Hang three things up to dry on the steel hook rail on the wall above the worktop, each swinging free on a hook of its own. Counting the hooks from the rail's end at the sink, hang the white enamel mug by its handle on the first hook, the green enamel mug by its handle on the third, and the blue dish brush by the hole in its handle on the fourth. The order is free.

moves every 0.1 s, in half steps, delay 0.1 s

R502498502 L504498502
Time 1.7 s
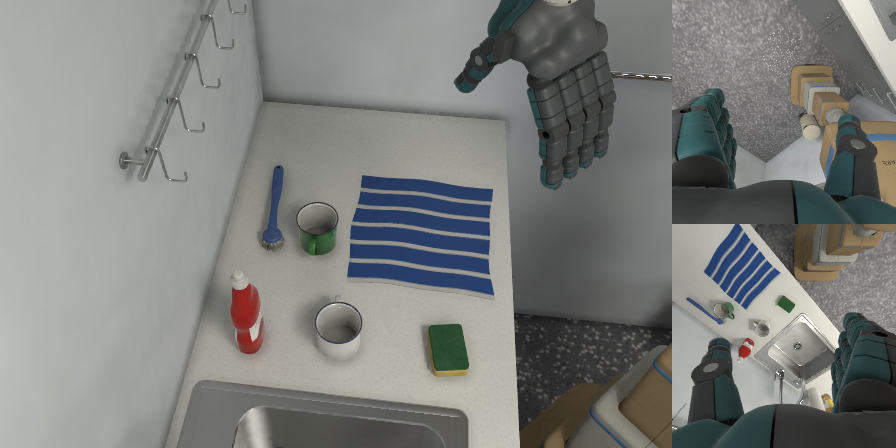C552 R557648411500600500561500421157t500404681i543593684m514593684r486593684l457593684e608576476 L674648282499600500438499579156t500597680i543407683m514407683r486407683l457407683e755585300

R502498500498500500500
R505500493494498499500
R507506477486494496500
R511510459477492493500
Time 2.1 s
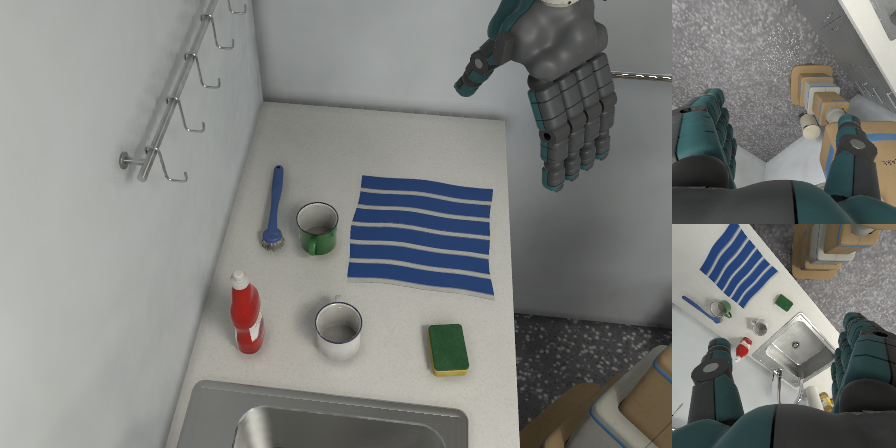C552 R557649409501600496562497422157t500404681i543593684m514593684r486593684l457593684e608577477 L674648282499600500438499579156t500597680i543407683m514407683r486407683l457407683e755585300

R513508441467492492500
R515504425457490491500
R516496413449490488500
R517486405441492487500
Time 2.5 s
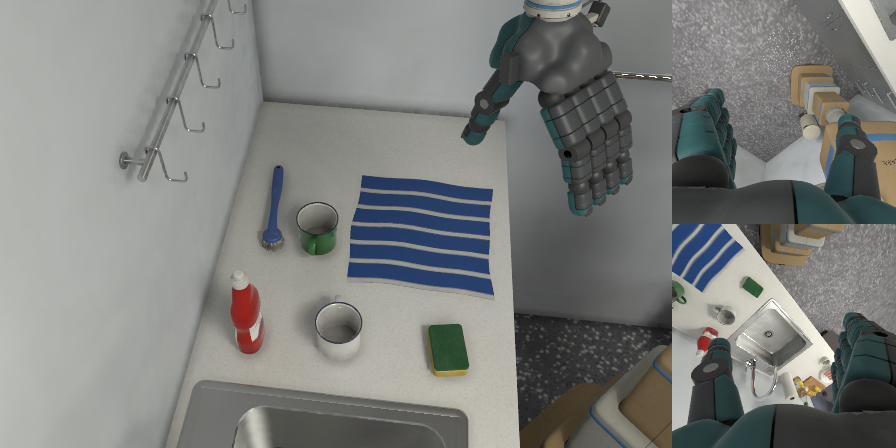C552 R560651394509595470566472430157t500404681i543593684m514593684r486593684l457593684e604580480 L674648282499600500438499579156t500597680i543407683m514407683r486407683l457407683e755585300

R514470399435496489500
R510454398429500488500
R499438403427506486500
R486426414427514486500
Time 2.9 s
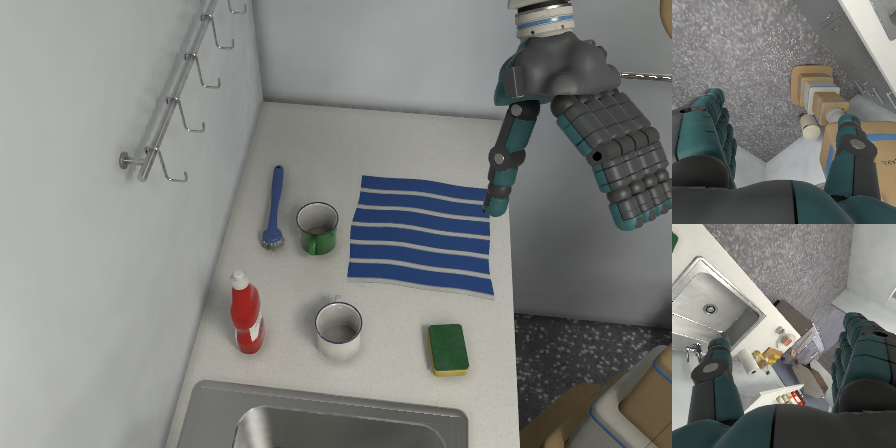C552 R562643371518569430563437454157t500404681i543593684m514593684r486593684l457593684e595590487 L674648282499600500438499579156t500597680i543407683m514407683r486407683l457407683e755585300

R470418428429522484500
R456420449434528480500
R439430467440532479500e452590529
R429444484446536476500e458584519
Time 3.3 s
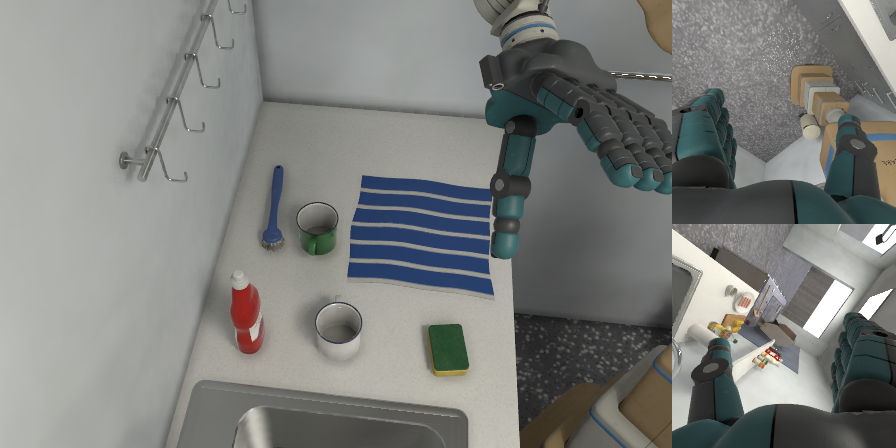C552 R554626355509525404547414482157t500404681i543593684m514593684r486593684l457593684e585605493 L674648282499600500438499579156t500597680i543407683m514407683r486407683l457407683e755585300

R422466497459540473500e462588518
R423488507467540472500e464590514
R428508514475538471500
R433526519483536470500
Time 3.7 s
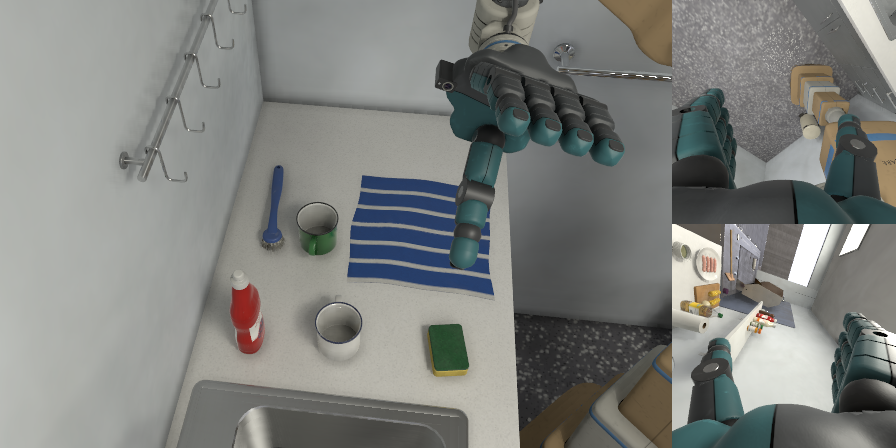C552 R535621354482499402524403497157t500404681i543593684m514593684r486593684l457593684e577622497 L673648282499600500438499579156t500597680i543407683m514407683r486407683l457407683e755585300

R447540520491530471500e482570502
R460546518497524473500e482564500
R472550515503520474500
R484546514504516478500
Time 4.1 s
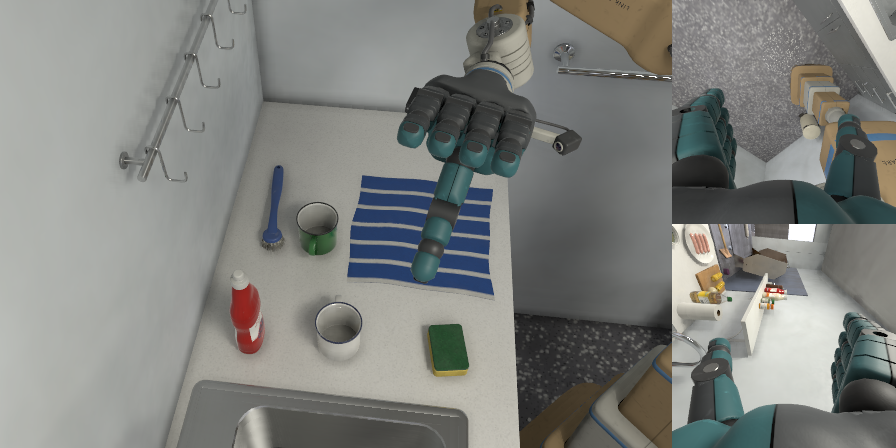C552 R523630357462500408502400499157t500404681i543593684m514593684r486593684l457593684e573638497 L673648282499600500438499579156t500597680i543407683m514407683r486407683l457407683e755585300

R493538511504512482500
R499528510503508488500
R503514508503504492500
R505504507
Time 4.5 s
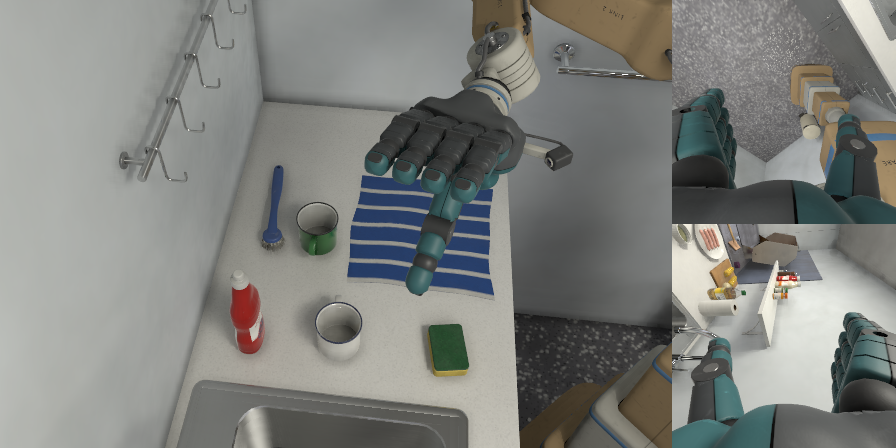C552 R520639358455507411490401497157t500404681i543593684m514593684r486593684l457593684e571646497 L673648282499600500438499579156t500597680i543407683m514407683r486407683l457407683e755585299

R506498505502500500500
hold
hold
hold
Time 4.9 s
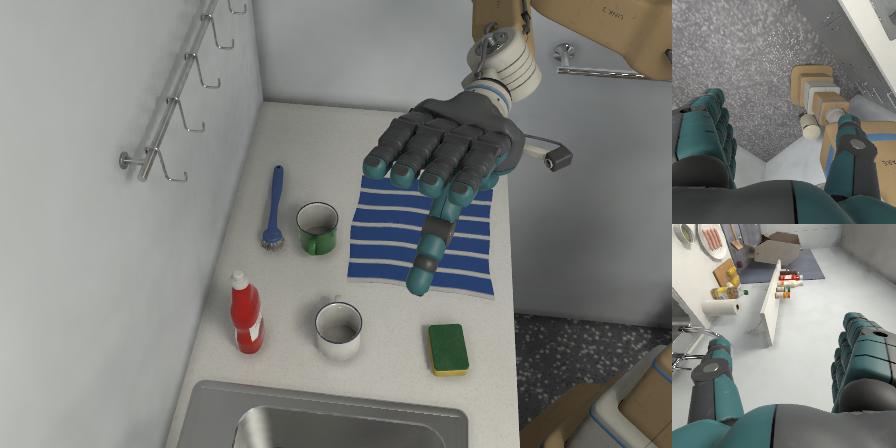C552 R520640358455509411489401496157t500404681i543593684m514593684r486593684l457593684e571646496 L674648282499600500438499579156t500597680i543407683m514407683r486407683l457407683e755585300

hold
R486514517505508494500t500504500i500496500m500496500r500496500l500496500
R467534528509514489500t500510500i500490500m500490500r500490500l500490500
R453550539512520485500t500511500i500488500m500488500r500488500l500488500 L504498500
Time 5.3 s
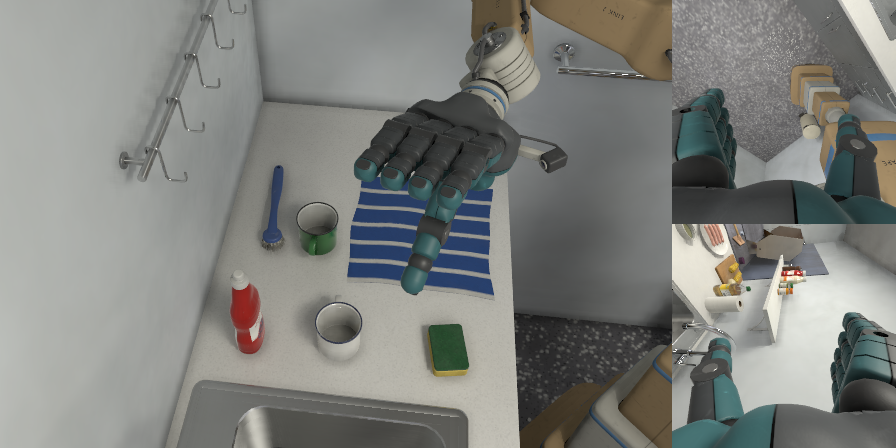C552 R517642360452512413486401494157t500406681i543591684m514591684r486591684l457591684e571646496 L674648282499600500438499579156t500597680i543407683m514407683r486407683l457407683e755585300

R446558548514524481500t500510500i500489500m500489500r500489500l500489500
R446562554516524482500t500510499i500489500m500489500r500489500l500489500
R449562557516524482500t500510499i500489500m500489500r500489500l500489500
R451562561518524480500t500509499i500490499m500490499r500490499l500490499
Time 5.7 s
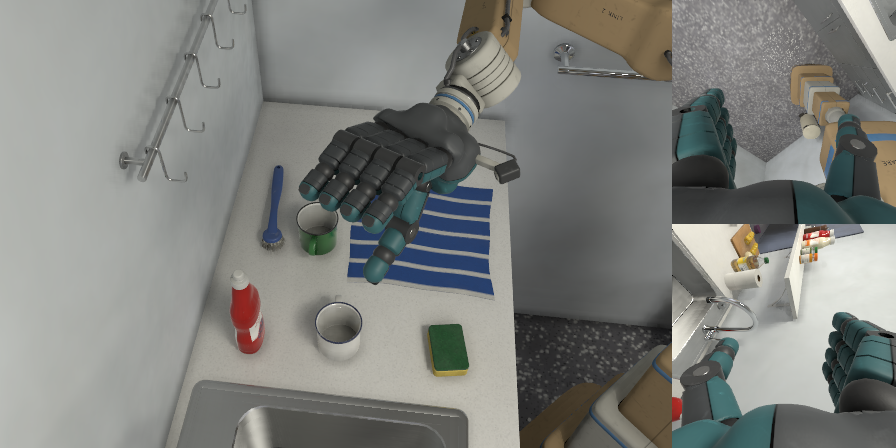C552 R504656370441528424472405487132t500418681i543576684m514576684r486576684l457576684e572648497 L673648282499600500438499579156t500597680i543407683m514407683r486407683l457407683e755585300

R455562561518524480500t500510499i500489499m500489499r500489499l500489499
R459562564518524480500t500511500i500489500m500489500r500489500l500489500
R462562568520522480500t500511500i500488500m500488500r500488500l500488500
R466560571518522480500t500511500i500487500m500487500r500487500l500487500
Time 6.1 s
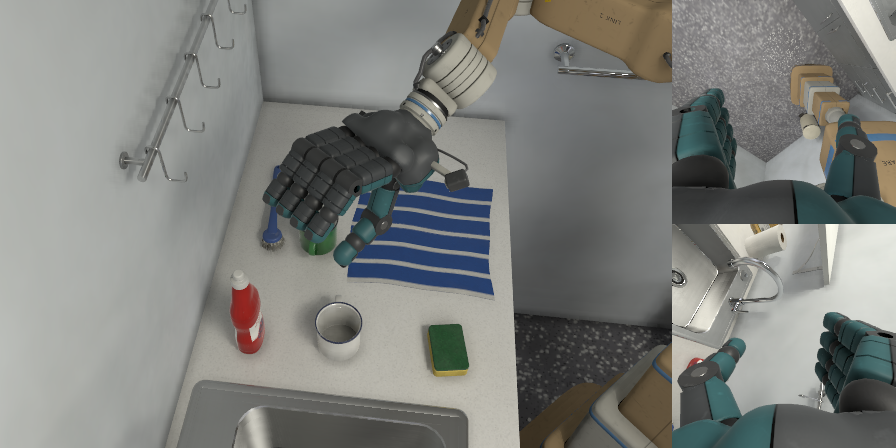C552 R493671384435547440455413481108t500429681i543563683m514563683r486563683l457563683e572651497 L673648282499600500438499579156t500597680i543407683m514407683r486407683l457407683e755585300

R467560575519522478500t500511500i500488500m500488500r500488500l500488500
R471558577519520478500t500511500i500488500m500488500r500488500l500488500
R475556578519520478500t500511500i500488500m500488500r500488500l500488500
R479556580519520478500t500511500i500488500m500488500r500488500l500488500
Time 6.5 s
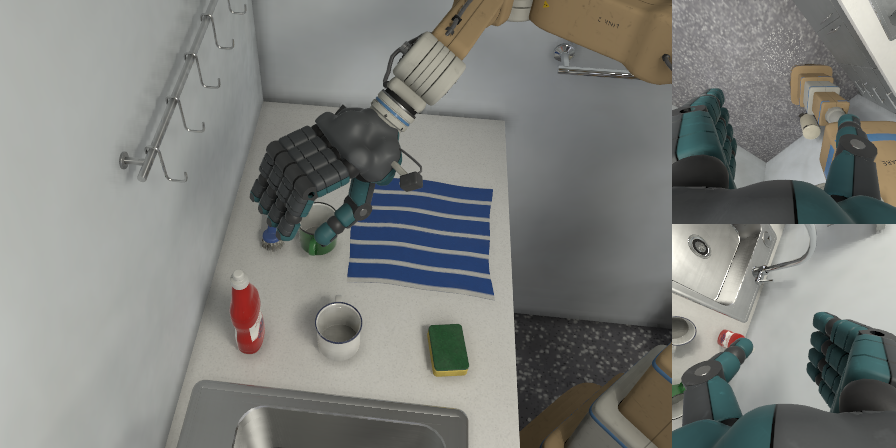C552 R485686400437565458438425478082t500441681i543549684m514549684r486549684l457549684e572654497 L673648282499600500438499579156t500597680i543407683m514407683r486407683l457407683e755585300

R481554582519518478500t500511500i500488500m500488500r500488500l500488500
R484552585519518478500t500512500i500488500m500488500r500488500l500488500
R486550589517518476500t500512500i500490500m500490500r500490500l500490500
R486546589517518476500t500512500i500495500m500495500r500495500l500495500
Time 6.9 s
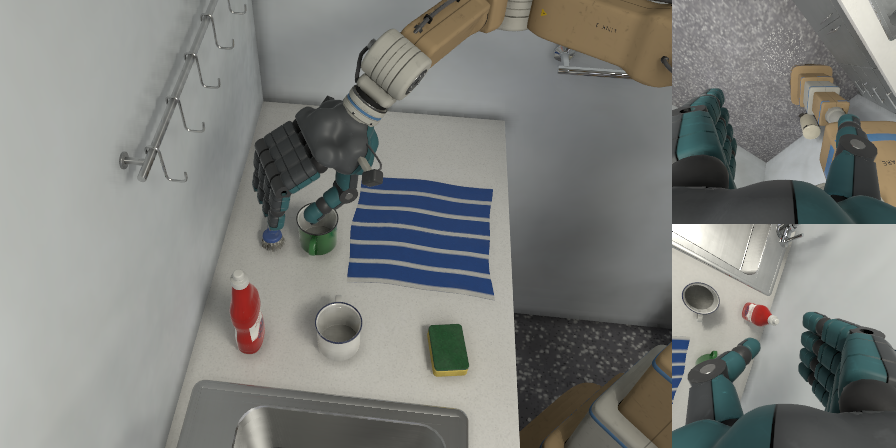C552 R480699419445580476423440478057t500452681i543534684m514534684r486534684l457534684e571658496 L673648282499600500438499579156t500597680i543407683m514407683r486407683l457407683e755585299

R488544591517518476500t500512500i500497500m500497500r500497500l500497500
R489540593515518476500t500502499
R489538595513518477500t500509498i500495499m500495499r500495499l500495499
R489534595511516477500t500505500i500499500m500499500r500499500l500499500
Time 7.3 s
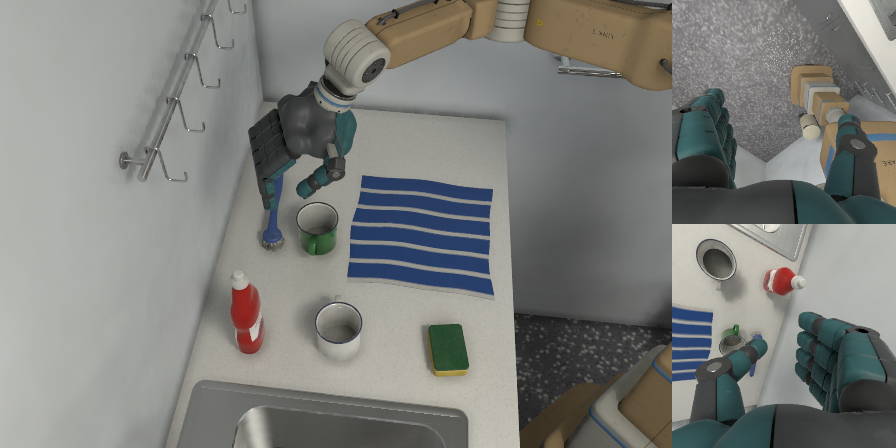C552 R476710440459591491411458483043t500461681i543530683m514530683r486530683l457530683e570663494 L673648282499600500438499579156t500597680i543407683m514407683r486407683l457407683e755585299

R487530597511516477500t500505500
R485526599508516479500t500501500i500501500m500501500r500501500l500501500
R483522599506514483500t500509498i500497499m500497499r500497499l500497499
R478516602504514484500t500502500i500501500m500501500r500501500l500501500
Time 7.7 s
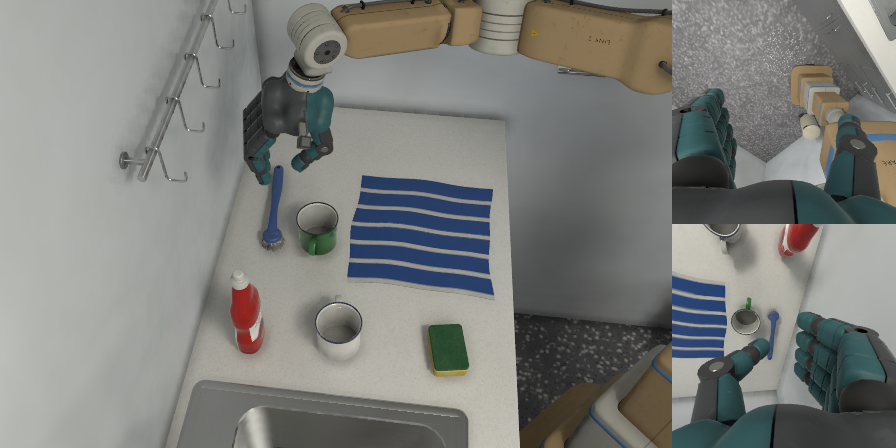C552 R472717461476597500403476492037t500466680i543529683m514529683r486529683l457529683e567667489 L673648282499600500438499579156t500597680i543407683m514407683r486407683l457407683e755585299

R474510602503512488500t500503499i500499500m500499500r500499500l500499500
R471502593504508496500t500499501i500502501m500502501r500502501l500502501
R468494585504506500500
R480492554
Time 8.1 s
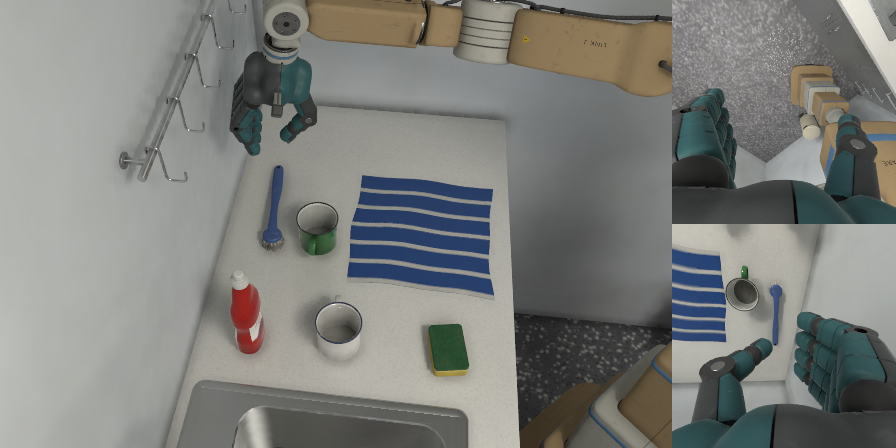C552 R465720483484599501401484499034t500469680i543529683m514529683r486529683l457529683e560666481 L673648282499600500438499579156t500597680i543407683m514407683r486407683l457407683e755586299

R496494516
hold
hold
hold
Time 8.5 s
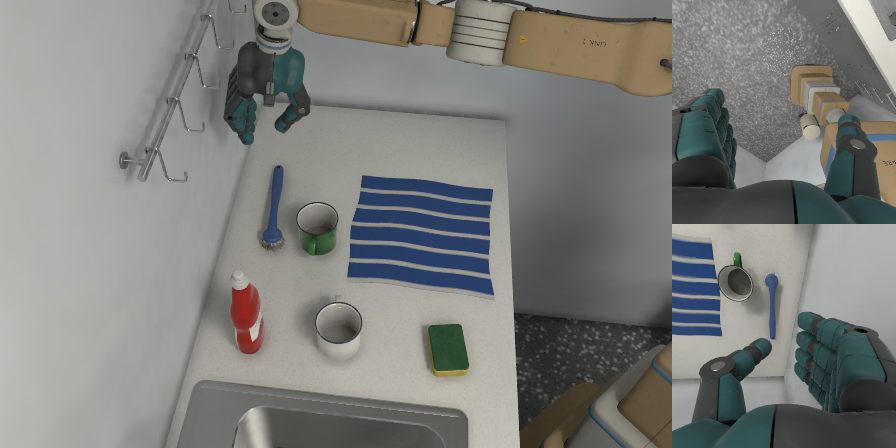C552 R463719487483599502401483500036t500468680i543529684m514529684r486529684l457529684e557663476 L673648282499600500438499579156t500597680i543407683m514407683r486407683l457407683e755586299

hold
R506494499
R508492499
R510490499
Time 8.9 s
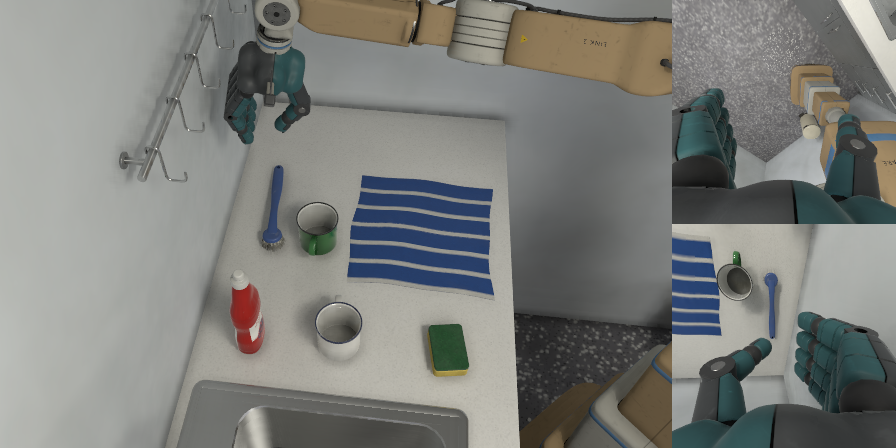C552 R463719488483598503401483500036t500468680i543529684m514529684r486529684l457529684e557663476 L673648282499600500438500579156t500597680i543407683m514407683r486407683l457407683e755586299

R508492499
hold
hold
hold
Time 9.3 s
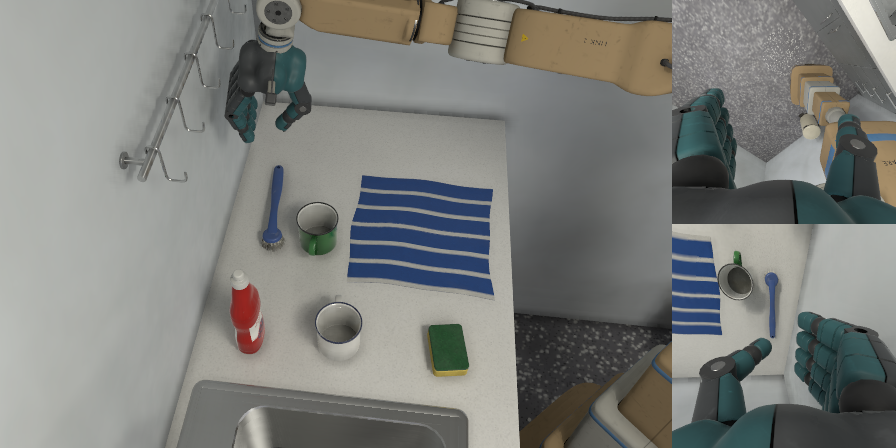C552 R464719488483598503401483500036t500468680i543529684m514529684r486529684l457529684e557663477 L673648282499600500438500579156t500597680i543407683m514407683r486407683l457407683e755586299

R506500499e495506491 L508504499e491494511
R506510499e495516491 L508512499e493502511
R506520499e495526491 L508522501e491512511
R506528499e495534491 L506532501e490520513
R506536501e495542491 L506540499e491528509
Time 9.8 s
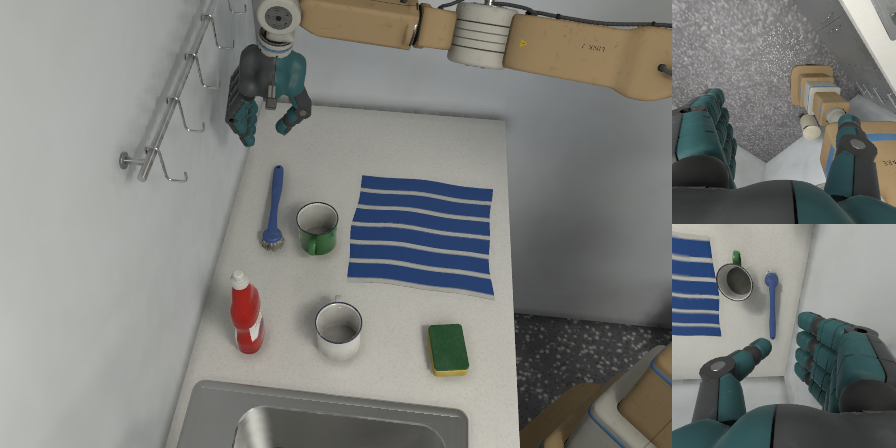C552 R464722488483598503401483500036t500468680i543529684m514529684r486529684l457529684e557666477 L673651282499600500438500579156t500597680i543407683m514407683r486407683l457407683e755589299

R506546501e495546491 L508548499e494536503
R506546499e495546491 L508550499e494538501
R506542499e495546491 L508546499e493534505
R506538499e495544491 L508542499e493530511
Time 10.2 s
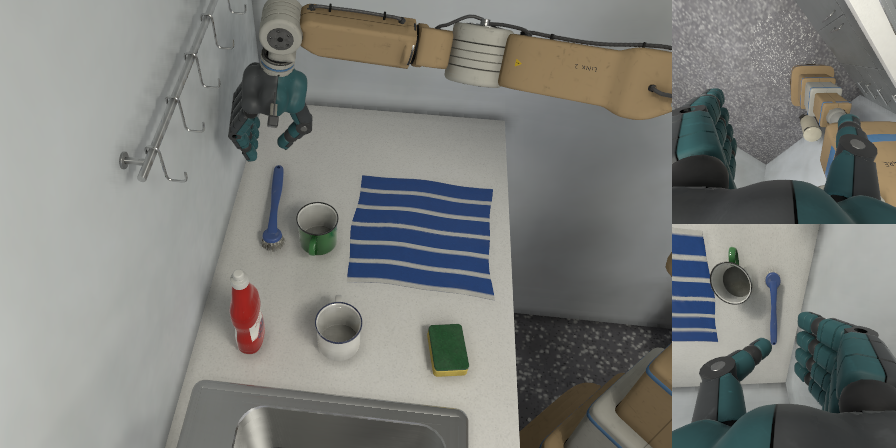C552 R464732488483598503401483500036t500468680i543529684m514529684r486529684l457529684e557676477 L673662282499600500439500579156t500597680i543407683m514407683r486407683l457407683e755599297

R506540501e495544491 L508542501e493530511
R506540501e495544491 L508542501e493530509
R506536499e495542491 L506540501e493528511
R504534498e495542491 L506538499e491528511
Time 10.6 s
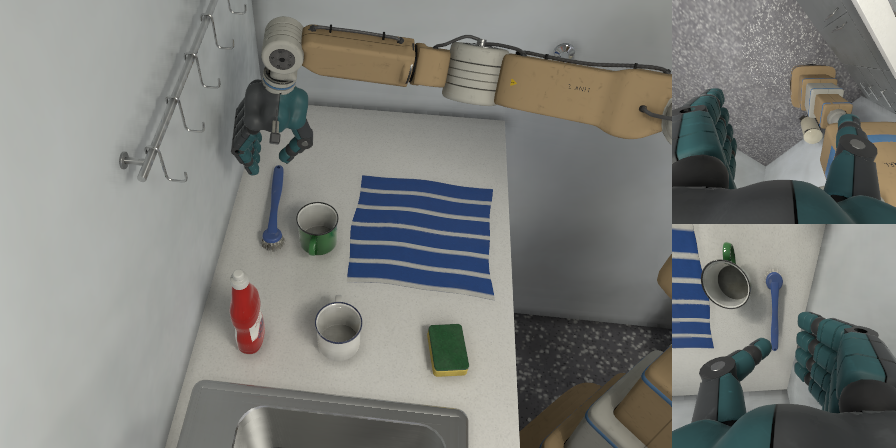C552 R464742488483598503401483500036t500468680i543529684m514529684r486529684l457529684e558686477 L673672282499600500438500579156t500597680i543407683m514407683r486407683l457407683e756609297

R504536498e495542491 L508540499e493530509
R506536499e495542491 L508538499e493530509
R506536499e495542493 L506538499e493528511
R506536501e495542493 L506540499e493528509
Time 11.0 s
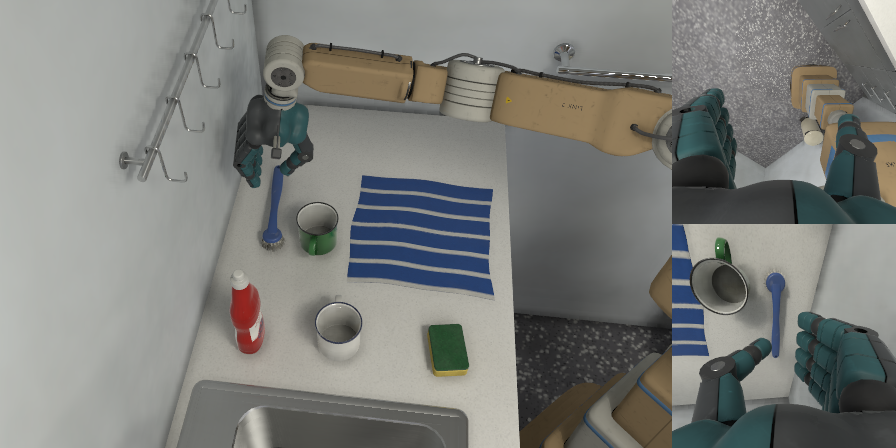C552 R464751488483598503401483500036t500468680i543529684m514529684r486529684l457529684e557695477 L673681282499600500438500579156t500597680i543407683m514407683r486407683l457407683e756619297

R506536501e495540491 L508540501e493530509
R506536501e495542491 L508540501e493532507
R504538498e495544493 L506540499e493532507
R504538498e495544493 L506542499e493534505
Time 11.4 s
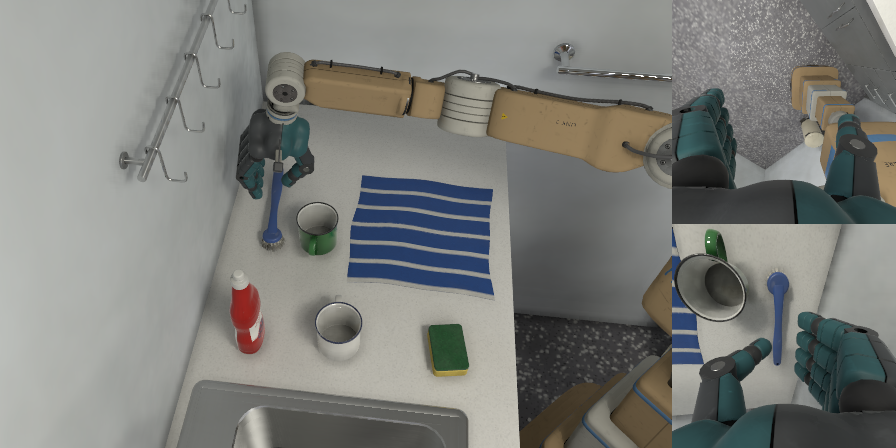C552 R464761488483598503401483500036t500468680i543529684m514529684r486529684l457529684e557704477 L673690282499600500438500579156t500597680i543407683m514407683r486407683l457407683e756628296

R506540499e495544493 L506542499e493534505
R506536499e497542494 L508540499e493534505
R504530500e495540493 L508534499e493530509
R504520500e494534495 L508526501e492522517
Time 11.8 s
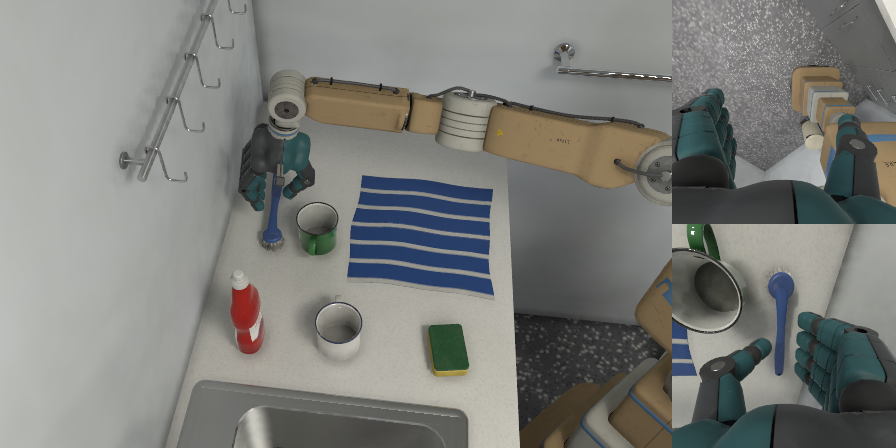C552 R464770488483598503401483500036t500468680i543529684m514529684r486529684l457529684e558713478 L673699282499600500439500579156t500597680i543407683m514407683r486407683l457407683e756638295

R506510499e495522493 L506514501e492508515
R506502499
hold
hold
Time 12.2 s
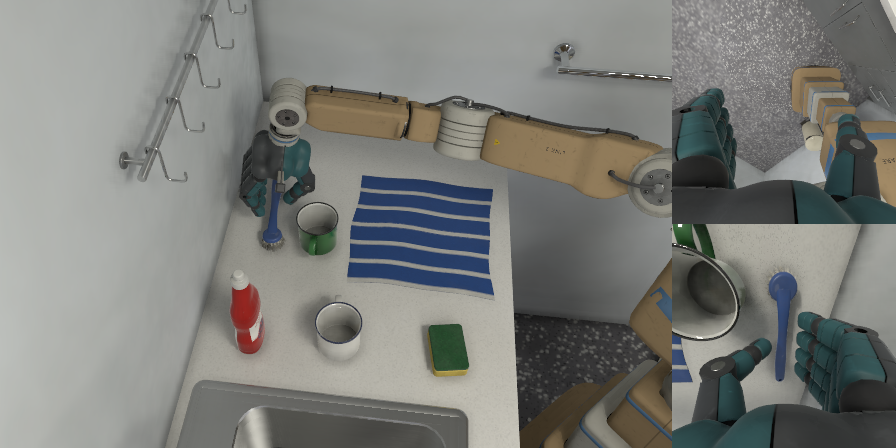C552 R464774488483598503401483500036t500468680i543529684m514529684r486529684l457529684e557718478 L673703282499600500438500579156t500597680i543407683m514407683r486407683l457407683e755643296

hold
hold
L508502499
R504502498e495508493 L508506499e495500506
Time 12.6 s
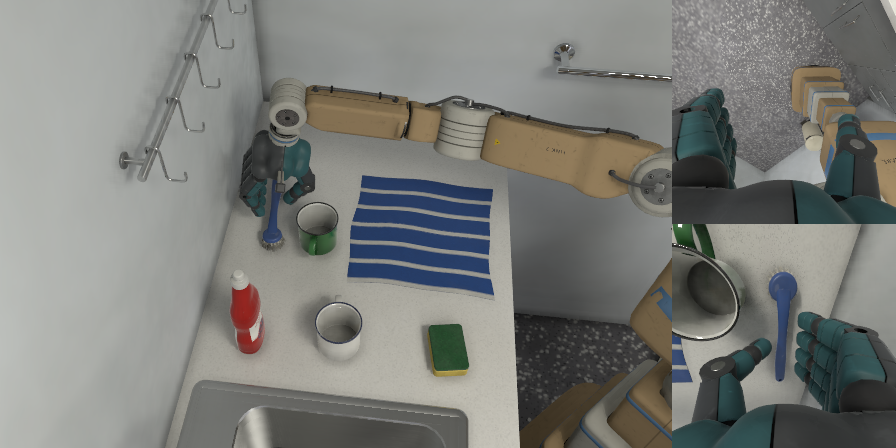C552 R464774488483598503401483500036t500468680i543529684m514529684r486529684l457529684e557718478 L673703282499600500438500579156t500597680i543407683m514407683r486407683l457407683e755643296

R504508498e495516493 L506512499e493504509
R506508501 L506510501
hold
hold
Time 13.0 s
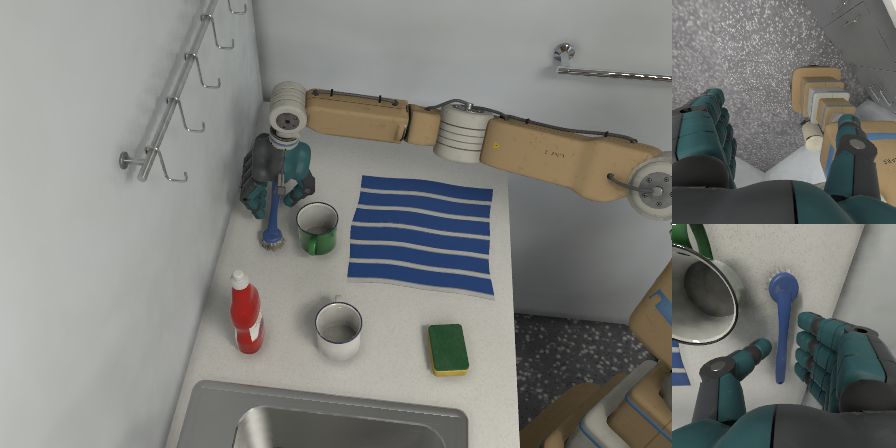C552 R464776488483598503401483500036t500468680i543529684m514529684r486529684l457529684e557720478 L673705282499600500439499579156t500597680i543407683m514407683r486407683l457407683e755645296

hold
hold
R504496498
R502500498
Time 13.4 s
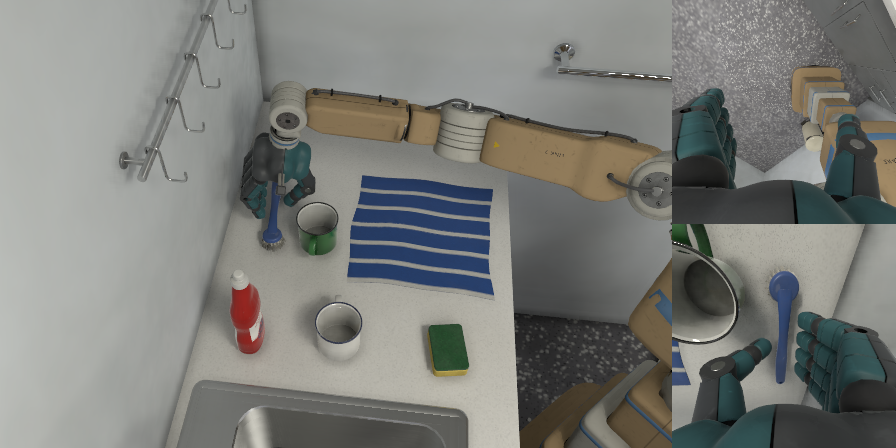C552 R464776488483598503401483500036t500468680i543529684m514529684r486529684l457529684e557720478 L673705282499600500439500579156t500597680i543407683m514407683r486407683l457407683e755645296

R502504498
R502508500502500500500
R502508500
R500506500502502502500
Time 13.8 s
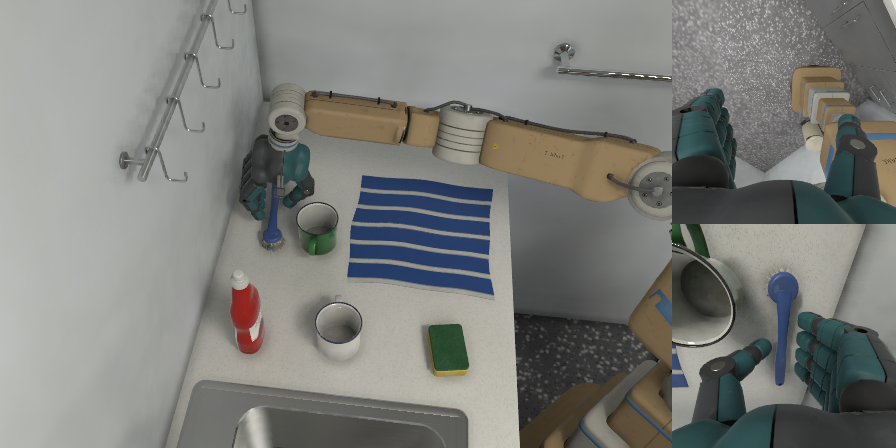C552 R463777488483598503401483500036t500468680i543529684m514529684r486529684l457529684e557721477 L673705282499600500438500579156t500597680i543407683m514407683r486407683l457407683e755645296

R500506500
R502506500
R504506500
R504506500
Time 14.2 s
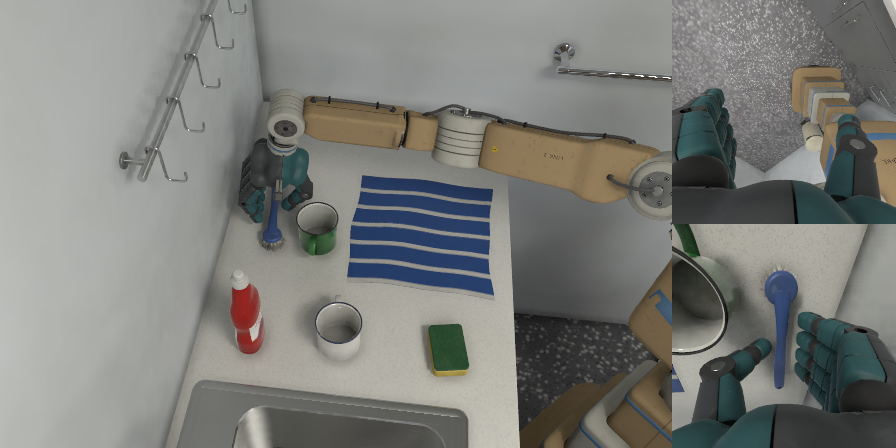C552 R462780488482598504402482500036t500468680i543529684m514529684r486529684l457529684e556722476 L673705282499600500438500579156t500597680i543407683m514407683r486407683l457407683e755645296

R506506499
R506506499
R506508499
R504508498
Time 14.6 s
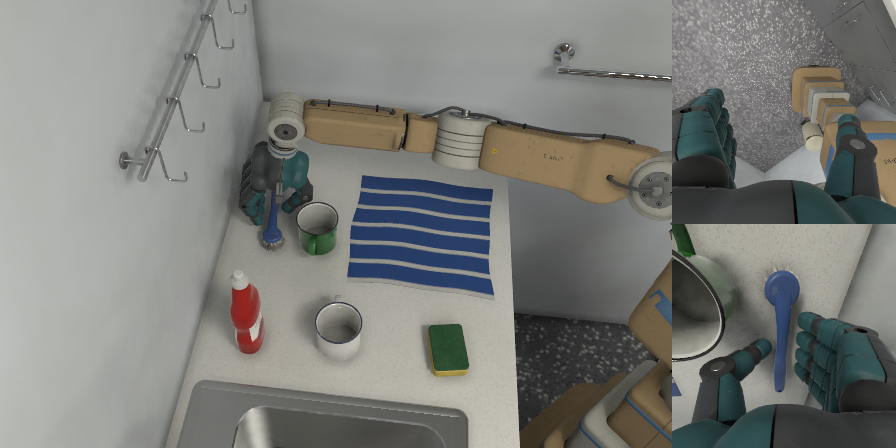C552 R462782488482598504402482500036t500468680i543529684m514529684r486529684l457529684e557723476 L673705282499600500439500579156t500597680i543407683m514407683r486407683l457407683e755645296

R504506498
R506506501
R506508501
R506496499
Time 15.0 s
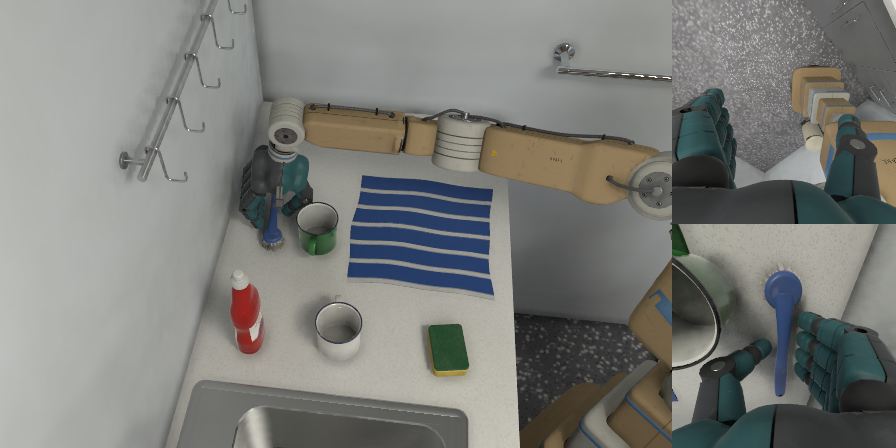C552 R462784488482598504402482500036t500468680i543529684m514529684r486529684l457529684e557724475 L673705282499600500438500579156t500597680i543407683m514407683r486407683l457407683e755645296

hold
R502496500
Rt500499500
hold
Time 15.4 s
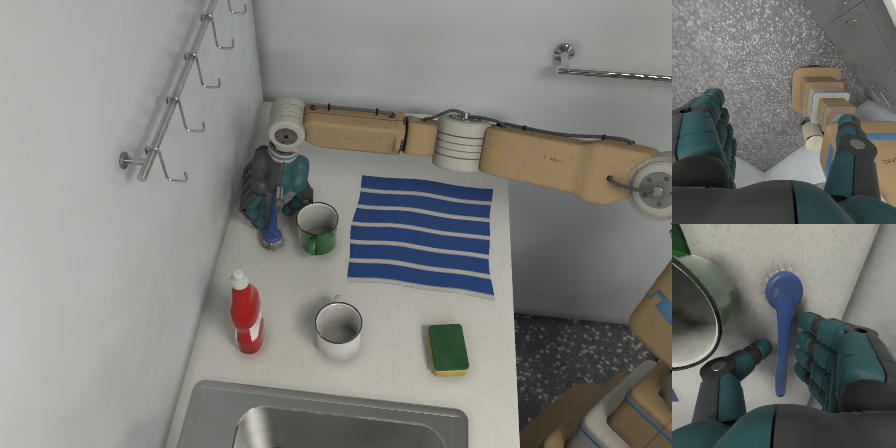C552 R462784488482598504402482500035t500468680i543529684m514529684r486529684l457529684e556724475 L673705282499600500438500579156t500597680i543407683m514407683r486407683l457407683e755645296

hold
R506488501t500501501i500497500m500497500r500497500l500497500
R506482501t500504500i500494500m500494500r500494500l500494500
R504484500t500505500
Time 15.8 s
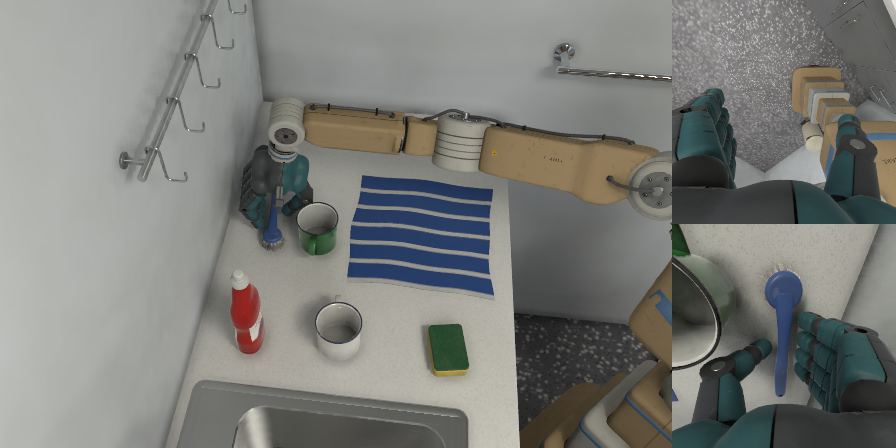C552 R462784488482598504402482500035t500468680i543529684m514529684r486529684l457529684e557723475 L673705282499600500438500579156t500597680i543407683m514407683r486407683l457407683e755645296

Rt500505500i500494500m500494500r500494500l500494500
Rt500505500i500494500m500494500r500494500l500494500
Rt500505500i500494500m500494500r500494500l500494500
Rt500505500i500494500m500494500r500494500l500494500
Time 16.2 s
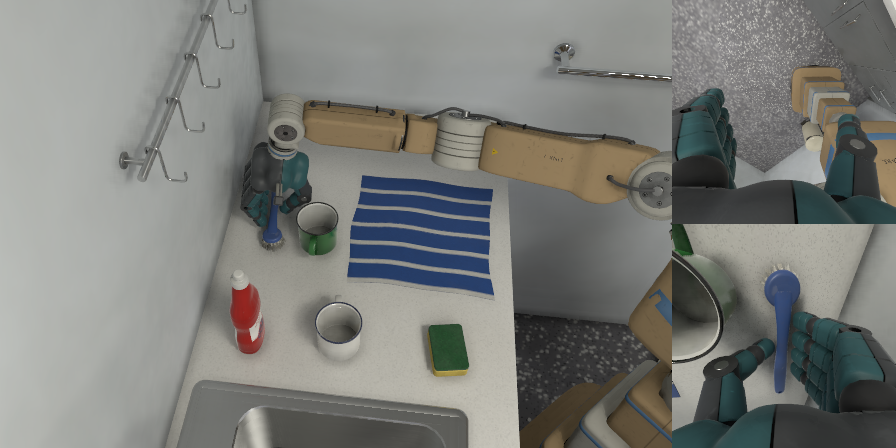C552 R462782488482598504402482500023t500473680i543522684m514522684r486522684l457522684e556723475 L673705282499600500439500579156t500597680i543407683m514407683r486407683l457407683e755645296

Rt500505500i500494500m500494500r500494500l500494500
Rt500505500i500494500m500494500r500494500l500494500
Rt500500499i500494500m500494500r500500499l500494500
Rt500500499i500499499m500500499r500501499l500494499
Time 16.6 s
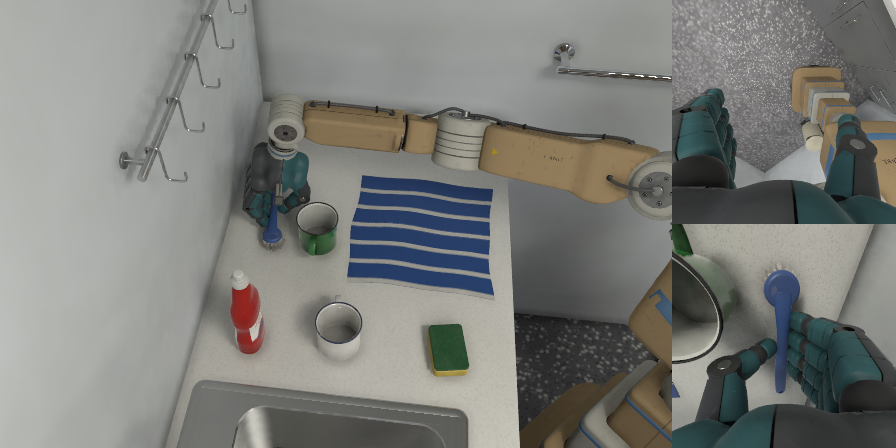C552 R462782488482598504402482500013t500476681i543515684m514515684r486515684l457515684e556723475 L673705282499600500438500579156t500597680i543407683m514407683r486407683l457407683e755645296

Rl500493499
hold
Rt500501500m500501500r500502500l500495500
R506496499
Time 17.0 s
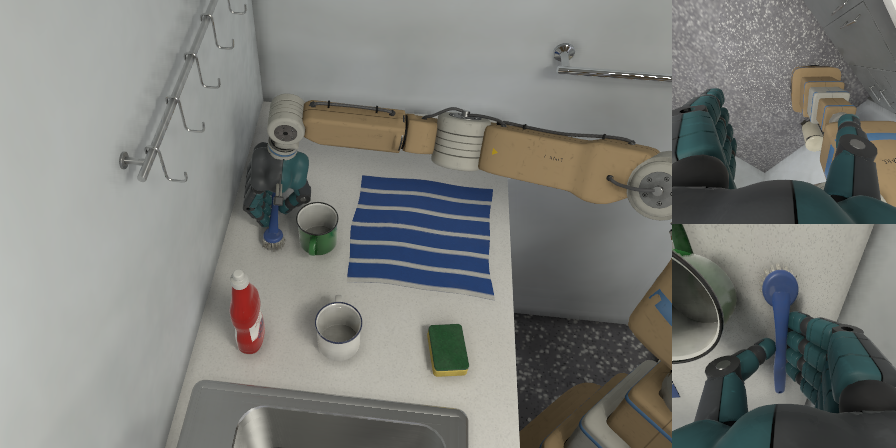C552 R462782488482598504402482500014t500474680i543514684m514514684r486514684l457514684e556723475 L673705282499600500438500579156t500597680i543407683m514407683r486407683l457407683e755645296

hold
hold
Rt500505498i500498499m500498499r500498499l500498499
Rt500514495i500494498m500494498r500495498l500494498
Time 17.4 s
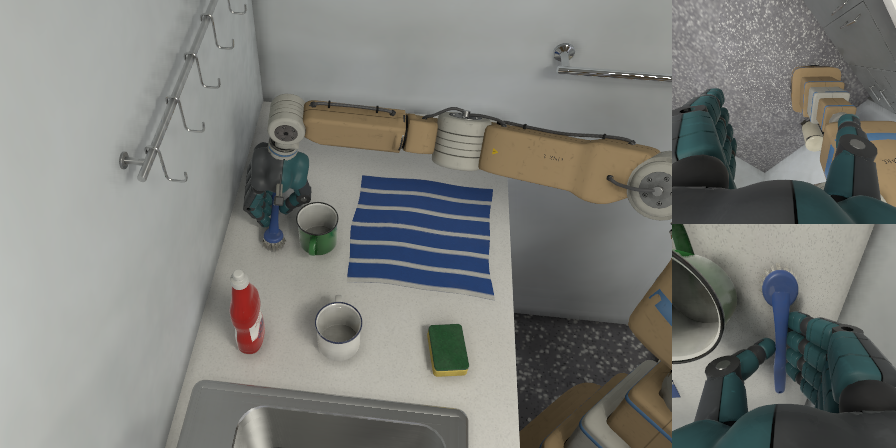C552 R462782488482598504402482500015t500474681i543514684m514514684r486514684l457514684e557723476 L673705282499600500438500579156t500597680i543407683m514407683r486407683l457407683e755645296

Rt500522491i500491496m500491496r500491496l500491496
Rt500523490i500490496m500490496r500490496l500490496
Rm500490496r500490496
Ri500490496
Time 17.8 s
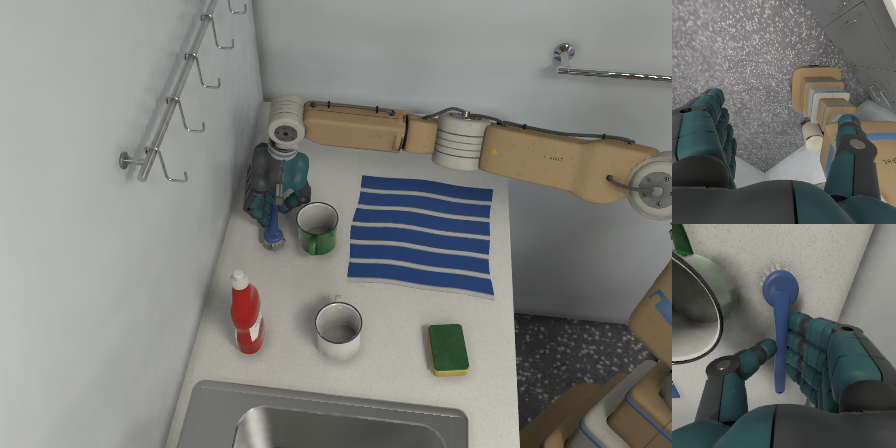C552 R462783488482598504402482500011t500477680i543513683m514513683r486513683l457513683e557723476 L673705282499600500438500579156t500597680i543407683m514407683r486407683l457407683e755645296

hold
hold
R504492500 L506496499
R504484500e493488489 L506490499e493478511
R506474499e495478489 L508480501e495466511
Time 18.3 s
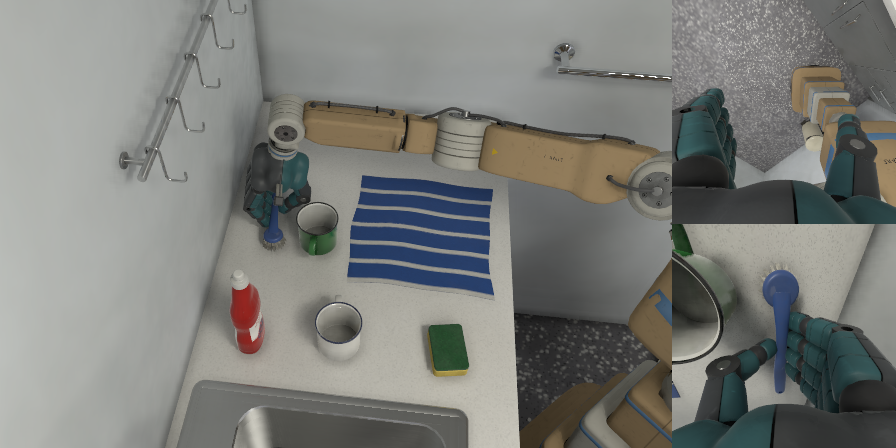C552 R462782488482598504402482500011t500477679i543513683m514513683r486513683l457513683e556723475 L673705282499600500438500579156t500597680i543407683m514407683r486407683l457407683e755645296

R506464499e495468489 L508468501e494454513
R506456499e493460489 L508460499e492444517
R506448499e493456489 L506452499e490438521
R506444499e493454489 L506448499e489434525
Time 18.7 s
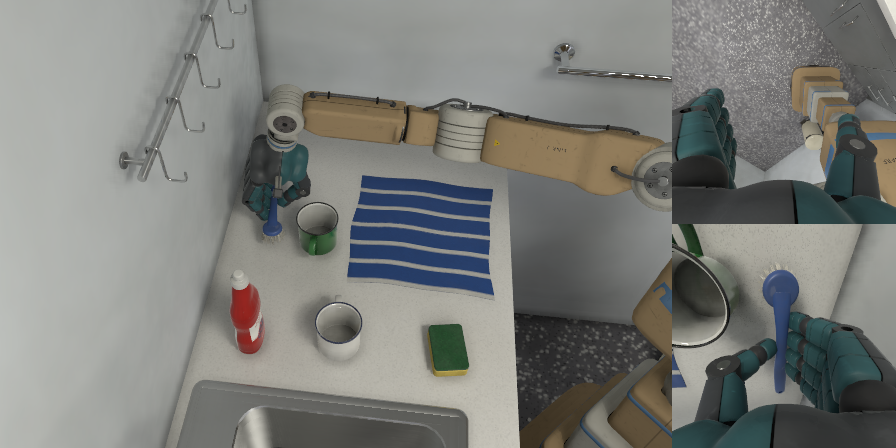C552 R462776488482598504402482500011t500477679i543513683m514513683r486513683l457513683e557716475 L673698282499600500438500579156t500597680i543407683m514407683r486407683l457407683e756638297

R504446498e493454489 L506452499e489438523
R504452498e493456487 L506456499e490444517
R506458499e493460487 L506462499e493448511
R506458499e495460489 L506460499e493446511
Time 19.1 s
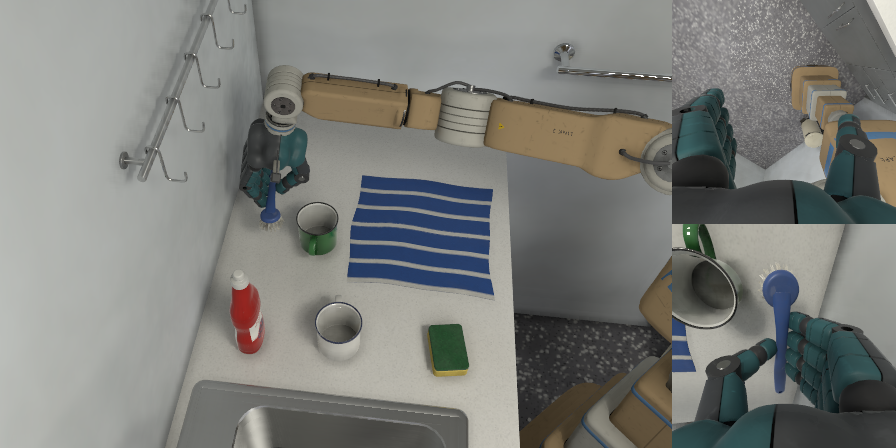C552 R462765488482598504402482500011t500477679i543513683m514513683r486513683l457513683e556706475 L673688282499600500439500579156t500597680i543407683m514407683r486407683l457407683e755627299

R506454499e495458489 L506458501e492444513
R506452499e495456489 L506456501e490442515
R506452499e495456489 L508456501e490444515
R506456501e493458489 L508460499e491448511
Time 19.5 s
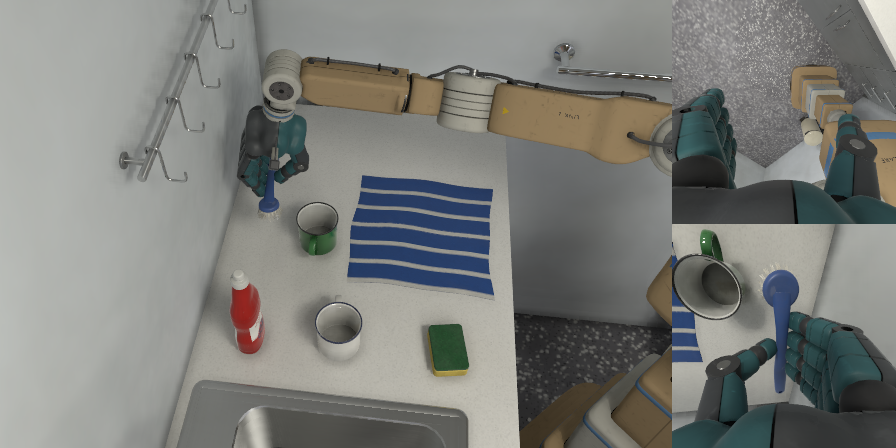C552 R462756488482598504402482500011t500477679i543513683m514513683r486513683l457513683e556697475 L673679282499600500439500579156t500597680i543407683m514407683r486407683l457407683e755617300

R506456499e493458489 L506460499e491448511
R506454499e495458489 L506458499e490446513
R506456499e495460489 L506460499e491448511
R506458501e495460489 L508462501e491448509
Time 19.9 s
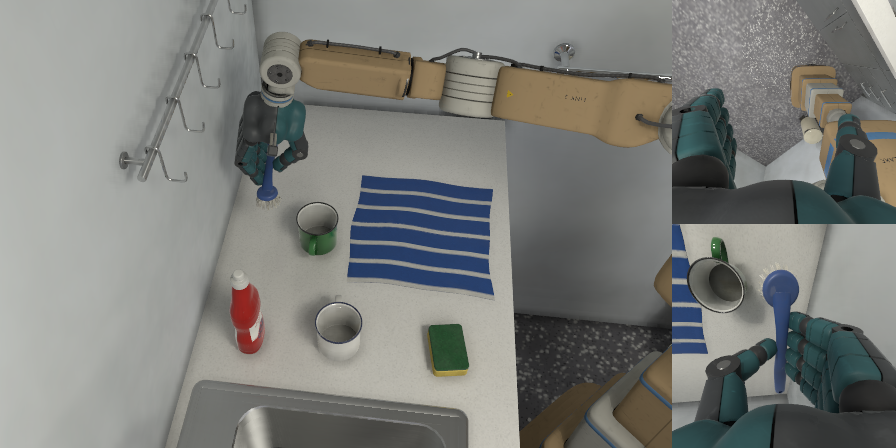C552 R462747488482598504402482500011t500477679i543513683m514513683r486513683l457513683e556688475 L673669282499600500438500579156t500597680i543407683m514407683r486407683l457407683e755608300

R508456501e495458489 L508460501e491446511
R506452499e495456489 L506458499e491444511
R506452499e493456489 L506458499e491444511
R506454499e493456489 L508456499e491446511
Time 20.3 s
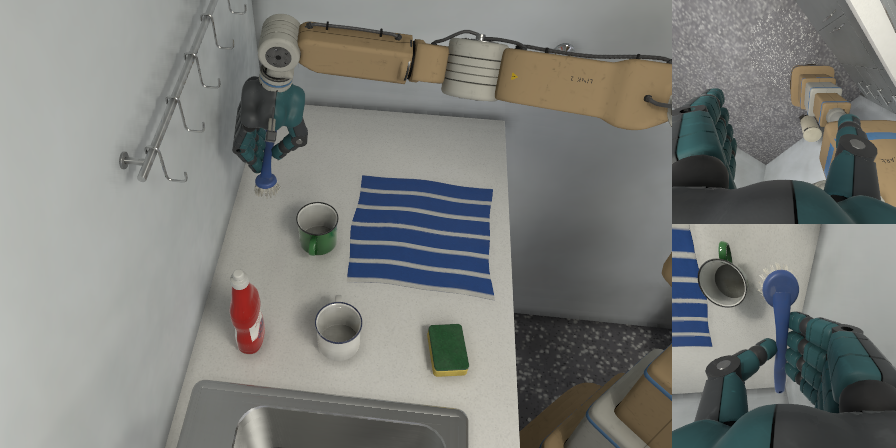C552 R462738488482598504402482500011t500477679i543513683m514513683r486513683l457513683e556679475 L673661282499600500438500579156t500597680i543407683m514407683r486407683l457407683e755599300

R506456499t500521492m500490496r500489496e493458489 L508460499e491448511
R506460499e493460489 L508466499e491450507
R508470499e493466487 L508474501e492458503
R508482499e495480489 L506484499e491468507
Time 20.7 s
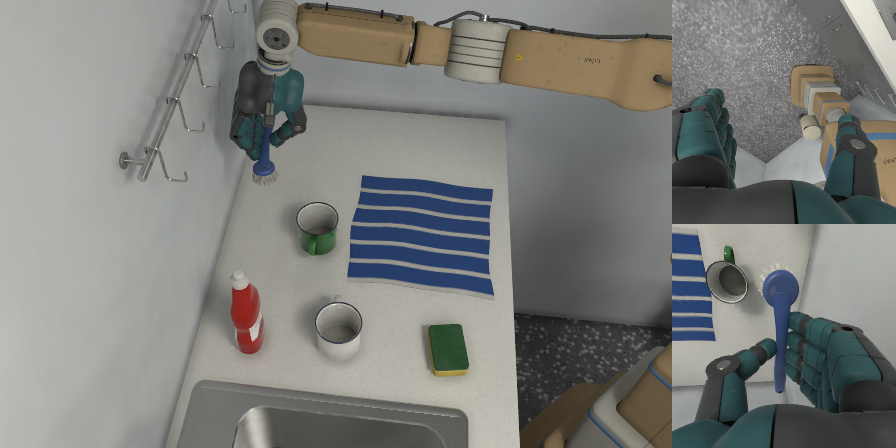C552 R462729488482598504402482500011t500477679i543513683m514513683r486513683l457513683e556670474 L673652282499600500438500579156t500597680i543407683m514407683r486407683l457407683e755590300

L506494499
hold
hold
hold
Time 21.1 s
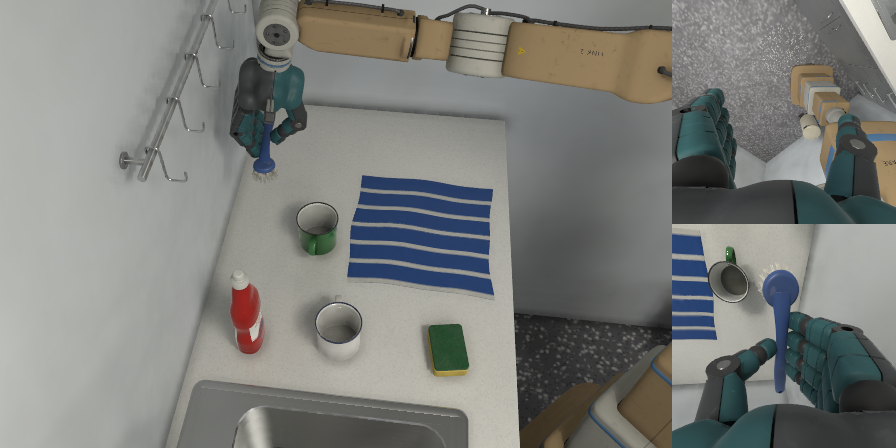C552 R462728488482598504402482500011t500477679i543513683m514513683r486513683l457513683e557668475 L673651282499600500438500579156t500597680i543407683m514407683r486407683l457407683e755588299

hold
R524482483500494496500
R544472465501488494500
R559458458501484490500
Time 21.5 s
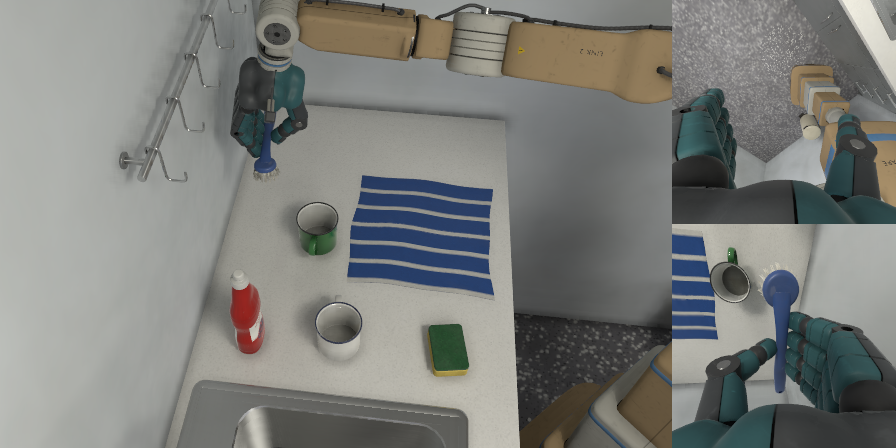C552 R464727486483599504401483498011t500477679i543513683m514513683r486513683l457513683e558668476 L673650282499600500438500579156t500597680i543407683m514407683r486407683l457407683e755588299

R567448457501484488500
R559430456501486490500
R547418459501486494500
R531408459500484498500
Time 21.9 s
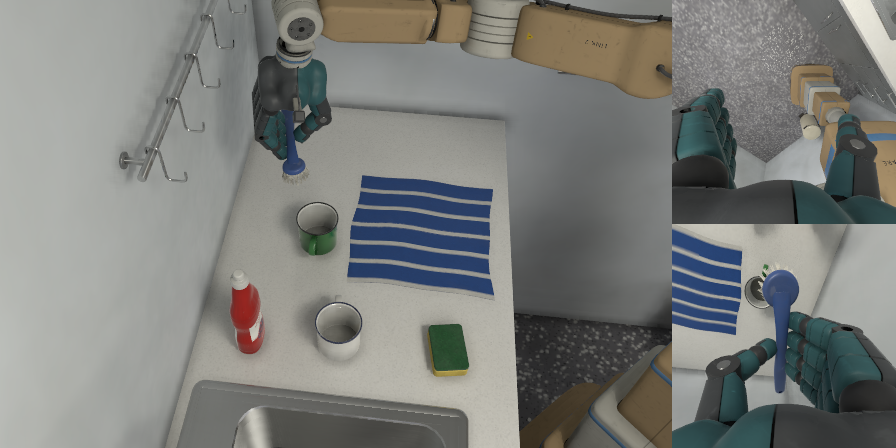C552 R476717477489599505401490487011t500477679i543513683m514513683r486513683l457513683e564665487 L673650282499600500439500579156t500597680i543407683m514407683r486407683l457407683e755588299

R521406460500484502500
R513402459497484506500
R510402461497484510500
R508402461499482512500
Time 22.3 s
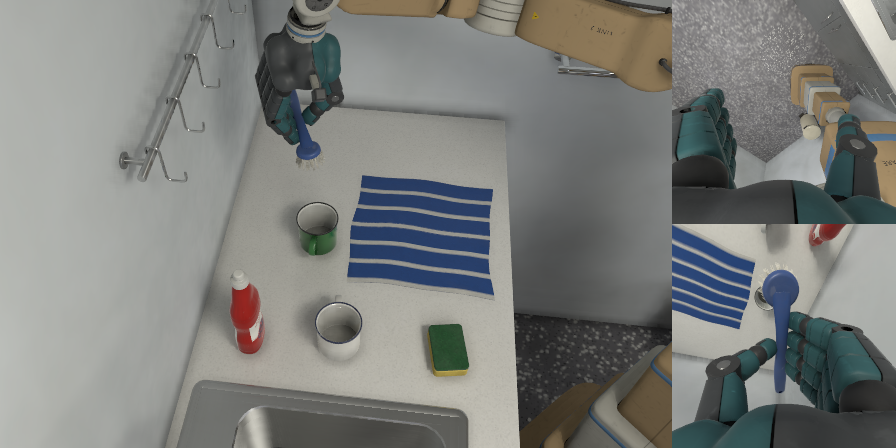C552 R480697468486599505404488475011t500477679i543513683m514513683r486513683l457513683e565656490 L673650282499600500438500579156t500597680i543407683m514407683r486407683l457407683e755587300

R507404460498482514500
R505408460498480514500
R502412462498480516500
R500424464498482514500
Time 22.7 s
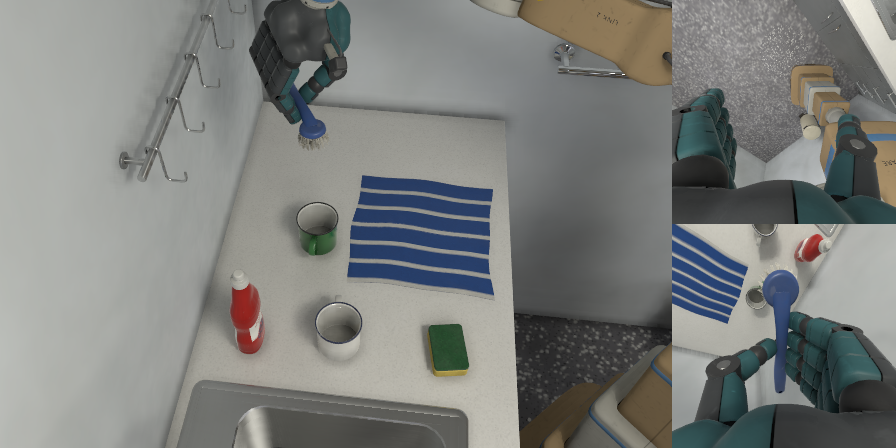C552 R481677459476597501410478461011t500477679i543513683m514513683r486513683l457513683e565647490 L673650282499600500438500579156t500597680i543407683m514407683r486407683l457407683e755587299

R499434470501484512500
R493450475501486512500
R486464482501488510500
R491480491
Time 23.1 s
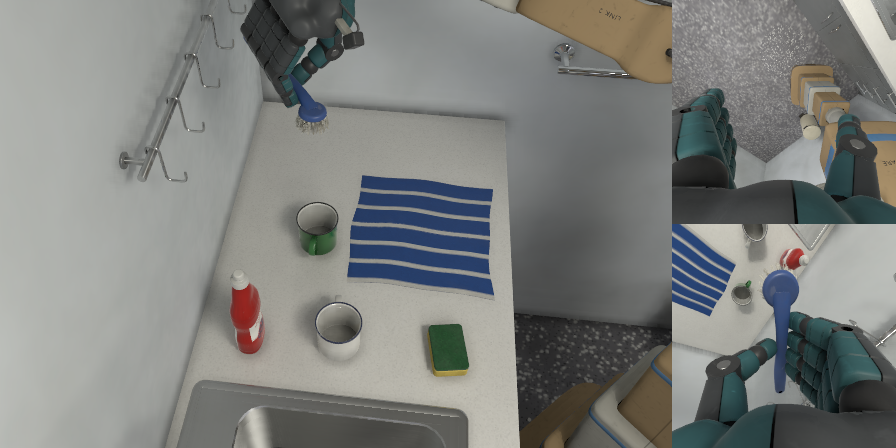C552 R479663452466594498419470450011t500477679i543513683m514513683r486513683l457513683e563644487 L673650282499600500438500579156t500597680i543407683m514407683r486407683l457407683e755587300

hold
Rt500520492i500489495
hold
hold
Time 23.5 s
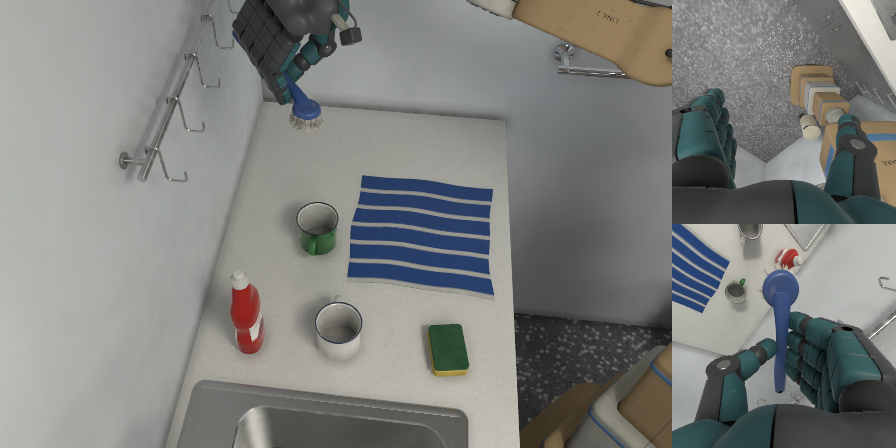C552 R477661451465594497421468448011t500477679i543513683m514513683r486513683l457513683e561645485 L673650282499600500438500579156t500597680i543407683m514407683r486407683l457407683e755587300

hold
R498500502
R491504505
R491506507
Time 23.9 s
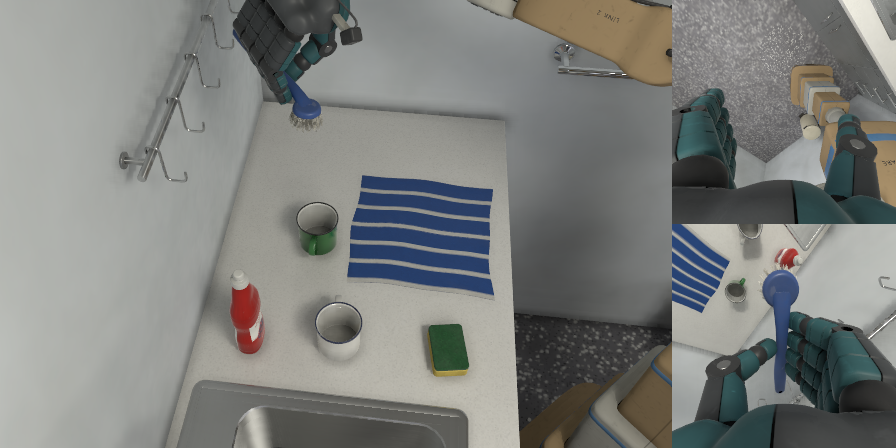C552 R476661451464593497421468448011t500477679i543513683m514513683r486513683l457513683e561645485 L673650282499600500438499579156t500597680i543407683m514407683r486407683l457407683e755587299

R493504507
R497500506502500502500
hold
hold
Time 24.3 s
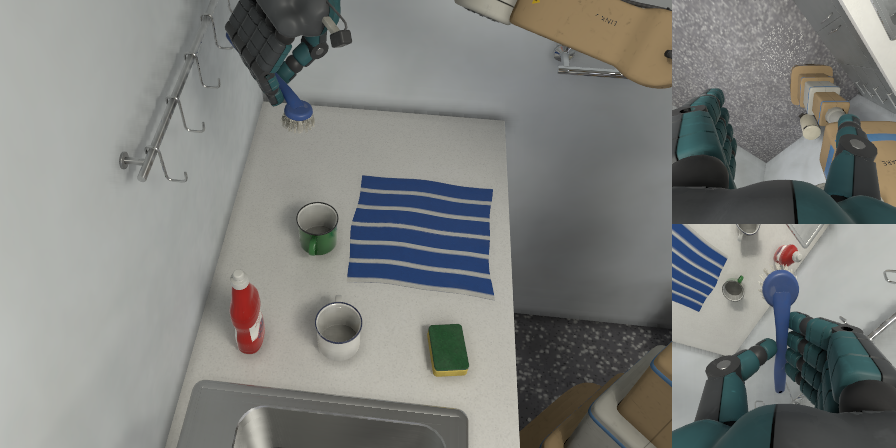C552 R474663453464593497421468448011t500477679i543513683m514513683r486513683l457513683e560647483 L673650282499600500438500579156t500597680i543407683m514407683r486407683l457407683e755587299

hold
hold
R504502500500500498500
R504506500
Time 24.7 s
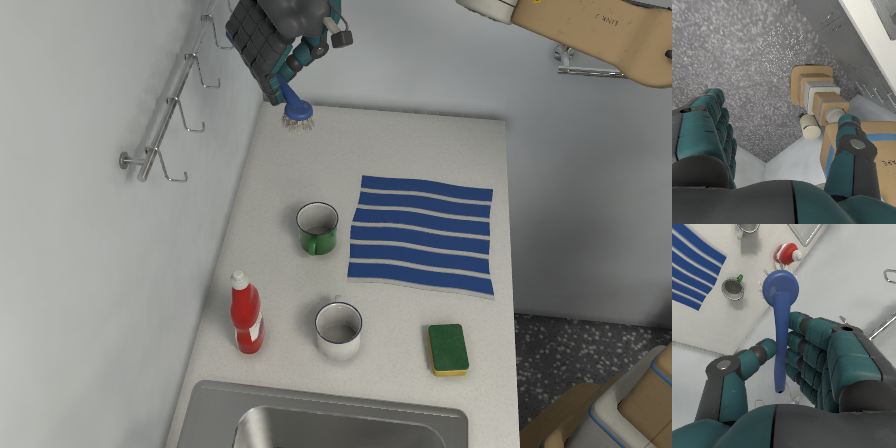C552 R474663453464593498421468448011t500477679i543513683m514513683r486513683l457513683e560647484 L673650282499600500439499579156t500597680i543407683m514407683r486407683l457407683e755587299

R502508498
R504508498
R506508501
R506506501
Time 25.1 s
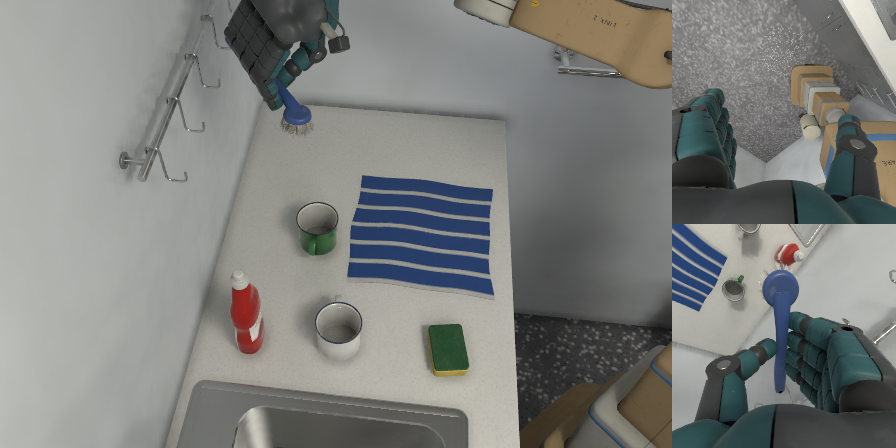C552 R473665452465594498421469448011t500477679i543513683m514513683r486513683l457513683e560648483 L673650282499600500438500579156t500597680i543407683m514407683r486407683l457407683e755587299

R506502501
hold
hold
R500506498503504508500
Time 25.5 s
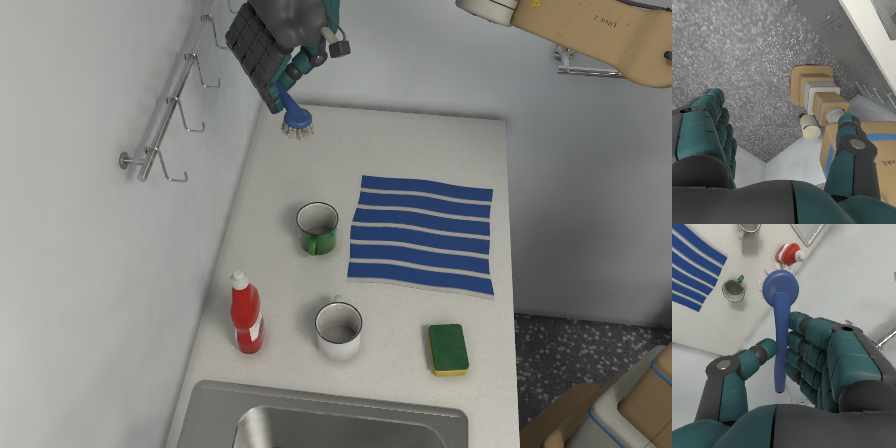C552 R473667453465594498421469448011t500477679i543513683m514513683r486513683l457513683e560648484 L673650282499600500438500579156t500597680i543407683m514407683r486407683l457407683e755587299

R498518496504508517500
R498520496506508521500
R498516496506508521500
R498516496506508521500
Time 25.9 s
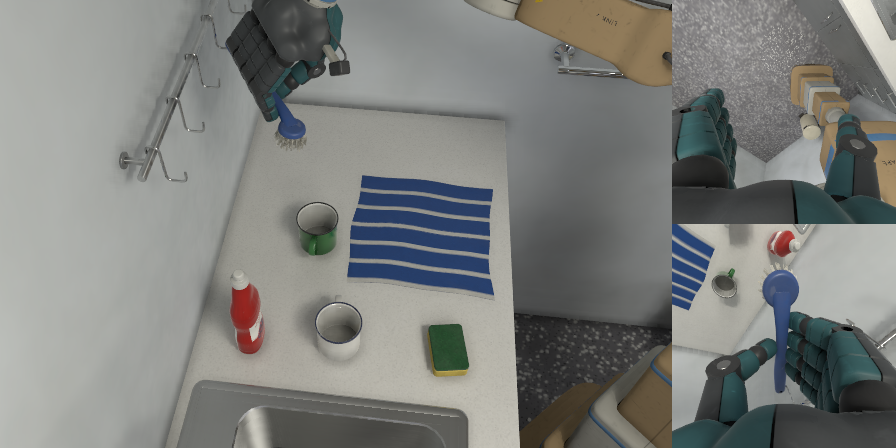C552 R472671452456590503422463450011t500477679i543513683m514513683r486513683l457513683e564648489 L673650282499600500438500579156t500597680i543407683m514407683r486407683l457407683e755587299

R496518496506508519500
R496518496504506519500
R496516496504506521500t500519493i500488495m500489495r500489495
R498512500504504521500
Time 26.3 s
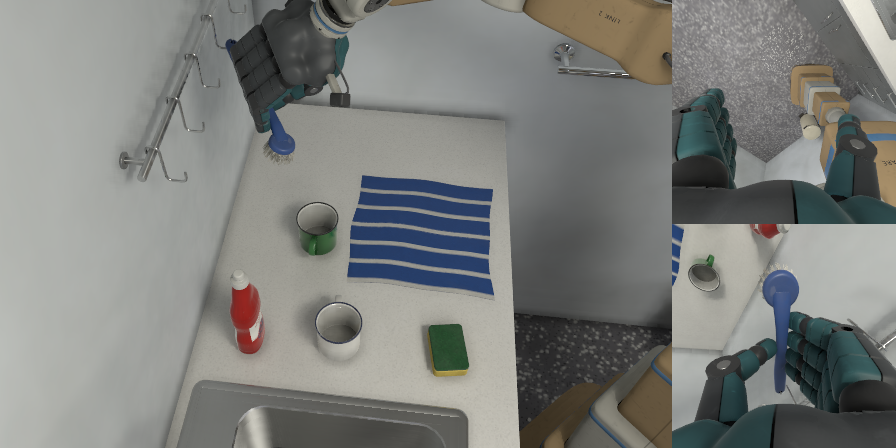C552 R470675451443582510425453453011t500477679i543513683m514513683r486513683l457513683e568647494 L673650282499600500439500579156t500597680i543407683m514407683r486407683l457407683e755587300

R500512500504504521500
R500512500503504523500
R498510500503502523500
R498510500504502521500
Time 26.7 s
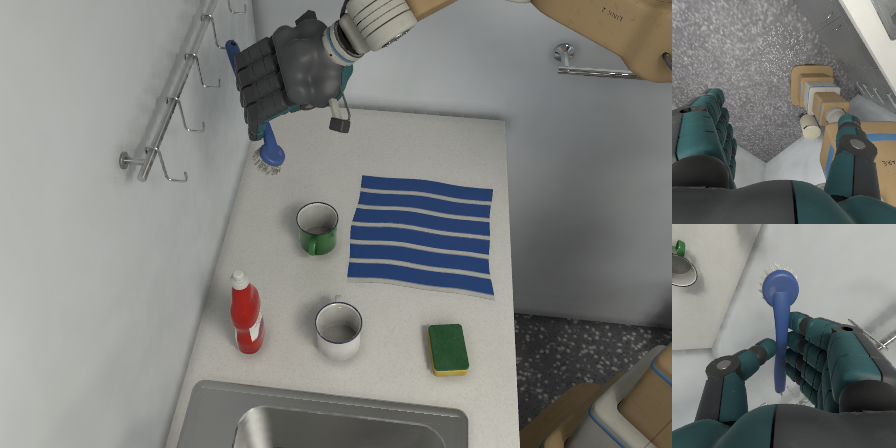C552 R468679450431571515432443455011t500477680i543513683m514513683r486513683l457513683e572645498 L673650282499600500438500579156t500597680i543407683m514407683r486407683l457407683e755587300

R498512502504500521500
R500514502504498521500
R504512504504496521500
R504510504506496521500
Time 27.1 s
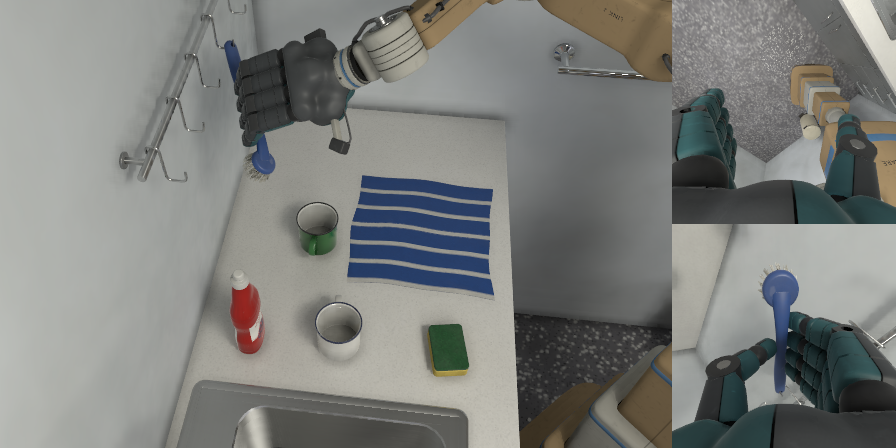C552 R466683450421558517441434453011t500477680i543513683m514513683r486513683l457513683e575646500 L673650282499600500438500579156t500597680i543407683m514407683r486407683l457407683e755587300

R504510504506498519500
R504506502503498512500
hold
hold
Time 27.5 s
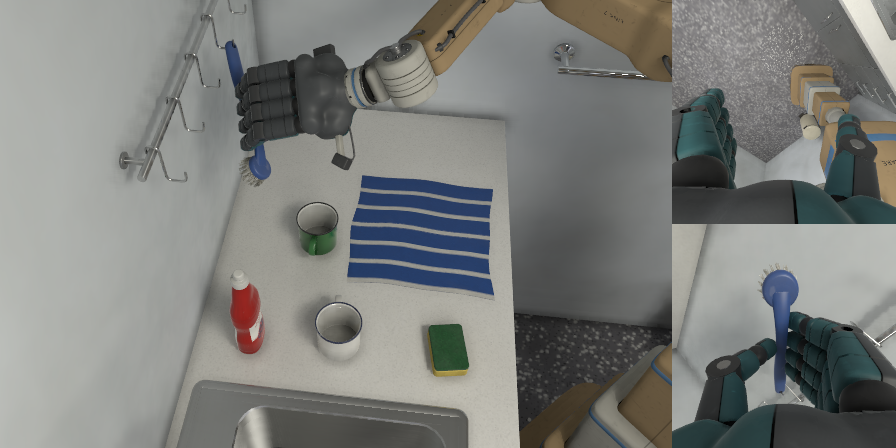C552 R465686451413547517451429449011t500477680i543513683m514513683r486513683l457513683e577648502 L673650282499600500438499579156t500597680i543407683m514407683r486407683l457407683e755587300

hold
hold
R506494501
hold
R508494501
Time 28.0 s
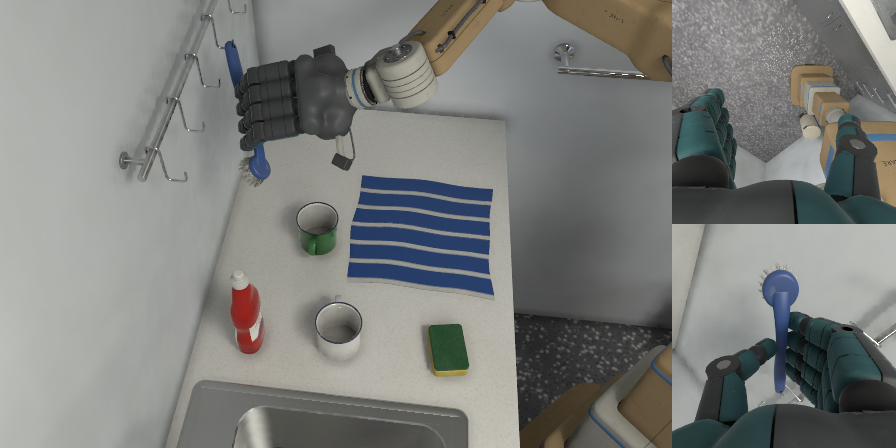C552 R465686451413547517452429449011t500477680i543513683m514513683r486513683l457513683e577648502 L673650282499600500438499579156t500597680i543407683m514407683r486407683l457407683e755587300

hold
hold
R506494503
hold
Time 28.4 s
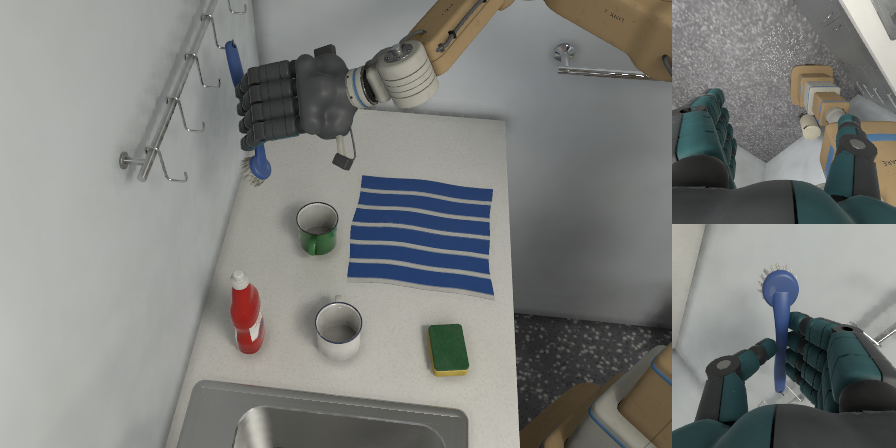C552 R465686451413547517452429449011t500477680i543513683m514513683r486513683l457513683e577647502 L673650282499600500438500579156t500597680i543407683m514407683r486407683l457407683e755587300

R506498505501498506500
R503508508506496515500
R505514511510492519500
R505518513512490521500
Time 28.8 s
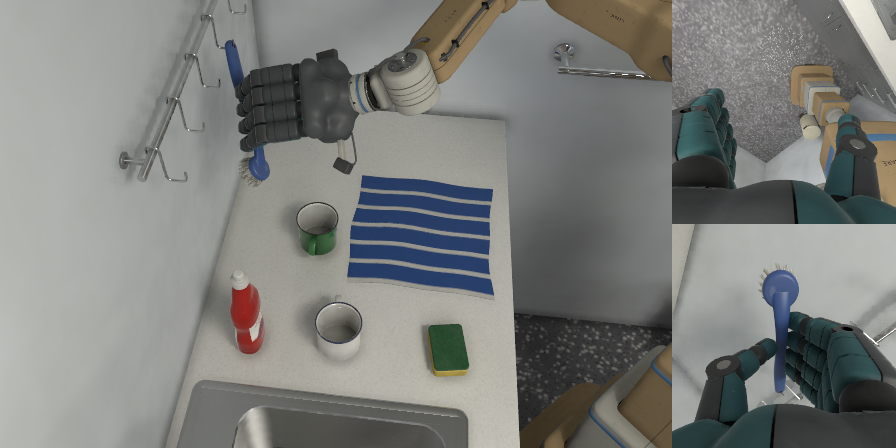C552 R465687452410540516458427446011t500477680i543513683m514513683r486513683l457513683e578648503 L673650282499600500438499579156t500597680i543407683m514407683r486407683l457407683e755587300

R506518515514488520500
R506520515514488518500
R506518515516490516500
R506520517519490514500
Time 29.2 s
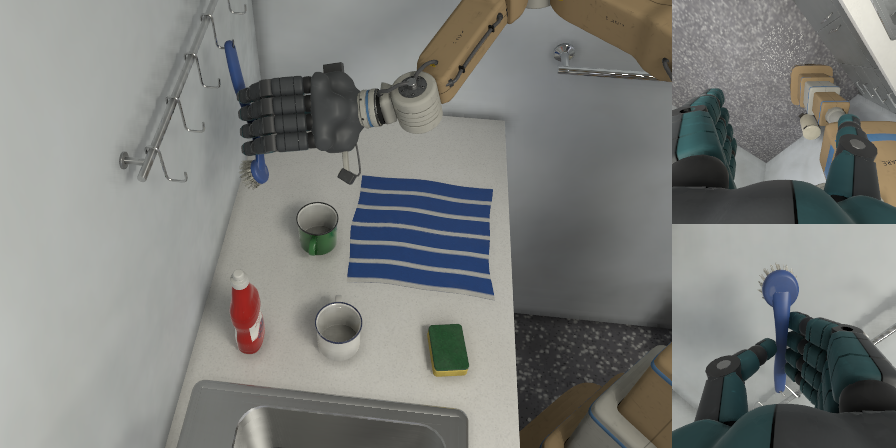C552 R465692455404525512474428435011t500476680i543513683m514513683r486513683l457513683e582654506 L673650282499600500438499579156t500597680i543407683m514407683r486407683l457407683e755587300

R506518519519488514500
R504518521519490512500
R503518523521490512500
R503520523521490512500
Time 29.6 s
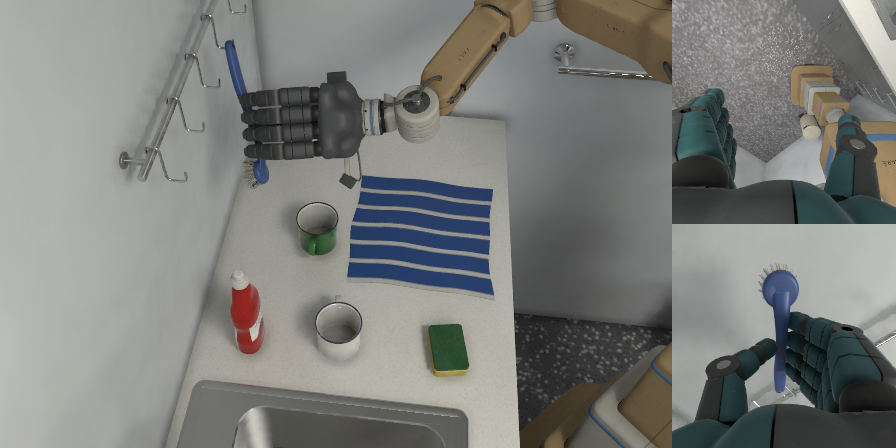C552 R465697459401514506486437424011t500477680i543513683m514513683r486513683l457513683e587662509 L673650282499600500438499579156t500597680i543407683m514407683r486407683l457407683e755587300

R502514518517494508500
hold
hold
hold
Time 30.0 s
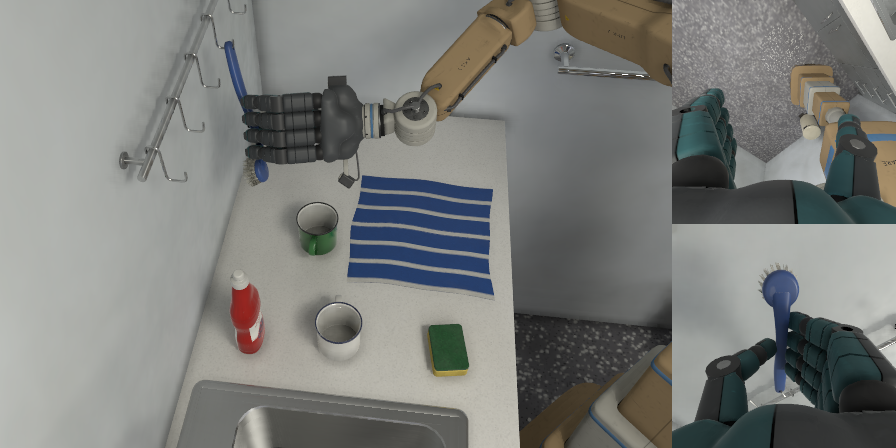C552 R464700462400508504492444417011t500477680i543513683m514513683r486513683l457513683e590668510 L673650282499600500438500579156t500597680i543407683m514407683r486407683l457407683e755587300

hold
hold
hold
R504496502
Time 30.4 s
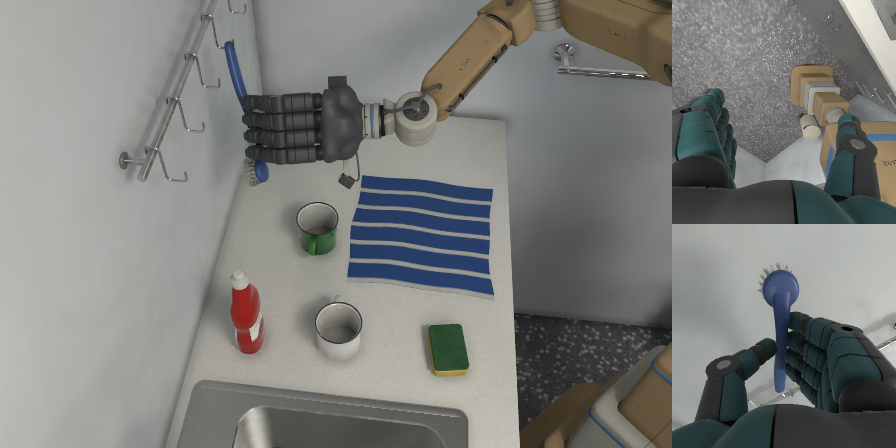C552 R464700462400508504492444418011t500477680i543513683m514513683r486513683l457513683e590668510 L673650282499600500438499579156t500597680i543407683m514407683r486407683l457407683e755587300

hold
hold
hold
R501504508509496507500
R498512518521492512500
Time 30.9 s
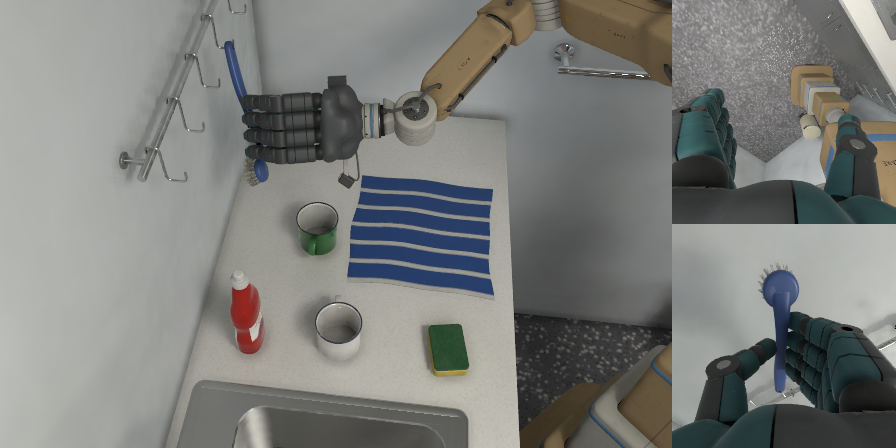C552 R464700462400508504492444418011t500477680i543513683m514513683r486513683l457513683e590668510 L673650282499600500438500579156t500597680i543407683m514407683r486407683l457407683e755587300

R497516528525492513500
R497516530525492511500
R497514530525494511500
R495512530525494511500
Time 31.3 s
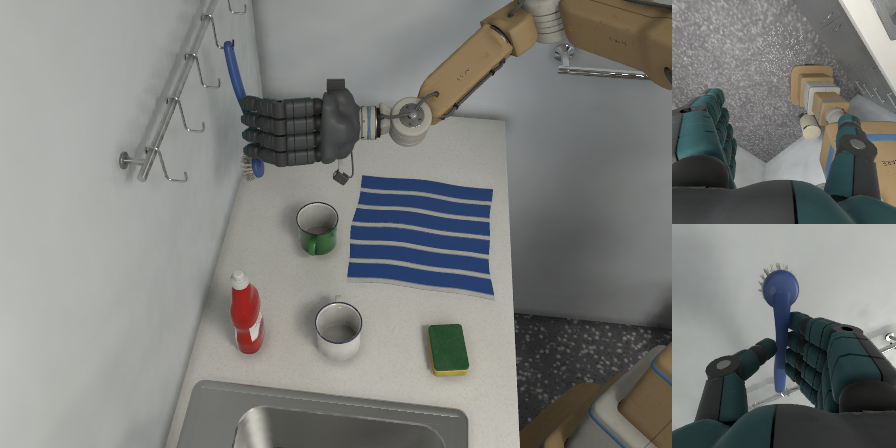C552 R462704467400499498502459409010t500477680i543513683m514513683r486513683l457513683e594675511 L673650282499600500438499579156t500597680i543407683m514407683r486407683l457407683e755587300

R495510530527494509500
R493510529527496509500
R492508531525498511500
R490506531525498511500
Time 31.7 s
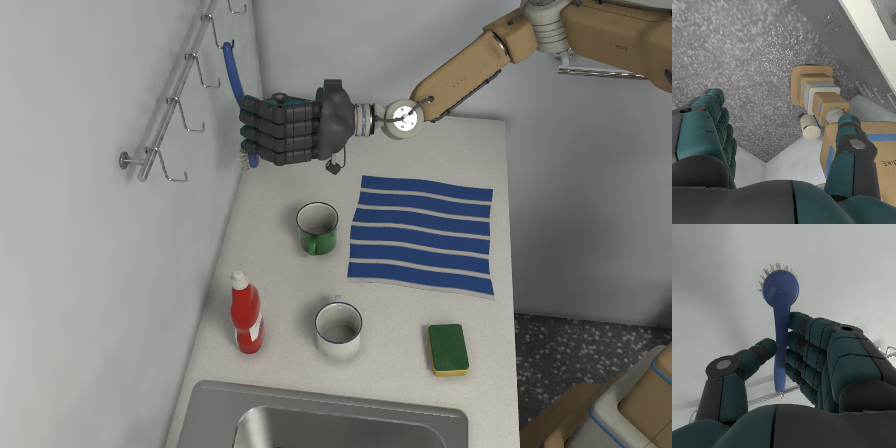C552 R460707473401492493508478403010t500477680i543513683m514513683r486513683l457513683e596680510 L673650282499600500438499579156t500597680i543407683m514407683r486407683l457407683e755587300

R490504531525500511500
R491504529523500509500
R496500518515500506500
hold
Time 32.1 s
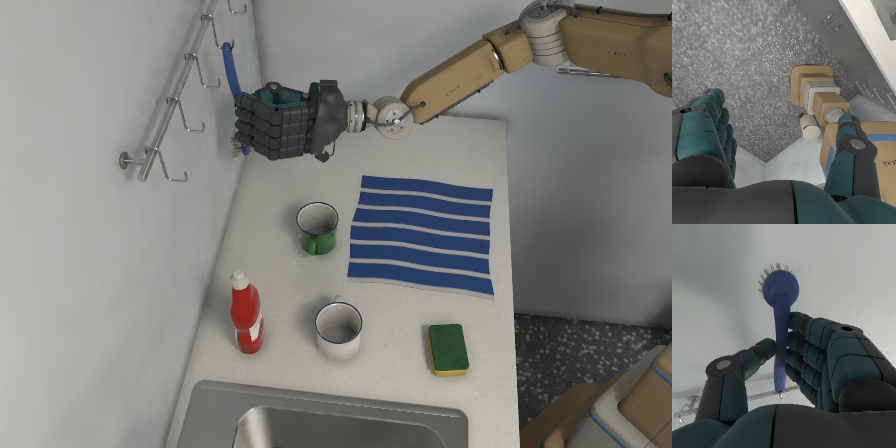C552 R457708480402486490510498401011t500477680i543513683m514513683r486513683l457513683e596686508 L673650282499600500438499579156t500597680i543407683m514407683r486407683l457407683e755587300

hold
hold
Rt500510497i500494498m500494498r500494498l500495499
Rt500501500i500501500m500499500r500501500l500500501
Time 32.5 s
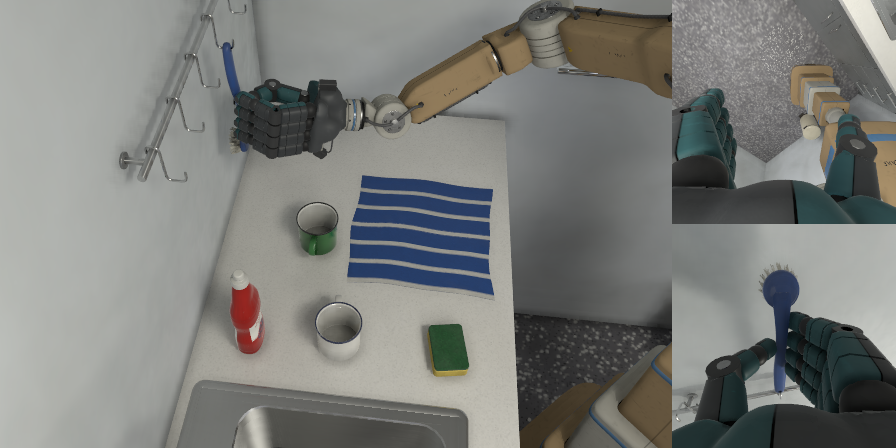C552 R457708481402485490510500401011t500476680i543513683m514513683r486513683l457513683e596686507 L673650282499600500438499579156t500597680i543407683m514407683r486407683l457407683e754587300

Rt500499500m500501500l500501500
Rt500499500i500502500m500502500r500502500l500502500
Rt500498499i500502499m500502499r500502499l500502499
Rt500498499i500503499m500503499r500503499l500503499
Rt500491500i500512500m500512500r500514500l500512500
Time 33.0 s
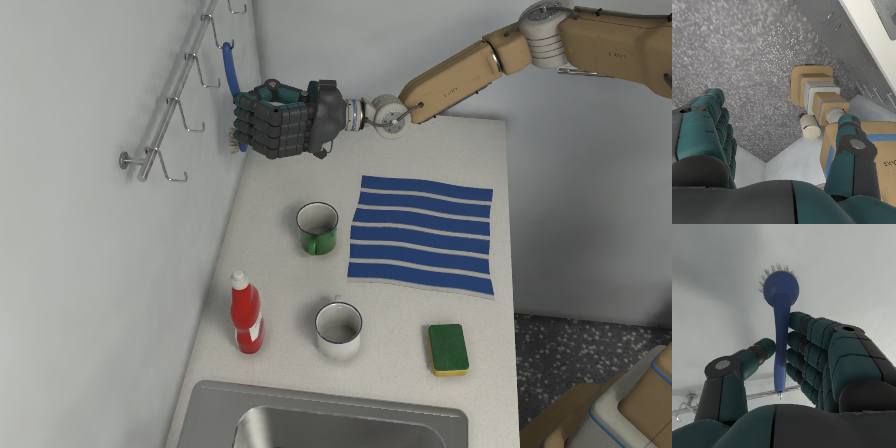C552 R456709481402485490510500401015t500474680i543515683m514515683r486515683l457515683e596686507 L673650282499600500438500579156t500597680i543407683m514407683r486407683l457407683e754587300

Rt500490501i500513501m500513501l500513501
Rt500493501
Rt500498500
Rt500501500i500502500m500502500l500502500
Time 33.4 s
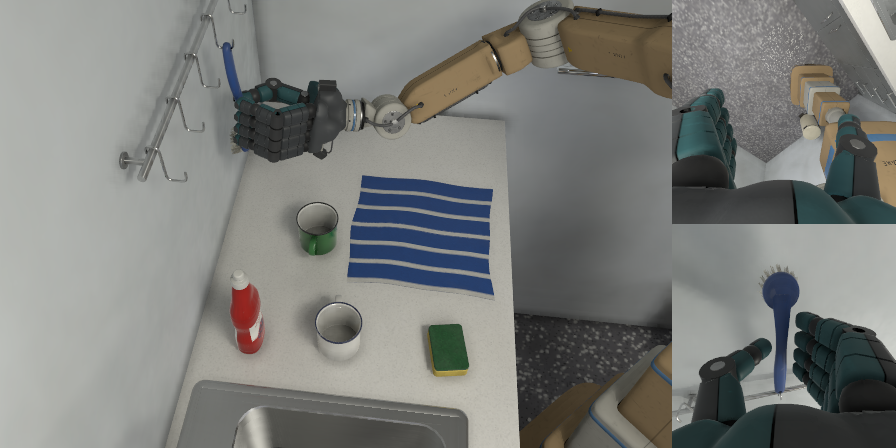C552 R457709481402485490510500401035t500467680i543527684m514527684r486527684l457527684e596686507 L673650282499600500438499579156t500597680i543407683m514407683r486407683l457407683e755587300

hold
R508496501
R520498500
R536500502
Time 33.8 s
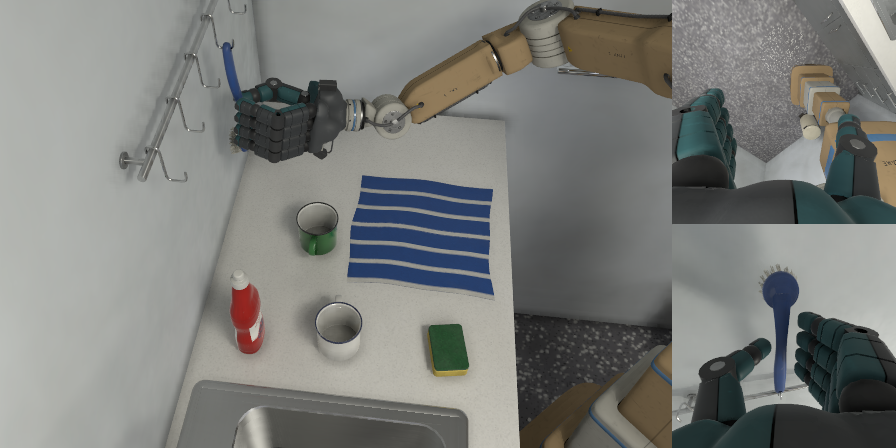C552 R457709481402485490510500401036t500467680i543529684m514529684r486529684l457529684e596686508 L673650282499600500438499579156t500597680i543407683m514407683r486407683l457407683e755587300

R548502503
R560502505
R572504506
R560502505
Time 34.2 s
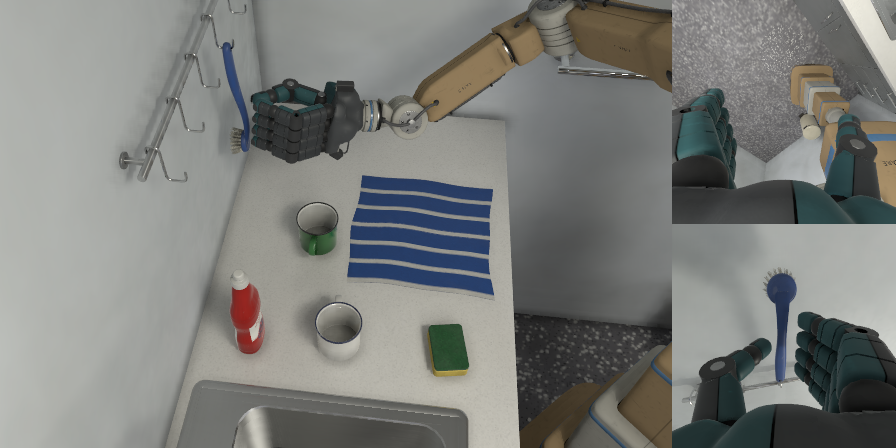C552 R466710482402486490510500401036t500467680i543529684m514529684r486529684l457529684e601681512 L673650282499600500438500579156t500597680i543407683m514407683r486407683l457407683e755587300

R530498501
hold
hold
hold
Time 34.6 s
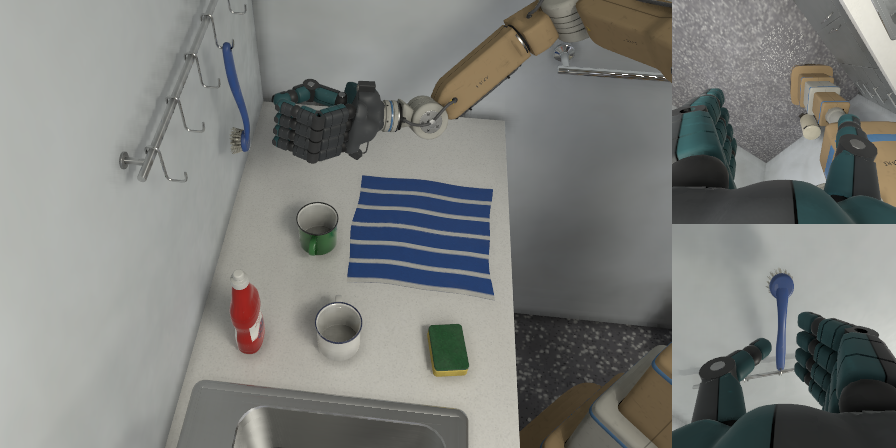C552 R474711482402485490510500401036t500467680i543529684m514529684r486529684l457529684e605678515 L673650282499600500438500579156t500597680i543407683m514407683r486407683l457407683e754586300

hold
hold
R508494501
hold
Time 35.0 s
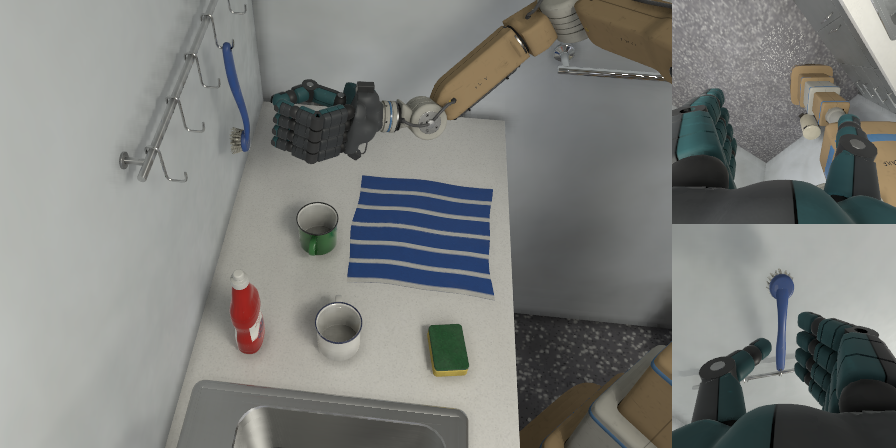C552 R474711482402485490510500401036t500467680i543529684m514529684r486529684l457529684e605678515 L673650282499600500438499579156t500597680i543407683m514407683r486407683l457407683e754587300

hold
hold
R507520507489508493500t500494500i500506500m500506500r500506500l500506500
R510542515478514485500t500489500i500511500m500511500r500511500l500511500
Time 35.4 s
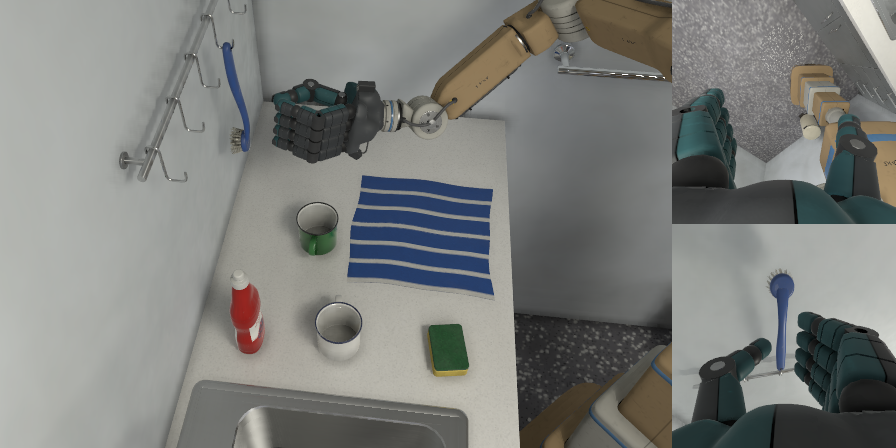C552 R474711483402485490510500401036t500467680i543529684m514529684r486529684l457529684e605678515 L673650282499600500438500579156t500597680i543407683m514407683r486407683l457407683e754587300

R512548517476518483500t500484500i500516500m500516500r500516500l500516500
R510548517476520483500t500481500i500518500m500518500r500518500l500518500
R506548515474520483500t500479500i500519500m500519500r500519500l500519500
R505548513474520481500t500479500i500519500m500519500r500519500l500519500
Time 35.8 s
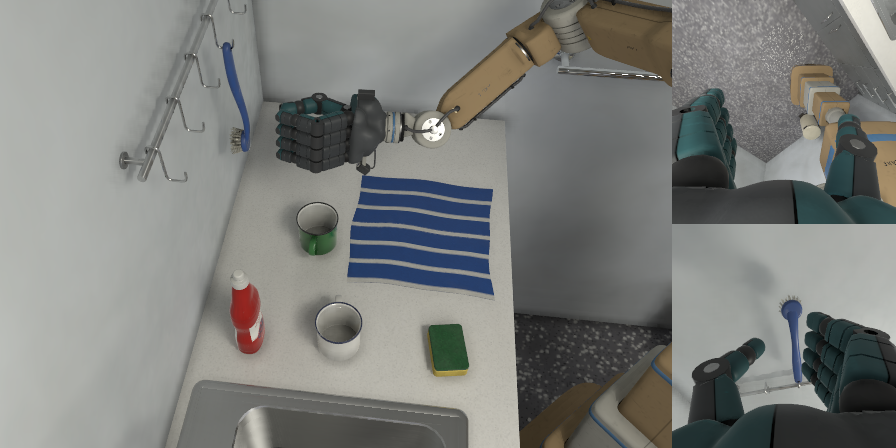C552 R475722487400497504496482402063t500455680i543544684m514544684r486544684l457544684e607684514 L673650282499600500438499579156t500597680i543407683m514407683r486407683l457407683e754587300

R505546511474518479500t500480500i500517500m500517500r500517500l500517500
R503546510476518479500
R503546508476520479500
R501544506476520479500
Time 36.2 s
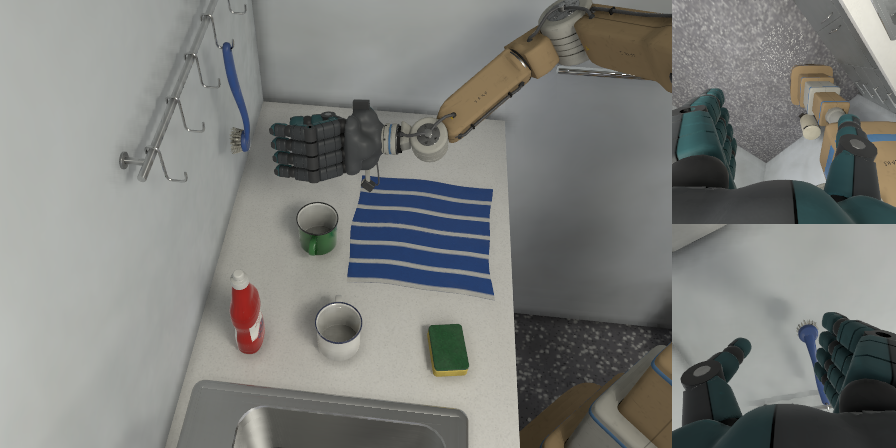C552 R476734490403513518478466409105t500434681i543565684m514565684r486565684l457565684e606689511 L673650282499600500438500579156t500597680i543407683m514407683r486407683l457407683e754587300

R500542504476520479500
R500540504476518477500
R500538502479518475500
R498534502479520475500
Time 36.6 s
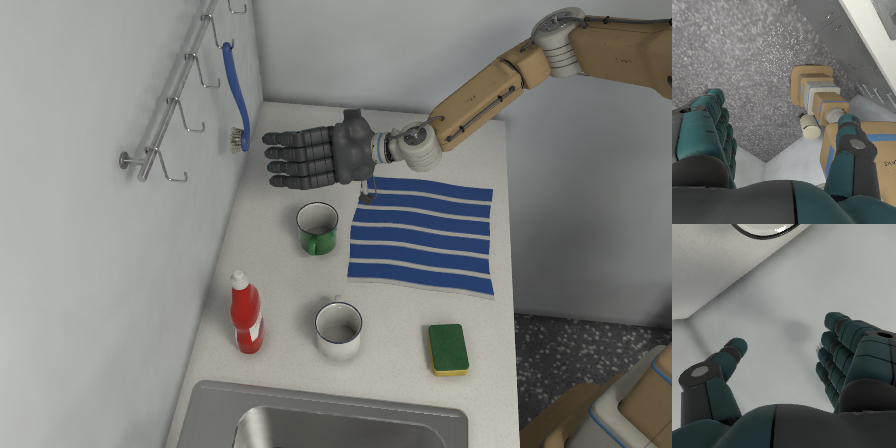C552 R475746491410533528459455421110t500430681i543567684m514567684r486567684l457567684e603692508 L673650282499600500438499579156t500597680i543407683m514407683r486407683l457407683e754587300

R498532502479520475500
R500528500479518475500
R502524498479518475500
R502520498479518475500
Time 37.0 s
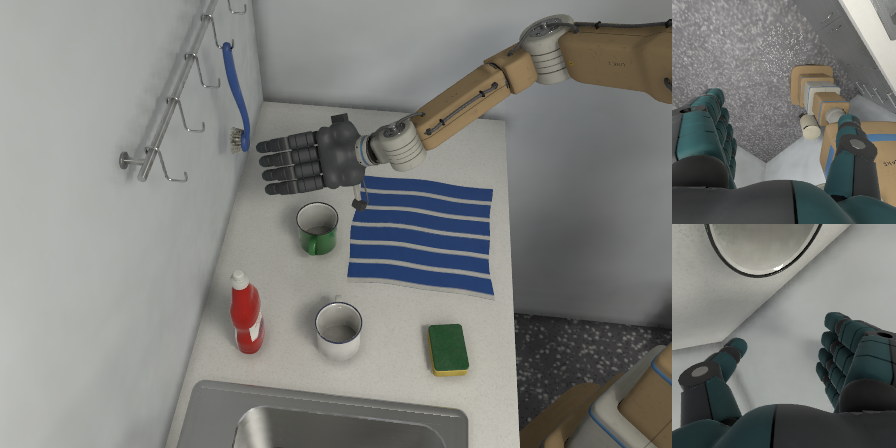C552 R474754491422553534440453435111t500430681i543567684m514567684r486567684l457567684e597693504 L673650282499600500438499579156t500597680i543407683m514407683r486407683l457407683e754587300

R502516498479516473500
R504514496479516473500
R509508493479516473500
R509504493479516475500
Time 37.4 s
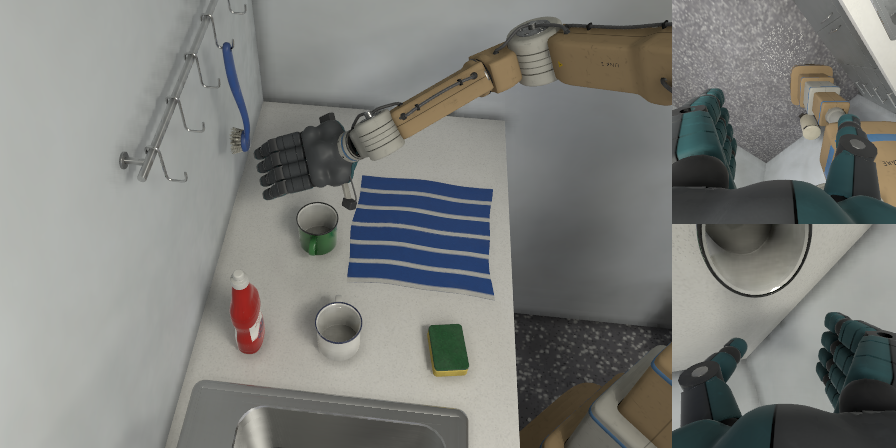C552 R475760491439572533423458452111t500430681i543567684m514567684r486567684l457567684e589691500 L673650282499600500438499579156t500597680i543407683m514407683r486407683l457407683e755587300

R511500491477516475500
R513496489477516475500
R514490487477514475500
R516490484475514475500
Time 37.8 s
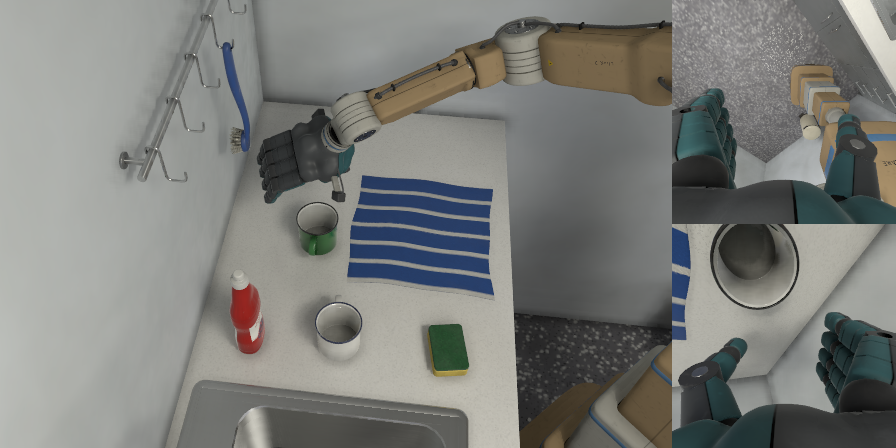C552 R477761489458587525411467468111t500430681i543567684m514567684r486567684l457567684e582688497 L673650282499600500438499579156t500597680i543407683m514407683r486407683l457407683e755587300

R518486482474514477500
R518482480474512477500
R521482478472512479500
R521482476472512479500
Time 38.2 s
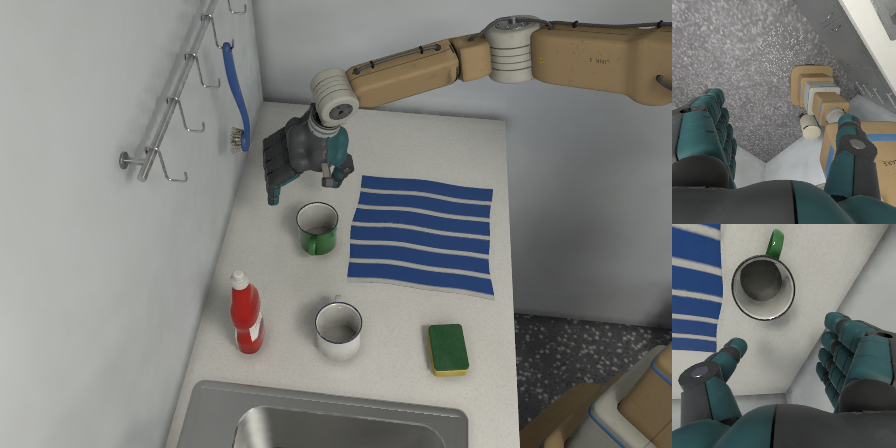C552 R480759484478597511404480483111t500430681i543567684m514567684r486567684l457567684e576684493 L673650282499600500438500579156t500597680i543407683m514407683r486407683l457407683e755587299

R523482474472510479500
R523486472472510481500
R523500470474510483500
R521512472478508485500
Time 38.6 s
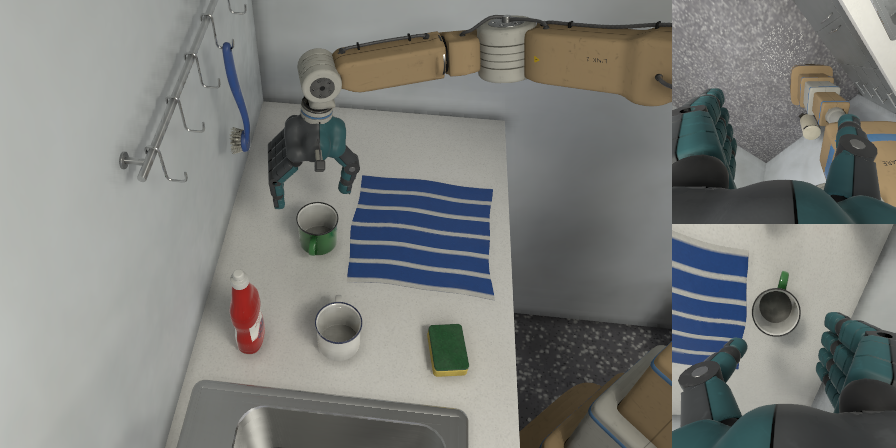C552 R485756478493599490400493494111t500430681i543567684m514567684r486567684l457567684e572682490 L673650282499600500438500579156t500597680i543407683m514407683r486407683l457407683e755587299

R516510482487504490500
hold
hold
hold
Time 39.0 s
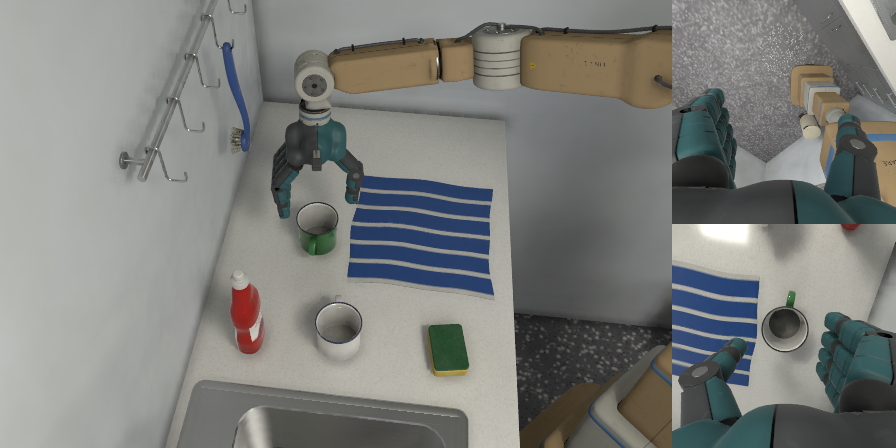C552 R487759474500598479400500498111t500430681i543567684m514567684r486567684l457567684e570683487 L673650282499600500438500579156t500597680i543407683m514407683r486407683l457407683e755587299

R503526494500500500500t500502500i500498500m500498500r500498500l500498500
R501556488t500504500i500496500m500496500r500496500l500496500
R502566484
R502556486t500504500i500496500m500496500r500496500l500496500
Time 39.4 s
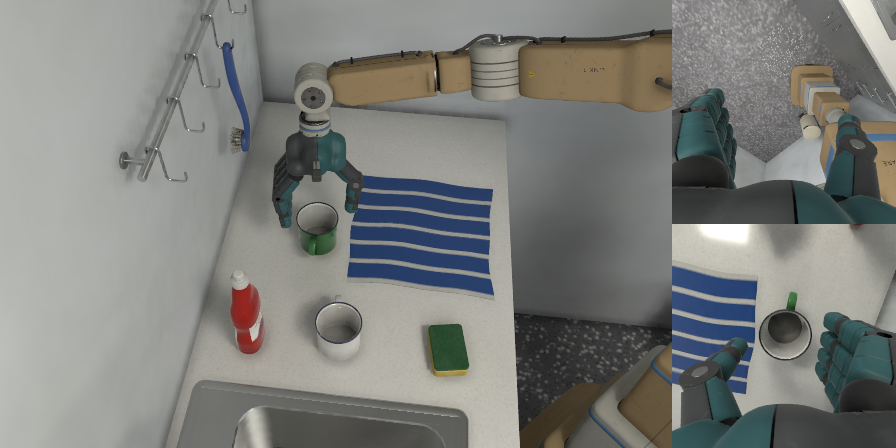C552 R487767473501598479400500498107t500432681i543565684m514565684r486565684l457565684e569687483 L673650282499600500439499579156t500597680i543407683m514407683r486407683l457407683e755587299

R505548489t500504500i500496500m500496500r500496500l500496500
R507538491t500504500i500496500m500496500r500496500l500496500
R505518494t500504500i500496500m500496500r500496500l500496500
R504502498t500505500i500495500m500495500r500495500l500495500
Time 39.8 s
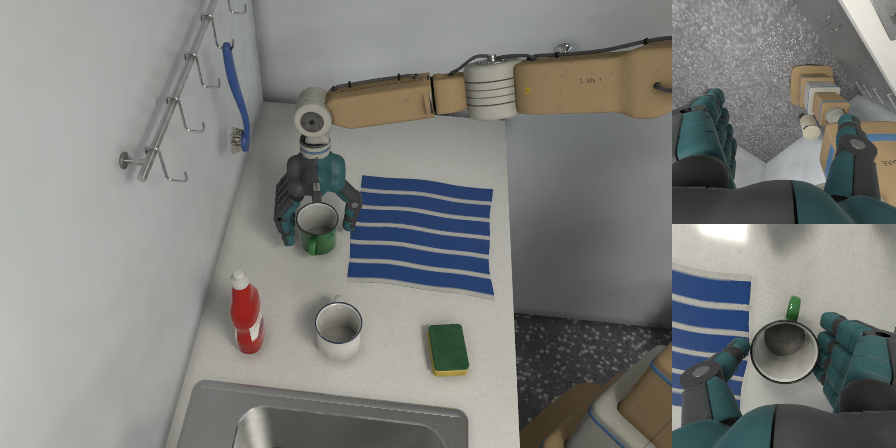C552 R487778470501598479400500498099t500435681i543560684m514560684r486560684l457560684e567692476 L673650282499600500438500579156t500597680i543407683m514407683r486407683l457407683e755588299

hold
Rt500505500i500495500m500495500r500495500l500495500
Rt500505500i500495500m500495500r500495500l500495500
Rt500505500i500495500m500495500r500495500l500495500
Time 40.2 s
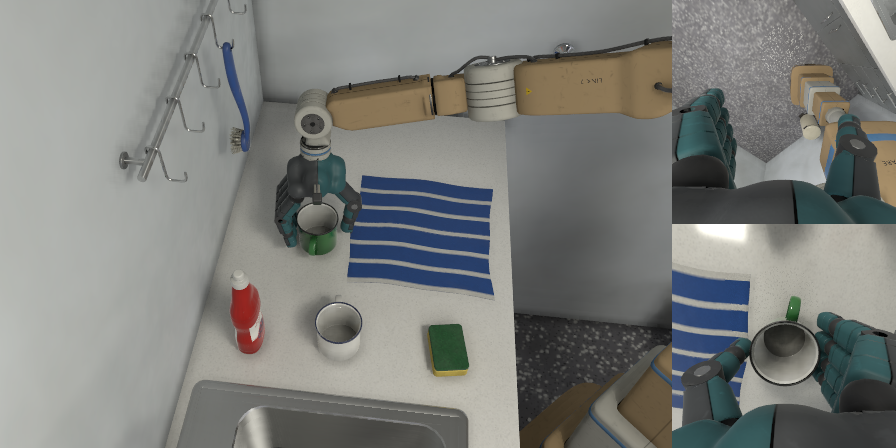C552 R487778470500598479400500498090t500440680i543555684m514555684r486555684l457555684e567692476 L673650282499600500438500579156t500597680i543407683m514407683r486407683l457407683e755587299

R504496498t500505500i500495500m500495500r500495500l500495500
R502496498t500505500i500495500m500495500r500495500l500495500
Rt500505500i500495500m500495500r500495500l500495500
Rt500505500i500495500m500495500r500495500l500495500
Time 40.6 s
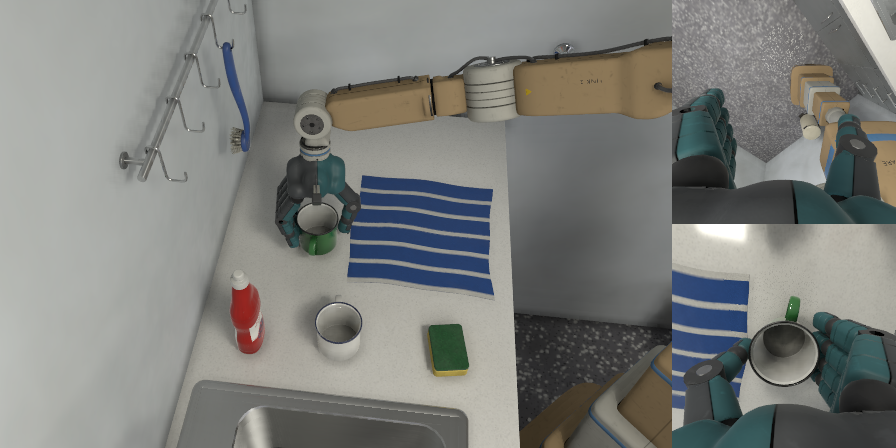C552 R486778470500598479400500498079t500444680i543550684m514550684r486550684l457550684e567692475 L673650282499600500438500579156t500597680i543407683m514407683r486407683l457407683e755587299

Rt500505500i500495500m500495500r500495500l500495500
Rt500499500i500495500m500500499r500501500l500495500
Ri500495500m500501500r500501500l500495500
Ri500495500l500495500
hold
R504494500i500495500l500495500
hold
Ri500495500l500495500
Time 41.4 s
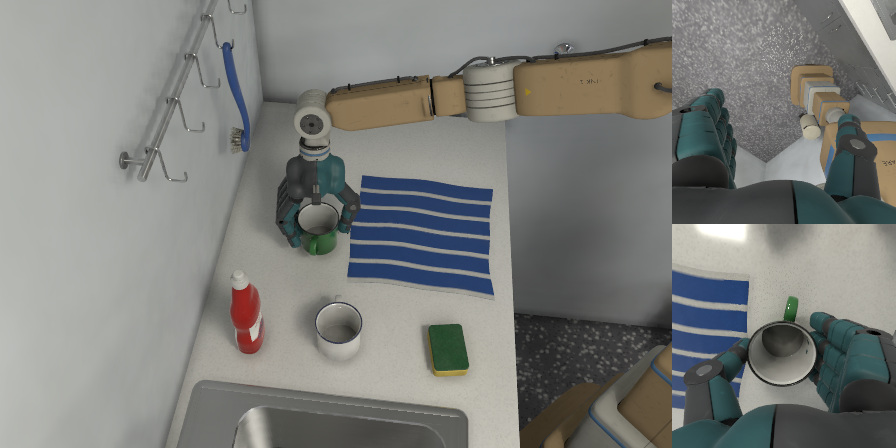C552 R486778471500598479400500498077t500444680i543546684m514546684r486546684l457546684e566692475 L673650282499600500438500579156t500597680i543407683m514407683r486407683l457407683e755587299

Ri500499500l500499500
Rt500510499i500496499m500496499r500496499l500496499
Rt500520498i500492499m500492499r500492499l500492499
Rt500526496i500489498m500489498r500489498l500489498
Rm500489498r500489498
Rt500525496i500487498m500487498r500487498l500487498
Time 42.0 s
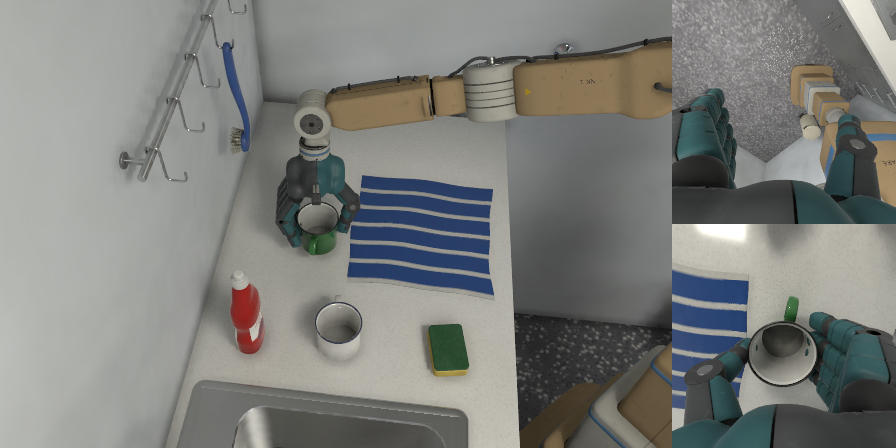C552 R486778471500598479400500498073t500447680i543545684m514545684r486545684l457545684e566692475 L673650282499600500438500579156t500597680i543407683m514407683r486407683l457407683e755587299

hold
Rl500488498
hold
R502490498500502500500
R493468491502508502500
R480446484505514507500
R469438474511520509500
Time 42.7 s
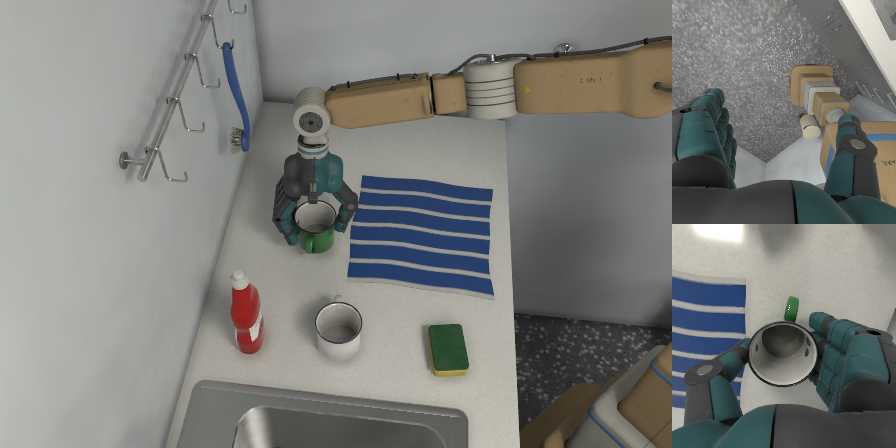C552 R484774469498598481400499502072t500447680i543545684m514545684r486545684l457545684e567692476 L673650282499600500438500579156t500597680i543407683m514407683r486407683l457407683e755587299

R462442463513526512500
R462450459513530514500
R468460460513530514500
R474466463513530514500
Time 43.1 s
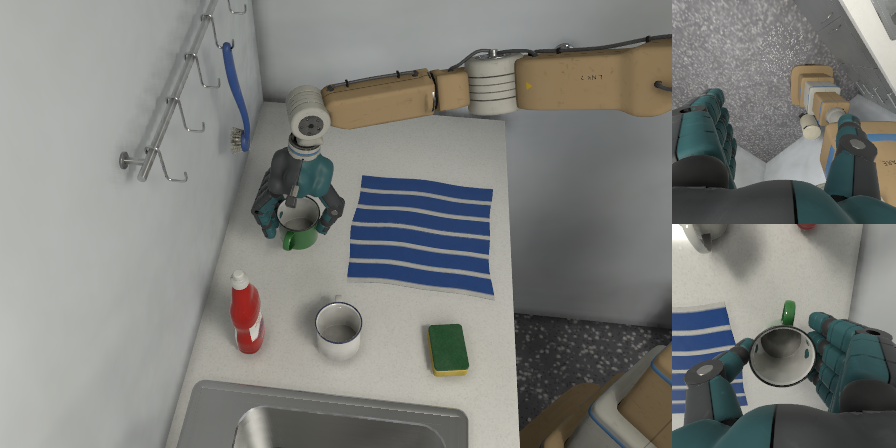C552 R476764462487599492403489522072t500447680i543544684m514544684r486544684l457544684e567690478 L673650282499600500439500579156t500597680i543407683m514407683r486407683l457407683e755587299

R478470467512530515500 L508498501
R483472470510530517500
R485472472510530517500
R487472476510528517500
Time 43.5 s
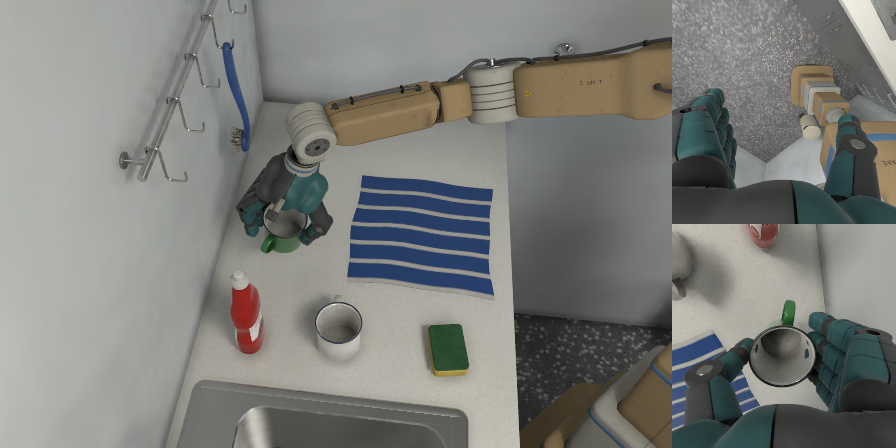C552 R470758455475597506413475542072t500447680i543544684m514544684r486544684l457544684e567693475 L673650282499600500438500579156t500597680i543407683m514407683r486407683l457407683e755588299

R489472477508528519500
R490470479508528521500
R492470483508528521500
R494468485508528521500
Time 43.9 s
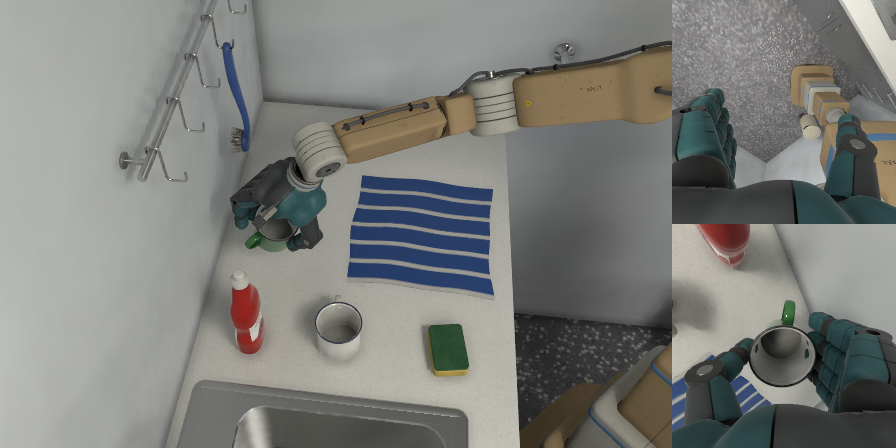C552 R467753451464591519429460558072t500447680i543544684m514544684r486544684l457544684e567697471 L673650282499600500438500579156t500597680i543407683m514407683r486407683l457407683e755587299

R493464487505528523500
R495464489505526523500
R497464494505526523500
R498462496505526523500
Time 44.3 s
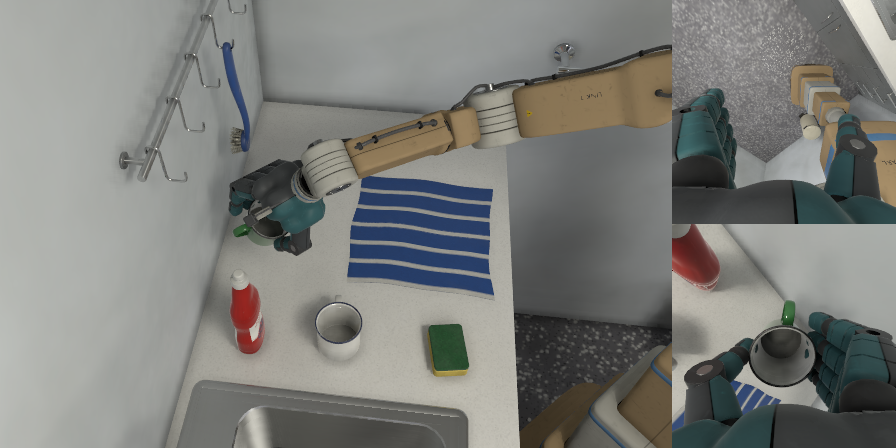C552 R465746448455583532451447569072t500447680i543544684m514544684r486544684l457544684e567700467 L673650282499600500438500579156t500597680i543407683m514407683r486407683l457407683e755587299

R498458496505526525500
R498456496503526525500
R500454498503526525500
R502454498503524525500
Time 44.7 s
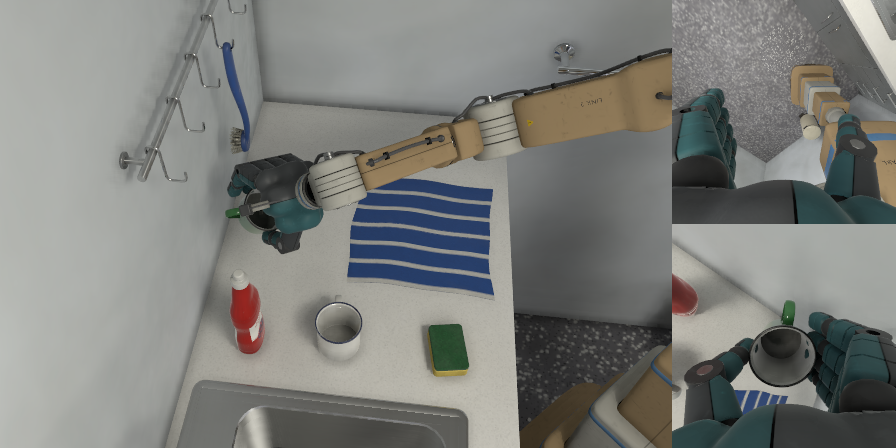C552 R463737448448573544477438575072t500447680i543544684m514544684r486544684l457544684e567703463 L673650282499600500438500579156t500597680i543407683m514407683r486407683l457407683e755587300

R504454500503524527500
R504450502503524527500
R506448501501524526500
R506448503501524526500
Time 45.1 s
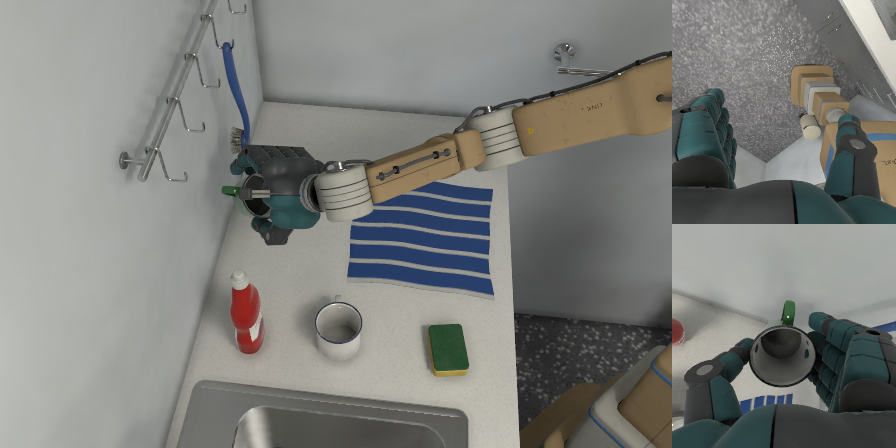C552 R463727448444562555504435576072t500447680i543544684m514544684r486544684l457544684e567705459 L673650282499600500438500579156t500597680i543407683m514407683r486407683l457407683e755587300

R508450503501524526500
R508446503501524528500
R508444503501522528500
R510444503501522528500
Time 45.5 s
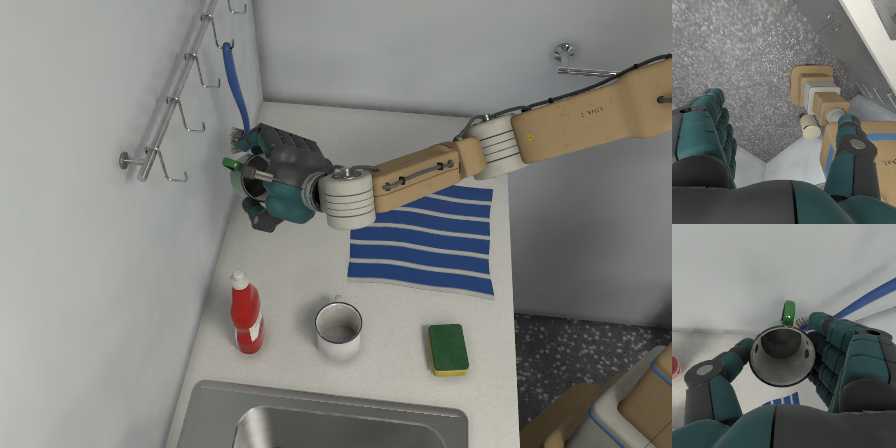C552 R464716449443550566531440573072t500447680i543544684m514544684r486544684l457544684e566705454 L673650282499600500438500579156t500597680i543407683m514407683r486407683l457407683e755587300

R512444503501522528500
R510444503501522528500
R510442503501522530500
R510440501501520530500
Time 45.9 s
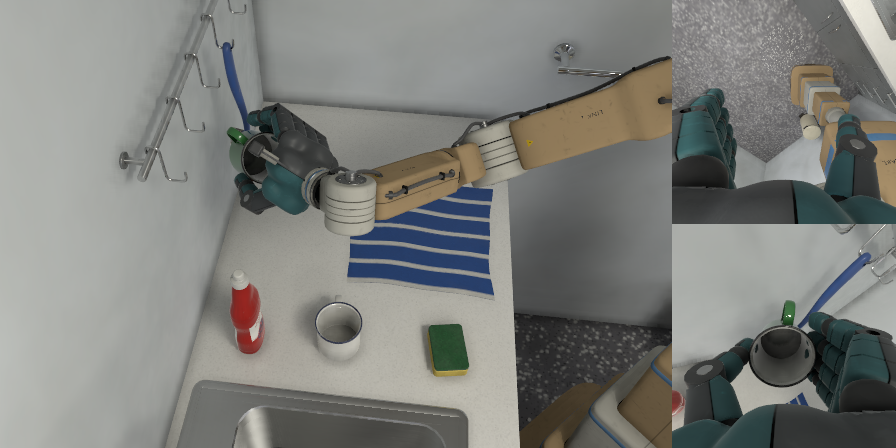C552 R466705450446538575556449566072t500447680i543544684m514544684r486544684l457544684e565705450 L673650282499600500438500579156t500597680i543407683m514407683r486407683l457407683e755587300

R510442501499520530500
R506438501499520530500
R502438500501520528500
R492446497501516524500
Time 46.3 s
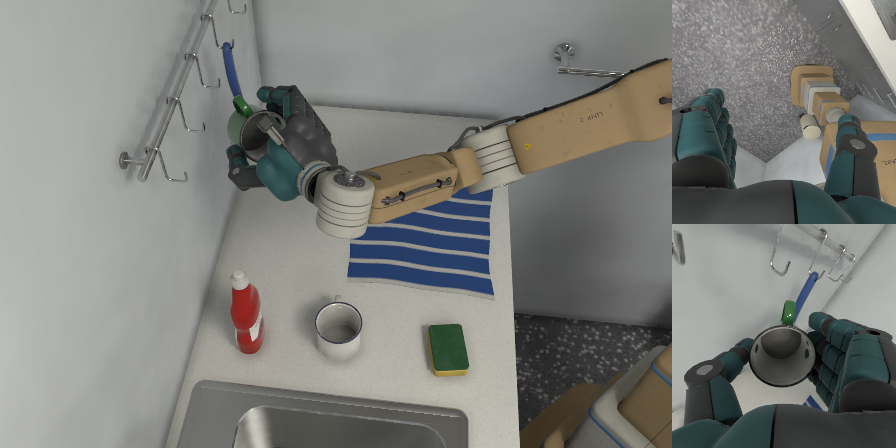C552 R467692451450527583575465556072t500447680i543544684m514544684r486544684l457544684e562703445 L673650282499600500438500579156t500597680i543407683m514407683r486407683l457407683e755587300

R485458494502512520500
R488474497501506512500
hold
hold
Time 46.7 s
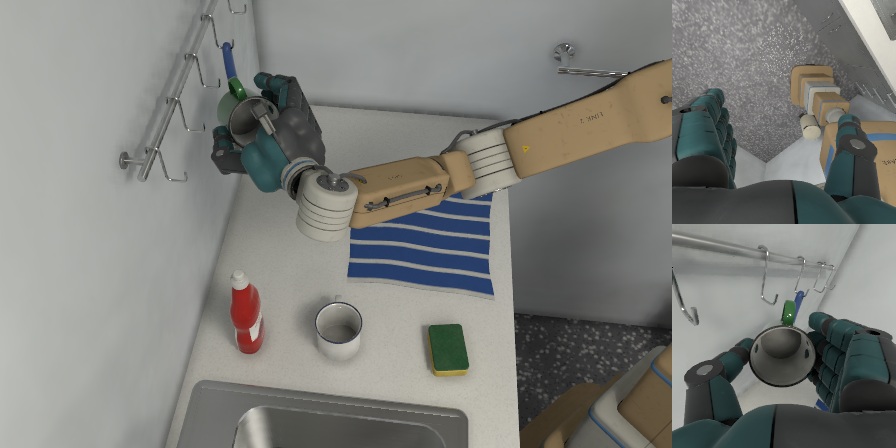C552 R463685450454521586583475550072t500447680i543544684m514544684r486544684l457544684e558698438 L673650282499600500438500579156t500597680i543407683m514407683r486407683l457407683e755587300

hold
R504494500
R502494500
R494488499502510500500
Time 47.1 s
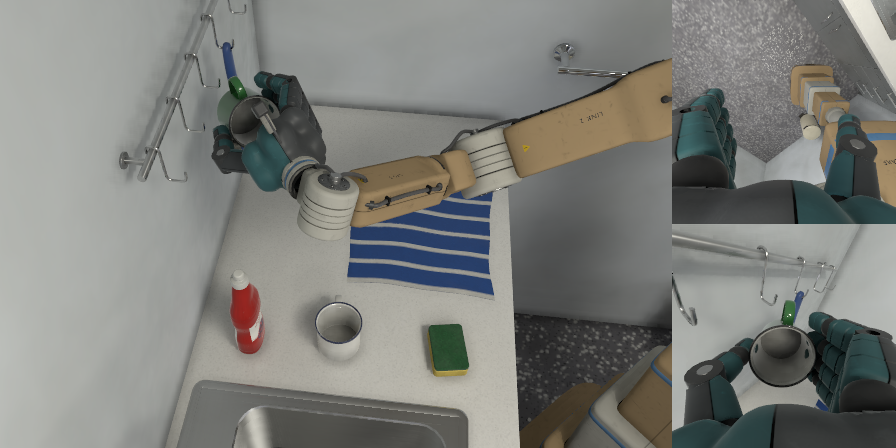C552 R464685450454521586583475550072t500447680i543544684m514544684r486544684l457544684e558698438 L673650282499600500439500579156t500597680i543407683m514407683r486407683l457407683e755588299

R486484500502518498500
R480482496502516498500
R480486496500512498500
R482490496500506500500
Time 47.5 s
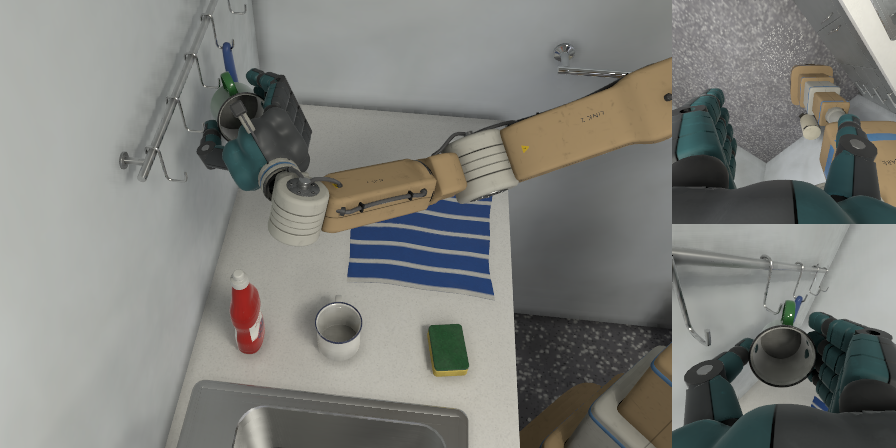C552 R459683450464521591587473540072t500447680i543544684m514544684r486544684l457544684e554692430 L673650282499600500438500579156t500597680i543407683m514407683r486407683l457407683e755587300

R484492496
R484498496
R484502498
R492510501
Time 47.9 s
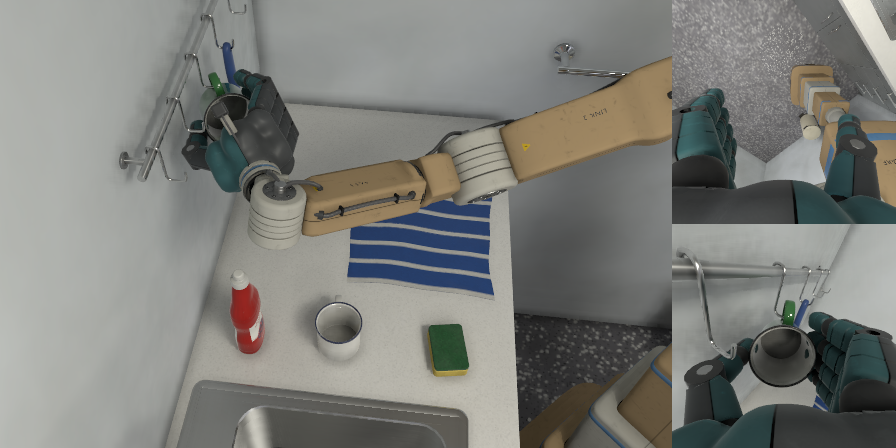C552 R455683449466521592588473538072t500447680i543544684m514544684r486544684l457544684e552685424 L673650282499600500438500579156t500597680i543407683m514407683r486407683l457407683e755588299

R500516504
R503520508
R505518509500498500500
R506508505
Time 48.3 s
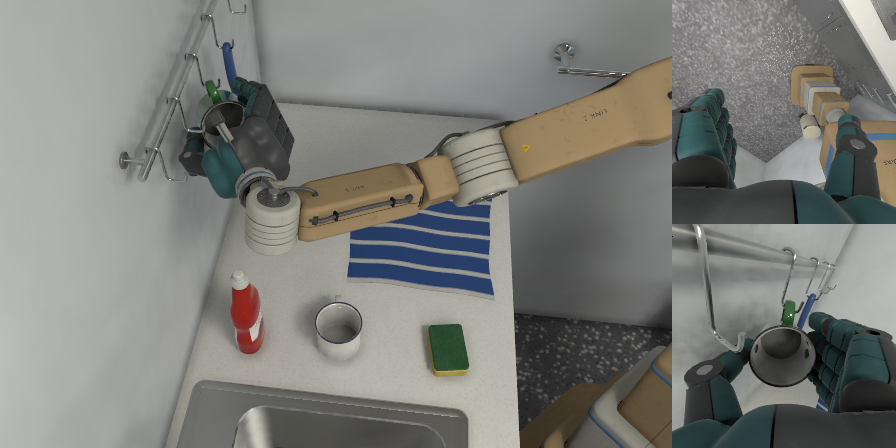C552 R453688450466521592588473539072t500447680i543544684m514544684r486544684l457544684e552685423 L673650282499600500438500579156t500597680i543407683m514407683r486407683l457407683e755588299

hold
hold
hold
Rt500513499i500494499m500494499r500494499l500494499
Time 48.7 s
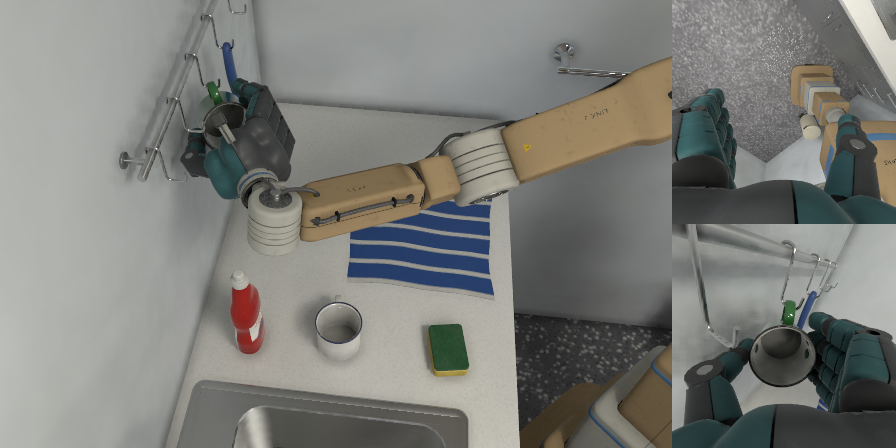C552 R453688451465521592588473539072t500447680i543544684m514544684r486544684l457544684e552685424 L673650282499600500439499579156t500597680i543407683m514407683r486407683l457407683e755587300

R504498500t500499500i500499500m500499500r500499500l500499500
Ri500501500m500501500r500501500l500501500
Rt500498500i500502500m500502500r500502500l500502500
Rt500499500i500502500m500502500r500502500l500502500
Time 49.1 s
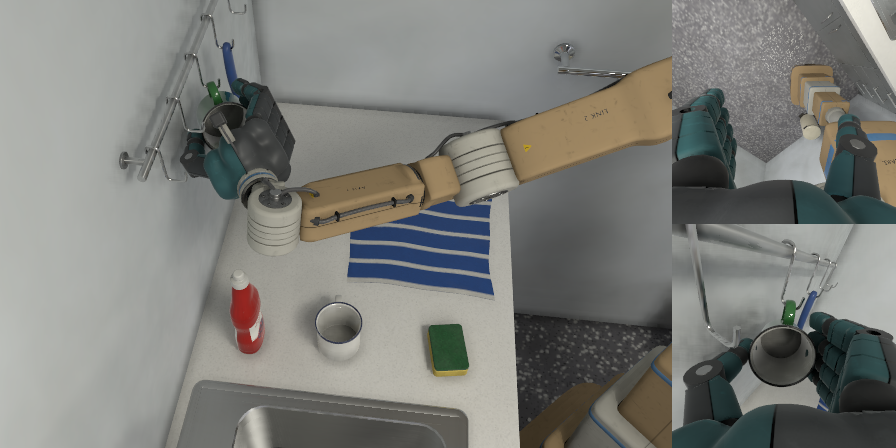C552 R453688451465521592588473539075t500445680i543546684m514546684r486546684l457546684e552685424 L673650282499600500438499579156t500597680i543407683m514407683r486407683l457407683e755587300

Rt500498500i500503500m500503500r500503500l500503500
Rt500492500i500510500m500510500r500512500l500510500
Rt500487500i500513500m500513500r500517500l500513500
Rt500490500r500512500
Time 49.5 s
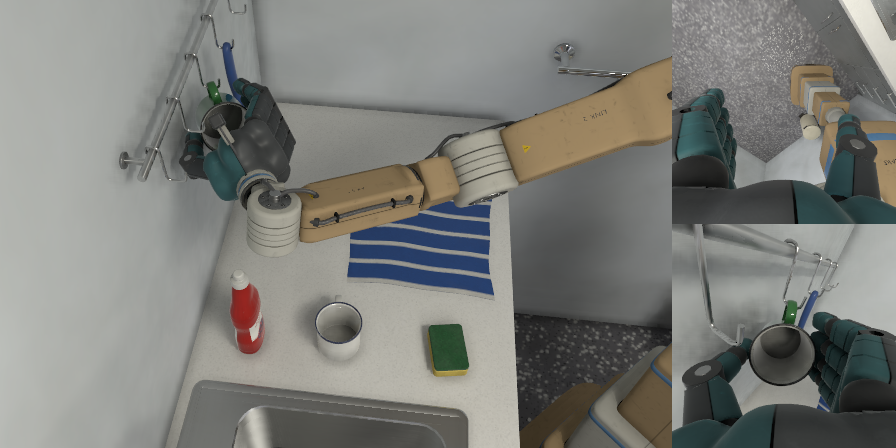C552 R453689451465521591588473539085t500441680i543552684m514552684r486552684l457552684e552686424 L673650282499600500438500579156t500597680i543407683m514407683r486407683l457407683e755588299

Rt500494500r500506500
Rt500499500r500502500
Rt500502500
R507494495
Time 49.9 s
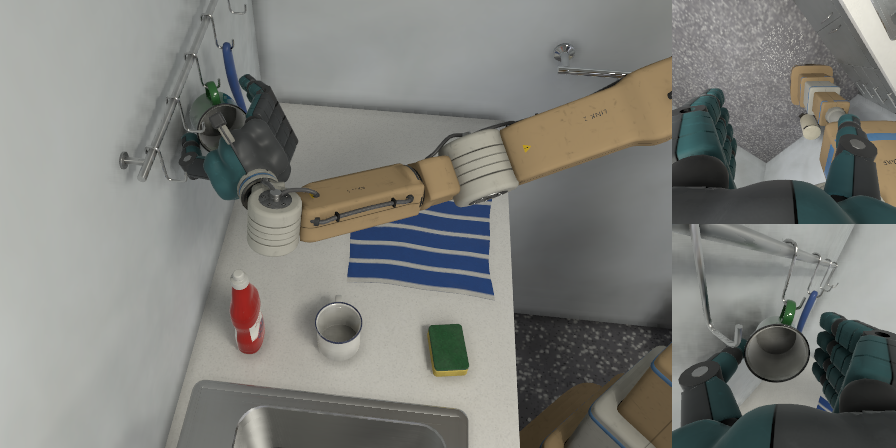C552 R453689451465521591588473539100t500434680i543560684m514560684r486560684l457560684e552686424 L673650282499600500438500579156t500597680i543407683m514407683r486407683l457407683e755588299

R512492485
R518488470
R523484454
R529480439
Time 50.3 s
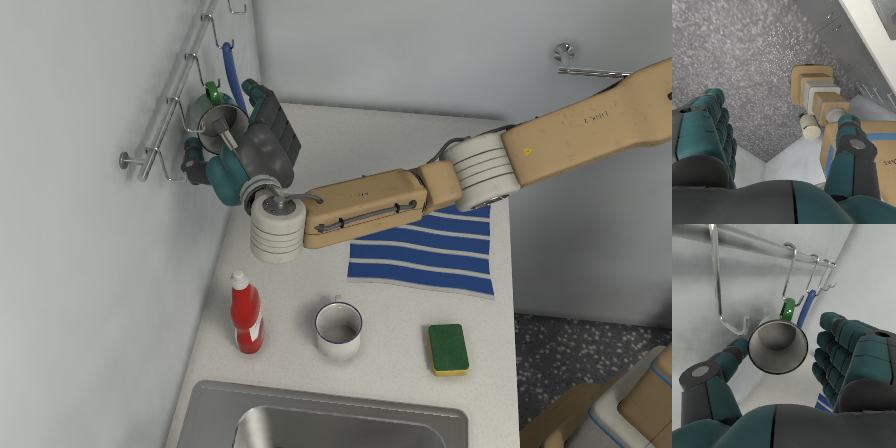C552 R455688446465521591588473540099t500436680i543560684m514560684r486560684l457560684e552686422 L673650282499600500438500579156t500597680i543407683m514407683r486407683l457407683e755588300

R533478425
R527480437
R515488472
R506494499
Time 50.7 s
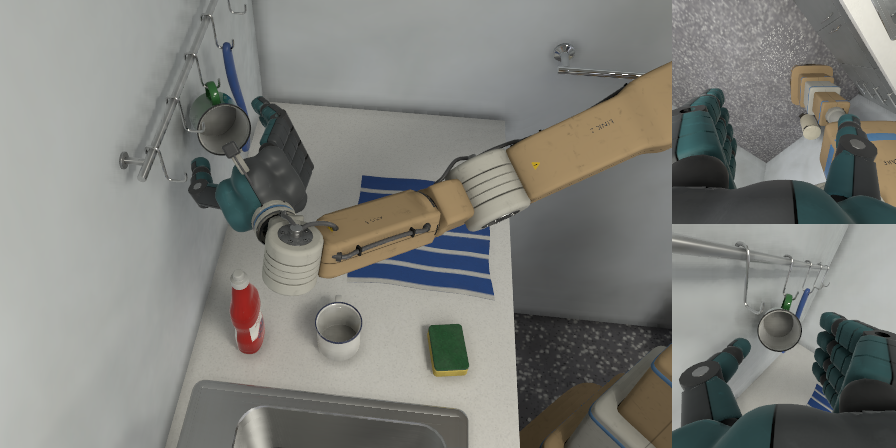C552 R460684432465521591588473540099t500436680i543560684m514560684r486560684l457560684e554686414 L673650282499600500438500579156t500597680i543407683m514407683r486407683l457407683e755587300

hold
hold
R504498504
hold
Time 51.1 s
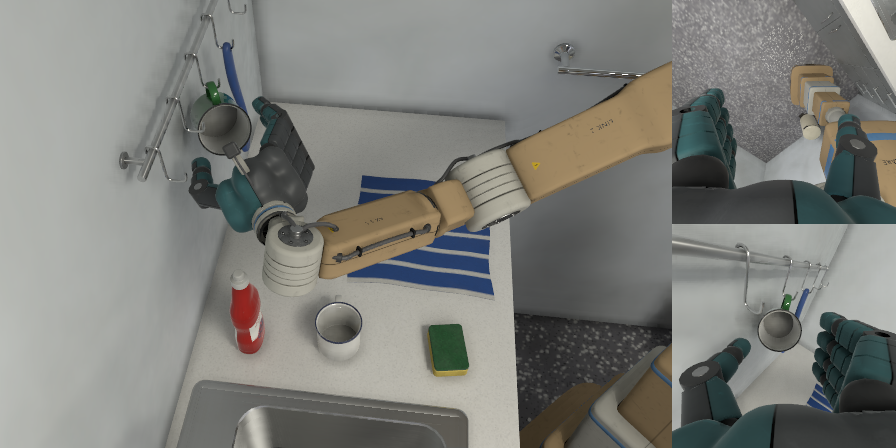C552 R460684432465521591588473539099t500436680i543560684m514560684r486560684l457560684e554686413 L673650282499600500438500579156t500597680i543407683m514407683r486407683l457407683e755588299

R504498502
hold
R506498505
hold
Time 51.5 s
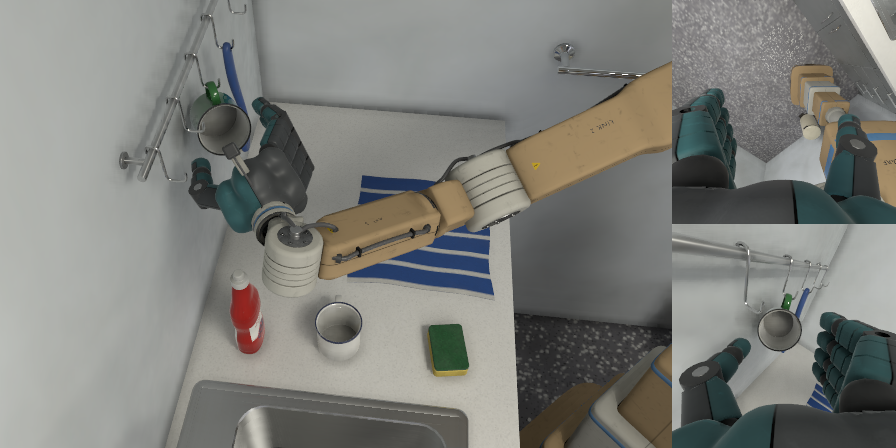C552 R460685432465521591588473539099t500436680i543560684m514560684r486560684l457560684e554686413 L673650282499600500438499579156t500597680i543407683m514407683r486407683l457407683e755588299

hold
R507508493504494486500t500498500i500503500m500503500r500503500l500503500
R508518481509488475500t500494500i500507500m500507500r500507500l500507500
R511524477510486469500
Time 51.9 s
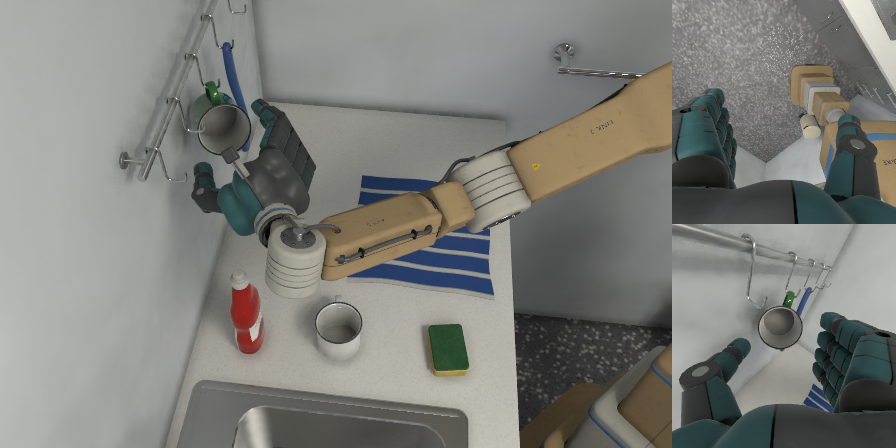C552 R461686431464521591584466542100t500435680i543561684m514561684r486561684l457561684e554687414 L673650282499600500438499579156t500597680i543407683m514407683r486407683l457407683e755588299

R512522479510486469500
R512522481510484469500
R510522481510484469500
R512522483512484469500
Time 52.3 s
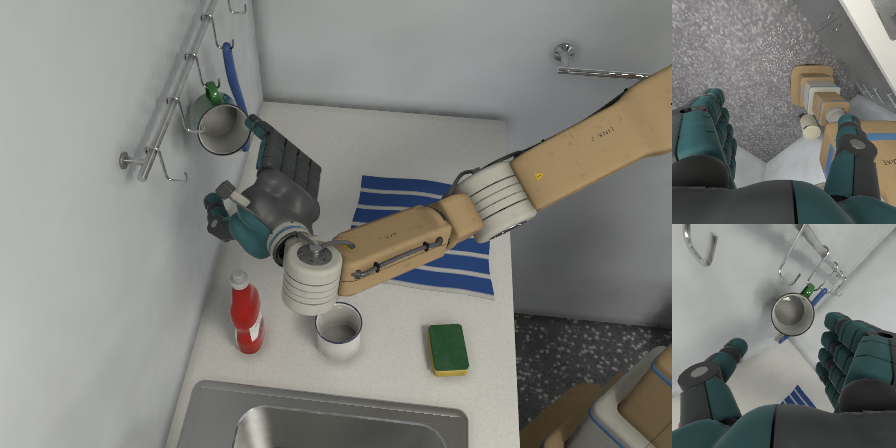C552 R462692426458524588568443547110t500431680i543567684m514567684r486567684l457567684e557693414 L673650282499600500438499579156t500597680i543407683m514407683r486407683l457407683e755588299

R512520483511484471500
R512522483509486471500
R512520481509486471500
R514522481509484471500
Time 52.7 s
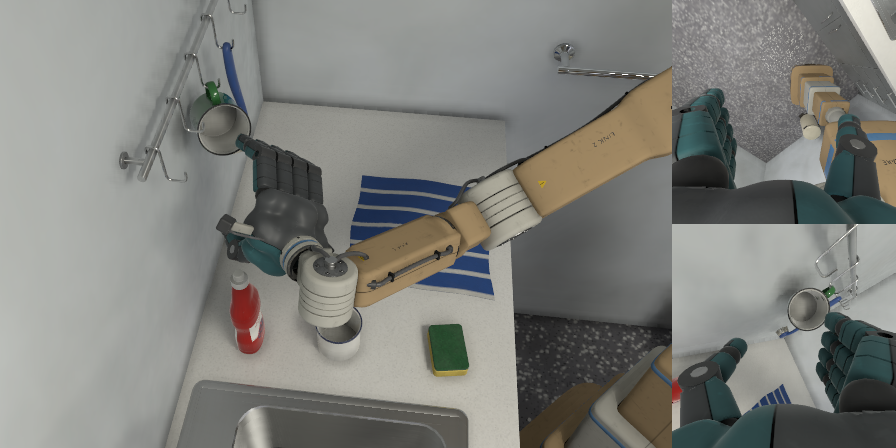C552 R464698422454527585546426549111t500430680i543567684m514567684r486567684l457567684e560698414 L673650282499600500438499579156t500597680i543407683m514407683r486407683l457407683e755588299

R514522483512482469500
R514520485511484471500
R516522484509484471500
R516522484509484471500
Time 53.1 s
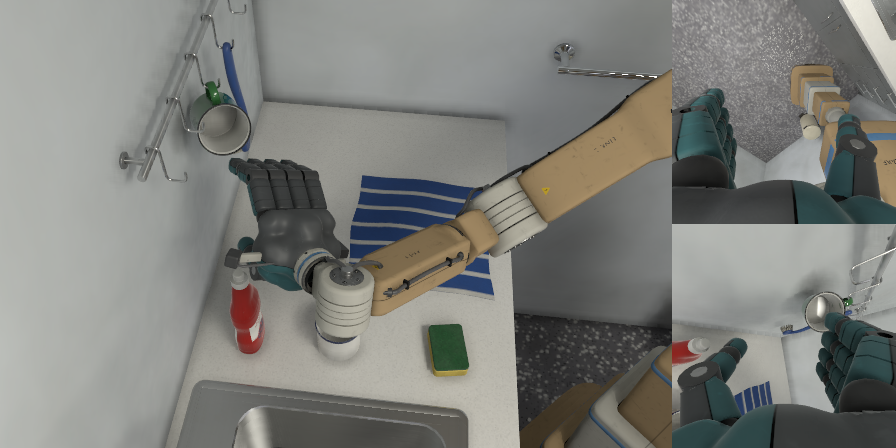C552 R467703417450531581521414546111t500430680i543567684m514567684r486567684l457567684e563702414 L673650282499600500438499579156t500597680i543407683m514407683r486407683l457407683e755588299

R516522486511482471500
R516522486511482471500
R518522484511482471500
R518524484511482471500
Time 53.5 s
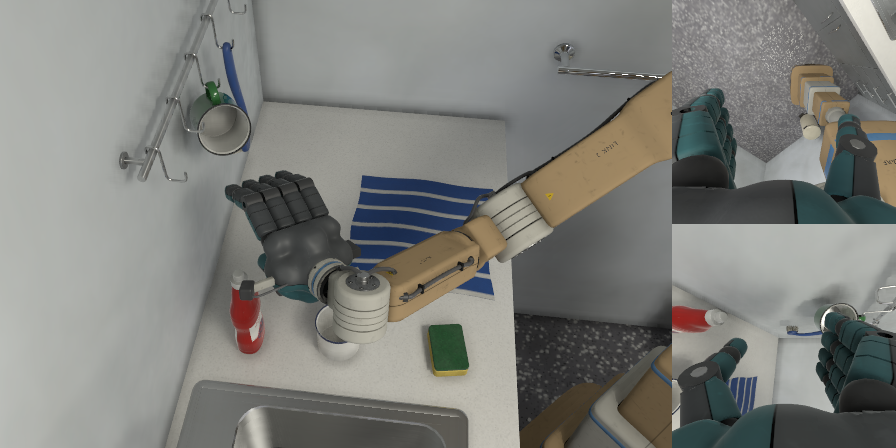C552 R470709413446536576494408539111t500430680i543567684m514567684r486567684l457567684e567707414 L673650282499600500438499579156t500597680i543407683m514407683r486407683l457407683e755588299

R518524486511482473500
R520524486511482473500
R522526486511482471500
R520524486511482473500
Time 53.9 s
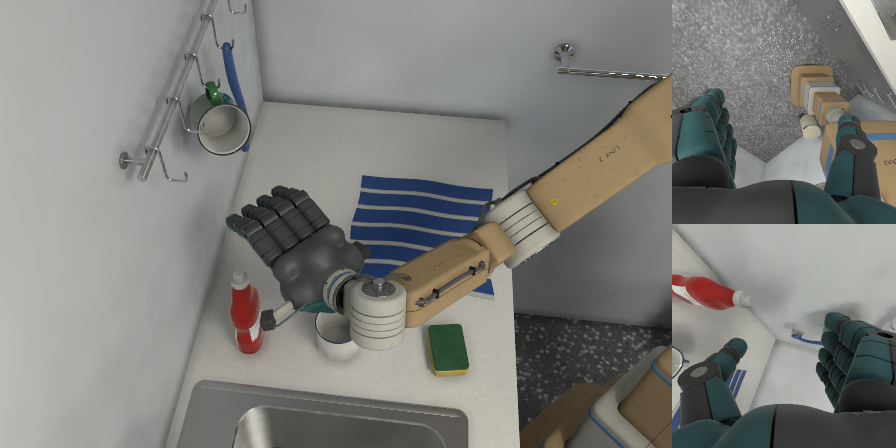C552 R473715409444541571469409528111t500430680i543567684m514567684r486567684l457567684e570711415 L673650282499600500438499579156t500597680i543407683m514407683r486407683l457407683e755588300

R522526486511482473500
R524528487511480471500
R524526487511480473500
R523526489511482473500
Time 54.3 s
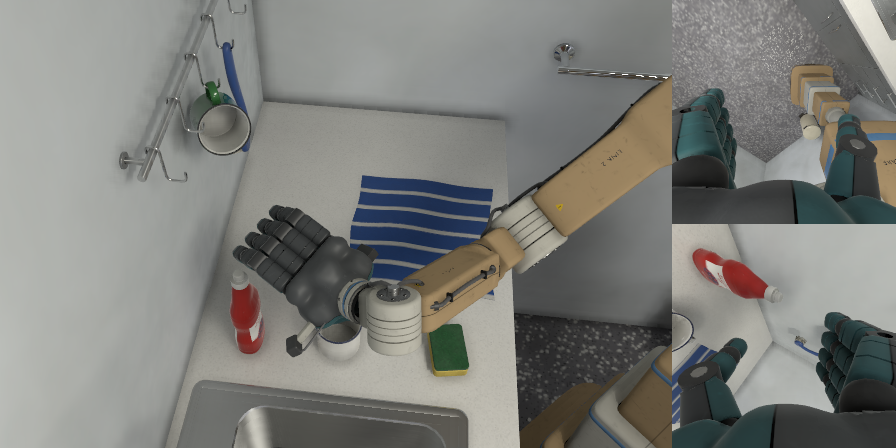C552 R478722405442547567446417513111t500430680i543567684m514567684r486567684l457567684e574715415 L673650282499600500438499579156t500597680i543407683m514407683r486407683l457407683e755587300

R526528487511480473500
R526530487509480473500
R525530489511480473500
R527528489511480473500
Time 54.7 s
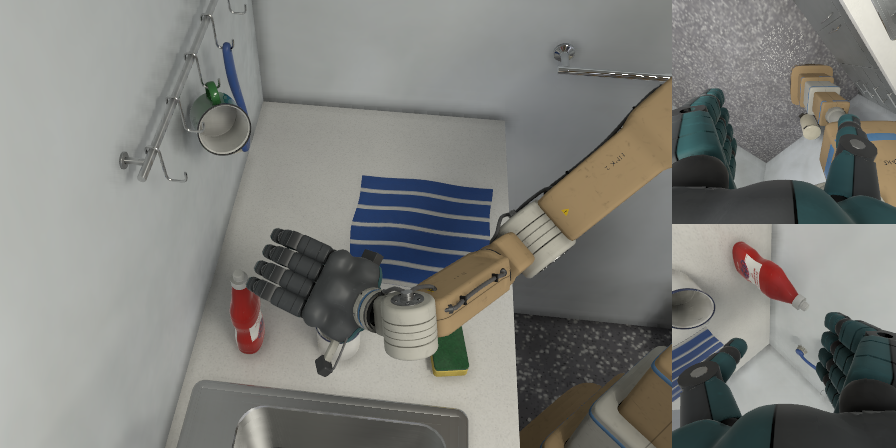C552 R483729402443554562429429496111t500430680i543567684m514567684r486567684l457567684e578718415 L674650282499600500438499579156t500597680i543407683m514407683r486407683l457407683e755587300

R529532489511480473500
R529532489511480473500
R529532489509480473500
R531534491509478473500
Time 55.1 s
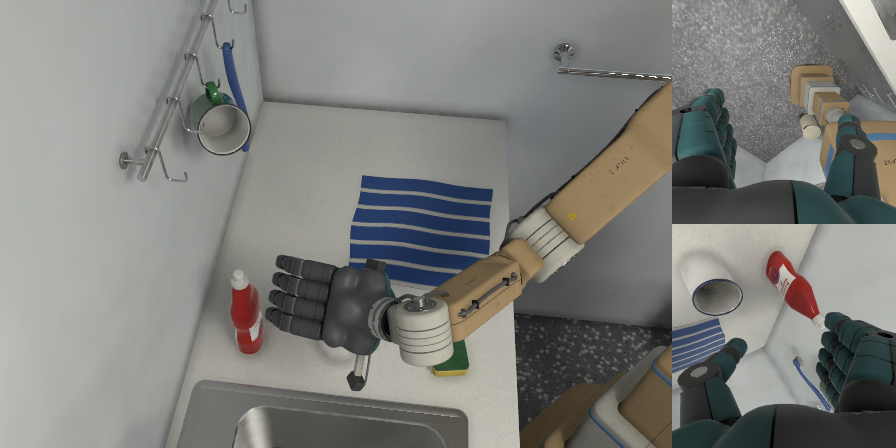C552 R490736399445560558419447477111t500430680i543567684m514567684r486567684l457567684e583722415 L674650282499600500438499579156t500597680i543407683m514407683r486407683l457407683e755587300

R533534494509478473500
R533536492509480473500
R535538492509480473500
R535538492509478473500
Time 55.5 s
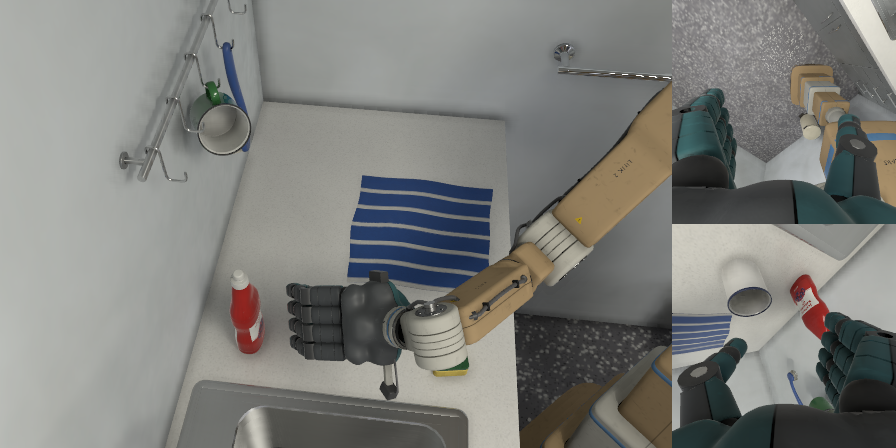C552 R497745396449567554415467460111t500430680i543567684m514567684r486567684l457567684e587725416 L674650282499600500438499579156t500597680i543407683m514407683r486407683l457407683e755587300

R535540496509478473500
R537544496509478473500
R536546498509480475500
R530548505507482477500
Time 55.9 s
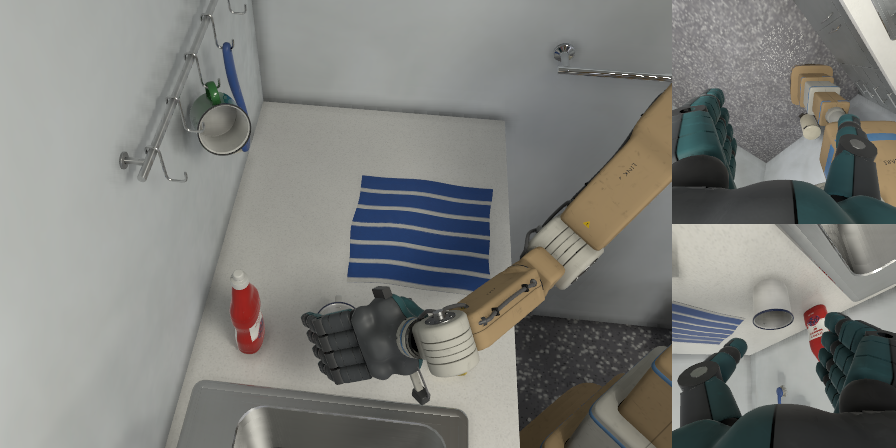C552 R505755394454573550419488443111t500430680i543567684m514567684r486567684l457567684e593728416 L674650282499600500438499579156t500597680i543407683m514407683r486407683l457407683e755587300

R521548510504486480500
R511530511503492488500
R503508506
R502498502
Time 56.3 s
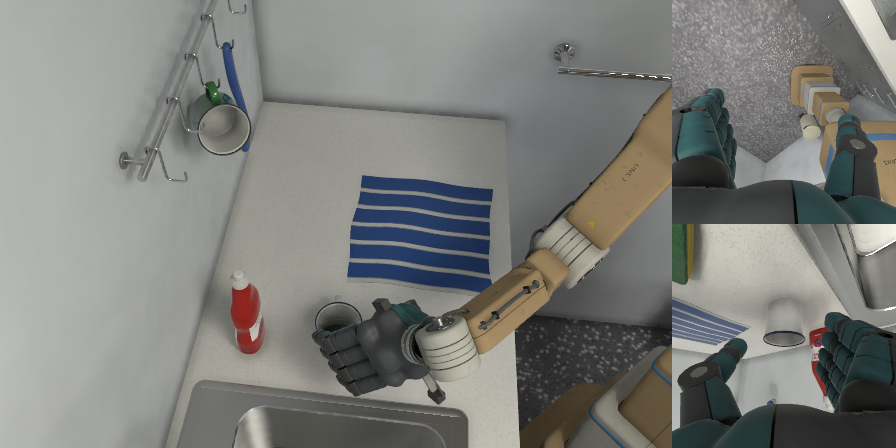C552 R509763396458576550424500435111t500430680i543567684m514567684r486567684l457567684e596730418 L674650282499600500438499579156t500597680i543407683m514407683r486407683l457407683e755587300

hold
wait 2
R500496504
R498496504
hold
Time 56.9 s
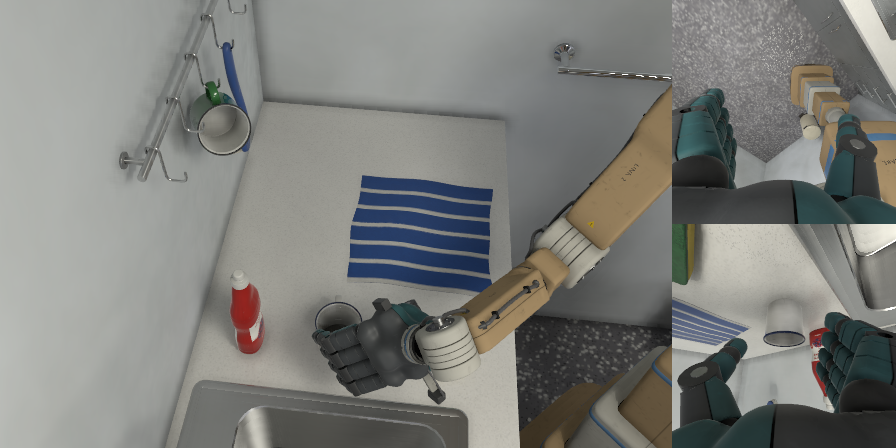C552 R509763396458576550423500436111t500430680i543567684m514567684r486567684l457567684e596730418 L674650282499600500438499579156t500597680i543407683m514407683r486407683l457407683e755587300

hold
hold
R486522521t500505500i500495500m500495500r500495500l500495500
R471546539498500498500
R467554547t500505500
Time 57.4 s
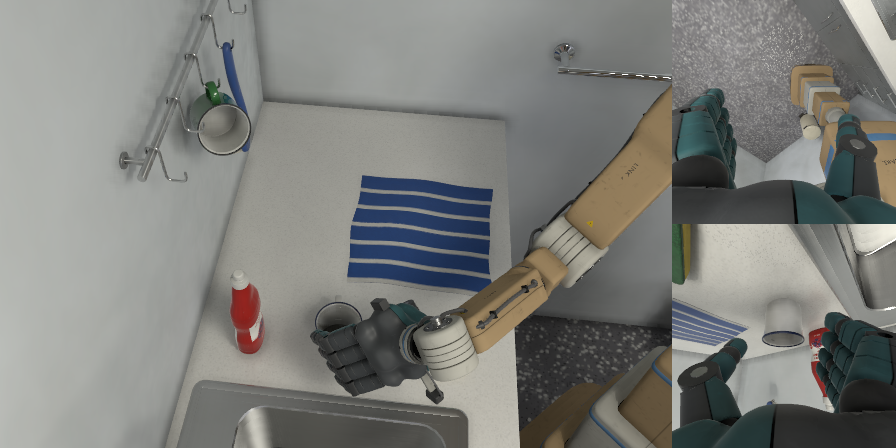C552 R507765397458576550423500436110t500431680i543566684m514566684r486566684l457566684e595730419 L674650282499600500438499579156t500597680i543407683m514407683r486407683l457407683e755587300

R469550541t500505500i500495500m500495500r500495500l500495500
R478542532t500505500i500495500m500495500r500495500l500495500
R485532524t500506500i500495500m500495500r500495500l500495500
R492516515t500506500i500495500m500495500r500495500l500495500
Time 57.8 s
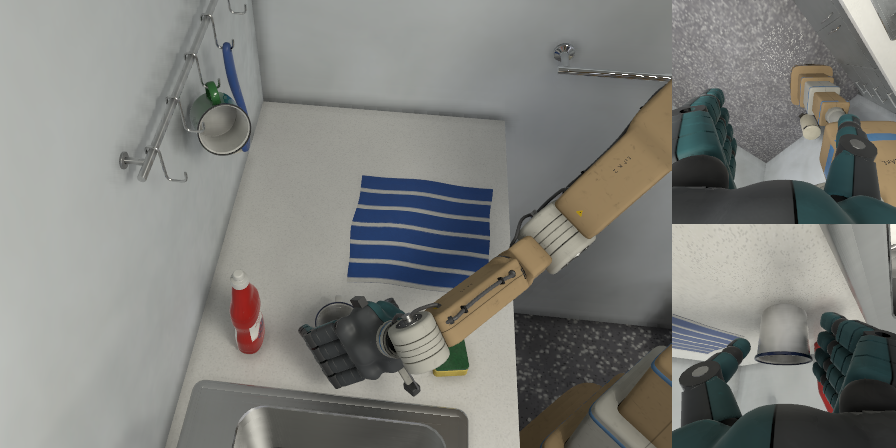C552 R500777405460577550423501436098t500436680i543560684m514560684r486560684l457560684e591729425 L673650282499600500438499579156t500597680i543407683m514407683r486407683l457407683e755587300

R499504506t500505500i500495500m500495500r500495500l500495500
Rt500505500i500495500m500495500r500495500l500495500
Rt500505500i500495500m500495500r500495500l500495500
Rt500505500i500495500m500495500r500495500l500495500
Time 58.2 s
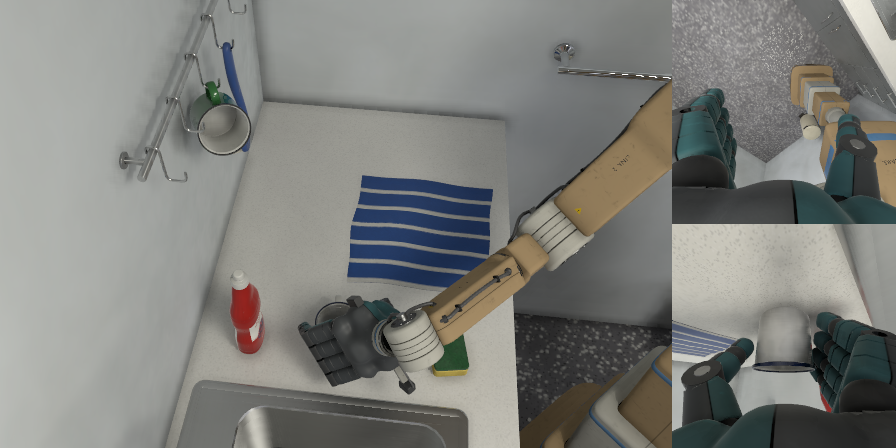C552 R499779407459577549423500436087t500441680i543554684m514554684r486554684l457554684e591729426 L674650282499600500438499579156t500597680i543407683m514407683r486407683l457407683e755587300

Rt500505500i500495500m500495500r500495500l500495500
Rt500505500i500495500m500495500r500495500l500495500
Rt500505500i500495500m500495500r500495500l500495500
Rt500501500i500495500m500501500r500499500l500495500
Ri500495500m500501500r500501500l500495500
Ri500495500l500495500
hold
Rt500501500
hold
hold
Rt500501500i500495500l500495500
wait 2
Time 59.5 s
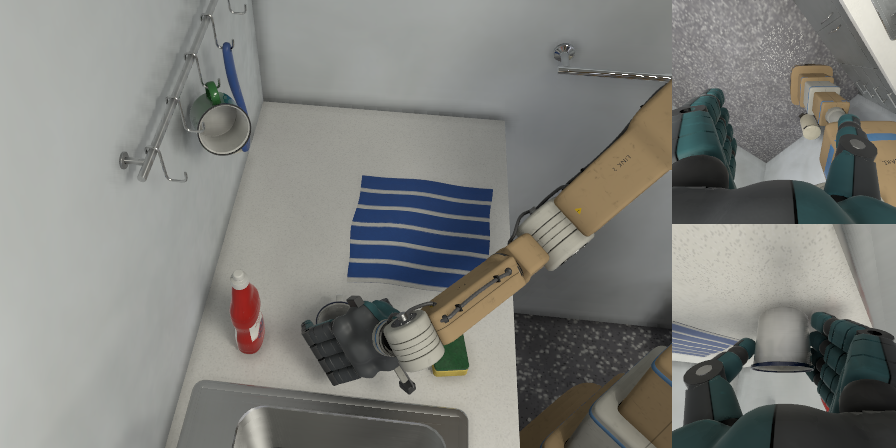C552 R499779407459577549423500436077t500445680i543547684m514547684r486547684l457547684e591729426 L674650282499600500438499579156t500597680i543407683m514407683r486407683l457407683e755587300

Rt500501500
hold
Ri500495500l500499500
Rt500505500i500498500m500498500r500498500l500498500
Rt500514499i500494499m500494499r500494499l500494499
Rt500524497i500490499m500490499r500490499l500490499
Rt500526496i500489498m500489498r500489498l500489498
Rt500526495i500488498m500488498r500488498l500488498
Rt500526496m500487498r500487498
hold
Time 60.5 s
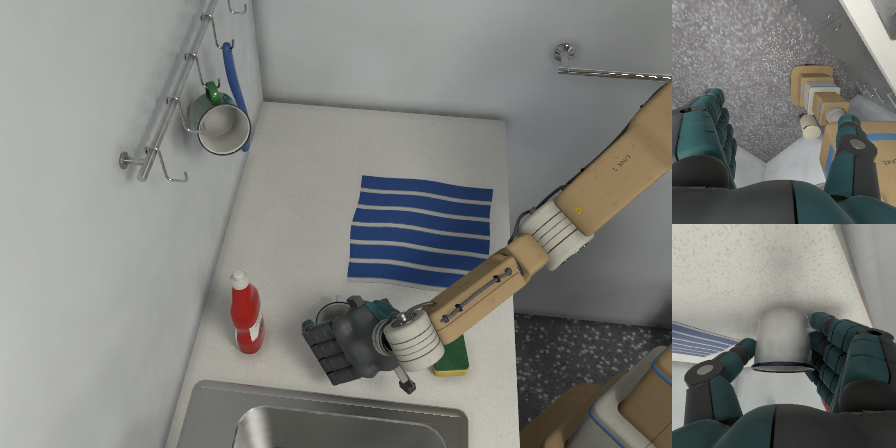C552 R499779407459577549423500436073t500447680i543546684m514546684r486546684l457546684e591729426 L673650282499600500438499579156t500597680i543407683m514407683r486407683l457407683e755587300

hold
R496468498502498500500
R493440493506496503500
R486418484510494503500
R482410480516492500500
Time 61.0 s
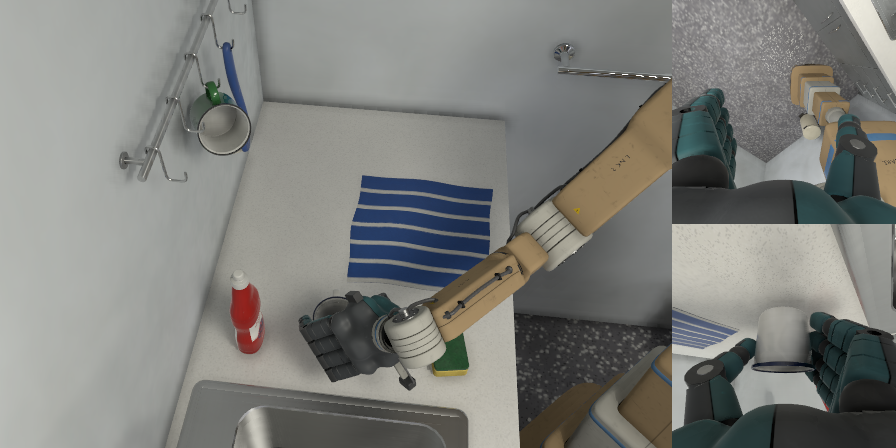C552 R498771405457575550425501434073t500447680i543546684m514546684r486546684l457546684e590728426 L673650282499600500438499579156t500597680i543407683m514407683r486407683l457407683e755587300

R477402475522490500500
R474406477526488501500
R470406480530488501500
R466408484532488500500
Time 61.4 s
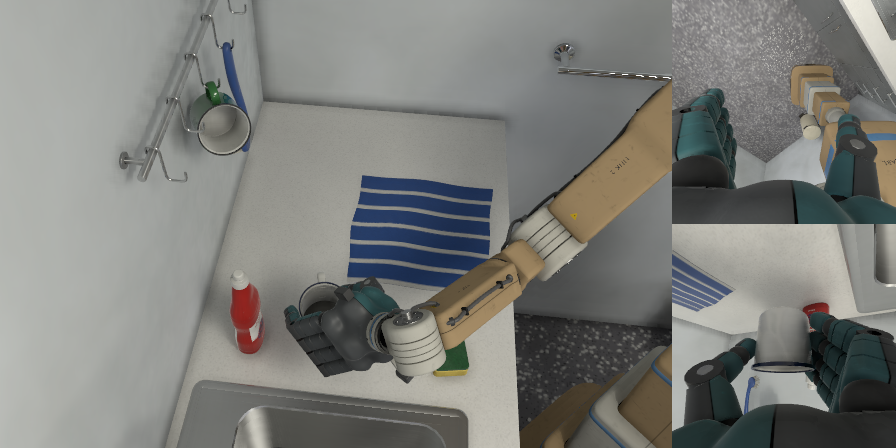C552 R492751400452566558431513429073t500447680i543546684m514546684r486546684l457546684e585724418 L673650282499600500438499579156t500597680i543407683m514407683r486407683l457407683e755587300

R463408490532488500500
R460408495532488502500
R458408497530488501500
R458410499528488503500
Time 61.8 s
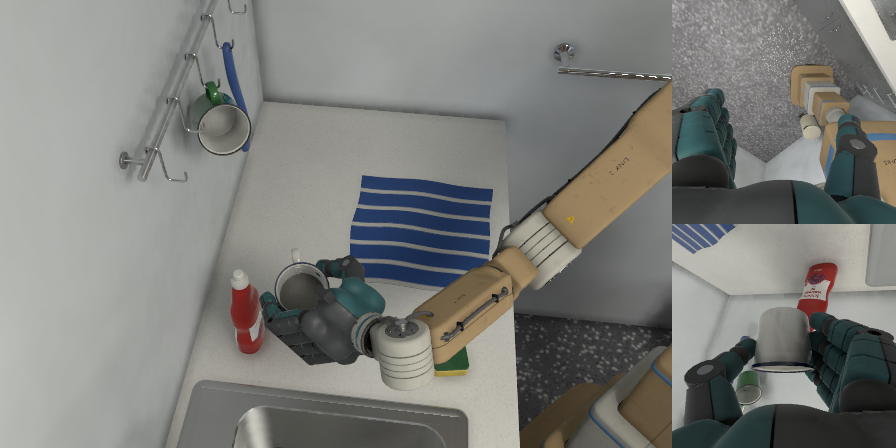C552 R483731398447550568438531428073t500447680i543546684m514546684r486546684l457546684e579717409 L673650282499600500438499579156t500597680i543407683m514407683r486407683l457407683e755588300

R460410501528490503500
R462410502526490503500
R460406499524490503500
R462408500524492503500
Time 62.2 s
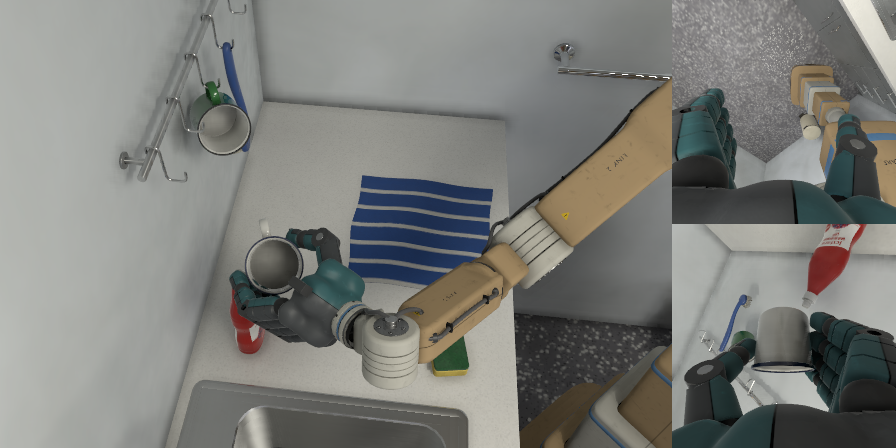C552 R473711397440535572443544431073t500447680i543546684m514546684r486546684l457546684e573709405 L673650282499600500438499579156t500597680i543407683m514407683r486407683l457407683e755588299

R464410500522494504500
R468416500520494504500
R470424501518496504500
R470434501514496504500
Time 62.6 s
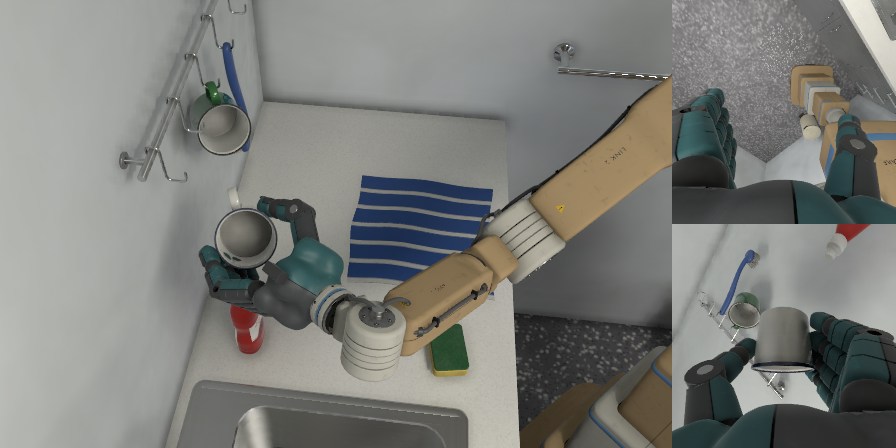C552 R465692397437522574444554437073t500447680i543546684m514546684r486546684l457546684e567701402 L673650282499600500438499579156t500597680i543407683m514407683r486407683l457407683e755588299

R470450499510496503500
R472462501508498503500
R484478502
R496492502500498500500
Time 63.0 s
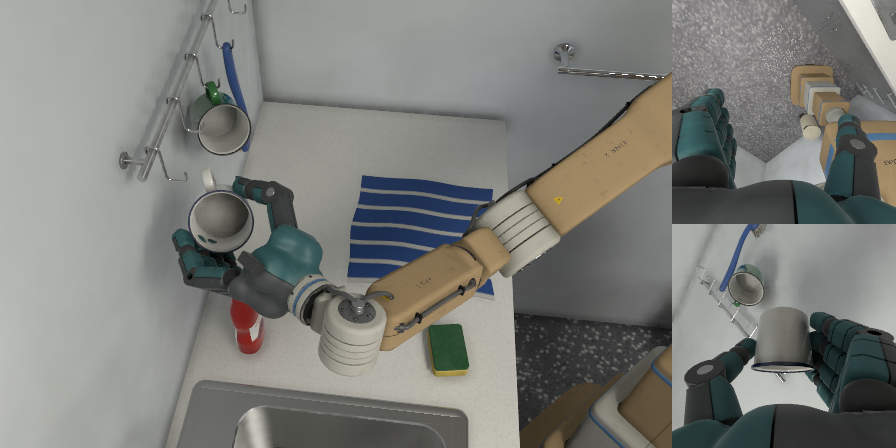C552 R458683396436515575444558440073t500447680i543546684m514546684r486546684l457546684e563693399 L673650282499600500438499579156t500597680i543407683m514407683r486407683l457407683e755588299

hold
hold
R504496504
hold
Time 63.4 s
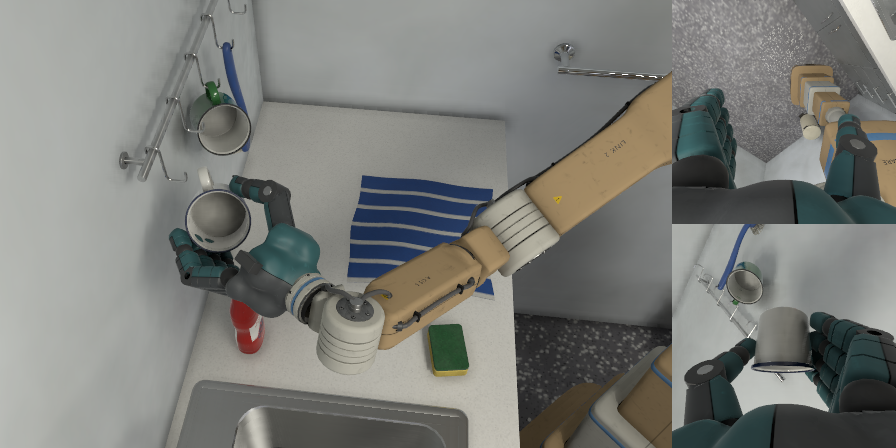C552 R458683396435516574445557440073t500447680i543546684m514546684r486546684l457546684e562693399 L673650282499600500438499579156t500597680i543407683m514407683r486407683l457407683e756588299

R497496506500500502500
R487498509502500504500
R479498510501498506500
R477498507
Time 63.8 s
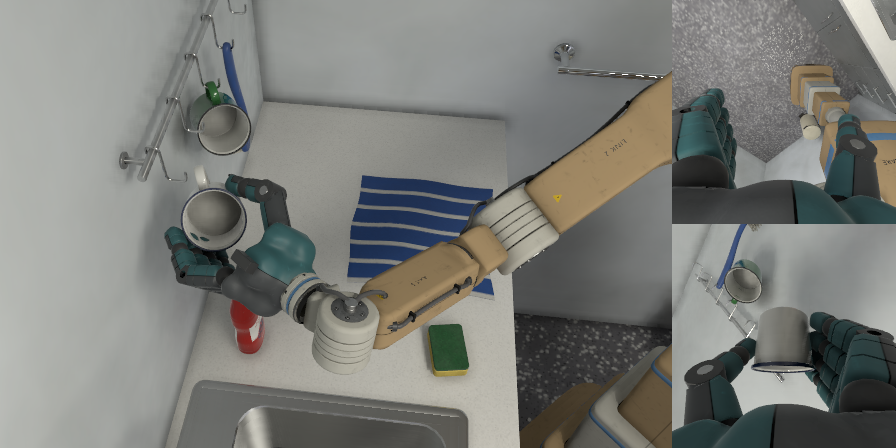C552 R456683397435514575444557440073t500447680i543546684m514546684r486546684l457546684e562692399 L673650282499600500438499579156t500597680i543407683m514407683r486407683l457407683e755588299

R477494505500500502500
R478494501500500502500
R480500502
R484504502
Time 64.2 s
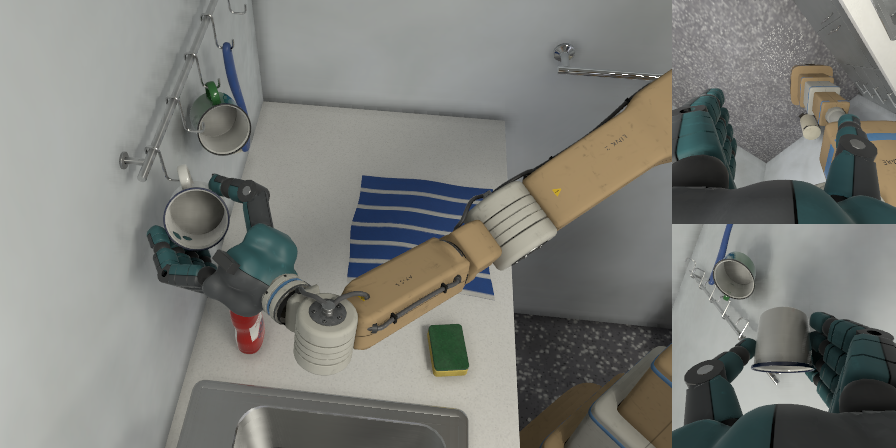C552 R450683397435512575442556440073t500447680i543546684m514546684r486546684l457546684e560686397 L673650282499600500438499579156t500597680i543407683m514407683r486407683l457407683e755588299

R489510507
R497518512
R502522514
R502520514
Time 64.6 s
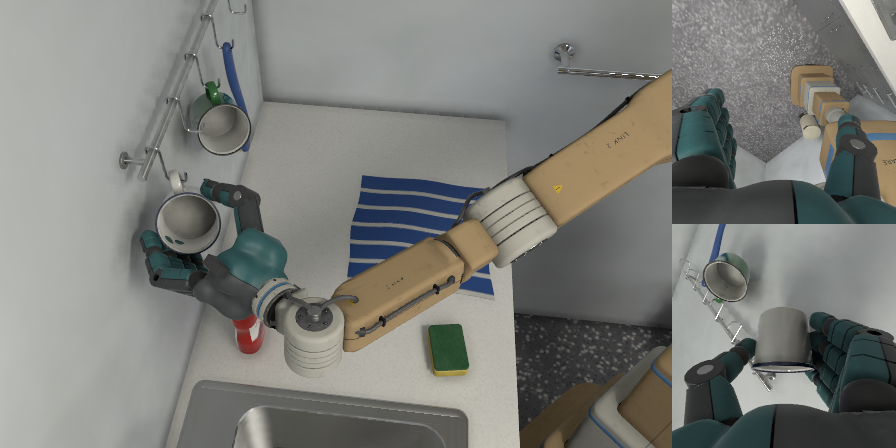C552 R447687398435513575442556440073t500447680i543546684m514546684r486546684l457546684e559683396 L673650282499600500438499579156t500597680i543407683m514407683r486407683l457407683e756588299

R503514510
R505506507
hold
hold
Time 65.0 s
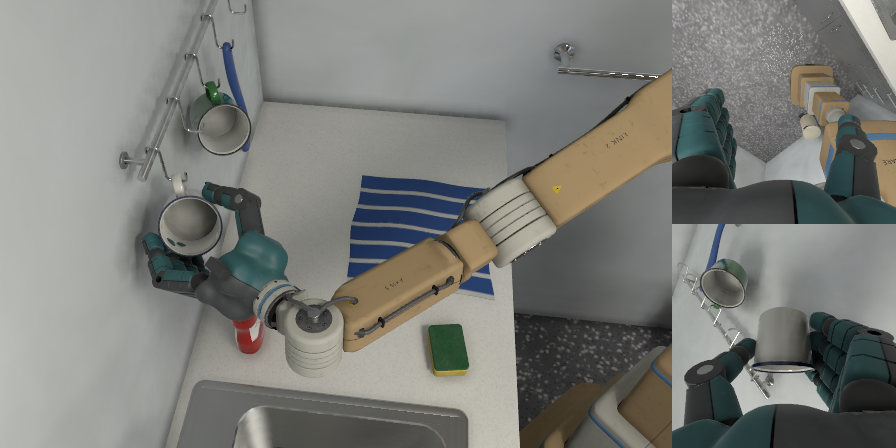C552 R447690399434512575442555440073t500447680i543546684m514546684r486546684l457546684e559685397 L673650282499600500439499579156t500597680i543407683m514407683r486407683l457407683e756588299

hold
Rt500513498i500494499m500494499r500494499l500494499
Rt500501500i500501500m500501500r500501500l500501500
Rt500499500
Rt500499500i500502500m500502500r500502500l500502500
Rt500499500i500502500m500502500r500502500l500502500
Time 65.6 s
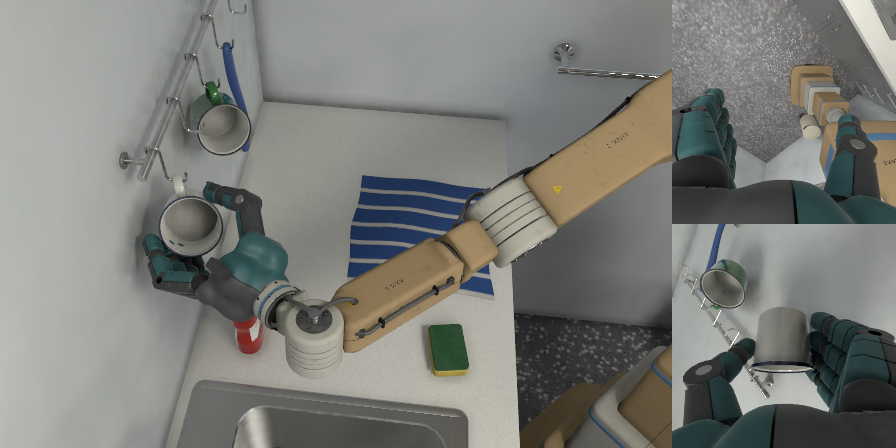C552 R447690399435512575442555440076t500445680i543547684m514547684r486547684l457547684e559685397 L673650282499600500438499579156t500597680i543407683m514407683r486407683l457407683e755588299

Rt500498500i500503500m500503500r500503500l500503500
Rt500492500i500510500m500510500r500511500l500510500
Rt500489500i500511500m500512500r500514500l500511500
Rt500492501i500509500m500509500r500510500l500509500
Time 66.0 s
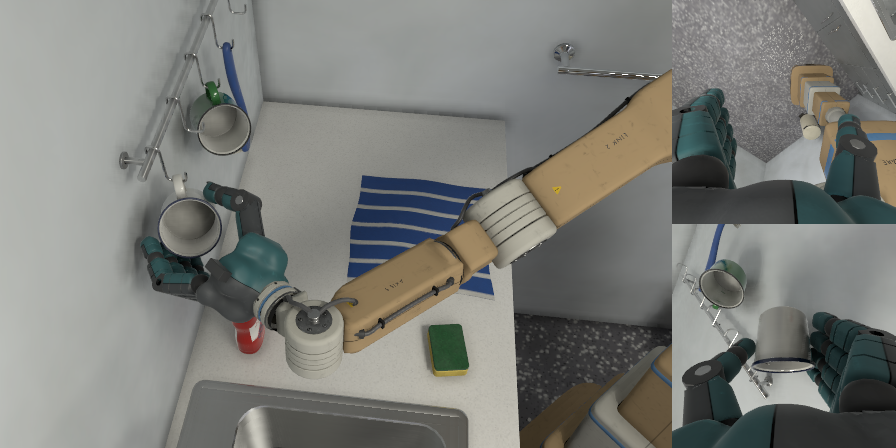C552 R447690399434513574443556440083t500443680i543551684m514551684r486551684l457551684e559685397 L673650282499600500438499579156t500597680i543407683m514407683r486407683l457407683e755588299

Rt500497501r500505500
hold
Rt500501500r500501500
R508494501
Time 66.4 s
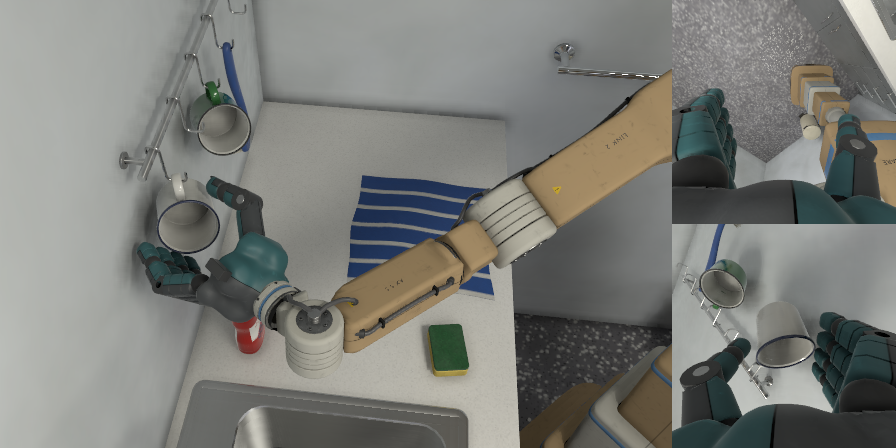C552 R447690399434513574443556440098t500436681i543560684m514560684r486560684l457560684e559685397 L673650282499600500438499579156t500597680i543407683m514407683r486407683l457407683e755588299

R515494492
R527492479
R538490466
R550486453
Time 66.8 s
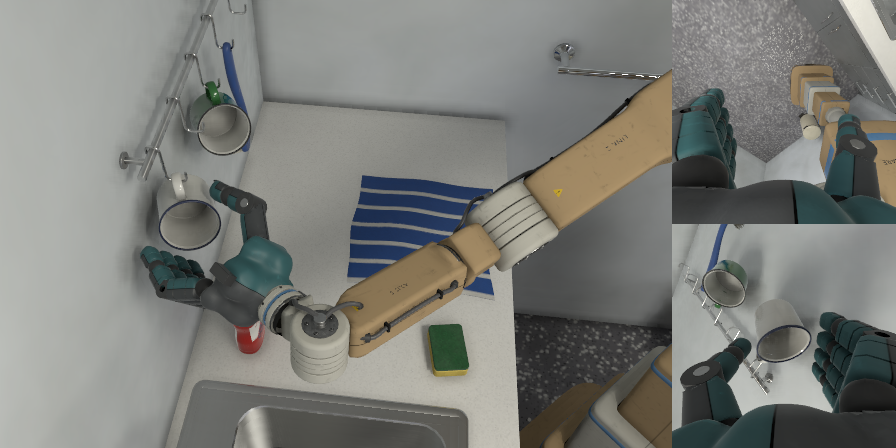C552 R449689396434513574443556440097t500437681i543560684m514560684r486560684l457560684e560686396 L673650282499600500438499579156t500597680i543407683m514407683r486407683l457407683e755588299

R559486442
R559486442
R554486448
R550488451
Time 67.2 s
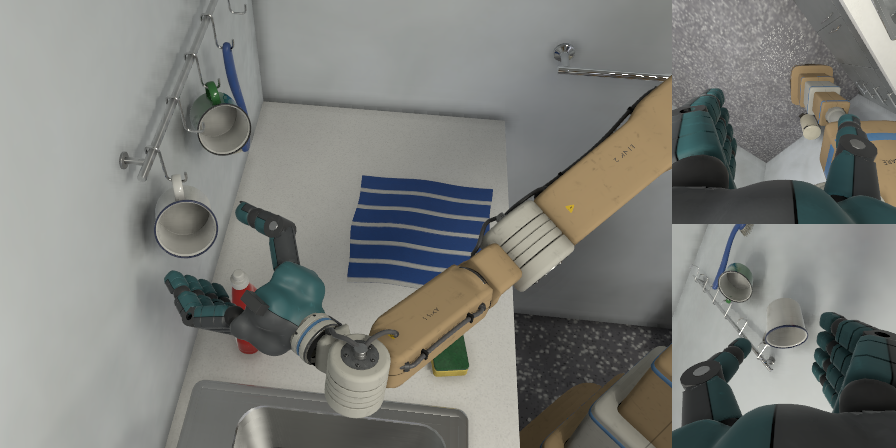C552 R460687384434513574443556439097t500437680i543560684m514560684r486560684l457560684e566690390 L673650282499600500438499579156t500597680i543407683m514407683r486407683l457407683e755588299

R545490455
R534490470
R515494490
hold
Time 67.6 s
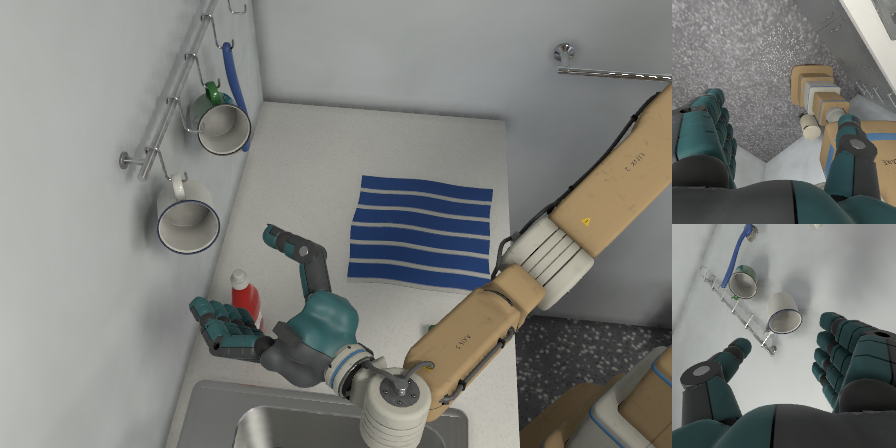C552 R470686373434513574443556440097t500437680i543560684m514560684r486560684l457560684e570690384 L674650282499600500438499579156t500597680i543407683m514407683r486407683l457407683e755588299

hold
hold
R504496504
R506496505
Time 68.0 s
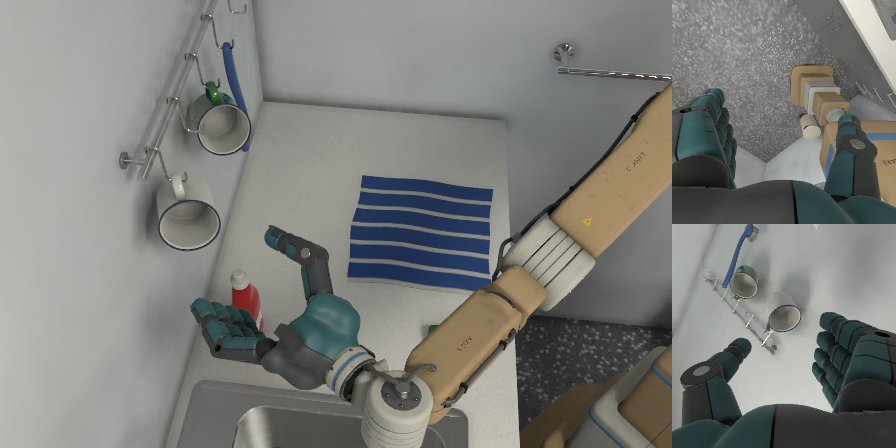C552 R470686373434513574443556440097t500437680i543560684m514560684r486560684l457560684e570690384 L673650282499600500438499579156t500597680i543407683m514407683r486407683l457407683e755588300

hold
hold
hold
hold
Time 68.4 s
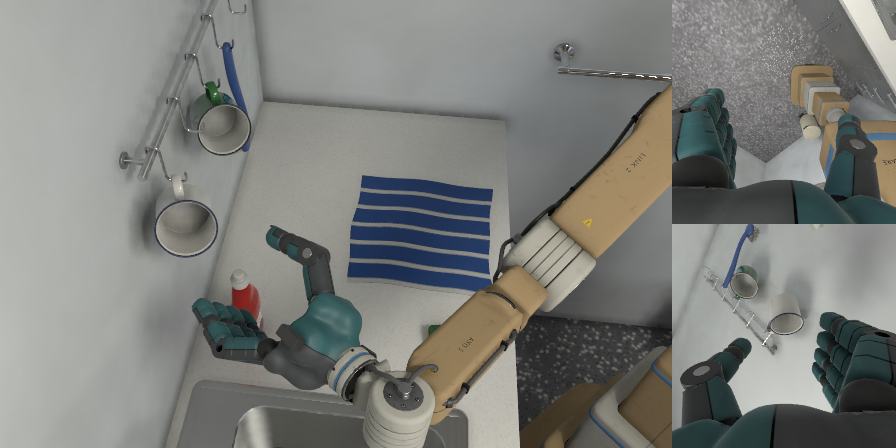C552 R470685373434513574443556440097t500437680i543560684m514560684r486560684l457560684e570690384 L674650282499600500438499579156t500597680i543407683m514407683r486407683l457407683e755588299

hold
hold
hold
hold
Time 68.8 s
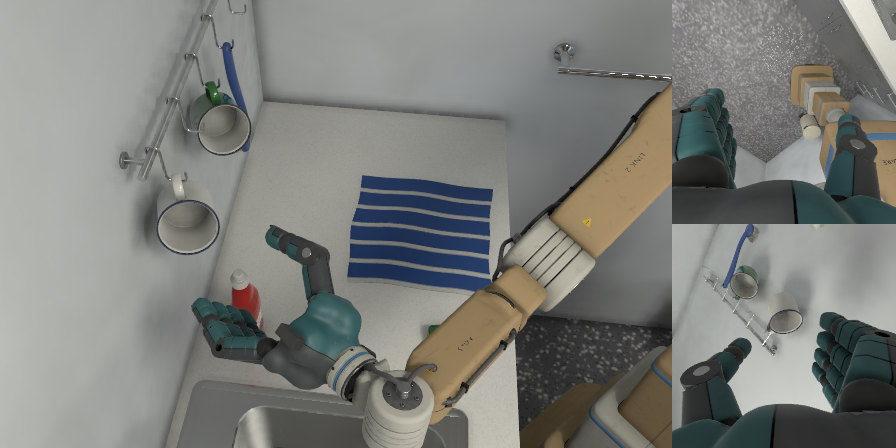C552 R470685373434513574443556440097t500437680i543560684m514560684r486560684l457560684e570690384 L673650282499600500438499579156t500597680i543407683m514407683r486407683l457407683e755588299

hold
hold
hold
hold
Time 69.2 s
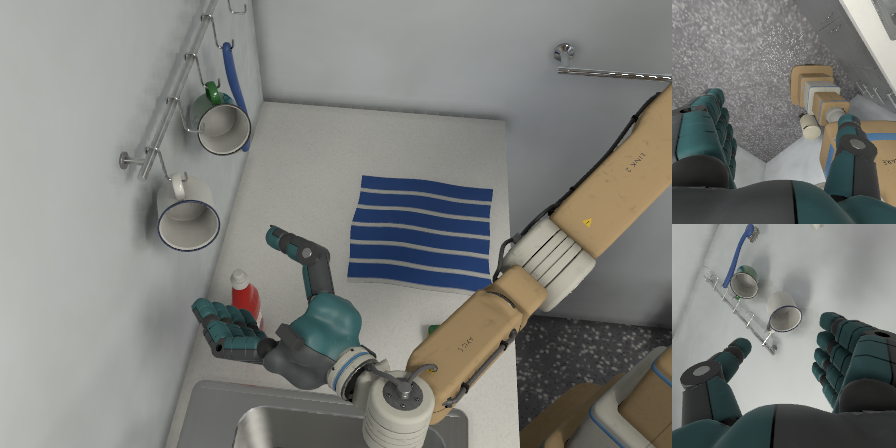C552 R470685373434513574443556440097t500437680i543560684m514560684r486560684l457560684e570690384 L674650282499600500438499579156t500597680i543407683m514407683r486407683l457407683e755588299

hold
hold
hold
hold
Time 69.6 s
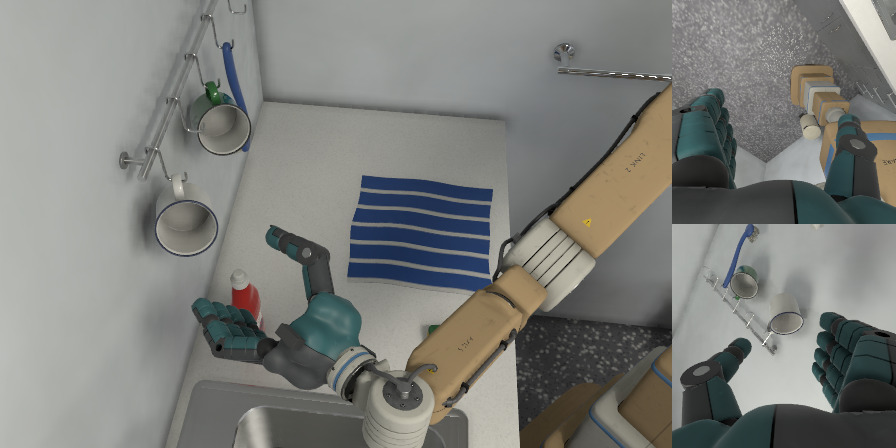C552 R470685373434513574443556440097t500437680i543560684m514560684r486560684l457560684e570690384 L674650282499600500438499579156t500597680i543407683m514407683r486407683l457407683e755588299

hold
hold
hold
hold
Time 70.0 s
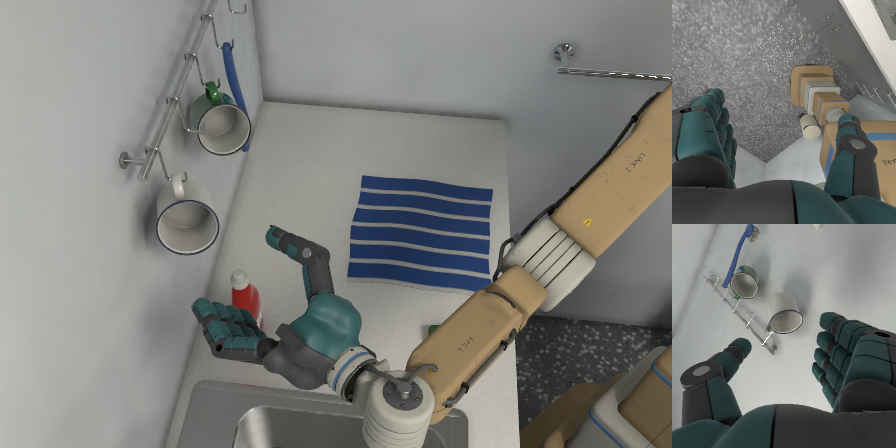C552 R470685373434513574443556440097t500437680i543560684m514560684r486560684l457560684e570690384 L674650282499600500438499579156t500597680i543407683m514407683r486407683l457407683e755588299

hold
hold
hold
hold
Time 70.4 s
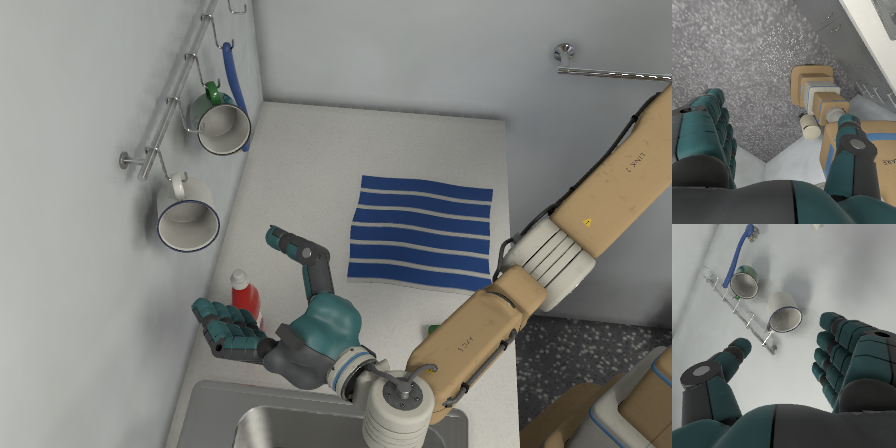C552 R470685373434513574443556440097t500437680i543560684m514560684r486560684l457560684e570690384 L674650282499600500438499579156t500597680i543407683m514407683r486407683l457407683e755588299

hold
hold
hold
hold
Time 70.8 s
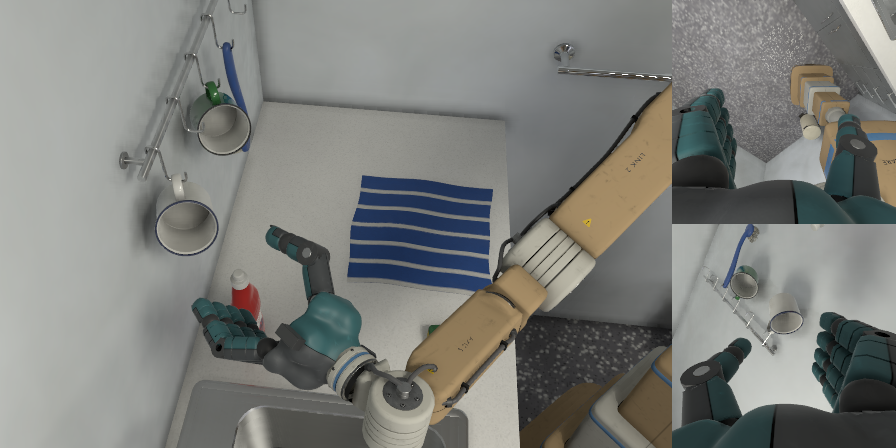C552 R470685373434513574443556440097t500437680i543560684m514560684r486560684l457560684e570690384 L674650282499600500438499579156t500597680i543407683m514407683r486407683l457407683e755588299

hold
hold
hold
hold
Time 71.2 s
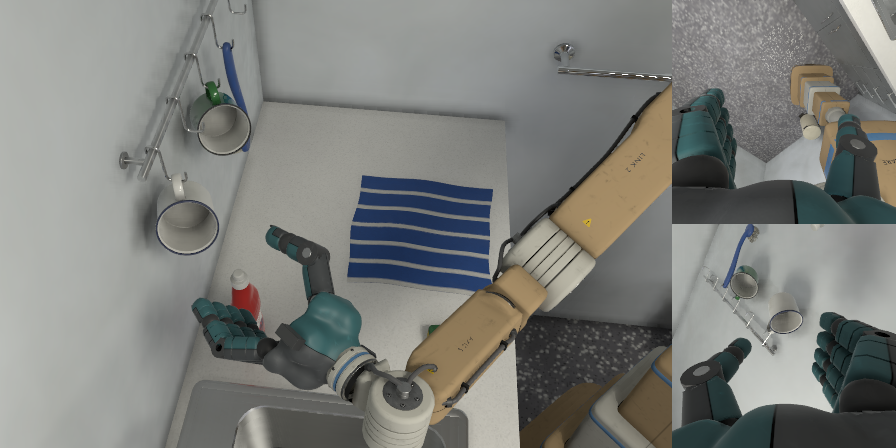C552 R470685373434513574443556440097t500437680i543560684m514560684r486560684l457560684e570690384 L674650282499600500438499579156t500597680i543407683m514407683r486407683l457407683e755588299

hold
hold
hold
hold
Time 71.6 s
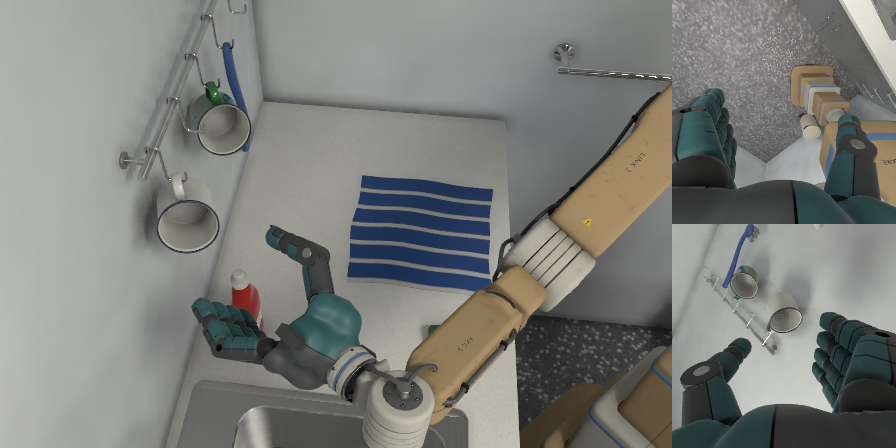C552 R470685373434513574443556440097t500437680i543560684m514560684r486560684l457560684e570690384 L674650282499600500438499579156t500597680i543407683m514407683r486407683l457407683e755588299

hold
hold
hold
hold
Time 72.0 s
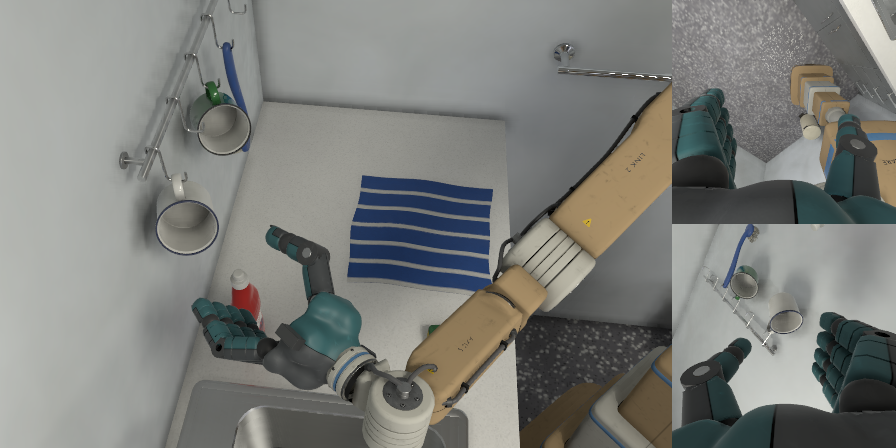C552 R470685373434513574443556440097t500437680i543560684m514560684r486560684l457560684e570690384 L674650282499600500438499579156t500597680i543407683m514407683r486407683l457407683e755588299

hold
hold
hold
hold
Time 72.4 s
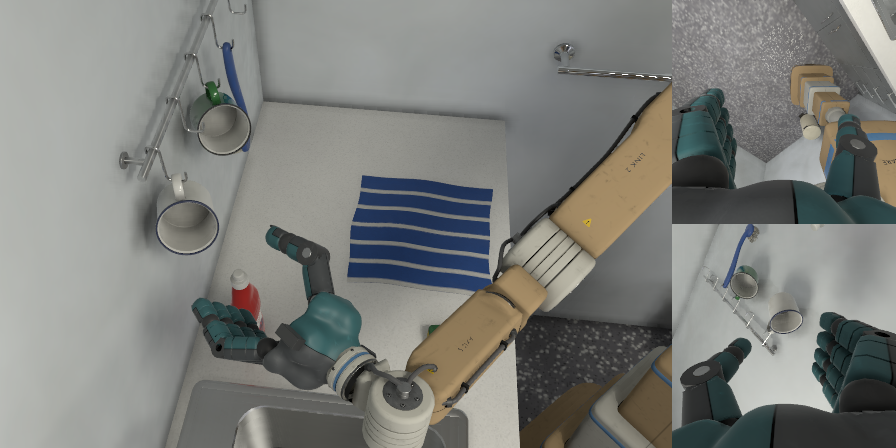C552 R470685373434513574443556440097t500437680i543560684m514560684r486560684l457560684e570690384 L674650282499600500438499579156t500597680i543407683m514407683r486407683l457407683e755588299

hold
hold
hold
hold
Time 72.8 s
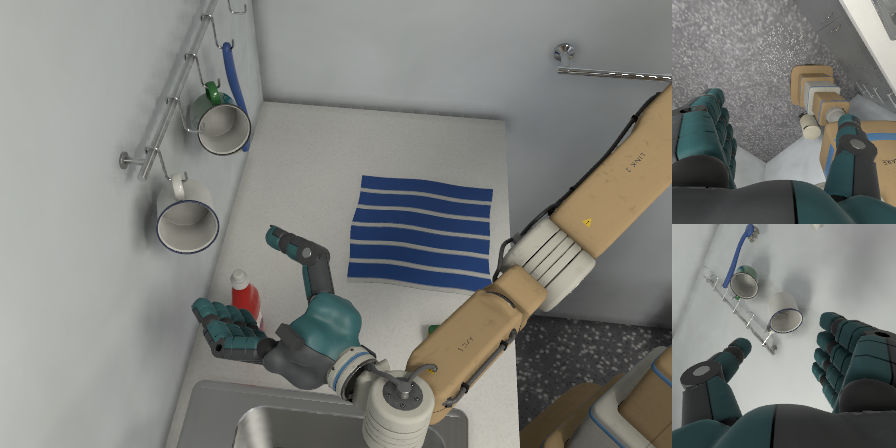C552 R470685373434513574443556440097t500437680i543560684m514560684r486560684l457560684e570690384 L674650282499600500438499579156t500597680i543407683m514407683r486407683l457407683e755588299

hold
hold
hold
hold
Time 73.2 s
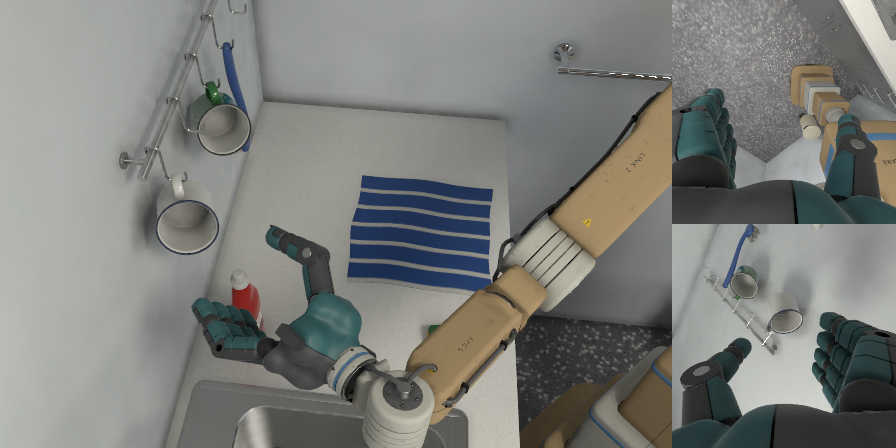C552 R470685373434513574443556440097t500437680i543560684m514560684r486560684l457560684e570690384 L674650282499600500438499579156t500597680i543407683m514407683r486407683l457407683e755588299

hold
hold
hold
hold
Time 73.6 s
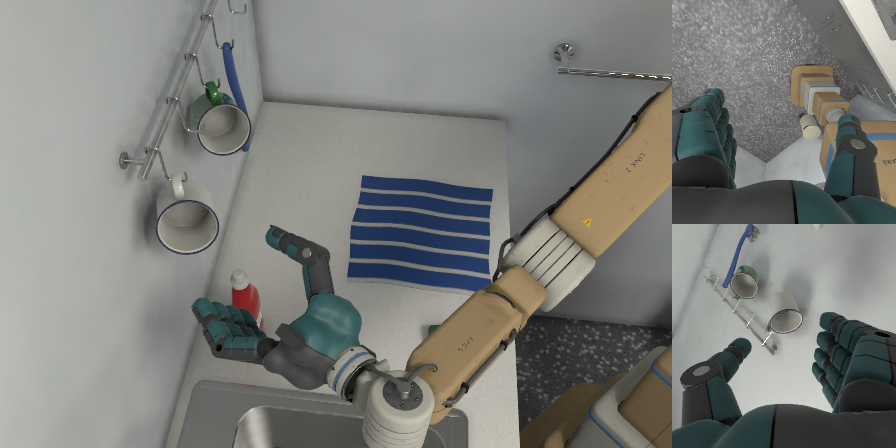C552 R470685373434513574443556440097t500437680i543560684m514560684r486560684l457560684e570690384 L674650282499600500438499579156t500597680i543407683m514407683r486407683l457407683e755588299

hold
hold
hold
hold
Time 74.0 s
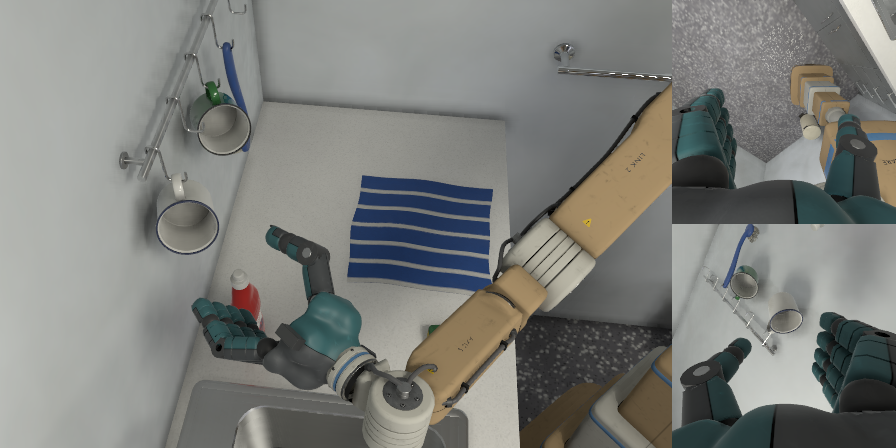C552 R470685373434513574443556440097t500437680i543560684m514560684r486560684l457560684e570690384 L674650282499600500438499579156t500597680i543407683m514407683r486407683l457407683e755588299

done
